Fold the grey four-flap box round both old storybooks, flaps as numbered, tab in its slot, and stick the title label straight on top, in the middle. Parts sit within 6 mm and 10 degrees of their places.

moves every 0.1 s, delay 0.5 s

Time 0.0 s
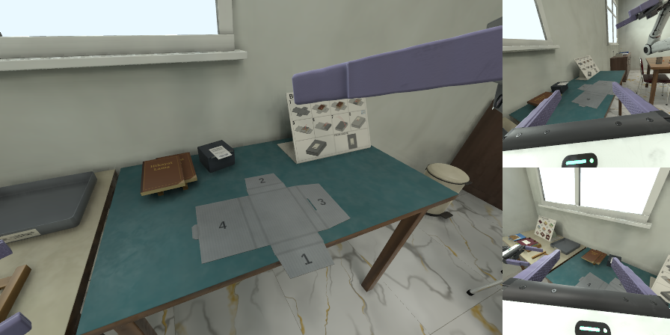C535 R520512310421529554559509580128e610552299 L427562283564507577577499436128e419612193

hold
R500498500 L500498500
R500492500e500492500 L500492500e500492500
R500484500e500484500 L500484500e501483500
R500477500e500478500 L500478500e499478500
R500474500e501473500 L500474500e496478502
R500476500e501476500 L500476500e497479501
R500479500e500479500 L500479500e499480500
R500481500e499481500 L500481500e501481500
R500481500e500482500 L500481500e501481500
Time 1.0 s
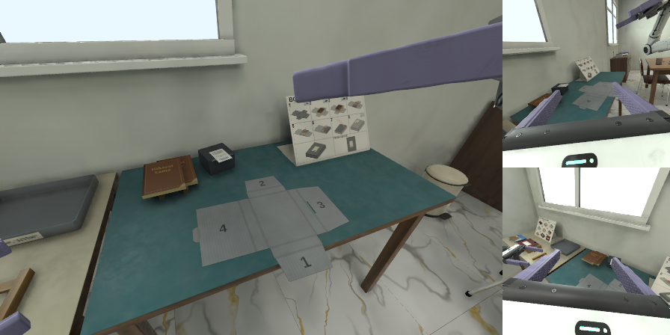C535 R520511310421529554559509580128e610553299 L427562283564507577577499436128e419613194

R500481500e500481500 L500481500e501480499
R500481500e500481500 L500481500e501480499
R500484500e499484500 L500484500e504481499
R500491500e499491500 L500491500e506486498
hold
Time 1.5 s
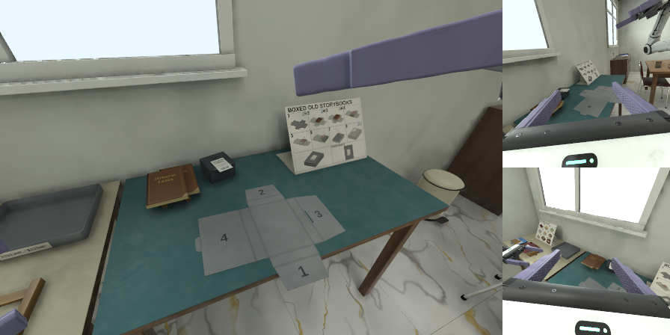C535 R520510311421529554559509580128e611550299 L427561283564507577577499436128e418612194

R500500500
hold
hold
hold
B500500504
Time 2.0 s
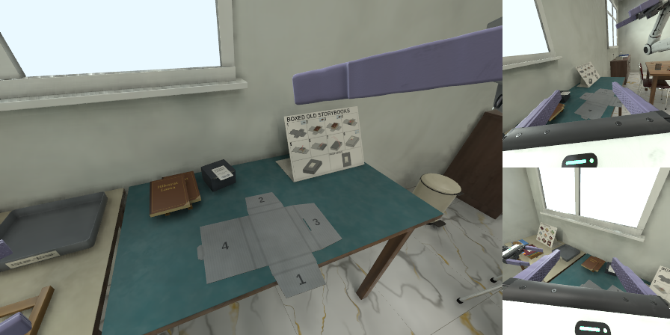C535 R520512311421529554559509580128e610552299 L427563283564507577577499436128e420612193

B500500516
B500500532
R498500500 L499500499 B500500547
B500500558
B500500564
B500500565
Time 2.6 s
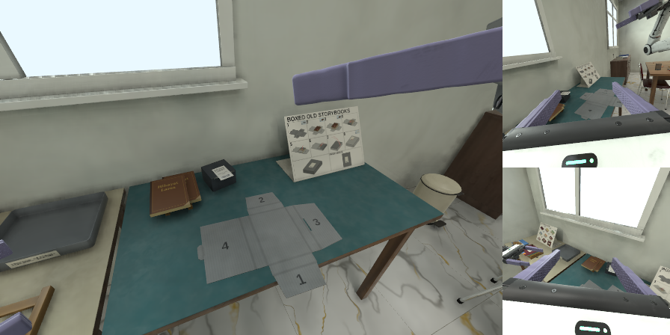C535 R520512310421529554559509580128e609552300 L427562283564507577577499436128e420612192

B500500560
B500500551
B500500539
B500500523
B503500507
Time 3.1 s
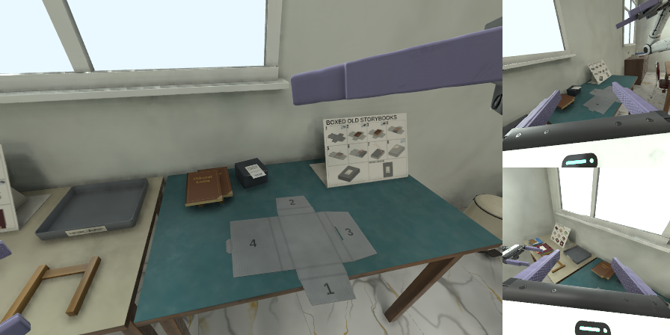C535 R520512311421529554559509580128e608552302 L427562283564507577577499436128e420612191

R502500500 L501500501 B513500499
R501500501 B528500499
B542500500
B550500500
B551500500
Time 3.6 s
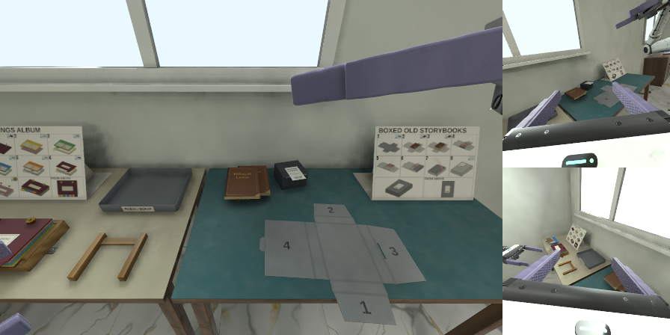C535 R520512311421529554559509580128e610552299 L427562283564507577577499436128e420612194

B545500500
B534500500
B518500500
B504500497
B498500488
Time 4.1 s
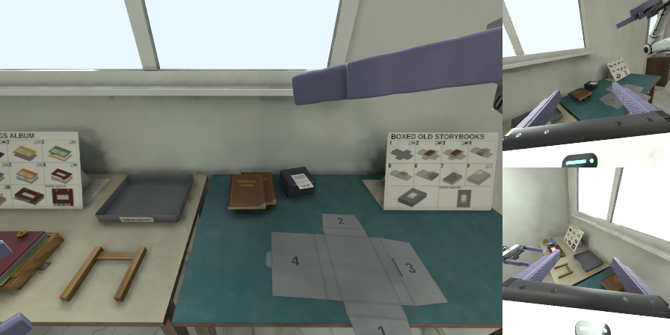C535 R520512310421529554559509580128e610552301 L427563283563507577577499436128e419612196

B498500474
B500500461
R501500501 L501500502 B501500450
B501500441
R501500500 B500500433
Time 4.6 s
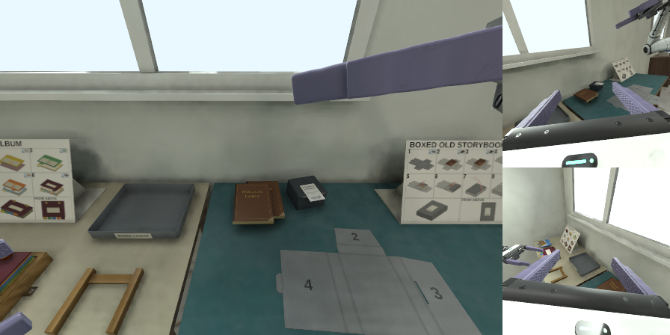C535 R520512310421529554559509580128e611552298 L427562283564507577577499436128e419612194

B500500429
B500500427
B500500428
B500500432
B500500438
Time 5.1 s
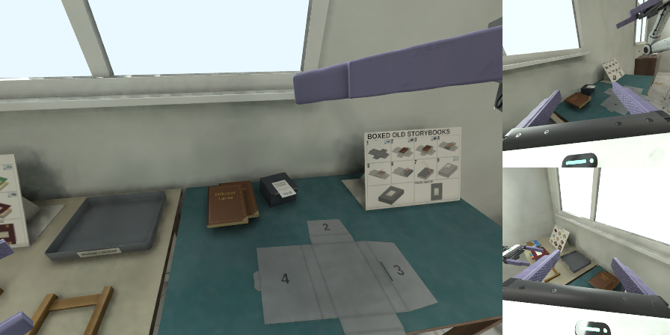C535 R520511310421529554559509580128e613552296 L427562283564507577577499436128e419612196

B500500446
B500500456
B500500468
B500500481
R499500500 L499500499
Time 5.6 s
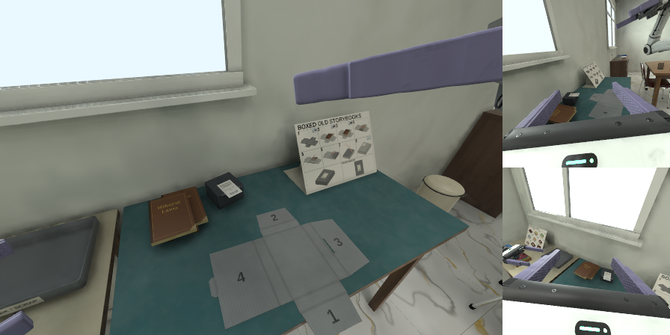C535 R520512310421529554559509580128e612552296 L427562283564507577577499436128e419612195

hold
R499500500
hold
hold
R485501517504495500460
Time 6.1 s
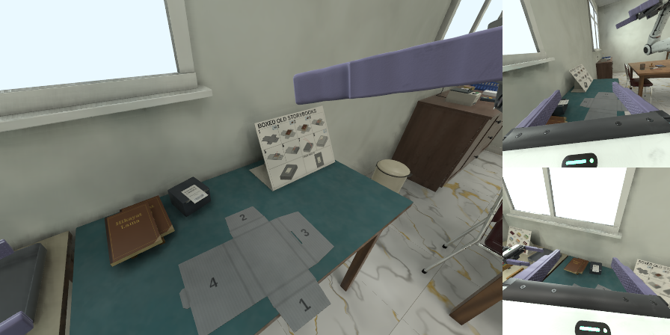C535 R520512310421529554559509580128e610552299 L427562283564507577577499436128e419612193

R470502534508490500460
R464505541509488500460
R465508539509489500500
R467513537510492500460
R468518537511494499460
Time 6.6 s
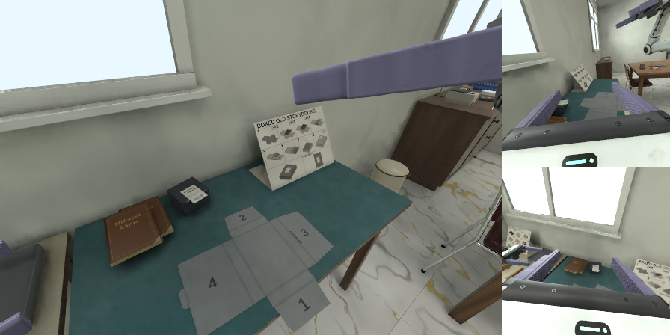C534 R517512314420528553556507582128e608554300 L427562283564507577577500436128e419612194

R469524536511495498466
R469528534510496498500
R470531530510497498500
R470534527511497497500e482523495
R471538524511497496500
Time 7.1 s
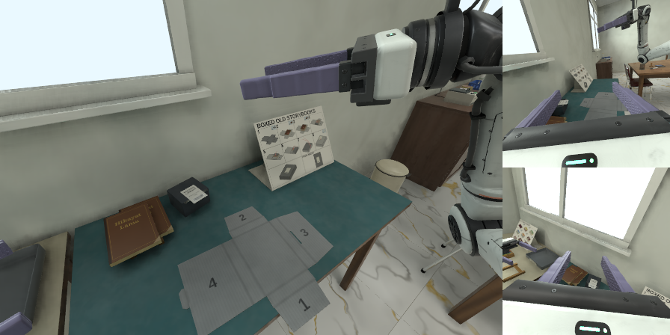C535 R498518335411521541540490591056e595569304 L427562283564507577577499436128e420612193

R471540521511498495500
R471542517512498495500
R471543513512498494500
R472545510512498494500
R472545506512497494500
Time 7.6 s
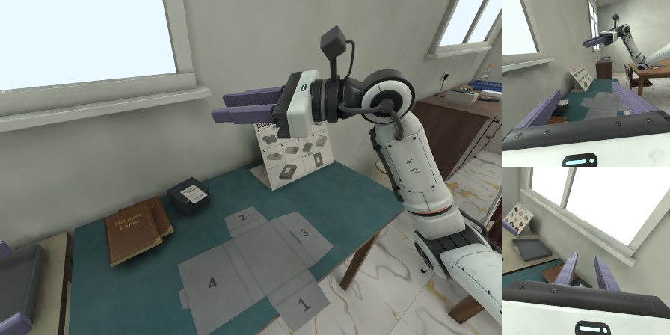C535 R482536351409519538531470590042e586580303 L427563283564507577577499436128e420612193

R473546502512497493500
R473546499513497493500
R474547495513497493500
R474546492513496493500
R474545489513495492500
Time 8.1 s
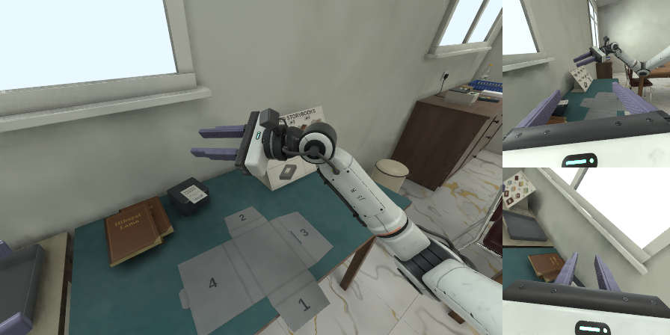C535 R466560358410521538522447582042e579589299 L427563283564507577577499436128e420612193

R475544486514495492500
R475544482514495493500
R475543479514494493500
R476541476514494493500
R477540475514494493500
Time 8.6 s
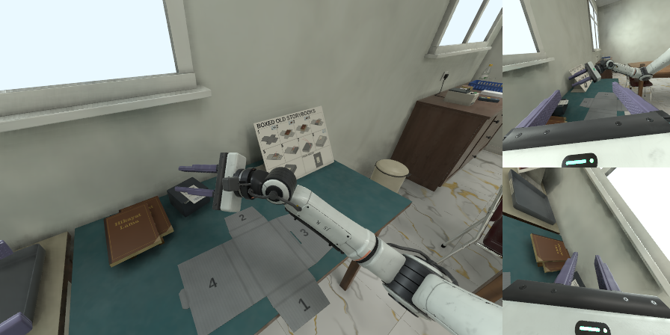C535 R451586354410524537507426567042e573595295 L427563283564507577577499436128e420612193

R477539476513494494500
R477537480512494494500
R478535486509496495500
R479532492506497497500
R480530498503498498500
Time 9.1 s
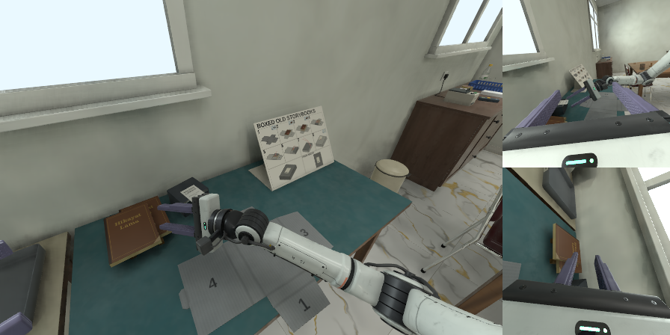C535 R437609343409526533490411544042e566600290 L427563283564507577577499436128e420612193

R482525504
R489515504
hold
hold
R500500500
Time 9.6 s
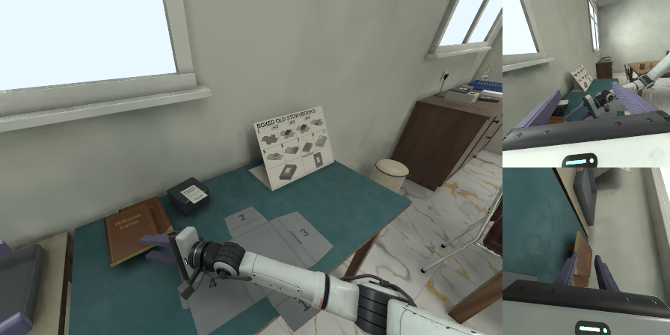C535 R425628336409528531481406528042e556602288 L427563283564507577577499436128e420612193

hold
hold
hold
hold
hold
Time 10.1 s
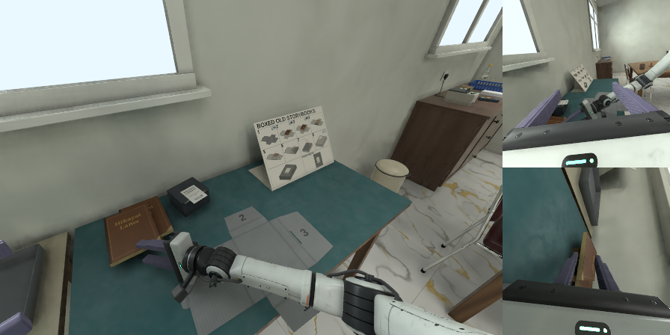C535 R422632337409528531480406528042e552601289 L427563283564507577577499436128e420612193

hold
R499500499
hold
R500500500
hold
R499500501
R491503503
R484505506
R481506507
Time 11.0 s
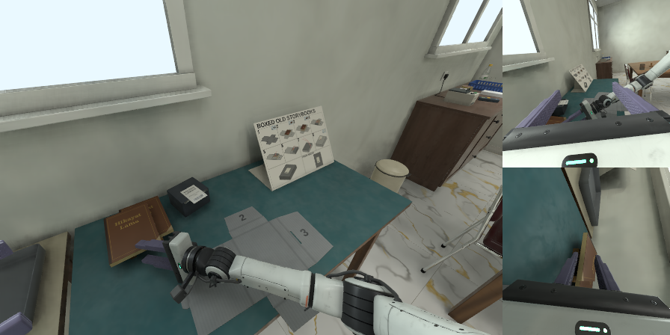C535 R422632337409528531480406528042e552601289 L427563283564507577577499436128e420612193

R480506507
R480506507
R482505507500501500500
R490503505
hold
R500501501
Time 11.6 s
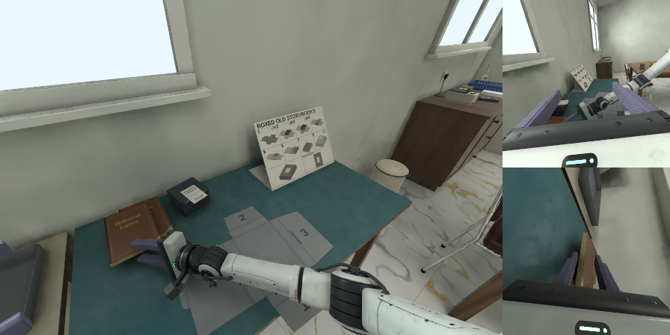C535 R415634339409528531481406528042e542596293 L427563283564507577577499436128e420612193

R500501500500500500460
R500500500500500500460
R500500500500500500460
hold
hold
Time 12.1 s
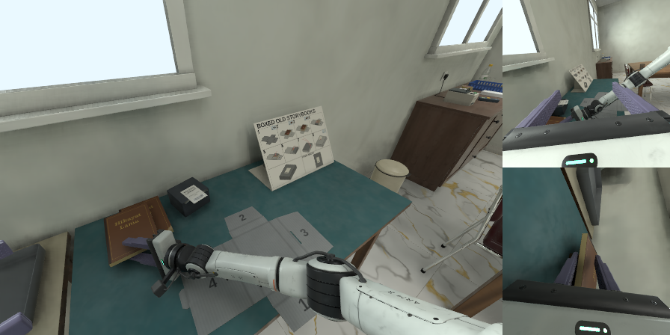C535 R408636342409528531481406528042e535592294 L427563283564507577577499436128e420612193

R500500500500500500474
hold
hold
hold
hold
hold
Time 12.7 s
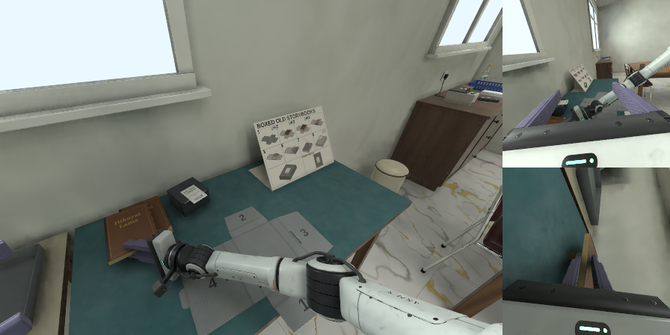C535 R408635342409526532482405527024e535593294 L427562283564507577577499436128e419612193

hold
R499491500500500499500
R499480501502500501500
R499474502503500502500
R500476499502500501500
R508480486501500501500
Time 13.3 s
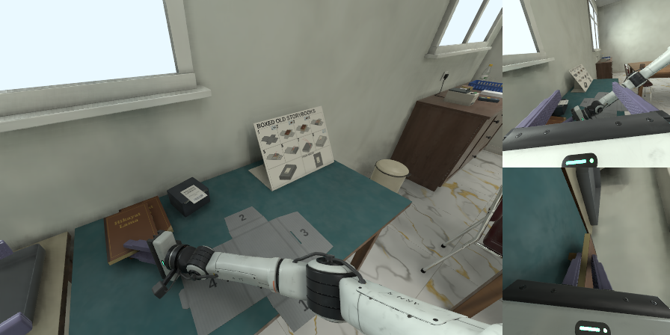C535 R408636342409526532483405526024e535593294 L427563283564507577577499436128e420612193

R518485474
R528487469
R535492467e533529459
R543496475e538523462
R548496485502501502500e545512476
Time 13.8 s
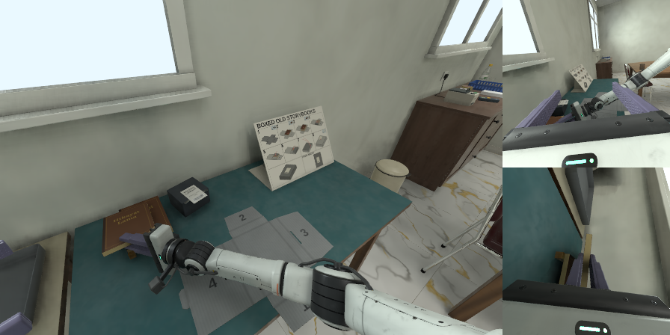C535 R409625341408522533485403521015e540599289 L427563283564507577577499436128e420612193

R551496493e550502489
R552496499501501501500e552496496
R553496502e553490500
R553497502501501502500e554485500
R553497503
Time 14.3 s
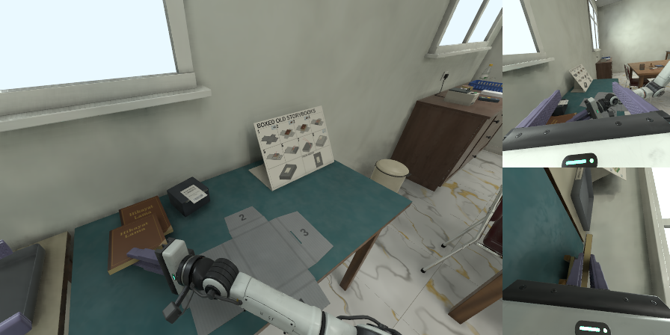C535 R428622326409523533484404523015e560612269 L427562283564507577577499436128e420612193

R553497503501501502500
R553496503
R553497503501502501500
R553497504
R552497503
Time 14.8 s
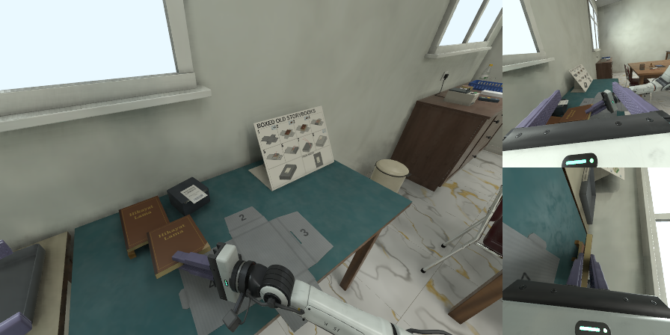C535 R458622325409523536485404523015e590606268 L427562283564507577577499436128e420612193

R550499504501501501500
R547503504501502501500
R542507503
R537510503
R533513503501501501500
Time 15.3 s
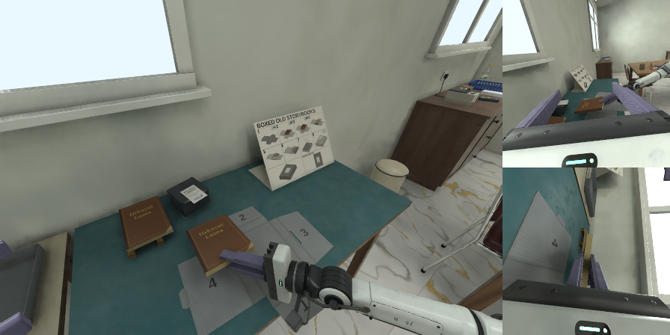C535 R488622326410523538485404523015e616584271 L427562283564507577577499436128e420612193

R529514502
R517509501
R505502501
R500499501
hold
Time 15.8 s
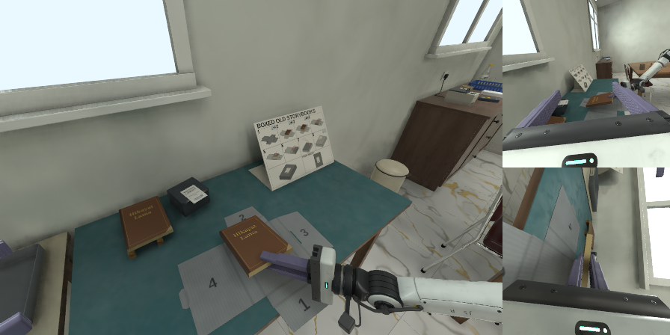C535 R511626327411522539486404523015e625566272 L427562283564507577577499436128e420612193

R500499500502500501500
hold
hold
hold
hold
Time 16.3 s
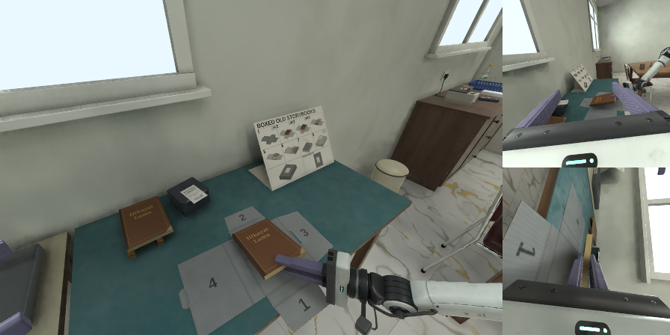C535 R517630327411522540487404524015e626565272 L427562283564507577577499436128e420612193

hold
R500499501
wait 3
R501502500
R501506500
R501508500502500501500
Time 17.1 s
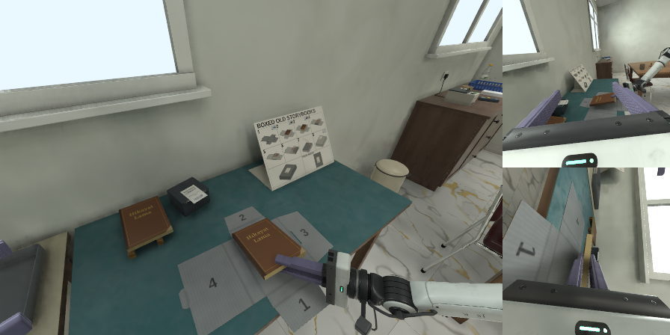C535 R517630327411521540487403523015e626566272 L427562283564507577577499436128e420612193

R501507500501500500540
R501504499500500500540
R501501500501500500540
R500501500501500500529
hold
hold
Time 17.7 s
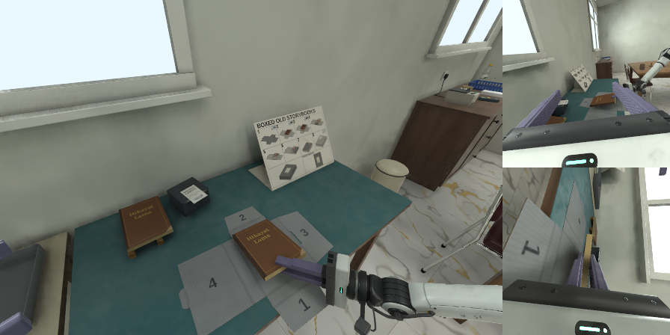C535 R518633327411521540487403522015e625568272 L427562283564507577577499436128e420612193

R500500500499500499500
R500503501493500496500
R500506501487500493500
R499507501484500491500
R500507498484500491500
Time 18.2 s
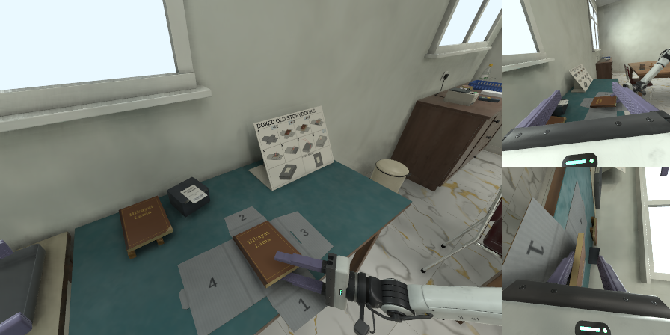C535 R518633327411521540487403521057e625568272 L427562283564507577577499436128e420612193

R510504484489501494500
R518501471494501497500
R513500477
R504500492
R500501499500499500500
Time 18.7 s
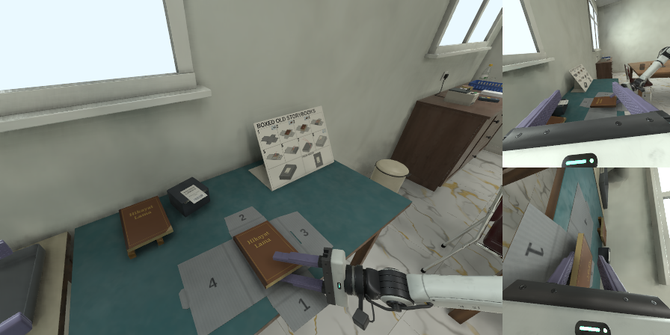C535 R518636328414538534477411540056e625562276 L427562283564507577577499436128e420612193

R500500500
hold
hold
hold
R498477500502500501500
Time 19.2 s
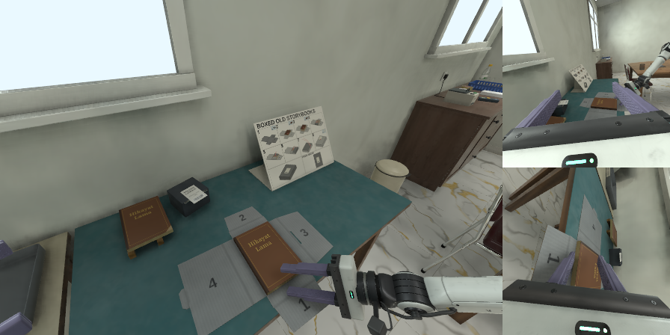C535 R523637319416544532474416547056e628556272 L427562283564507577577499436128e420612193

R494456501503500502486
R478462505503499502500
R460478511504497502500
R451491514503497502500
R449499515502498501500
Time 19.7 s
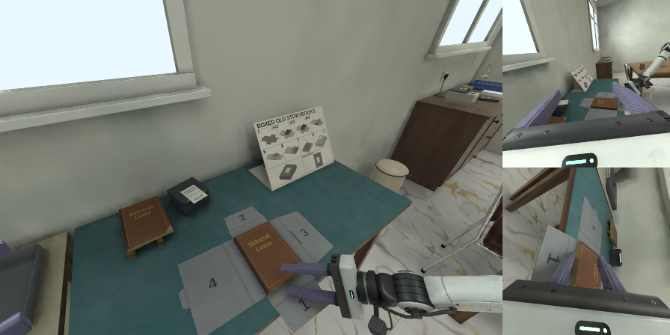C535 R522633319416543532474415546056e629554271 L427562283564507577577499436128e419612193

R449501515502498501500
R449501516
R449502516501499501500
R449502515
R449502514501499500500e458527520
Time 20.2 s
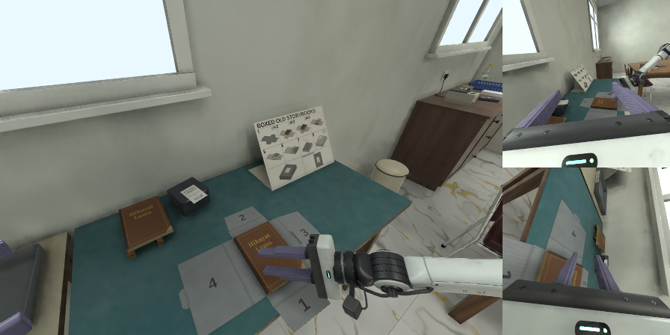C535 R502622325413539531475412540042e623564278 L427562283564507577577499436128e419612193

R450502515e456521521
R450503516e454518519
R449503515500500500500
R449502514
R450503515501500500500
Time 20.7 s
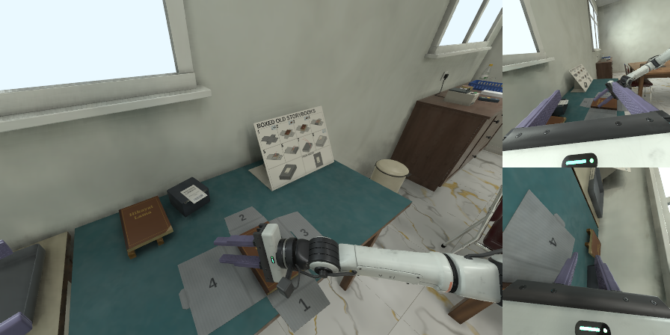C535 R473622333412537529475411537042e602583290 L427562283564507577577499436128e419612193

R452505515
R455507513500500500500
R461513511
R467519510
R474525509
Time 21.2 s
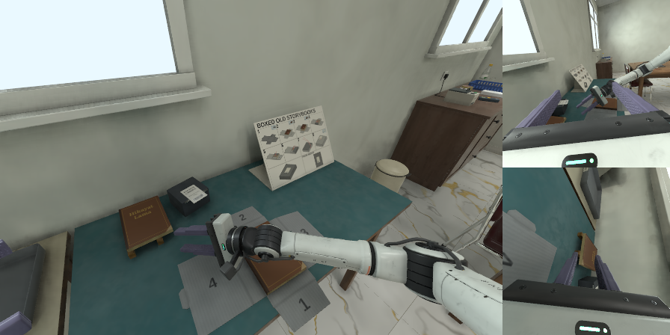C535 R444623342411536528475410537042e575589300 L427562283564507577577499436128e419612193

R481526507
R490517505
hold
hold
hold
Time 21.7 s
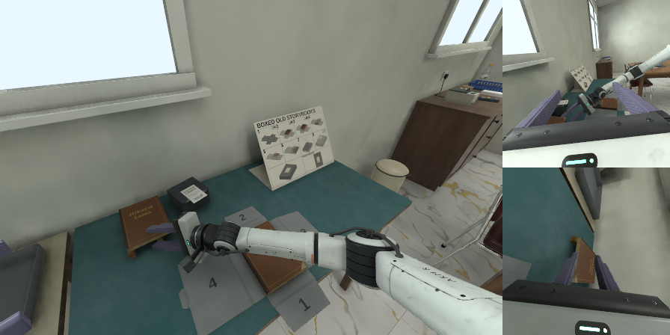C535 R423631347411536528475410536042e551586304 L427562283564507577577499436128e419612193

hold
hold
hold
hold
hold
hold
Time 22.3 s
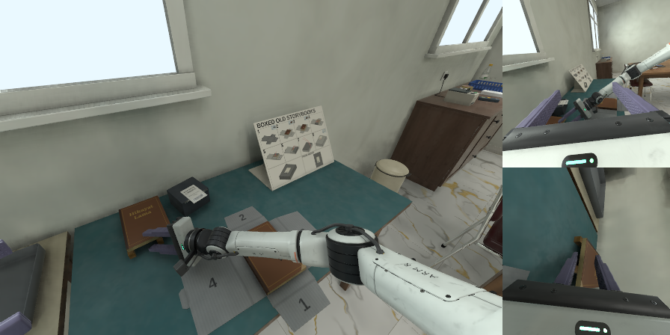C535 R421635348411536528475410537042e547584305 L427562283564507577577499436128e419612193

R501501500
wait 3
R493502502
R486505504
R484505504
R485505504
R485505505501501500500
R486505505
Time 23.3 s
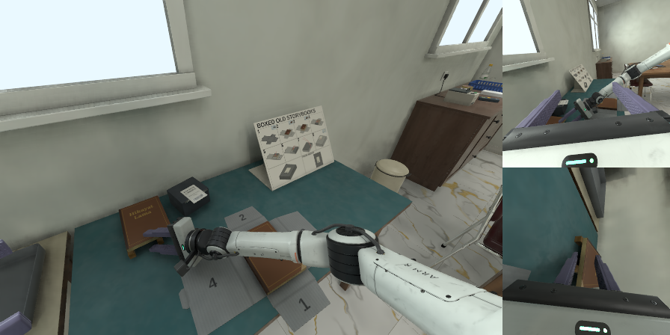C535 R420636349411536528475410536042e545583305 L427562283564507577577499436128e419612193

R491503503
hold
hold
R501500500500500500460
R500500500500500500460
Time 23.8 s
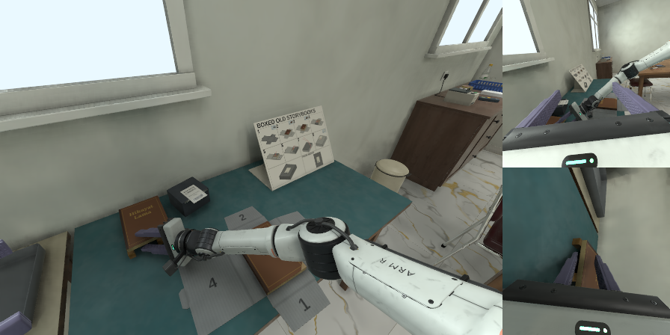C535 R412639351411536529476410536042e531578304 L427562283564507577577499436128e419612193

R500500500500500500460
R500500500500500500470
hold
hold
hold
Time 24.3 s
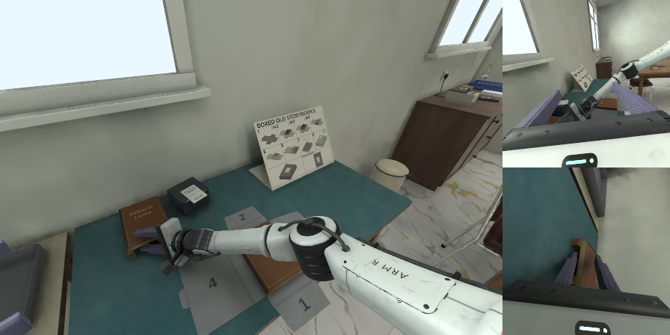C535 R411639351411536529476410536041e529577303 L427562283564507577577499436128e419612193

hold
hold
hold
R500490499502500502500
R499479500507500505500
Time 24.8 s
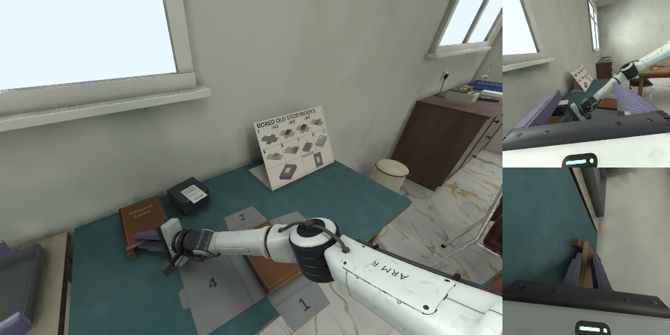C535 R411639352411534529476409534024e529578303 L427562283564507577577499436128e419612193

R500473500509500506500
R500471500508500506500
R500467500504500504500
R500461500
R503452498501499501500e516511496
R511452496e519513494
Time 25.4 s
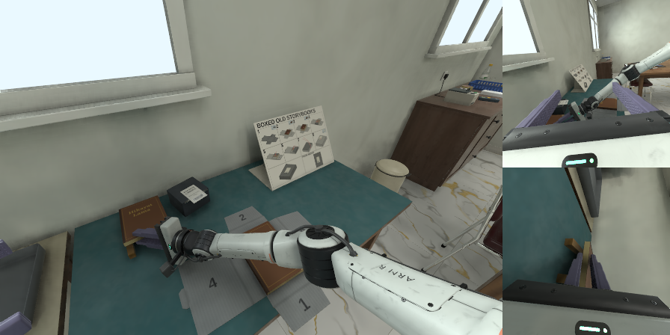C535 R411631352409526533482405525017e535583302 L427562283564507577577499436128e419612193

R526461494502501502500e529517491
R540474490e540519489
R547486487501501502500
R548491486
R548494486
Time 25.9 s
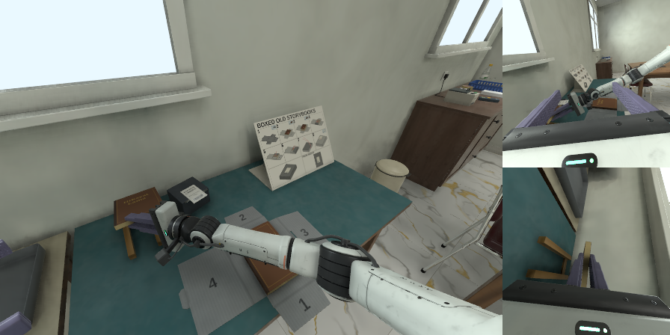C535 R413610351408523533484404523015e544590299 L427562283564507577577499436128e419612193

R548495486501500501500
R548495485
R548495485501501502500
R548495486
R548496486501500501500
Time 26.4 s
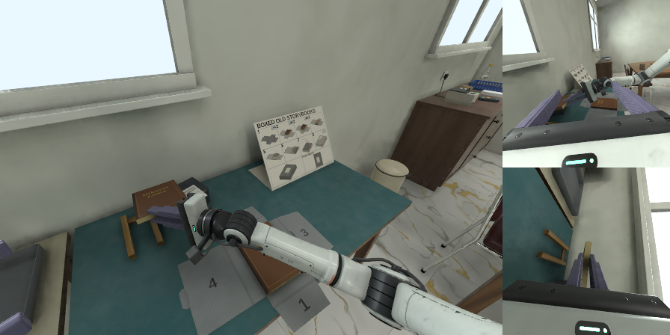C535 R439602345409522535485404522015e568598292 L427562283564507577577499436128e420612193

R548496486501500501500
R547497486
R543502487500501501500
R539509489
R533514491
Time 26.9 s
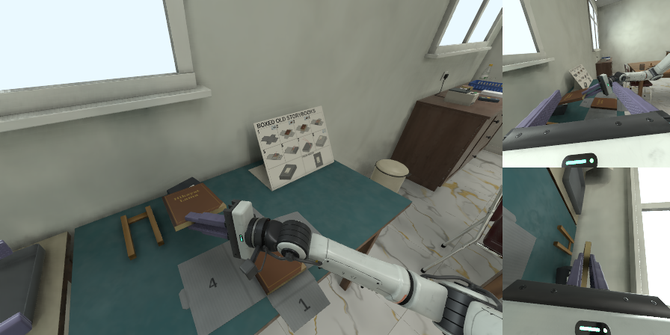C535 R466600337410522537486404522015e595595283 L427562283564507577577499436128e420612193

R529518493
R527521493
R526521494501501501500
R525521494
R525521494500501500500
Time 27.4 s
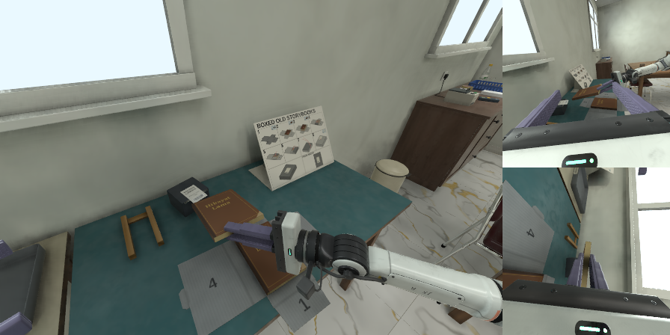C535 R489603330410522538486404522015e617580273 L427562283564507577577499436128e420612193

R525521494
R525521493e507492492
R525521493e506494492
R523520494501501500500e504494495
R514511497
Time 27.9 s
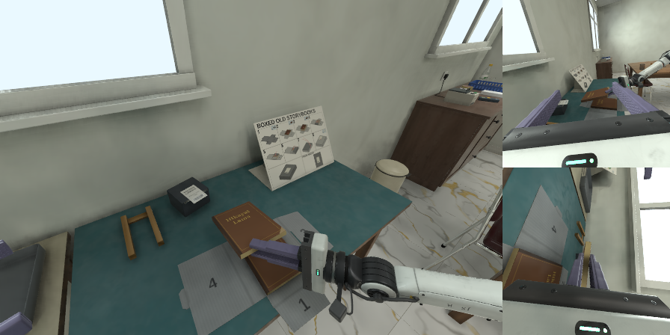C535 R503615327410521539487403523015e625570269 L427562283564507577577499436128e420612193

R504503499
hold
hold
hold
hold
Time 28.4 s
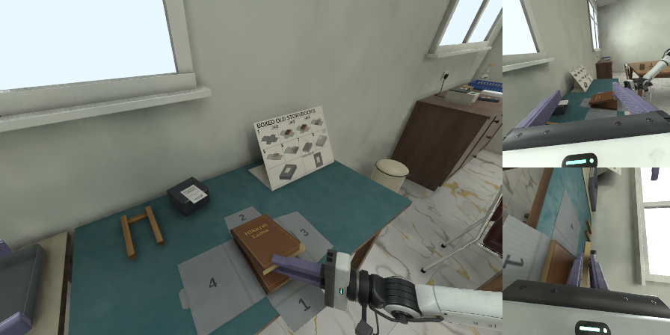C535 R515625323411521540487403523015e628566266 L427562283564507577577500436128e419612193

hold
R500499500502500501500
R500500500
R501503500
R501506499502500500500
R501507499
R501508499501500500540
R500505500501500500540
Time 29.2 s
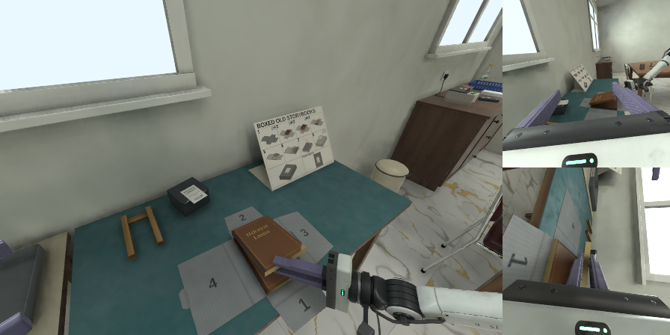C535 R515626323411521540487403522015e627567266 L427563283564507577577499436128e420612193

R500501500501500500540
R500499500501500500540
R500499500501500501540
R501501500501500501523
R501500500500500500500
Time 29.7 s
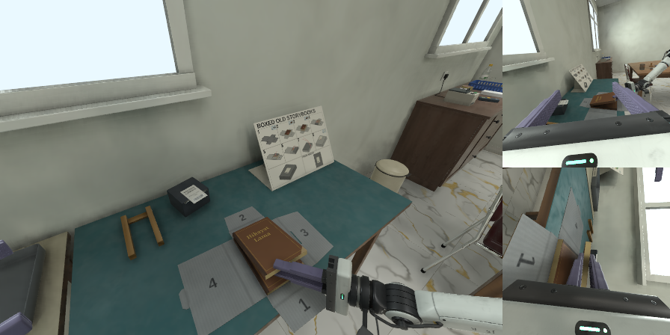C535 R516629323411521540487403521015e627569266 L427563283564507577577499436128e420612193

hold
R499500500
R499503500496500497500
R500505501491500495500
R499505502489500494500
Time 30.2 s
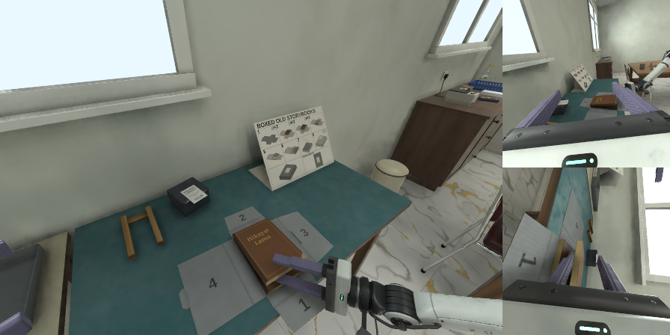C535 R516629323411520540488403520057e627569266 L427563283564507577577499436128e420612193

R499506501489500494500
R499506501489500494500
R501505499489500494500
R508503488492500495500
R514501477495500497500
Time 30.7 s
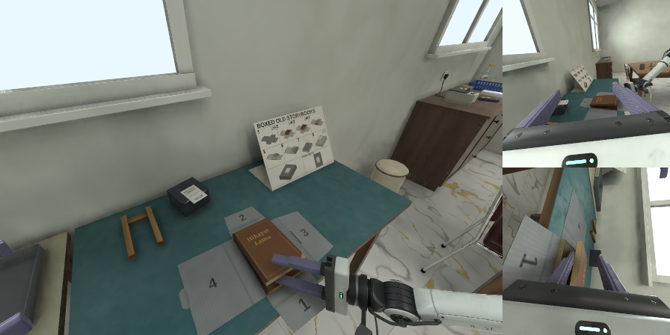C535 R516631324412528538483406529057e627566268 L427563283564507577577499436128e420612193

R510501482
hold
R500500500
hold
hold
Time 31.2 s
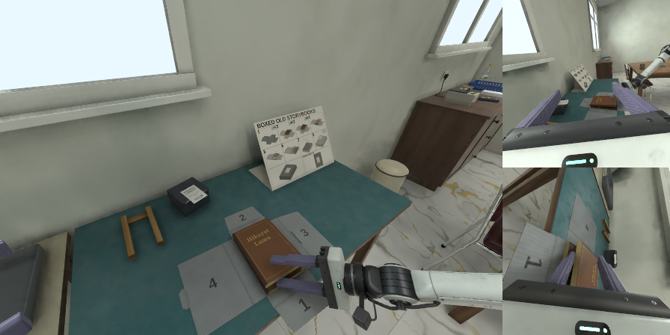C535 R518633320416544532473415546057e629558270 L427563283564507577577499436128e420612193

hold
hold
R500477499501500501500
R500455499502500502500
R500448499502500501500
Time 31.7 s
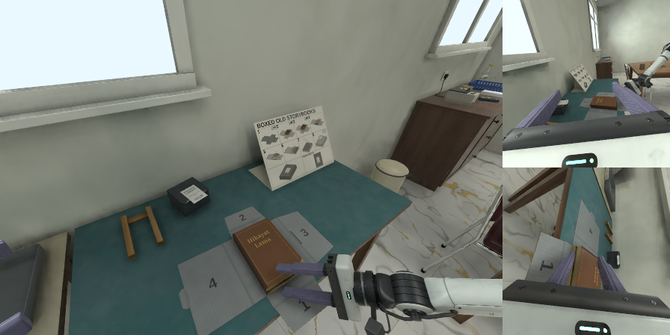C535 R519633317416544531473416546057e629557270 L427563283564507577577499436128e420612193

R500448500502500501500
R500448499
R499451500e499456493
R499470500e499474494
Re500492498
R500500500
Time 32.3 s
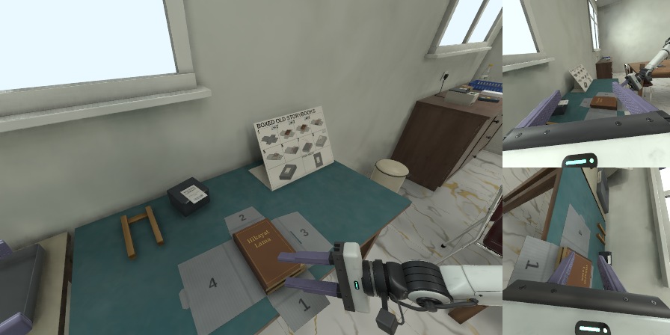C535 R520615317415542533474414544057e632539269 L427563283564507577577499436128e420612193

hold
hold
B500500503
B500500509
B500500515
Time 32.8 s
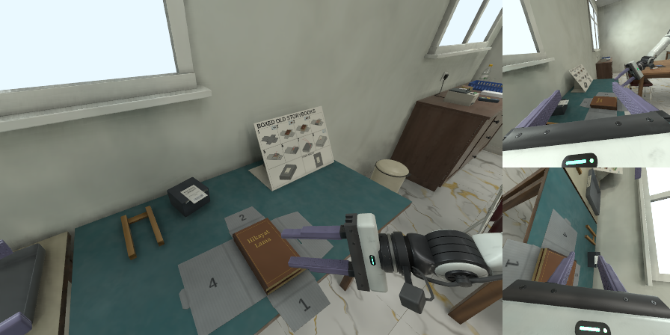C535 R519599317415542533475414544057e631527267 L427562283564507577577499436128e420612193

B500500521
B500500527
B500500532
B500500537
L499500499 B500500543
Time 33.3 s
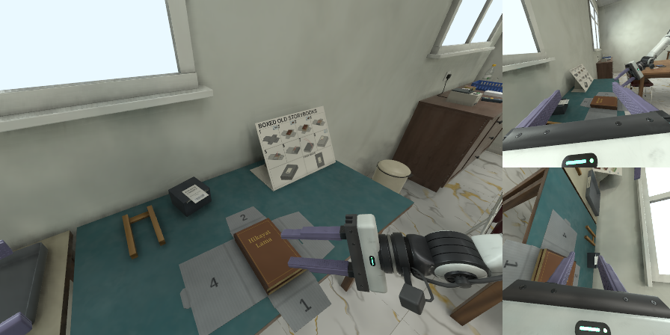C535 R519599317415541533475414544057e631527268 L427562283564507577577499436128e420612193

R499500500 B500500549
B500500553
B500500557
B500500562
B500500566
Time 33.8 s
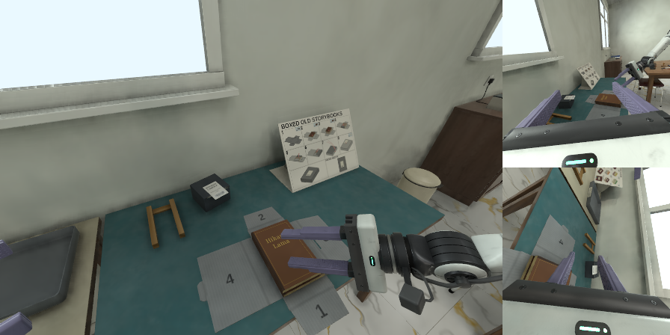C535 R519599317415541533475414544057e630527270 L427562283564507577577499436128e420612192

B500500569
B500500572
B500500575
R500500500500499500500 B500500578
B500500580
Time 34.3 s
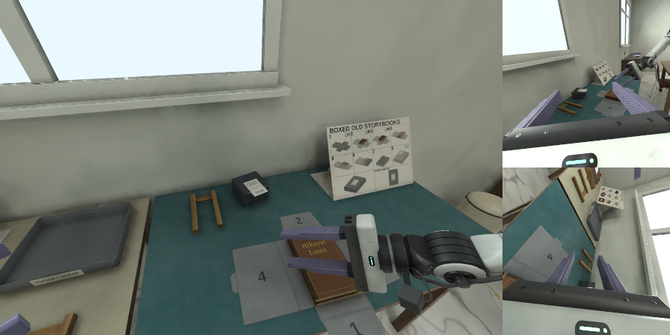C535 R519599317415541533475414544057e630527271 L427562283564507577577499436128e420612191

B500500582
B500500583
B500500583
B500500583
B500500583
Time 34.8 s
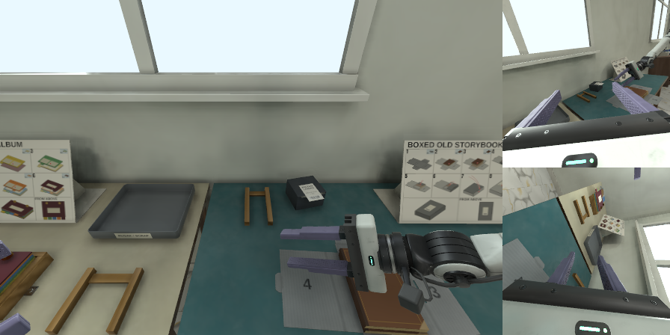C535 R519599317415541532474414543057e629527272 L427562283563507577577499436128e420612190

B500500582
B500500581
B500500580
B500500579
B500500576
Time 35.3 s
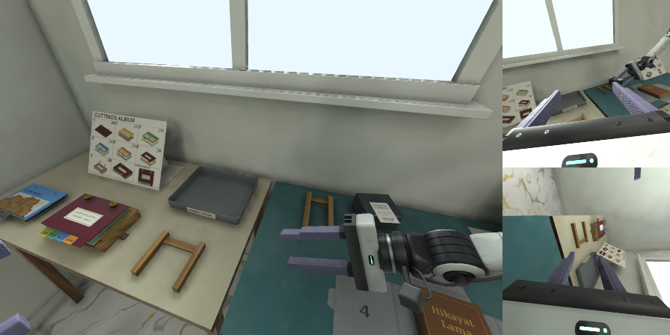C535 R519599317415541532474414543057e629527272 L427562283563507577577499436128e420612190

B500500573
B500500570
B500500566
B500500562
B500500558
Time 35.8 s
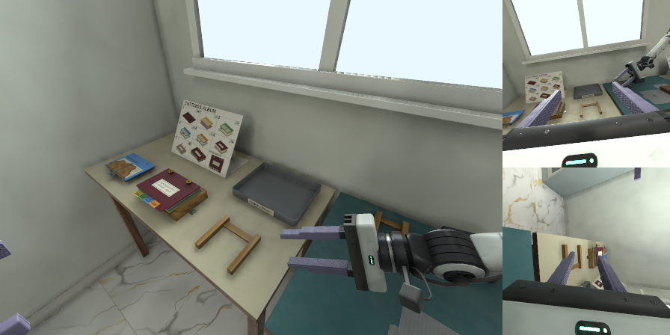C535 R519599317415541532474414543057e629527271 L427562283563507577577499436128e420612191

B500500554
B500500549
B500500544
R501500500 B500500538
B500500533
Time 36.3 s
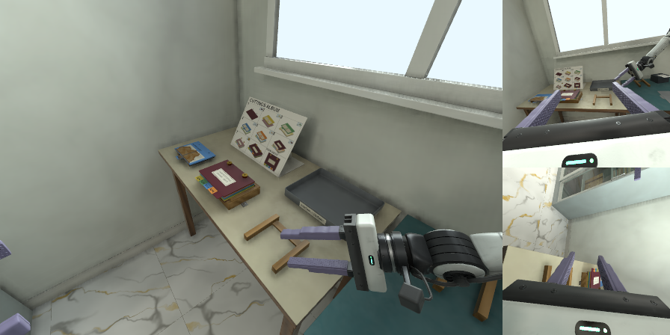C535 R519599317415541532474414543057e630527271 L427562283564507577577499436128e420612191

R501500500500501500500 B500500527
L501500501 B500500522
B500500516
B500500510
hold
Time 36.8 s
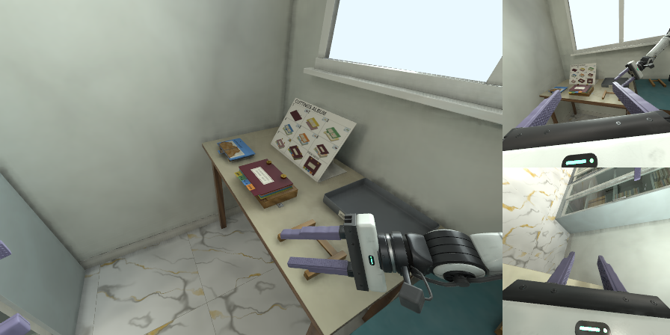C535 R519599317415541532475414543057e630527269 L427562283564507577577499436128e420612192

B496500500
B488500499
B478500500
B469500500
B462500500
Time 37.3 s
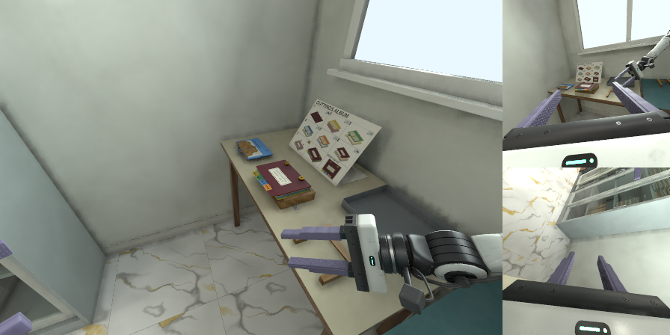C535 R519599317415541533475414544057e631527267 L427562283564507577577499436128e420612193

B455500500
B449500501
B443500500
B439500500
B436500500
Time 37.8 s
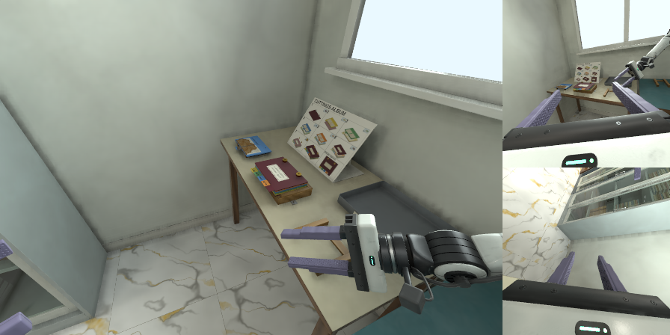C535 R519599317415541533475414544057e632527265 L427562283564507577577499436128e420612191

B434500500
B432500500
B432500500
B433500500
B435500500
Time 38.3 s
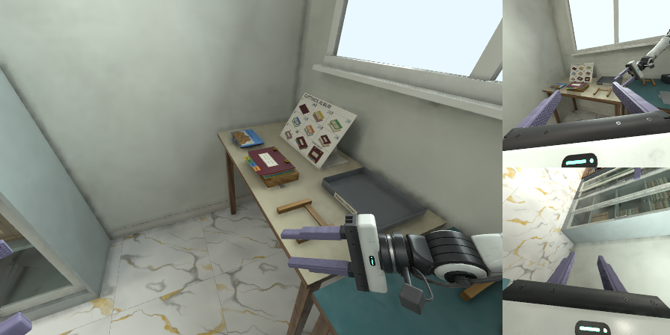C535 R519599317415541533475414544057e632527264 L427562283564507577577499436128e421612190

B438500500
B443500500
B449500500
B455500500
B462500500
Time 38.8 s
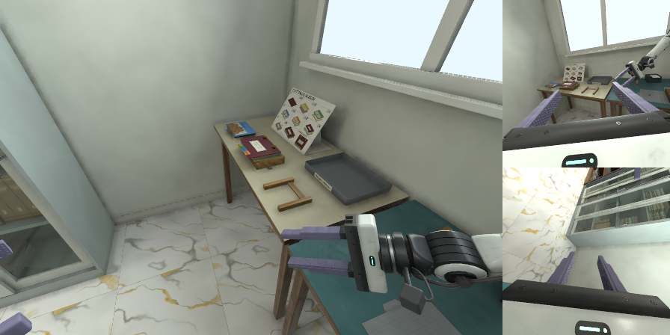C535 R519599317415541533475414544057e632527264 L427562283564507577577499436128e421612190

B469500500
B477500500
B486500500
hold
R500501501 B500500496
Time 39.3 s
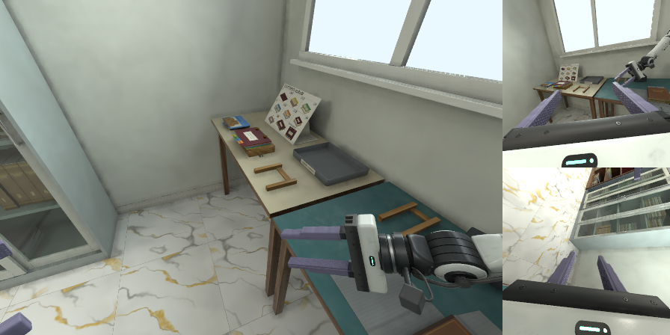C535 R519599317415541533475414544057e632527266 L427562283564507577577499436128e420612192

B501500487
B500500478
B499500469
R501500500 L501500500 B499500461
L501500501 B500500453
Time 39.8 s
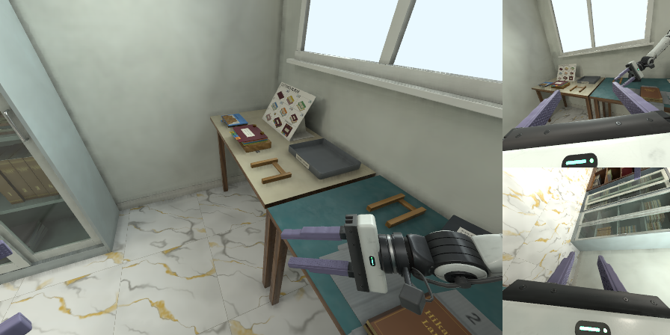C535 R519599317415541533475414544057e631527267 L427562283564507577577499436128e419612194

B500500445
B500500439
B500500434
B500500430
R501500500 B500500426
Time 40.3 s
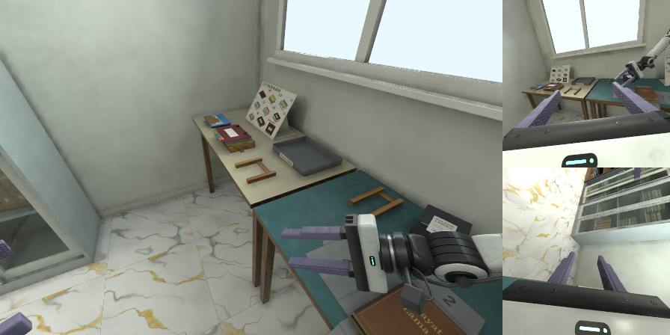C535 R520599317415541533475414544057e632527265 L427562283564507577577499436128e419612195

B500500423
B500500421
B500500420
L500500500 B500500421
B500500423
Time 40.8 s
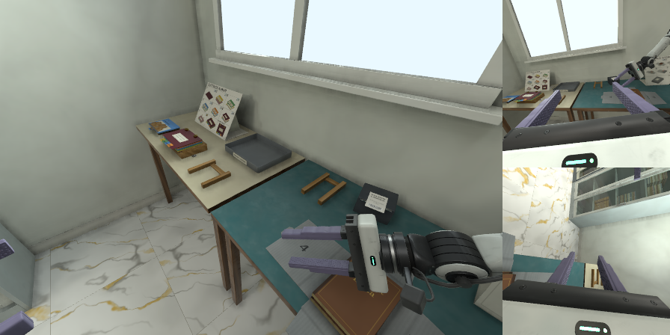C535 R520599317415541533475414544057e633526263 L427562283564507577577499436128e419612196

L500500500500500500500 B500500425
B500500429
B500500434
R499500500 B500500439
B500500445
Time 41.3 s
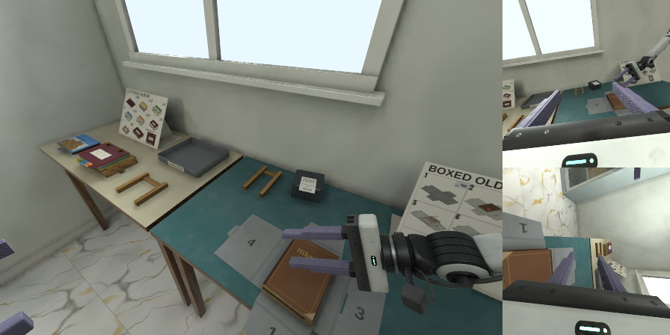C535 R520599317415541533475414544057e633526263 L427562283564507577577499436128e419612196

B500500453
B500500461
L499500499 B500500469
R499500500 B500500477
B500500486
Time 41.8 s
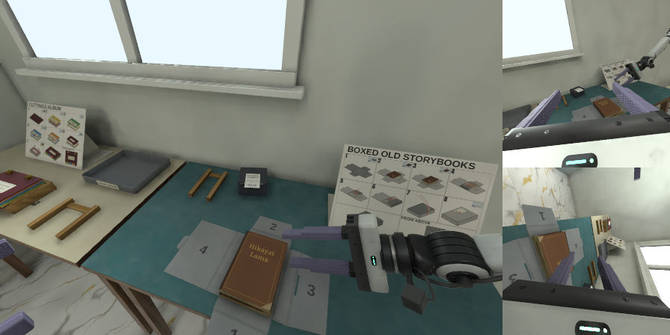C535 R520599317415541533475414544057e632526265 L427562283564507577577499436128e419612195

R499500500
hold
hold
hold
R500501504500501500460 L502503500500501500460
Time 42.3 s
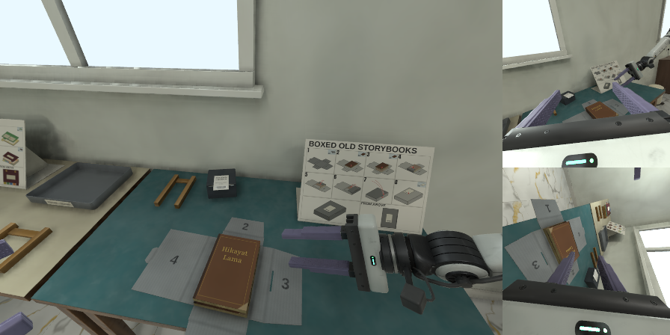C535 R520599317415541533475414544057e631527267 L427562283564507577577499436128e419612194

R501508523498505498460 L510519498499507503460
R502516543496510497460 L518537496497512506460
R502519551495513497500 L522545496497515507500
R502519554494514497464 L522545495497515507460
R501517555493515498500e489551513 L521545494496515507460
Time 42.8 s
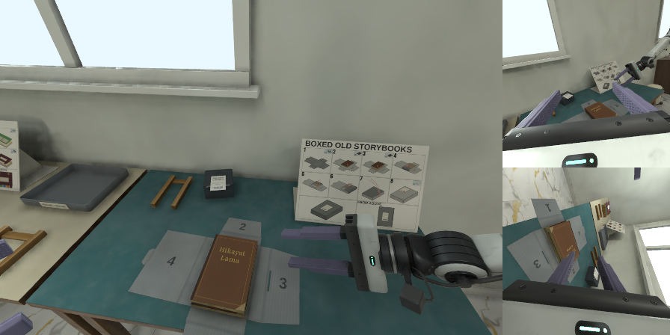C535 R519599317415541533475414544057e631528267 L427563283564507577577500436128e420612193

R500516553491515498500e484547516 L521546494496515507460
R499516547490515499500e480542518 L521545494497516508460e487495494
R497516540489515500500 L521545494497515508460e484494496
R494514534487514500500 L520545494496515507475e482493499
R491513528486512500500 L520545494496515507500e481492503
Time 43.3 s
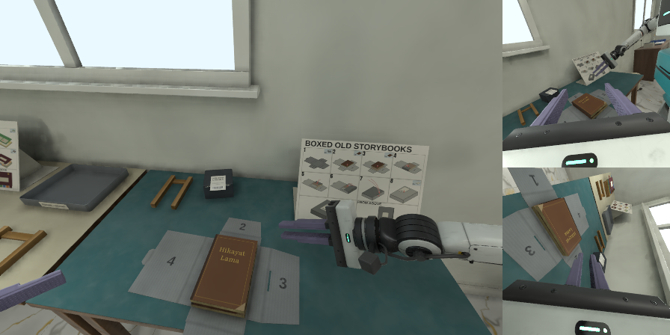C535 R520608341425549545481419556013e629552273 L438583281579517559559504419075e422612191

R488513521486511501500 L519545494497515508500
R485513515485510502500 L519545494497515508500
R483512509484509501500 L518544495497514507500
R480511504484508501500 L517544495497514507500e489498516
R478510499483506501500 L515543496498512506500e490498515
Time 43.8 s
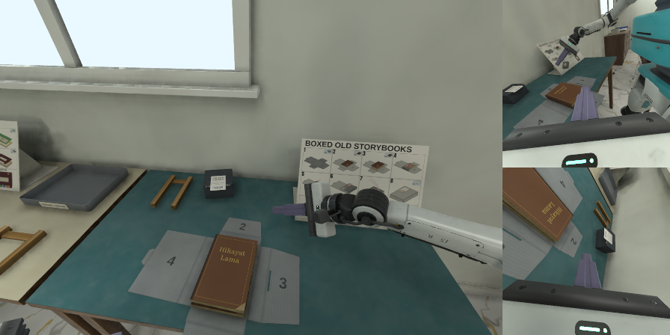C535 R518616363438560551498434575000e616572283 L450609278590531531531504405000e414609190

R476509495483505501500 L510541498498508505500e499501514
R474507490483503501500 L506538502499504503500
R472507486482502501500 L503534503
R473513485483502501500 L501520502
R476521485486502501500 L500506501
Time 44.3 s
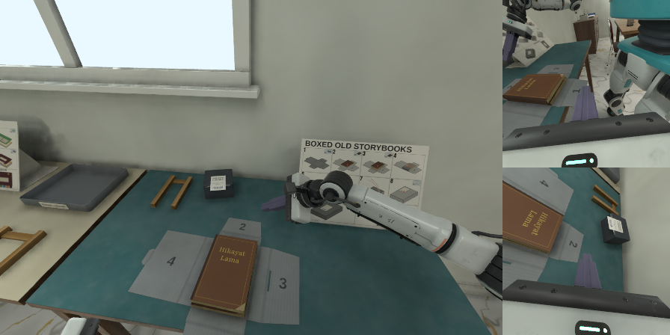C535 R508623369444573540514460591000e601580294 L460634275590544503503501400000e410609199

R485530489491501501500
R494533494
R499522498
hold
R500500500
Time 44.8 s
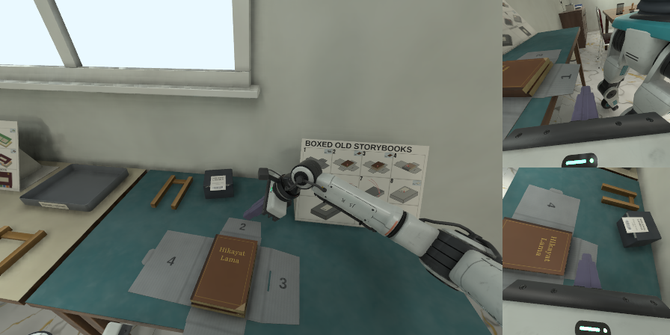C535 R494629363445581517519492598000e585583301 L463650275588547498497500400000e412610202

hold
hold
hold
hold
R500508499 L501508507
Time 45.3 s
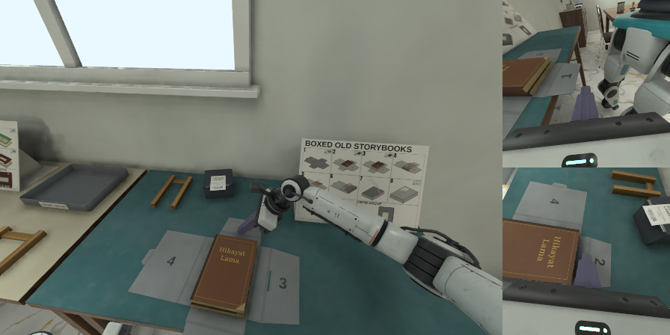C535 R491640360444582513520498598000e583586299 L462650275588547498498500400000e412610202

R499515497500500499500 L503514515
R498513493 L504503518
R498506491 L503486517
R499504492 L502472514500500501500
R499506495 L503465513500500501500e498498511
L504463517500500502500e499498517
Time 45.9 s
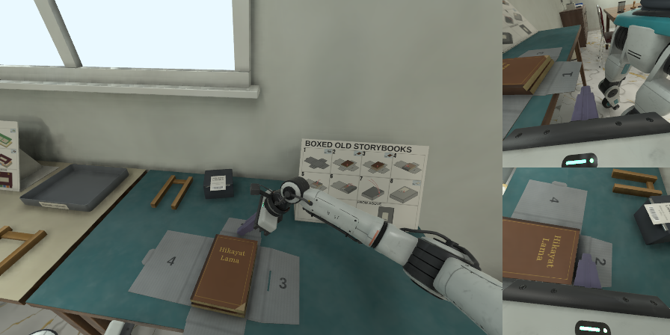C535 R491643360444582513520498598000e583587299 L463653278588547498498500400000e413610206

L505464523500500503500e499496525
L506469528500500504500
L507473532500500505500
L507481534500500505500
L507491535500500506500
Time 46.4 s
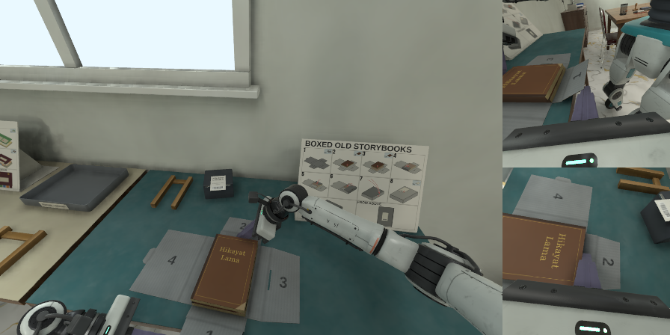C535 R490645357444582514520497598000e584588298 L465638287587549498498500400000e412610214

L506504533500500507500
R500503499 L505514530501500508500
R501494505 L504521522501499507500e509496517
R504486515501499500500 L502523513501499506500e509500508
R508485531504500499500 L501521506
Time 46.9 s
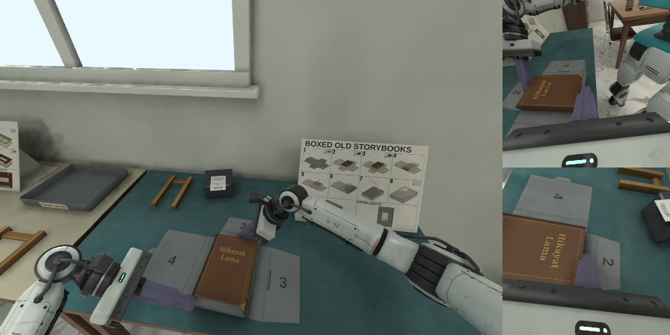C535 R490645357444582514520497598000e584588297 L468626305582557497497499400000e412604234

R513493544506500498500 L501517503500500502500
R514497549507500499500 L500510502
R514498546507500499500
R508498528
R503499509
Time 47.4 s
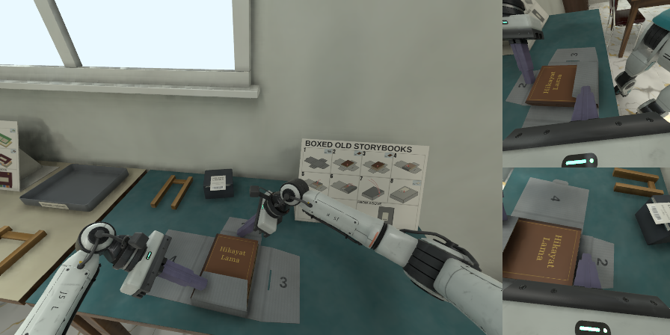C535 R492641364445582516520494598000e582585300 L470636315575566497497500400000e416602242

R501501501501501500500
hold
hold
hold
hold
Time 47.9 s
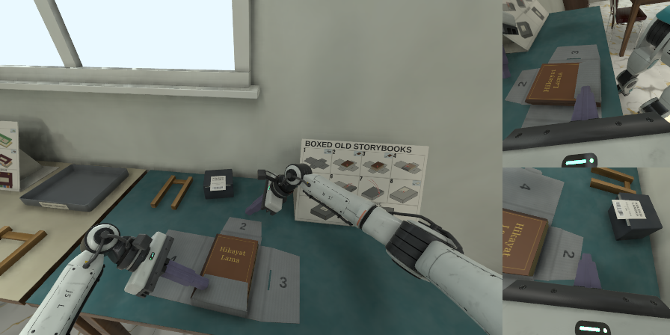C535 R498640382446581522519486597000e576582305 L471637316575566498497500400000e416602243

hold
hold
R499501501
hold
R499500501
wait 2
R500507501
R500513501
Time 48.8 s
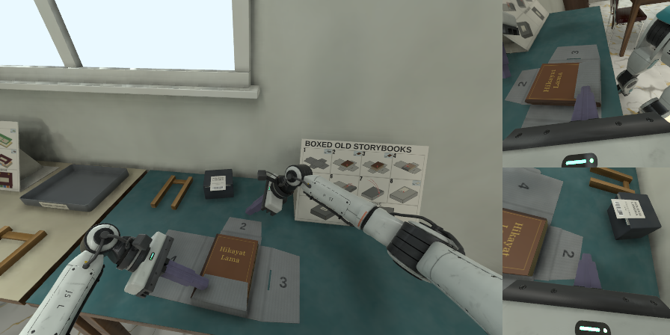C535 R498640382446581523520485597000e577582305 L471637316575566498497500400000e416602243

R501515501
R501513500500500499500
R499508496
R498503492
R498502492
R499500496
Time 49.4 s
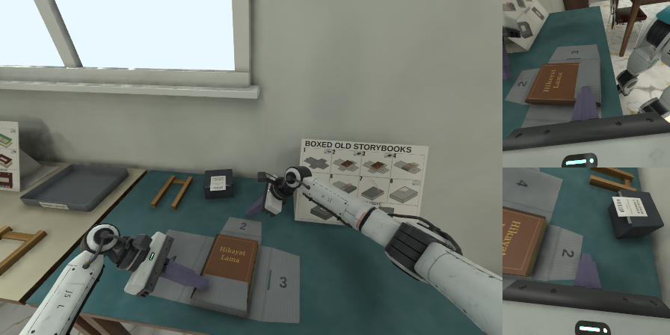C535 R498643382446581523520485597000e575583305 L471637316575566498497500400000e416602243

R499499496
R498496496
R498489494
R497482492
R496479489
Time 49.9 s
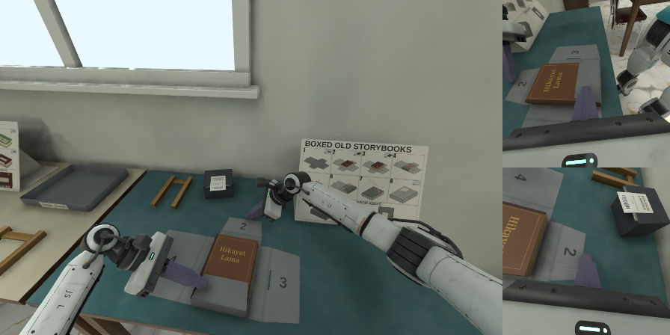C535 R498645381447581524520484597000e577584303 L471637316575566498497500400000e416602243

R495481484497499501500
R494484479493499502500
R494488476489499502500
R493495473485499503500
R493505472484499503500e495506498
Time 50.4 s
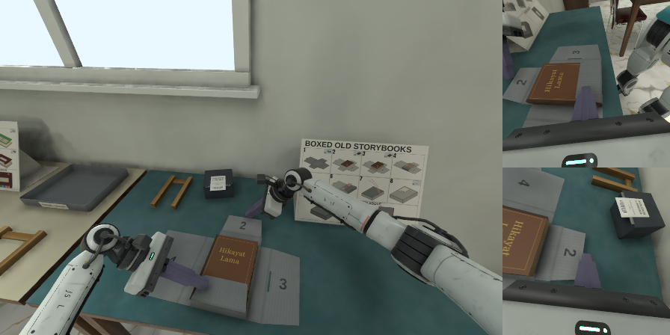C535 R497639379447581525520484597000e580582304 L471637316575566498497500400000e416602243

R496513482488500502500
R498518492493500501500
R499521499499500500500
R500523503504500499500
R501522505508500499500
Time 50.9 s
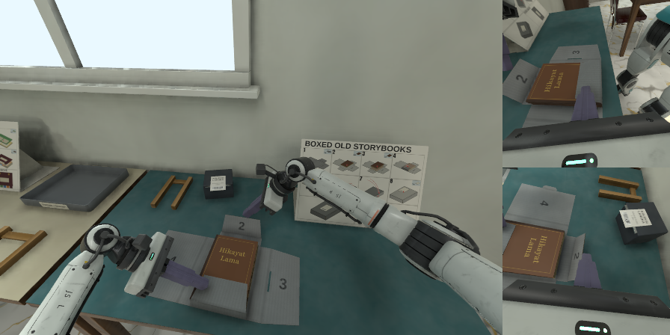C535 R495632368444582511520501598000e581581304 L471637316575566498497500400000e416602243

R500519505509500499500
R500511500506500499500
R499503495
R499498494
R499493495
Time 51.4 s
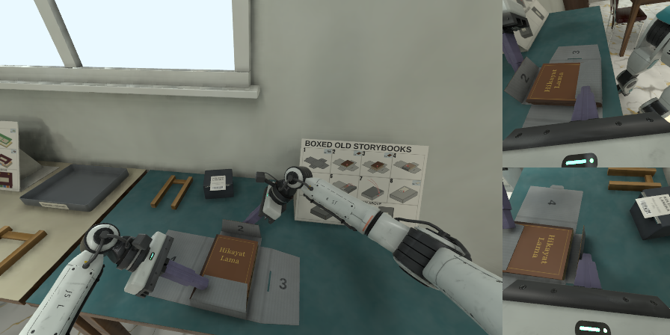C534 R494642365444582507520505598000e580585302 L471637316575566498497500400000e416602243

R499489496
R499488494
R498489491
R497490488500500500500
R497489487
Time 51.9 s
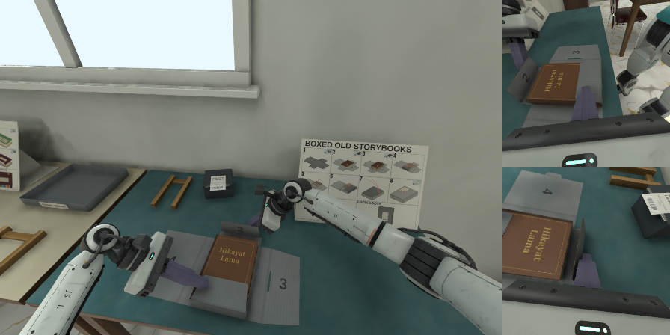C535 R494645364444582514520497598000e582586300 L471637316575566498497500400000e416602243

R497487487
R496488484
R496492480
R495499478
R495505479
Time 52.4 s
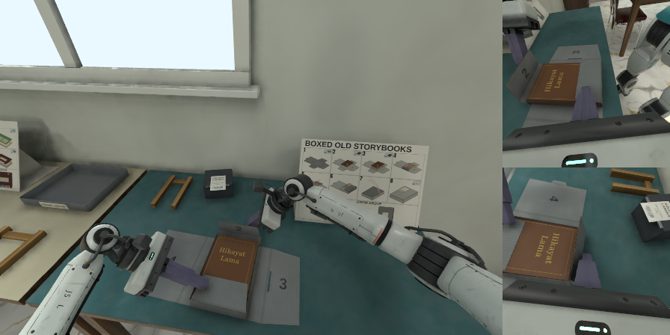C535 R493639360445582514520497598000e586585299 L471637316575566498497500400000e416602243

R496510484
R498512489
R499508494
R500504498
hold
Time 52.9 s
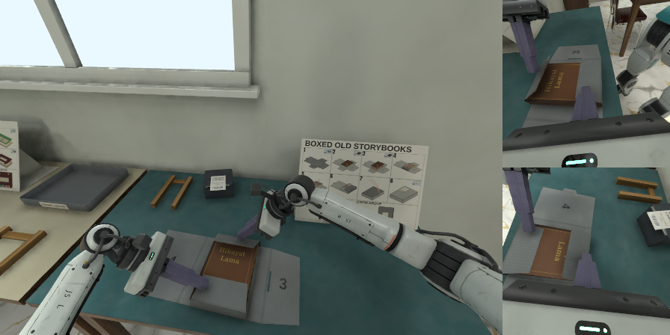C535 R491634349445582514520497598000e590586296 L471637316575566498497500400000e416602243

hold
L500498498
L500490499499500502518
L501489504501500501500
L501495507501501500536
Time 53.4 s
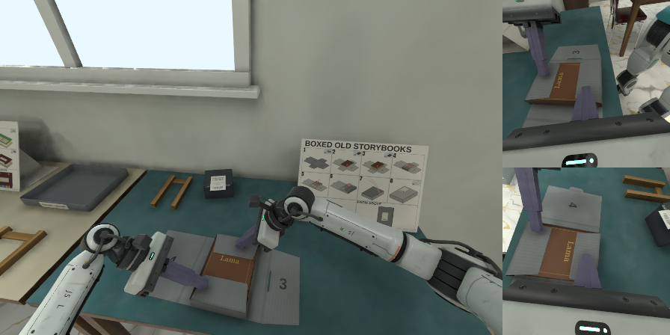C535 R490637346444582514520497598000e591587295 L471637316575566498497500400000e416602243

L502499509501502499500
L502499509501502499540
L502499509501502500531
L502499509501502500530
L502500509502501500500
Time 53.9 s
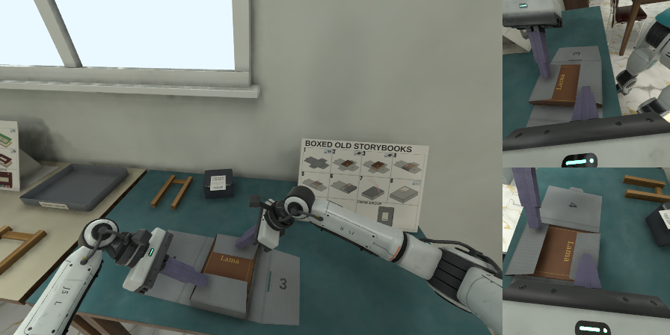C535 R490637345444582514520497598000e591587295 L471633317574567497496500400001e416600245

L501500509502501500518
L501499509501502500500
L501500509501502500518
L502500509501501500500
L502500508501501500504
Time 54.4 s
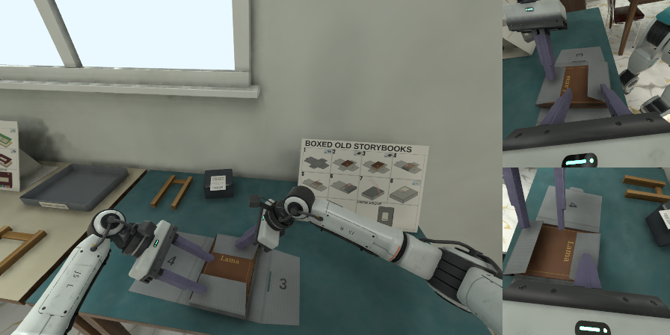C535 R490637345444582514520497598000e591587295 L472633322575566496493503400071e418597250

L501500505501501500500
L500501503
L501503505
L502506508
L502507510
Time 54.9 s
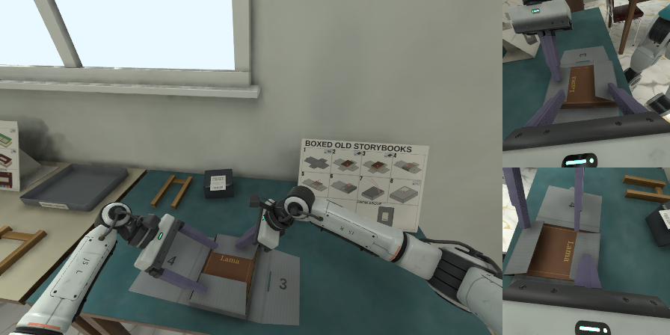C535 R490637345444582514520497598000e591587295 L473632326575566495489504401112e419594255

R501502498499500499500 L501507510
R508489491498500496500 L501510506498500501500
R517476482498500491500 L501512502495500502500
R529480474497500487500 L499510500
R538496467496501484500 L499508499499500501500
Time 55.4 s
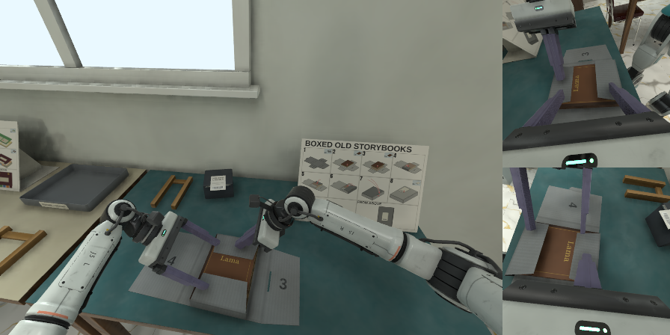C535 R490637345444582514520497598000e591587295 L474634330575566495489505401112e421592258

R541502464495501482500
R542503464495500481500
R543502464495500481500
R543502464494500481500
R542505465494500482500
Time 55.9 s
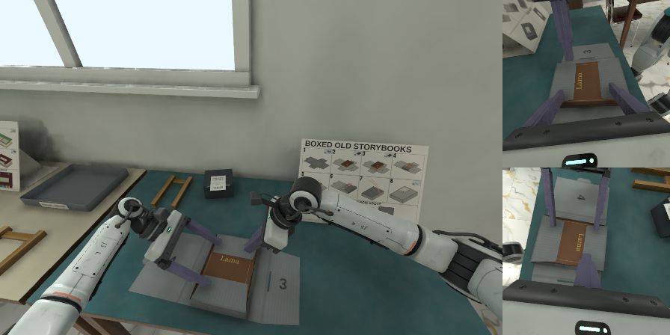C535 R502631334460591511521498598000e597581296 L474637332575566491489500401112e423588263

R539510470495500484500
R530521479497500489500
R521529489
R511520496499500498500
hold
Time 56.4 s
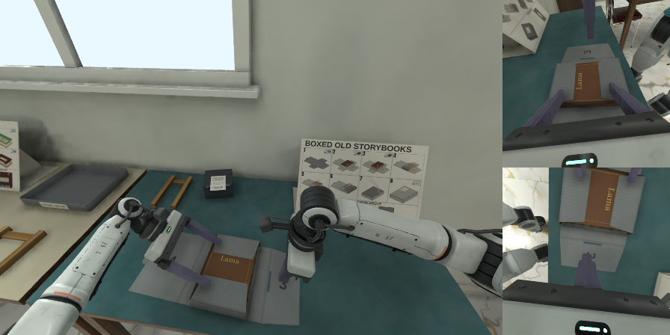C535 R525632313493600502521499598000e602577295 L474637332575566491489500401112e423588263

R499500501
hold
hold
hold
hold
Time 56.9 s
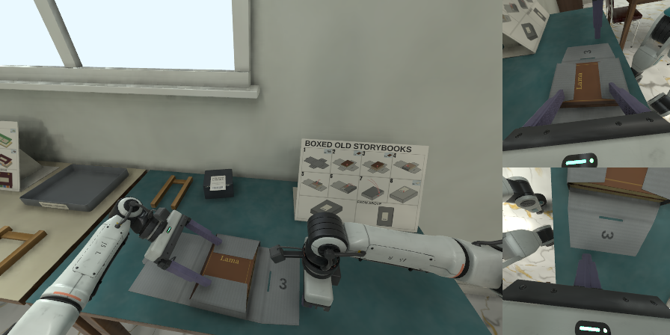C535 R535641307503600500521500598000e606577291 L474637332575566491489500401112e423588263

R499507500
R499513500
R500515500500500501500
R500514501
R496509502
R492503502
R491502502
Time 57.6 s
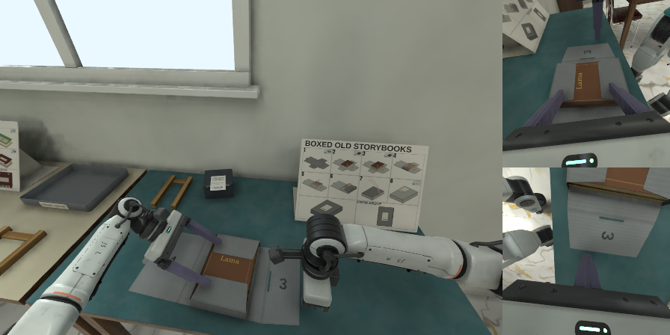C535 R535644307503600500521500598000e606578291 L474637332575566491489500401112e423588263

R493501502
R496500502
R495497502
R493486502
R490474503
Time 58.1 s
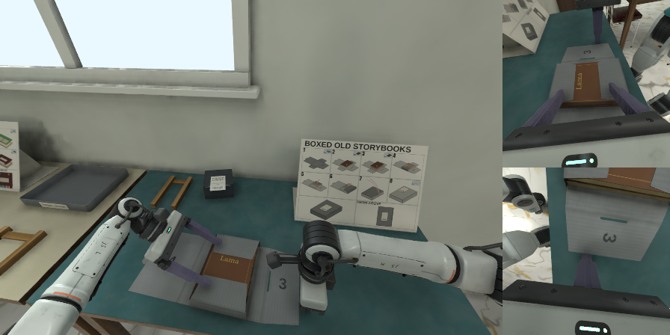C534 R533647307503600499521500598000e604580291 L474637332575566491489500401112e423588263

R487470503
R482472505
R476475505e480496518
R474479506e478489522
R472487506e477485523
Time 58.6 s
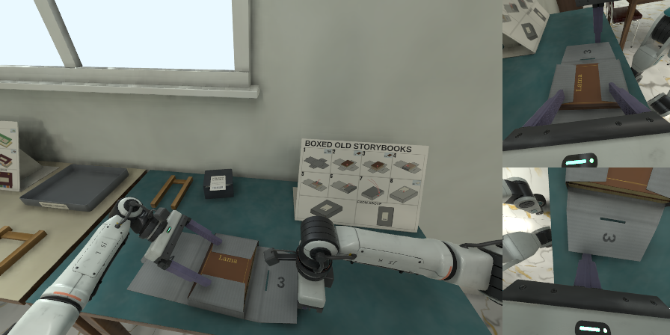C535 R532641308504600499521500598000e603579293 L474637332575566491489500401112e423588263

R470494507e476487521
R470502507e473495516
R473508506
R484517503
R496524501
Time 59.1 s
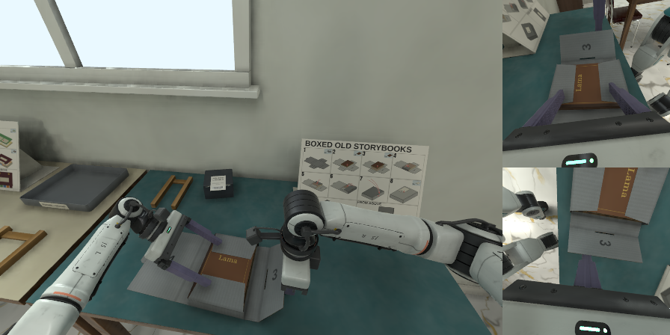C535 R520629310503600500521500598000e592575303 L474637332575566491489500401112e423588263

R504527500
R506526500
R506524499
R505522499
R500514501
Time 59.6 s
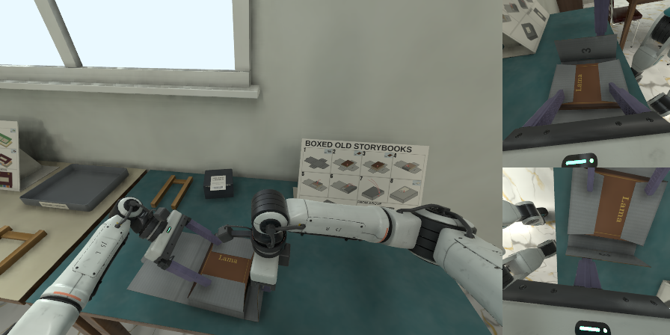C535 R510635312503600499521500598000e582576307 L474637332575566491489500401112e423588263

R494504502
R493497502
R496492501
R496489501
R493489502500500502500
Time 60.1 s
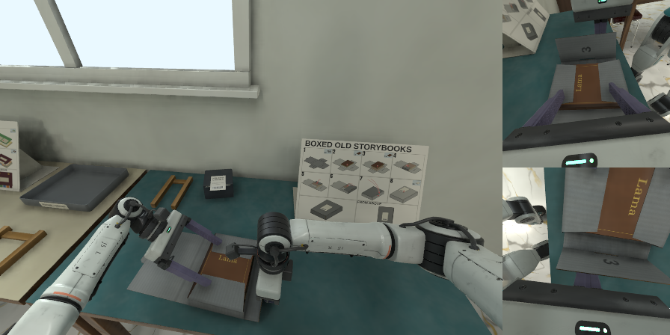C535 R512647312503600500521500598000e585579304 L474637332575566491489500401112e423588263

R488490503501500507500
R484491504502500513500
R485494504503500516500e521504487
R487495504504500517500e524505484
R490493503504500517500
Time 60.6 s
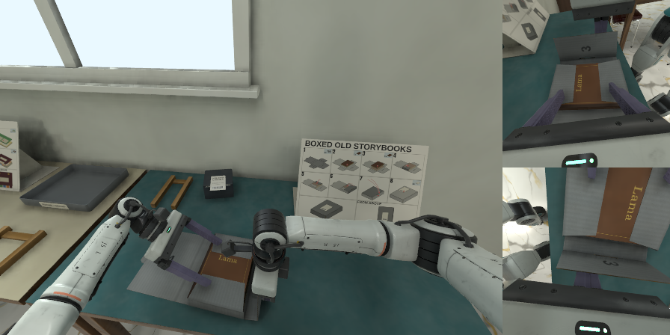C535 R510643312502600500521500598000e583579305 L474637332575566491489500401112e423588263

R492491502503500516500
R490492502503500516500
R487495503503500517500
R485496504503500517500
R486497503503500515500
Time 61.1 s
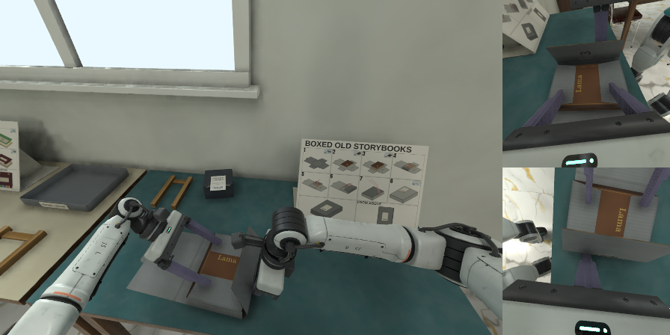C535 R503639314474596506521500598000e594579299 L474637332575566491489500401112e423588263

R492498502502500509500
hold
hold
R490501503502500508500
R481501505503501515500
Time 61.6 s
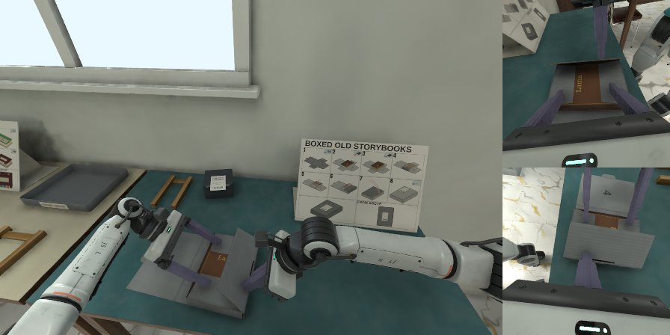C535 R496636315447584511521500598000e605579291 L474637332575566491489500401112e423588263

R483506504503501514500
R487510503502501510500 L497505499
R494509502501500505500 L491489501500497502500
R500509500 L484473505499494503460e489501494
L480476507499489504460
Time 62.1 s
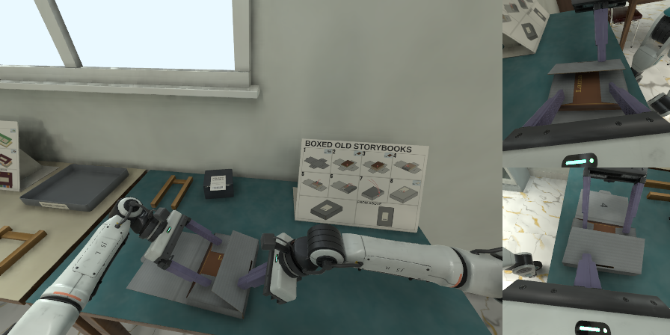C535 R492636316436575514521500598000e607580287 L474637332575566491489500401112e423588263

L478491507499484505460
L477499507499482505500
L477501507499482505500
L478502507498483505460
L478502507498483504460
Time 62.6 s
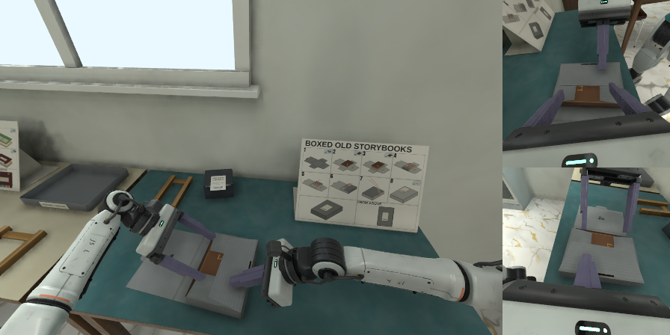C535 R488636317428567516521499598000e608582285 L468629333572569498498499400112e419589260

L477501506499482504460e494508485
L476501506499482505460e496508486
L477502506498482505460
L477502506498482505472
L476501506499482506500
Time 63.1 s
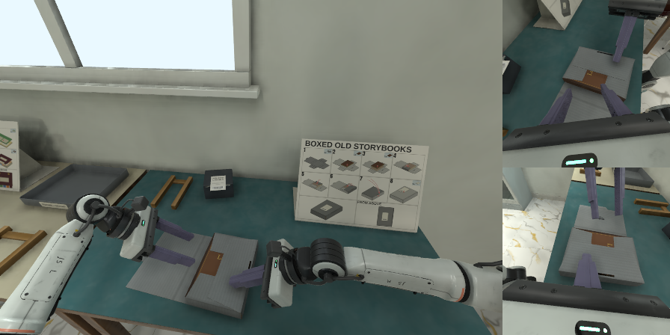C535 R488636317428567516521499598000e608582285 L455629337562576519532498405069e412594251

L476502506499482506500
L476502505498482505500
L476501505498483505500
L476501505499483505500e501503497
L476502505499482505500e503504498
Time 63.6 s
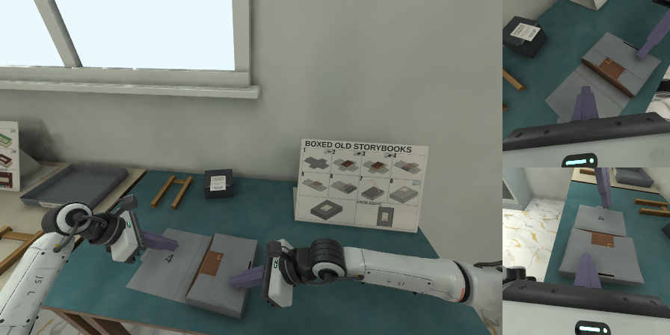C535 R488636317428567516521499598000e608582285 L442629340544582537563501423000e409597244

L476502504499482505500
L475502504498482506500
L474505504498482506500e494495502
L473510505499483505500e487491500
L474521505499488503500e486492497
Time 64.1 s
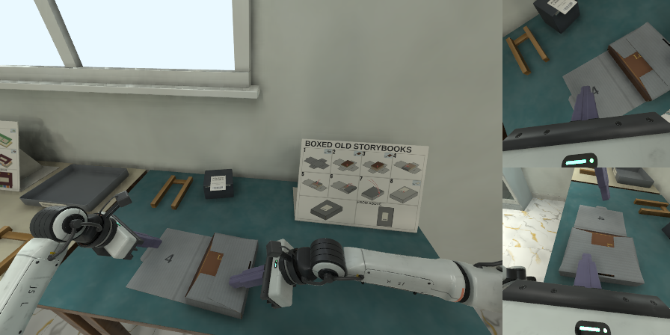C535 R488636317428567516521499598000e608582285 L429630343522586546586506448000e409598242

L480528504500495501500
L489520502500498501500
L497508500
R503509499
hold
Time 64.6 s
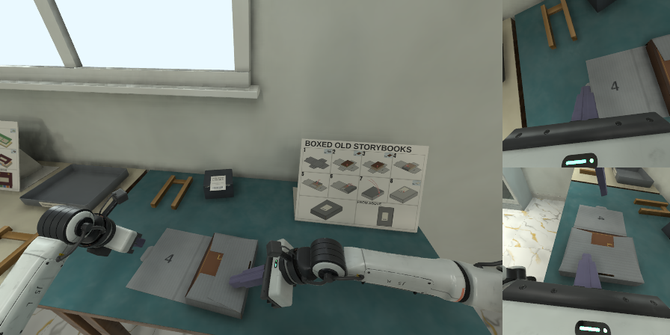C535 R488636317428567516521499598000e608582285 L414635345499588547596513477000e405596242

hold
hold
hold
L499506502
L498512503500501500500
L499515502
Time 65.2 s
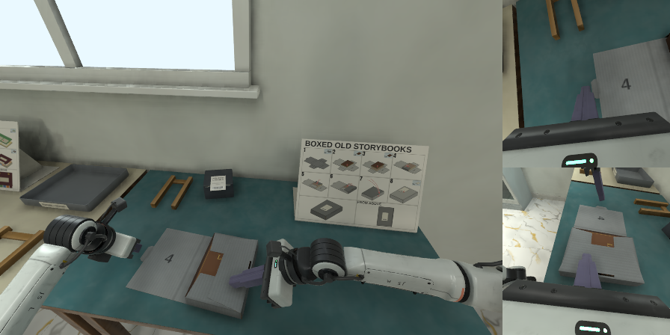C535 R488636317428567516521499598000e608582285 L412640345498588547597514478000e404596241

L500514502
L504508501
L507503499
L507502499500501499500
L505501499
L503500499
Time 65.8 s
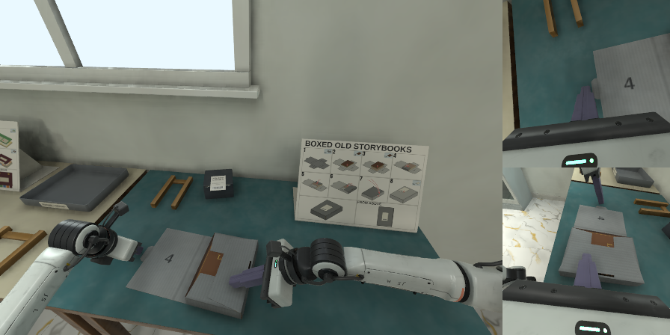C535 R488636317428567516521499598000e608582285 L411646346498588547596514477000e405597241

L504499500
L504497499
L505496499
L507496499
L508497499
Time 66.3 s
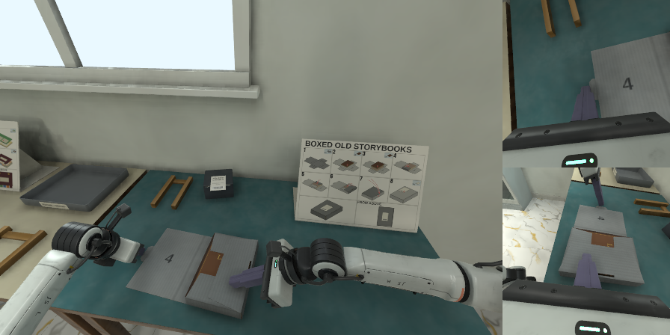C535 R488636317428567516521499598000e608582285 L412645346498588547596514477000e405597240

L510498498
L512499498
L513503497
L512508497e501501499
L508508499e498499499
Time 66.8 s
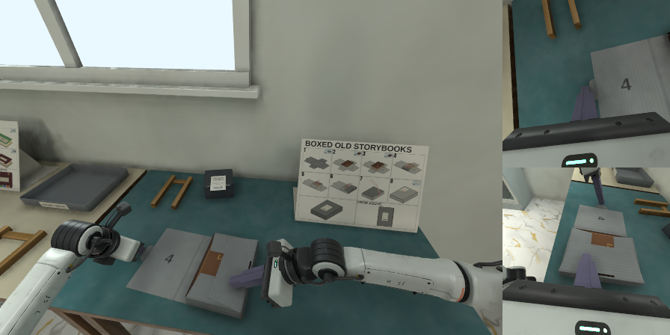C535 R488636317428567516521499598000e608582285 L413643346498588547596515477000e405597241

L504507500e496498499
L499497501
L495486500
L491484493
L489489484
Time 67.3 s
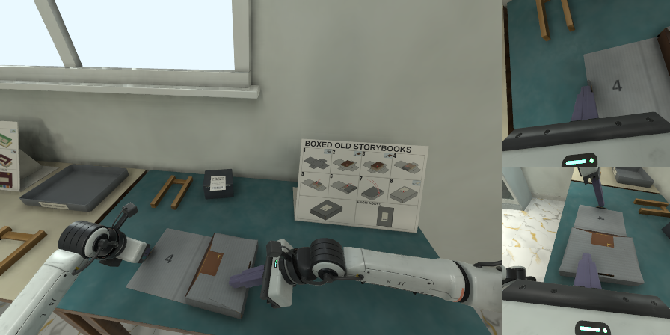C535 R488636317428567516521499598000e608582285 L418644345499588547596514477000e406597240

L489496476
L489500472500500501500
L489502471
L490502473
L494501484
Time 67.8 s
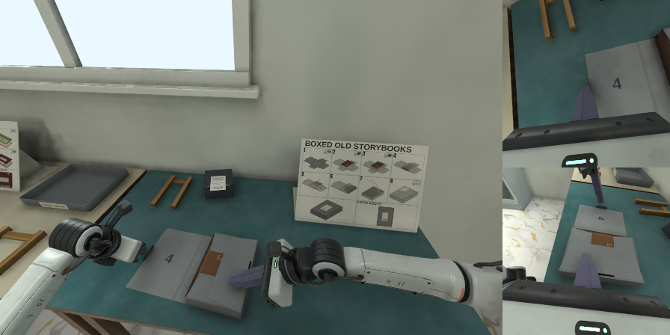C535 R488636317428567516521499598000e608582285 L415639341499588547596514477000e401596237

L498501495
hold
L500501501
hold
hold
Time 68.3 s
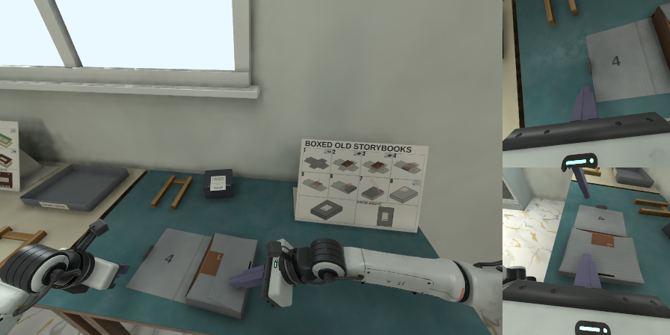C534 R488636317428567516521499598000e608582285 L410639327498588548596515477000e394596224

hold
hold
hold
L499501501
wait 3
L501507500
L501514500500499500500
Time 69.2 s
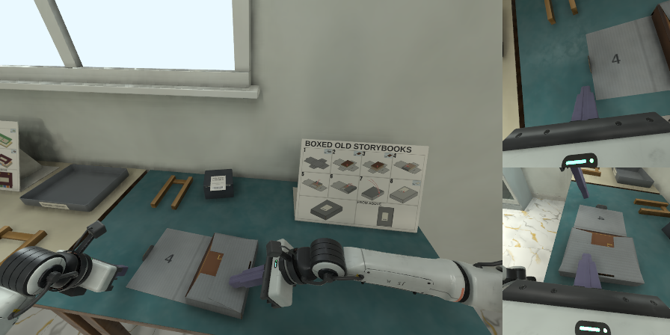C535 R488636317428567516521499598000e608582285 L410639327498588547596515477000e394596224

L502517499
L502515499
L506509499
L510503498
L510502498
L505501499
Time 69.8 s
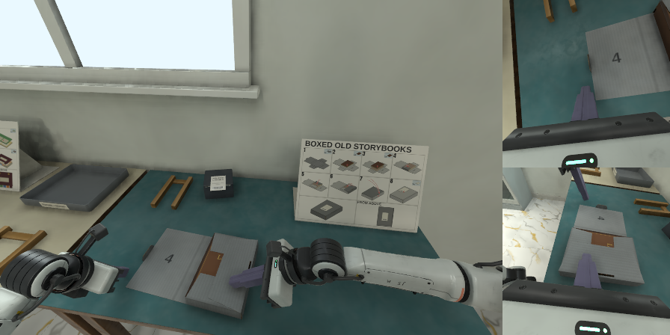C535 R488636317428567516521499598000e608582285 L410643327498588547596514478000e395598223

L504500499
L505495499
L507481499
L510467499
L513461498e499496512
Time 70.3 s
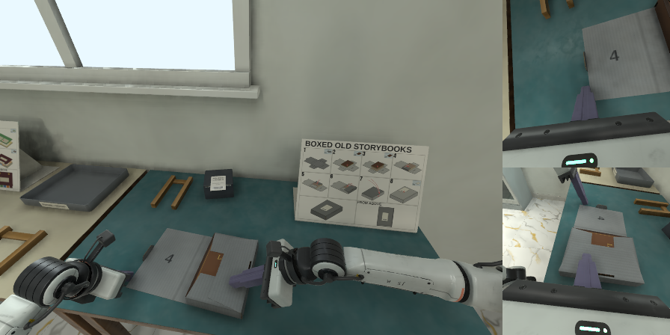C535 R488636317428567516521499598000e608582285 L412645327496588548596516478000e396598223

L519462497e502497514
L524465496e504497516
L529468495499501497500e505496517
L534472494499501494500e500492517
L537478493499500493500e495487516
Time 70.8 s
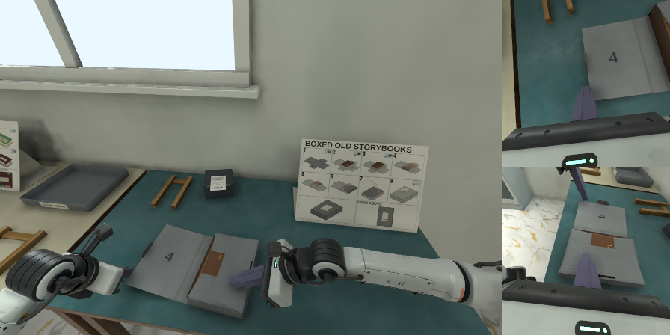C535 R488636317428567516521499598000e608582285 L414635326496588548596516478000e395597226

L541489492498500493500e498491513
L544499491498501493500e502496511
L543505491499501495500e505499509
L537510492499500497500e510505507
L523520495
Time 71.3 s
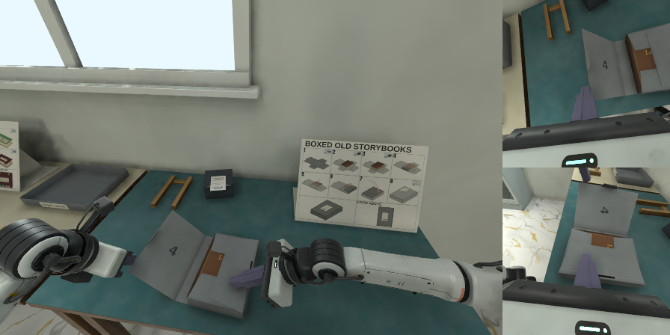C535 R488636317428567516521499598000e608582285 L426618323499588547597512478000e396594233

L508530498
R500500500500500500500 L500501501500500500510
L500501502500500500505
R500501501
hold
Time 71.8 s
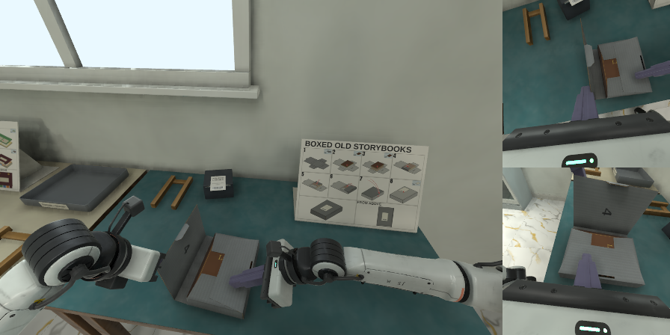C535 R488636317428567516521499598000e608582285 L449618318508589545597503478000e399593239

hold
hold
R500502500 L501500501500500499500
R501505499 L504500500499500495500
R502508499 L507499498498500491500
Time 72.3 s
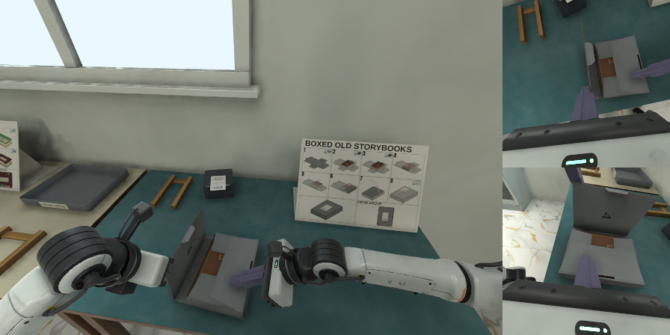C535 R488636317427567516521499598000e608582284 L449619318507589545598503478010e399593239

R503509499 L509498498498500490500
L508500498498500490500
L503512500
L497525501
L494531502500500501500
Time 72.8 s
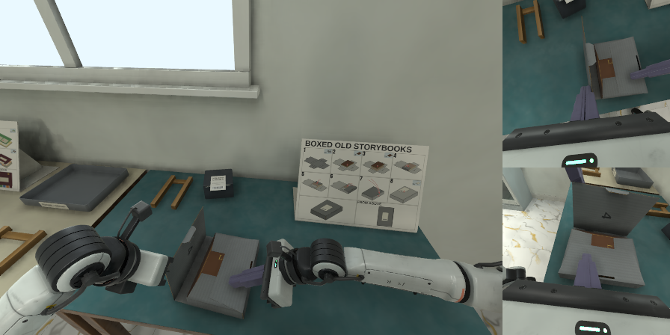C535 R488636317427566517521499598000e608582284 L451619318512589544598498478000e399594238

L493532502501500503500
L492533502502500505500
L492533502502500507500
L492532502502500509500
L495530502502500508500
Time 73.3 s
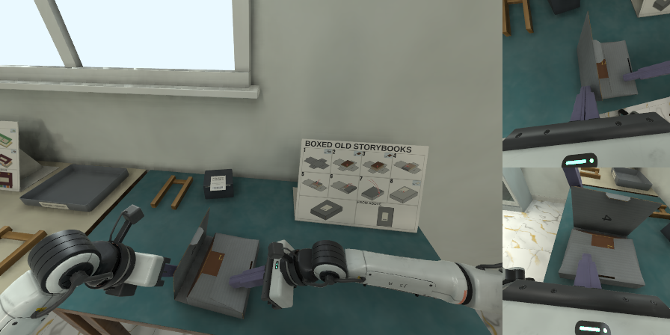C535 R488636317426565517521499598000e609582284 L452626318522588542597487478000e398596232

L501519501501500505500
L505505499
L506498499
L506492499
L508488499
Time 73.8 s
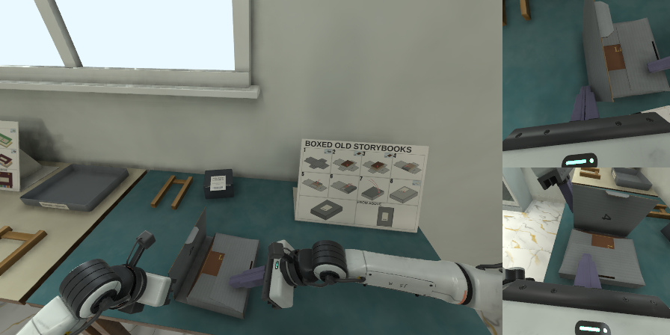C535 R488636317426565517521499598000e609582284 L448643318511589545597499478000e400600227

L510487498499500498500
L515489498498501491500
L518491499497501485500
L518491500496501482500
L516492502495500481500
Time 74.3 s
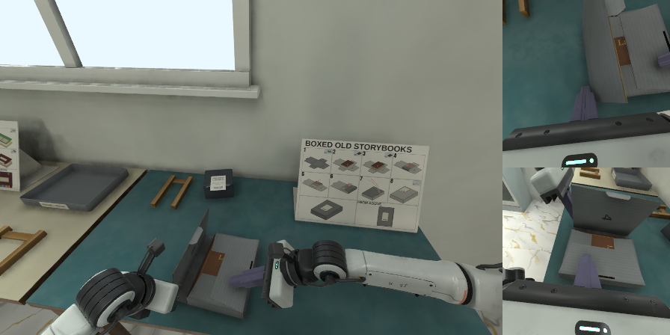C535 R488636317426565517521499598000e609582284 L449644318507589545598503478000e401600229

L511489504496500481500
L509487504496500482540e501501499
L508490505494501483540e504501504
L509494507492503484540
L509496508492503484540
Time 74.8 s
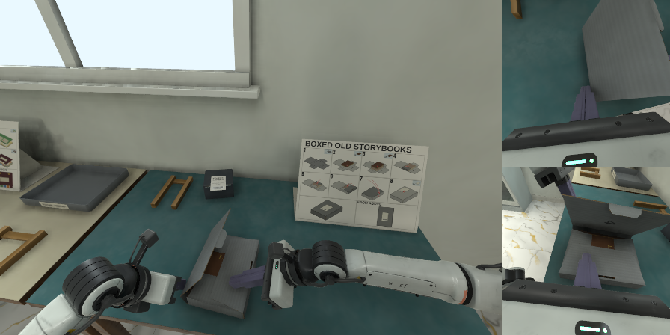C535 R488636317426565517521499598000e609582284 L455638318526588540596482478000e400599229

L509496507493502485540
L505497505496501491540
L502500502498501498540
L500501500500500500524
hold
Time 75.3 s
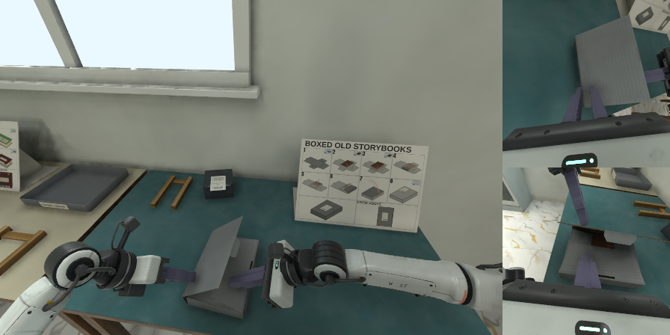C535 R488636317426565517521499598000e609582284 L461633320555578529584449480040e402599232

hold
L500500501
hold
hold
hold
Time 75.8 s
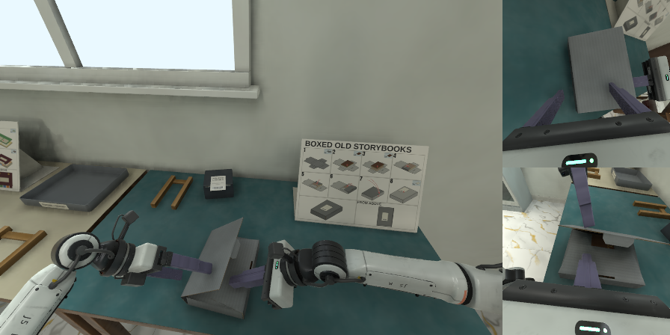C535 R488636317426565517521499598000e609582284 L463632322564573524577439482112e403599234

L504502500500500504500
L509503499501500508500
L511503498502500509500
L510503498502500508500
L510503498501500508500
R503508499 L509503498501500508500
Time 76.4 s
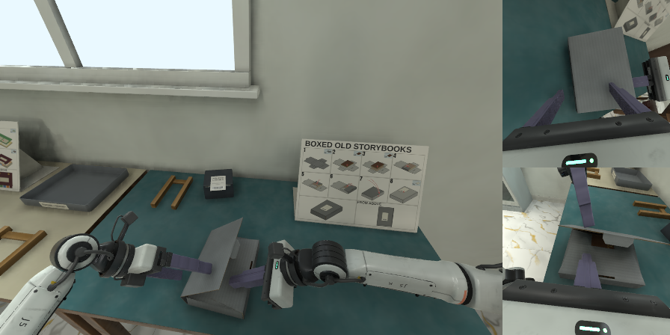C535 R488636317426565517521499598000e609582284 L463632322563574525578440482112e404599234

R506502499 L506502499
R509494498 L502501500501500501500
R514486497499501497500
R520484495499501497500
R527491494499500497500
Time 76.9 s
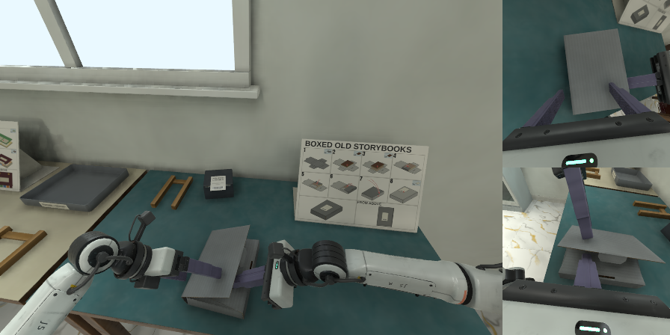C535 R488636317426565517521499598000e609582284 L469634321550582527586454480112e406599237

R530501493499500497500
R528512493499500498500
R523523494499500498500 L500501500500500501500
R514528497499500498500 L502502499501500507500
R504527500499500498500 L505503499502500512500
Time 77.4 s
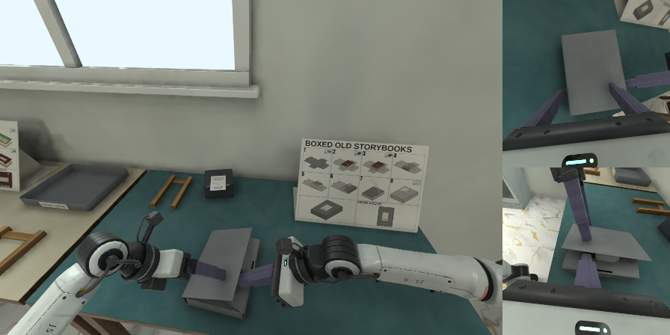C535 R496631315429569517522499597000e616574282 L470634320548583528588456480112e406600236

R494515502 L507503499503500512500
R487502503 L507503499503500510500
R485496503 L506502499502500508500
R487496503 L505501499501500506500
R493497502 L506501499501500506500
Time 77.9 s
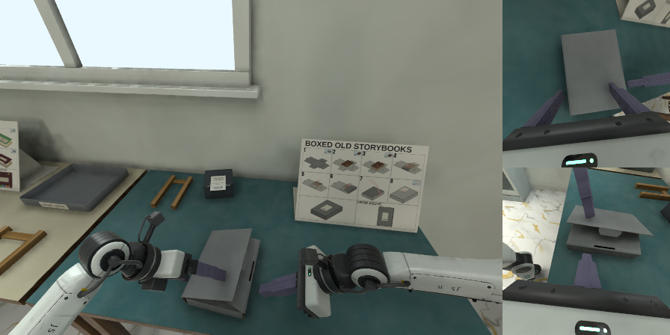C535 R508641312433572515522500597000e620571278 L470634320542586529590462479112e407599238

L506501499501500505500
hold
hold
hold
hold
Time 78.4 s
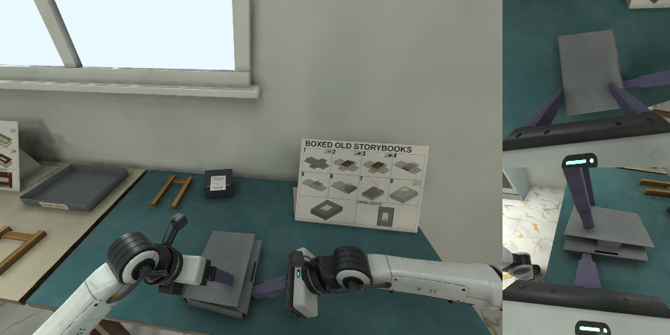C535 R502642314433573515522501597000e616576280 L473636319528590533595479478112e410599242

hold
hold
hold
hold
L500501499
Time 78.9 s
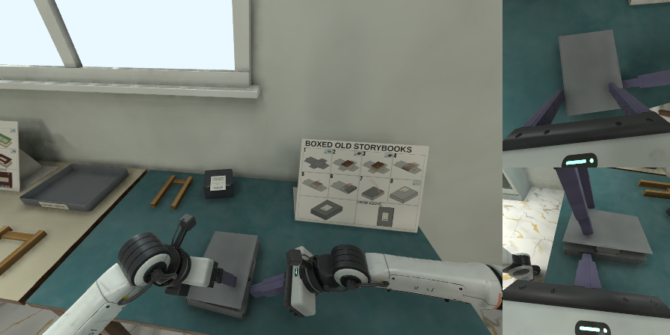C535 R502642314433573515522500597000e616576280 L475636319525591533596482478112e411599243

L501501499500500501500
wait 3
L500502500500500501500
L500504500500500502500
L500505500501500503500
L500505500501500503500
R499500500 L501506499501500503500
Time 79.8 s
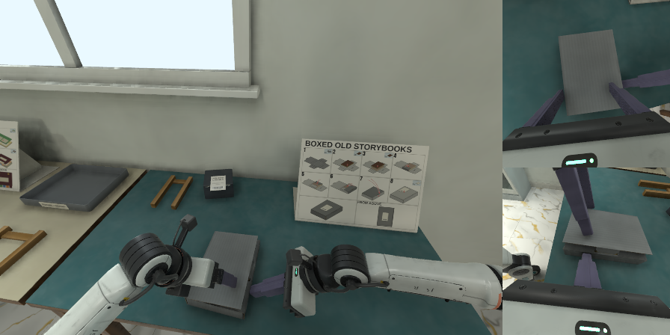C535 R502642314433573515522500597000e616576280 L475636319524591533596483478112e412599243

R498500500 L500506500
R498500501 L499497500499500498500
L497491500498500494500
L498490501499500495500
hold
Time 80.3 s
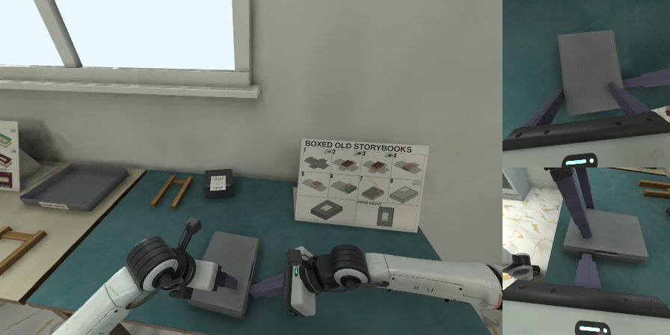C535 R502642314433573515522500597000e616576280 L475638319519592535597488478112e413599244

L500499501500500499500
hold
hold
hold
hold
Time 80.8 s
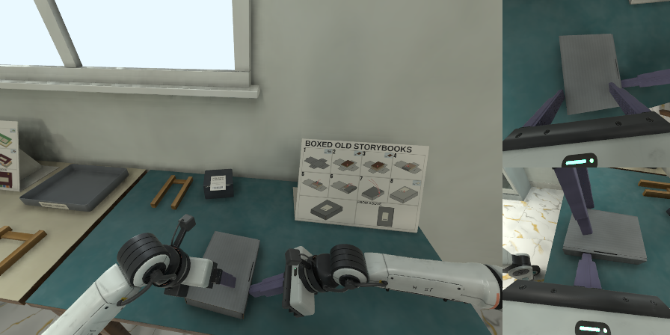C535 R501642314433573515522500597000e616576280 L474635319524591533596482478112e411599243

R507485498 L498492500
R513471498500501500534 L496483500
R512471504496503502500 L495479501
R506478511492506505500 L496482501
R499487518490508507500e502491504 L497489501
R494495521489510509500
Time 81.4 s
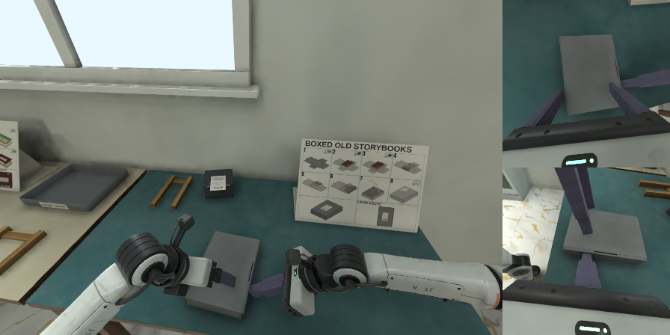C535 R501641314433573515522501597000e616576280 L474635319525591533596482478112e411599243

R492498522488510509500
R493499522488510509500
R492498523488511509500
R493498523488511508500 L500500500
R493498524488511509500
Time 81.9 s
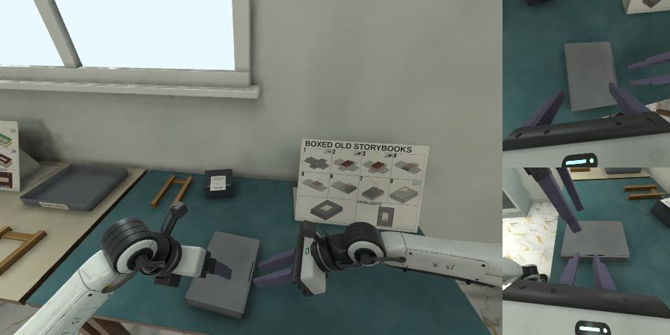C535 R504629320428568514534517593034e620568281 L472627319525591533596482478112e409596246

R493498524488511509500
R492498523488510509500
R492498523488510508500
R493499524488511508500
R493498524489511509500
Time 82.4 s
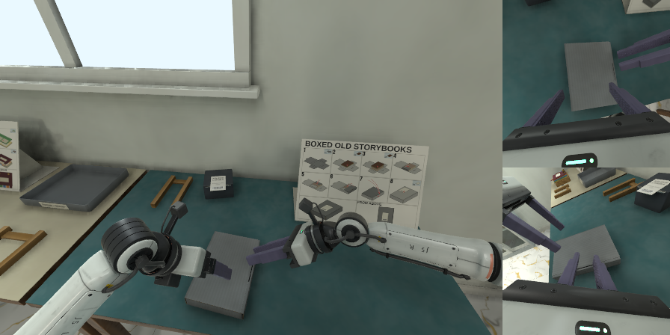C535 R500628333420558514546545577034e616573283 L472627319525591533596482478112e409596246

R493498523489511509500
R493498524488511508500
R493498524488511508500
R494498524488511509500
R494499524488510509500
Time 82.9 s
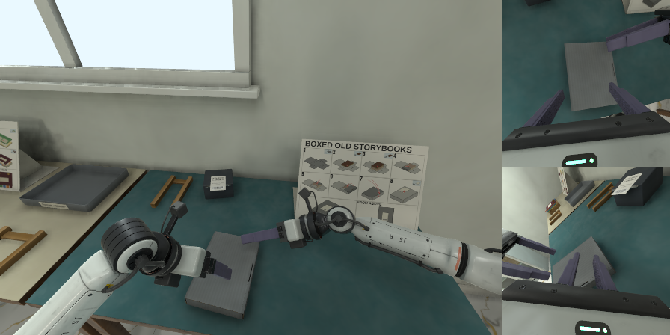C535 R496627346414547518549568554034e609580285 L472627319525591533596482478112e409596246

R494499524488510508500
R494498524488511508500
R494498524488511509500
R493498525488511509500
R494499525488511508500
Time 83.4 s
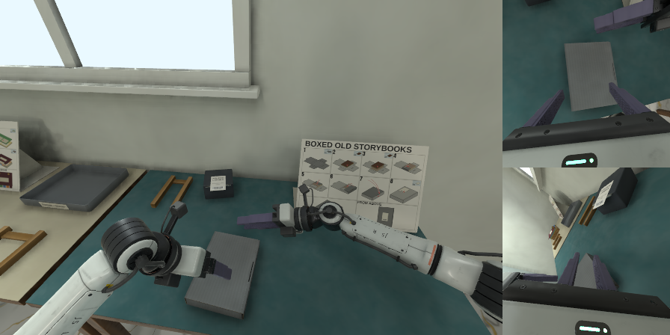C535 R492626359411538526544586526034e601586287 L472627319525591533596482478112e409596246

R494499524488511508500
R494499524489511508500
R493500524488511508500
R493500526488511509500
R490500527488510509500
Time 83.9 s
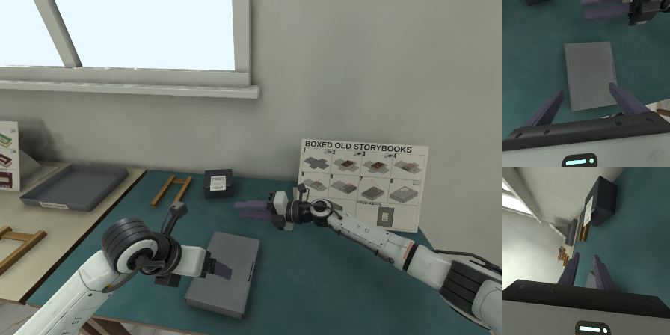C535 R488625373412530536531595496034e593590291 L472627319525591533596482478112e409596246

R487502528489510507500
R481506526493507505500
R478508521497504502500
R485506511
R496501504
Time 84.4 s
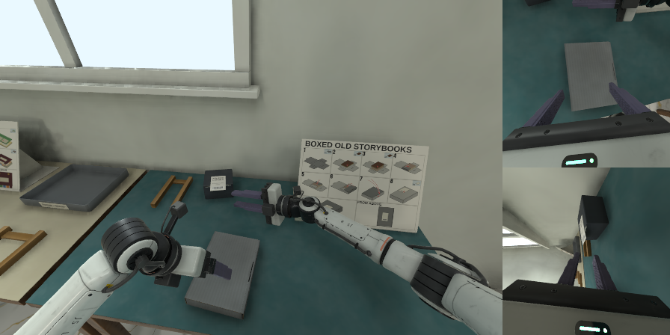C535 R484625387415525547511595470034e582591295 L472627319525591533596482478112e409596246

R501500500500500500500
R500500500
hold
hold
hold
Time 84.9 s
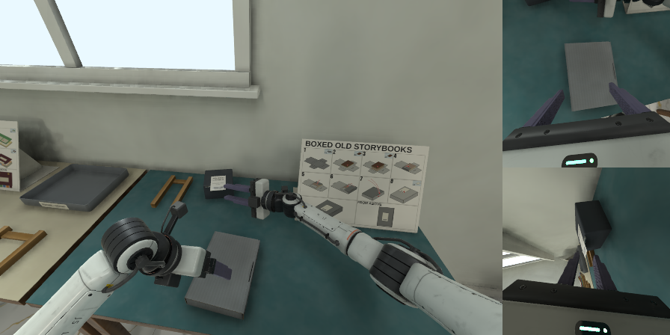C535 R476627396418525551504593463034e569591299 L472627319525591533596482478112e409596246

hold
hold
R501500500
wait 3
R492499505
R483499511
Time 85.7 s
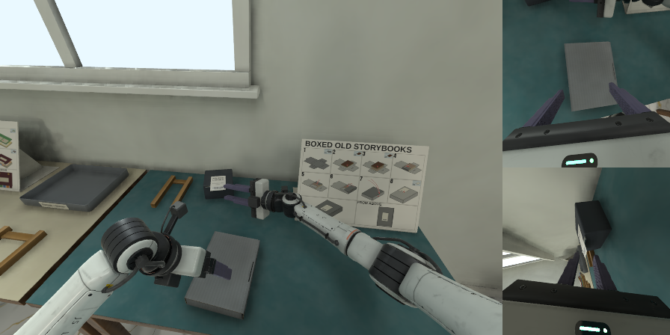C535 R476627396417524551504593463034e569591299 L472627319525591533596482478112e409596246

R479499514
R481500512
R489499507
hold
R500500501
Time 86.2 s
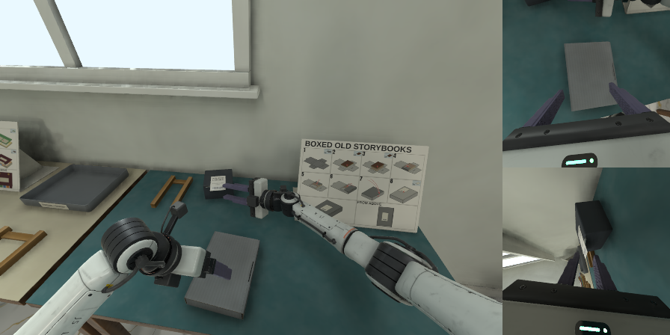C535 R473627399417524551504593463034e563590301 L472627319525591533596482478112e409596246

R500501500500501500466
hold
hold
hold
hold
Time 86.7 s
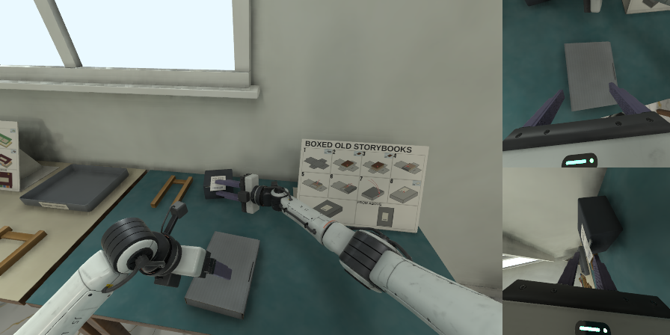C535 R468627402417524551504593463034e555587304 L472627319525591533596482478112e409596246

hold
R500501500
hold
hold
R502491499 L495497512503507502460e498497503
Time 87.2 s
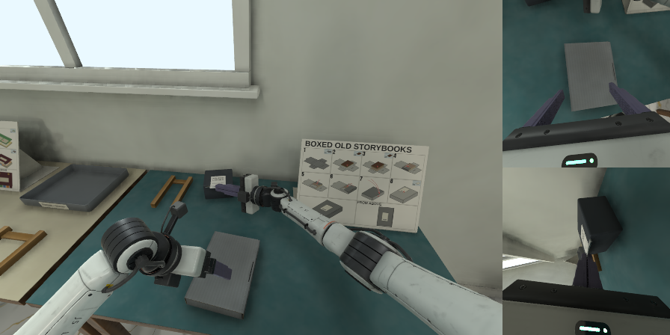C535 R468626402418524551504593463000e555587303 L472627319525591533596482478112e409596246

R504481498 L490494523506514503460e494492506
R511475494 L488493525508517503460
R516473489 L488493525508517502500
R518475480501500501500 L488493526508516502460
R517479471503500502500 L489493525508516503460
R512488461505500504500 L489494524508516503460
R505496453506501505500 L489494523507515502460
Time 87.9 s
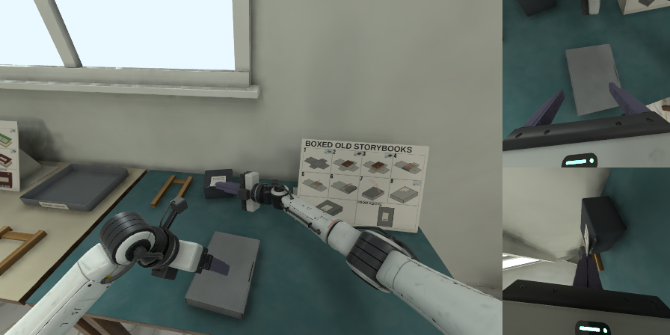C535 R469621401418524552504593462000e564586304 L469625326527590535592486464112e407593248

R502500450505503505500 L493496515505509501460
R501501450504505505500 L497498505502503501475
R501502450503506504500
R501503450501506503500
R502504451499507502500
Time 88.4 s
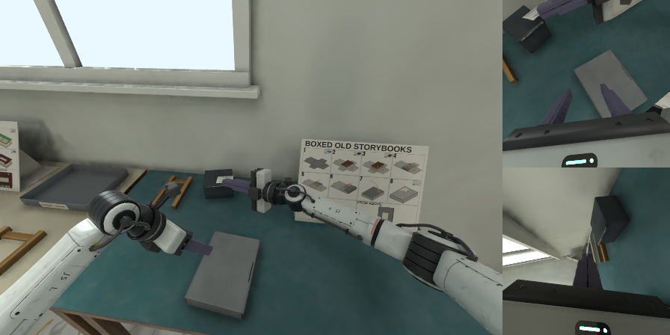C535 R477612386418519554500594467000e588586297 L463622340535586538576498436053e403586252

R502506451498508500500
R502507451496509499500e503508490
R503507451494509498500
R503509453493508496500
R502512456492507495500
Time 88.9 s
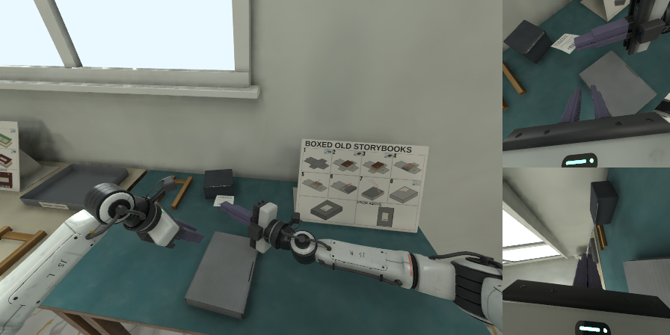C535 R479613358424511564491596472000e599588288 L461621342536585538573500431018e403585253

R500520469494504497500
R500526484497502499500
R500518494
R499506498
hold
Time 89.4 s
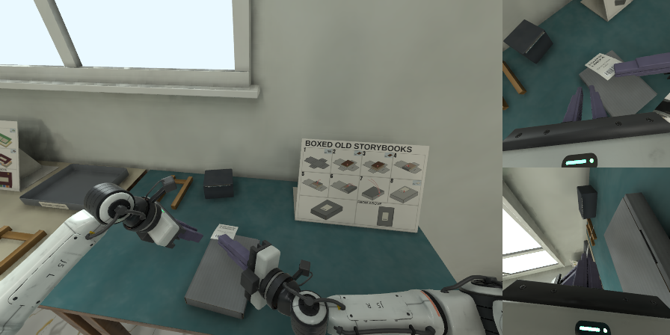C535 R481617331436522573490593464000e598594281 L461621342536585538573500431018e403585253

R500500500
hold
hold
hold
R499506500500501499500
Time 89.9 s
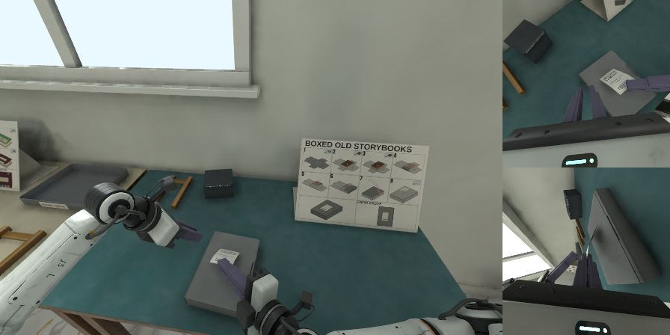C535 R481625324438526574491591460000e597598277 L461621342536585538573500431018e403585253

R498512498 L503501500
R498513496e495504498 L515507498
R499513495e496503498 L527512497
R499512495 L533514497
R499512496 L533514497
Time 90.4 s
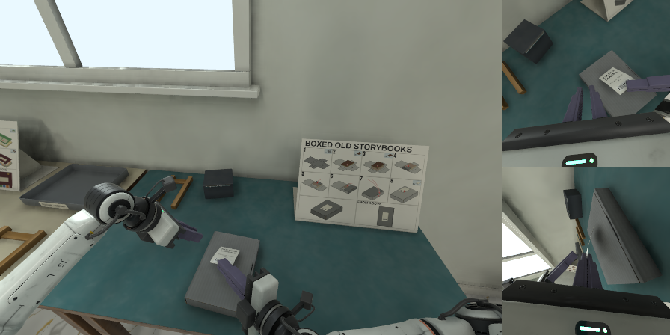C535 R481625324439526574491591460000e596598277 L461621342536585538573500431018e403585253

R499507498 L531514497501499499500
L529515497
L522518496
L512519496
L505516497
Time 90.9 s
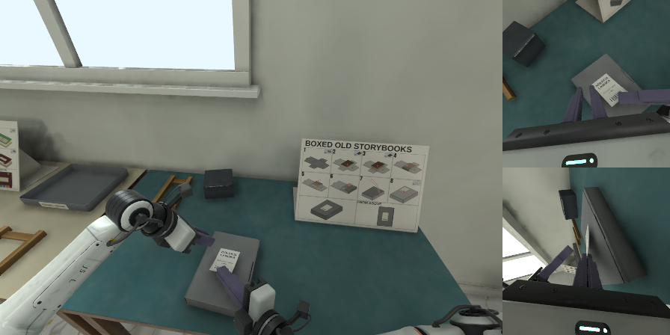C535 R480632322439526575491591460000e594600275 L473626341536585538573500431018e410589255

L501511500
L500507500
hold
hold
R500498499500500500513
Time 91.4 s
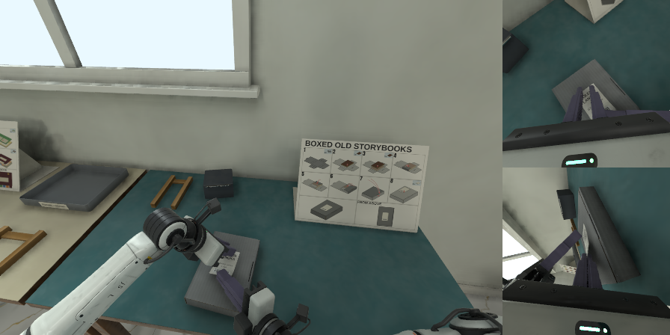C535 R480634322439527575491591460000e594601274 L485635339536585539573500432018e416593254

R500496499
R500497499
R501498498
R510499496
R518500493
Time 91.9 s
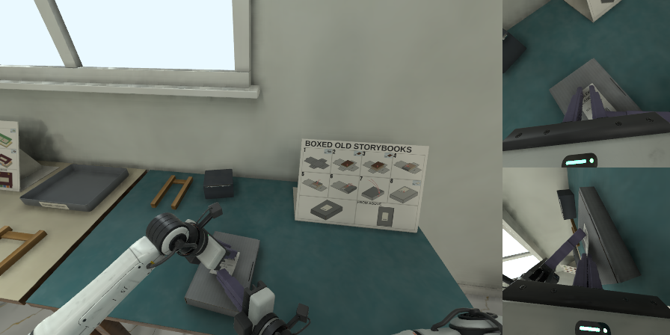C535 R480633322439526575491591461000e594601275 L485636339537584540573500432017e416593254

R522500491
R522500491
R522499491
R523497491 L499505499
R526492492 L499500497
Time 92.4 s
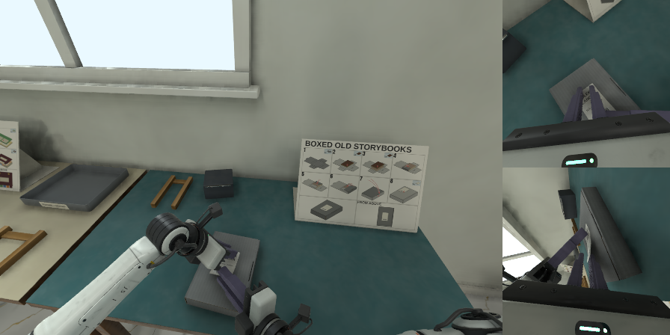C535 R482632320439526575491591461013e598599273 L485636339537584540573500432018e416593254

R527485493 L498496492
R528479494 L496495485e494504491
R526479494 L495499480e492507487
R515487497 L496505487e494505489
R504495500 L499508495e499503495
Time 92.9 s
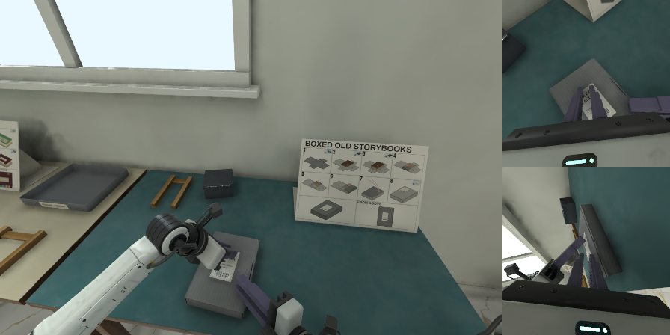C535 R495631315439527575491591460013e610591270 L485636339537584540573500432017e416593254

L499501497
L498496492
R500501500 L496495485
L495499480
L497505486
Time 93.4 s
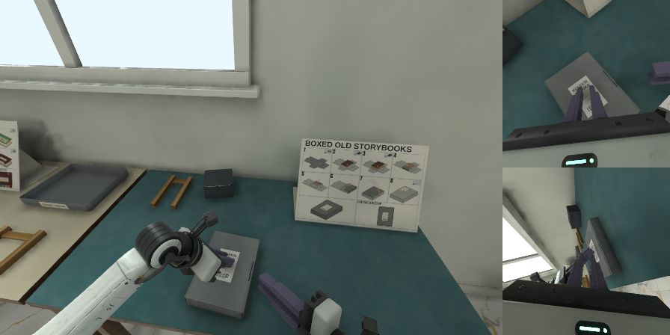C535 R507622312439527575491591460013e619581269 L483636332536584540573500432018e413596249

L500509495
L500507500
hold
hold
hold
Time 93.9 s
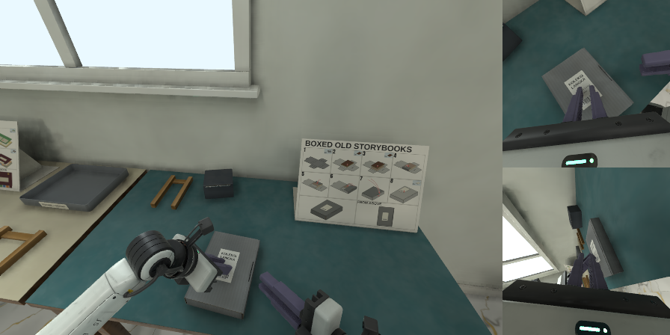C535 R507622312439526575491591461013e619581269 L482635325536584540573500432018e409597244

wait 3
R500488501500500500540 L499497500
R500476501500500500540 L496488499499500501540
R500471500500500500540e504489507 L487476497500500500540
R500474500500500500537 L478471493500500500540
R499485500 L473470491500501500540
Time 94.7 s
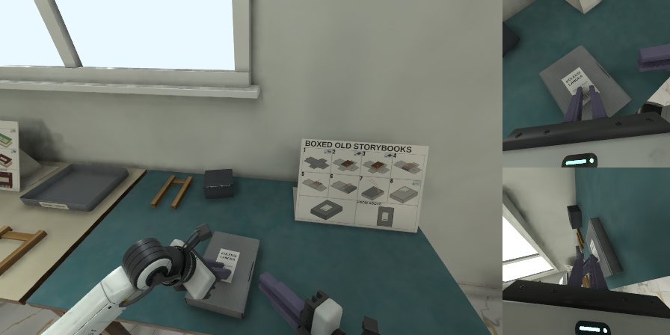C535 R507622312439526575491591461013e619581269 L482636325537584540573500432018e409597243

R500495500 L472470492499501500537
R500499500 L471470492499500500500
L473472492
L484483495
L495495498
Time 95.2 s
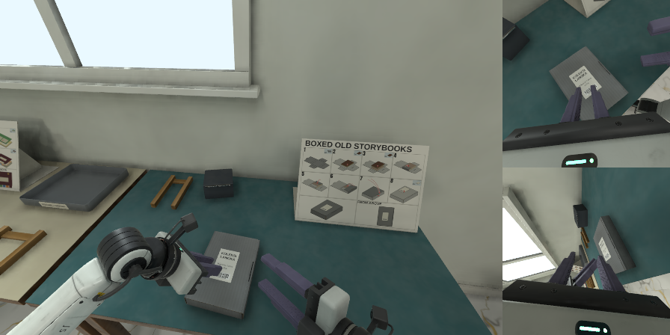C535 R507610312439527575491591460060e621576271 L473624322536584540573500432045e401593243

hold
hold
hold
hold
hold
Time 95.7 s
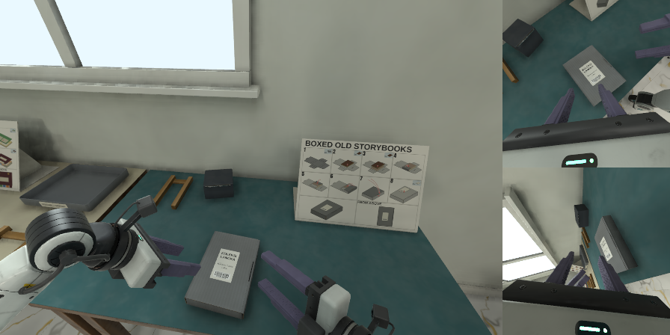C535 R507610312439526575491591460060e621576271 L462612319536585539573500432060e394587240

hold
hold
hold
hold
hold
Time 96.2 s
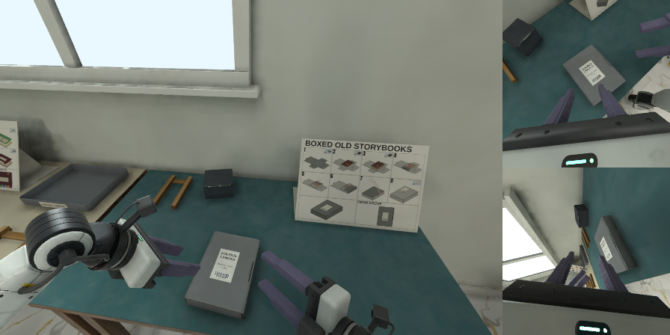C535 R507610312439526575491591460060e621576271 L462613319536585539573500432060e394587240

hold
hold
hold
hold
hold
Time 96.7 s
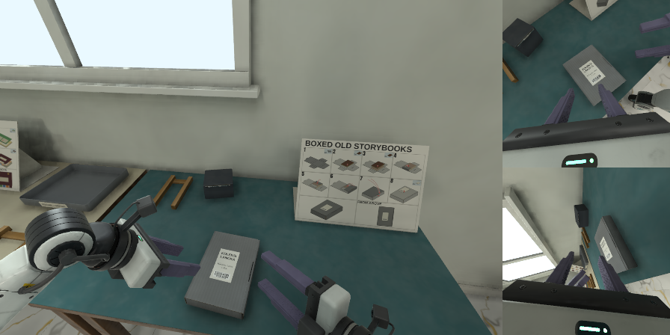C535 R507610312439526575491591460060e621576271 L462613319536585539573500432060e394587240

done
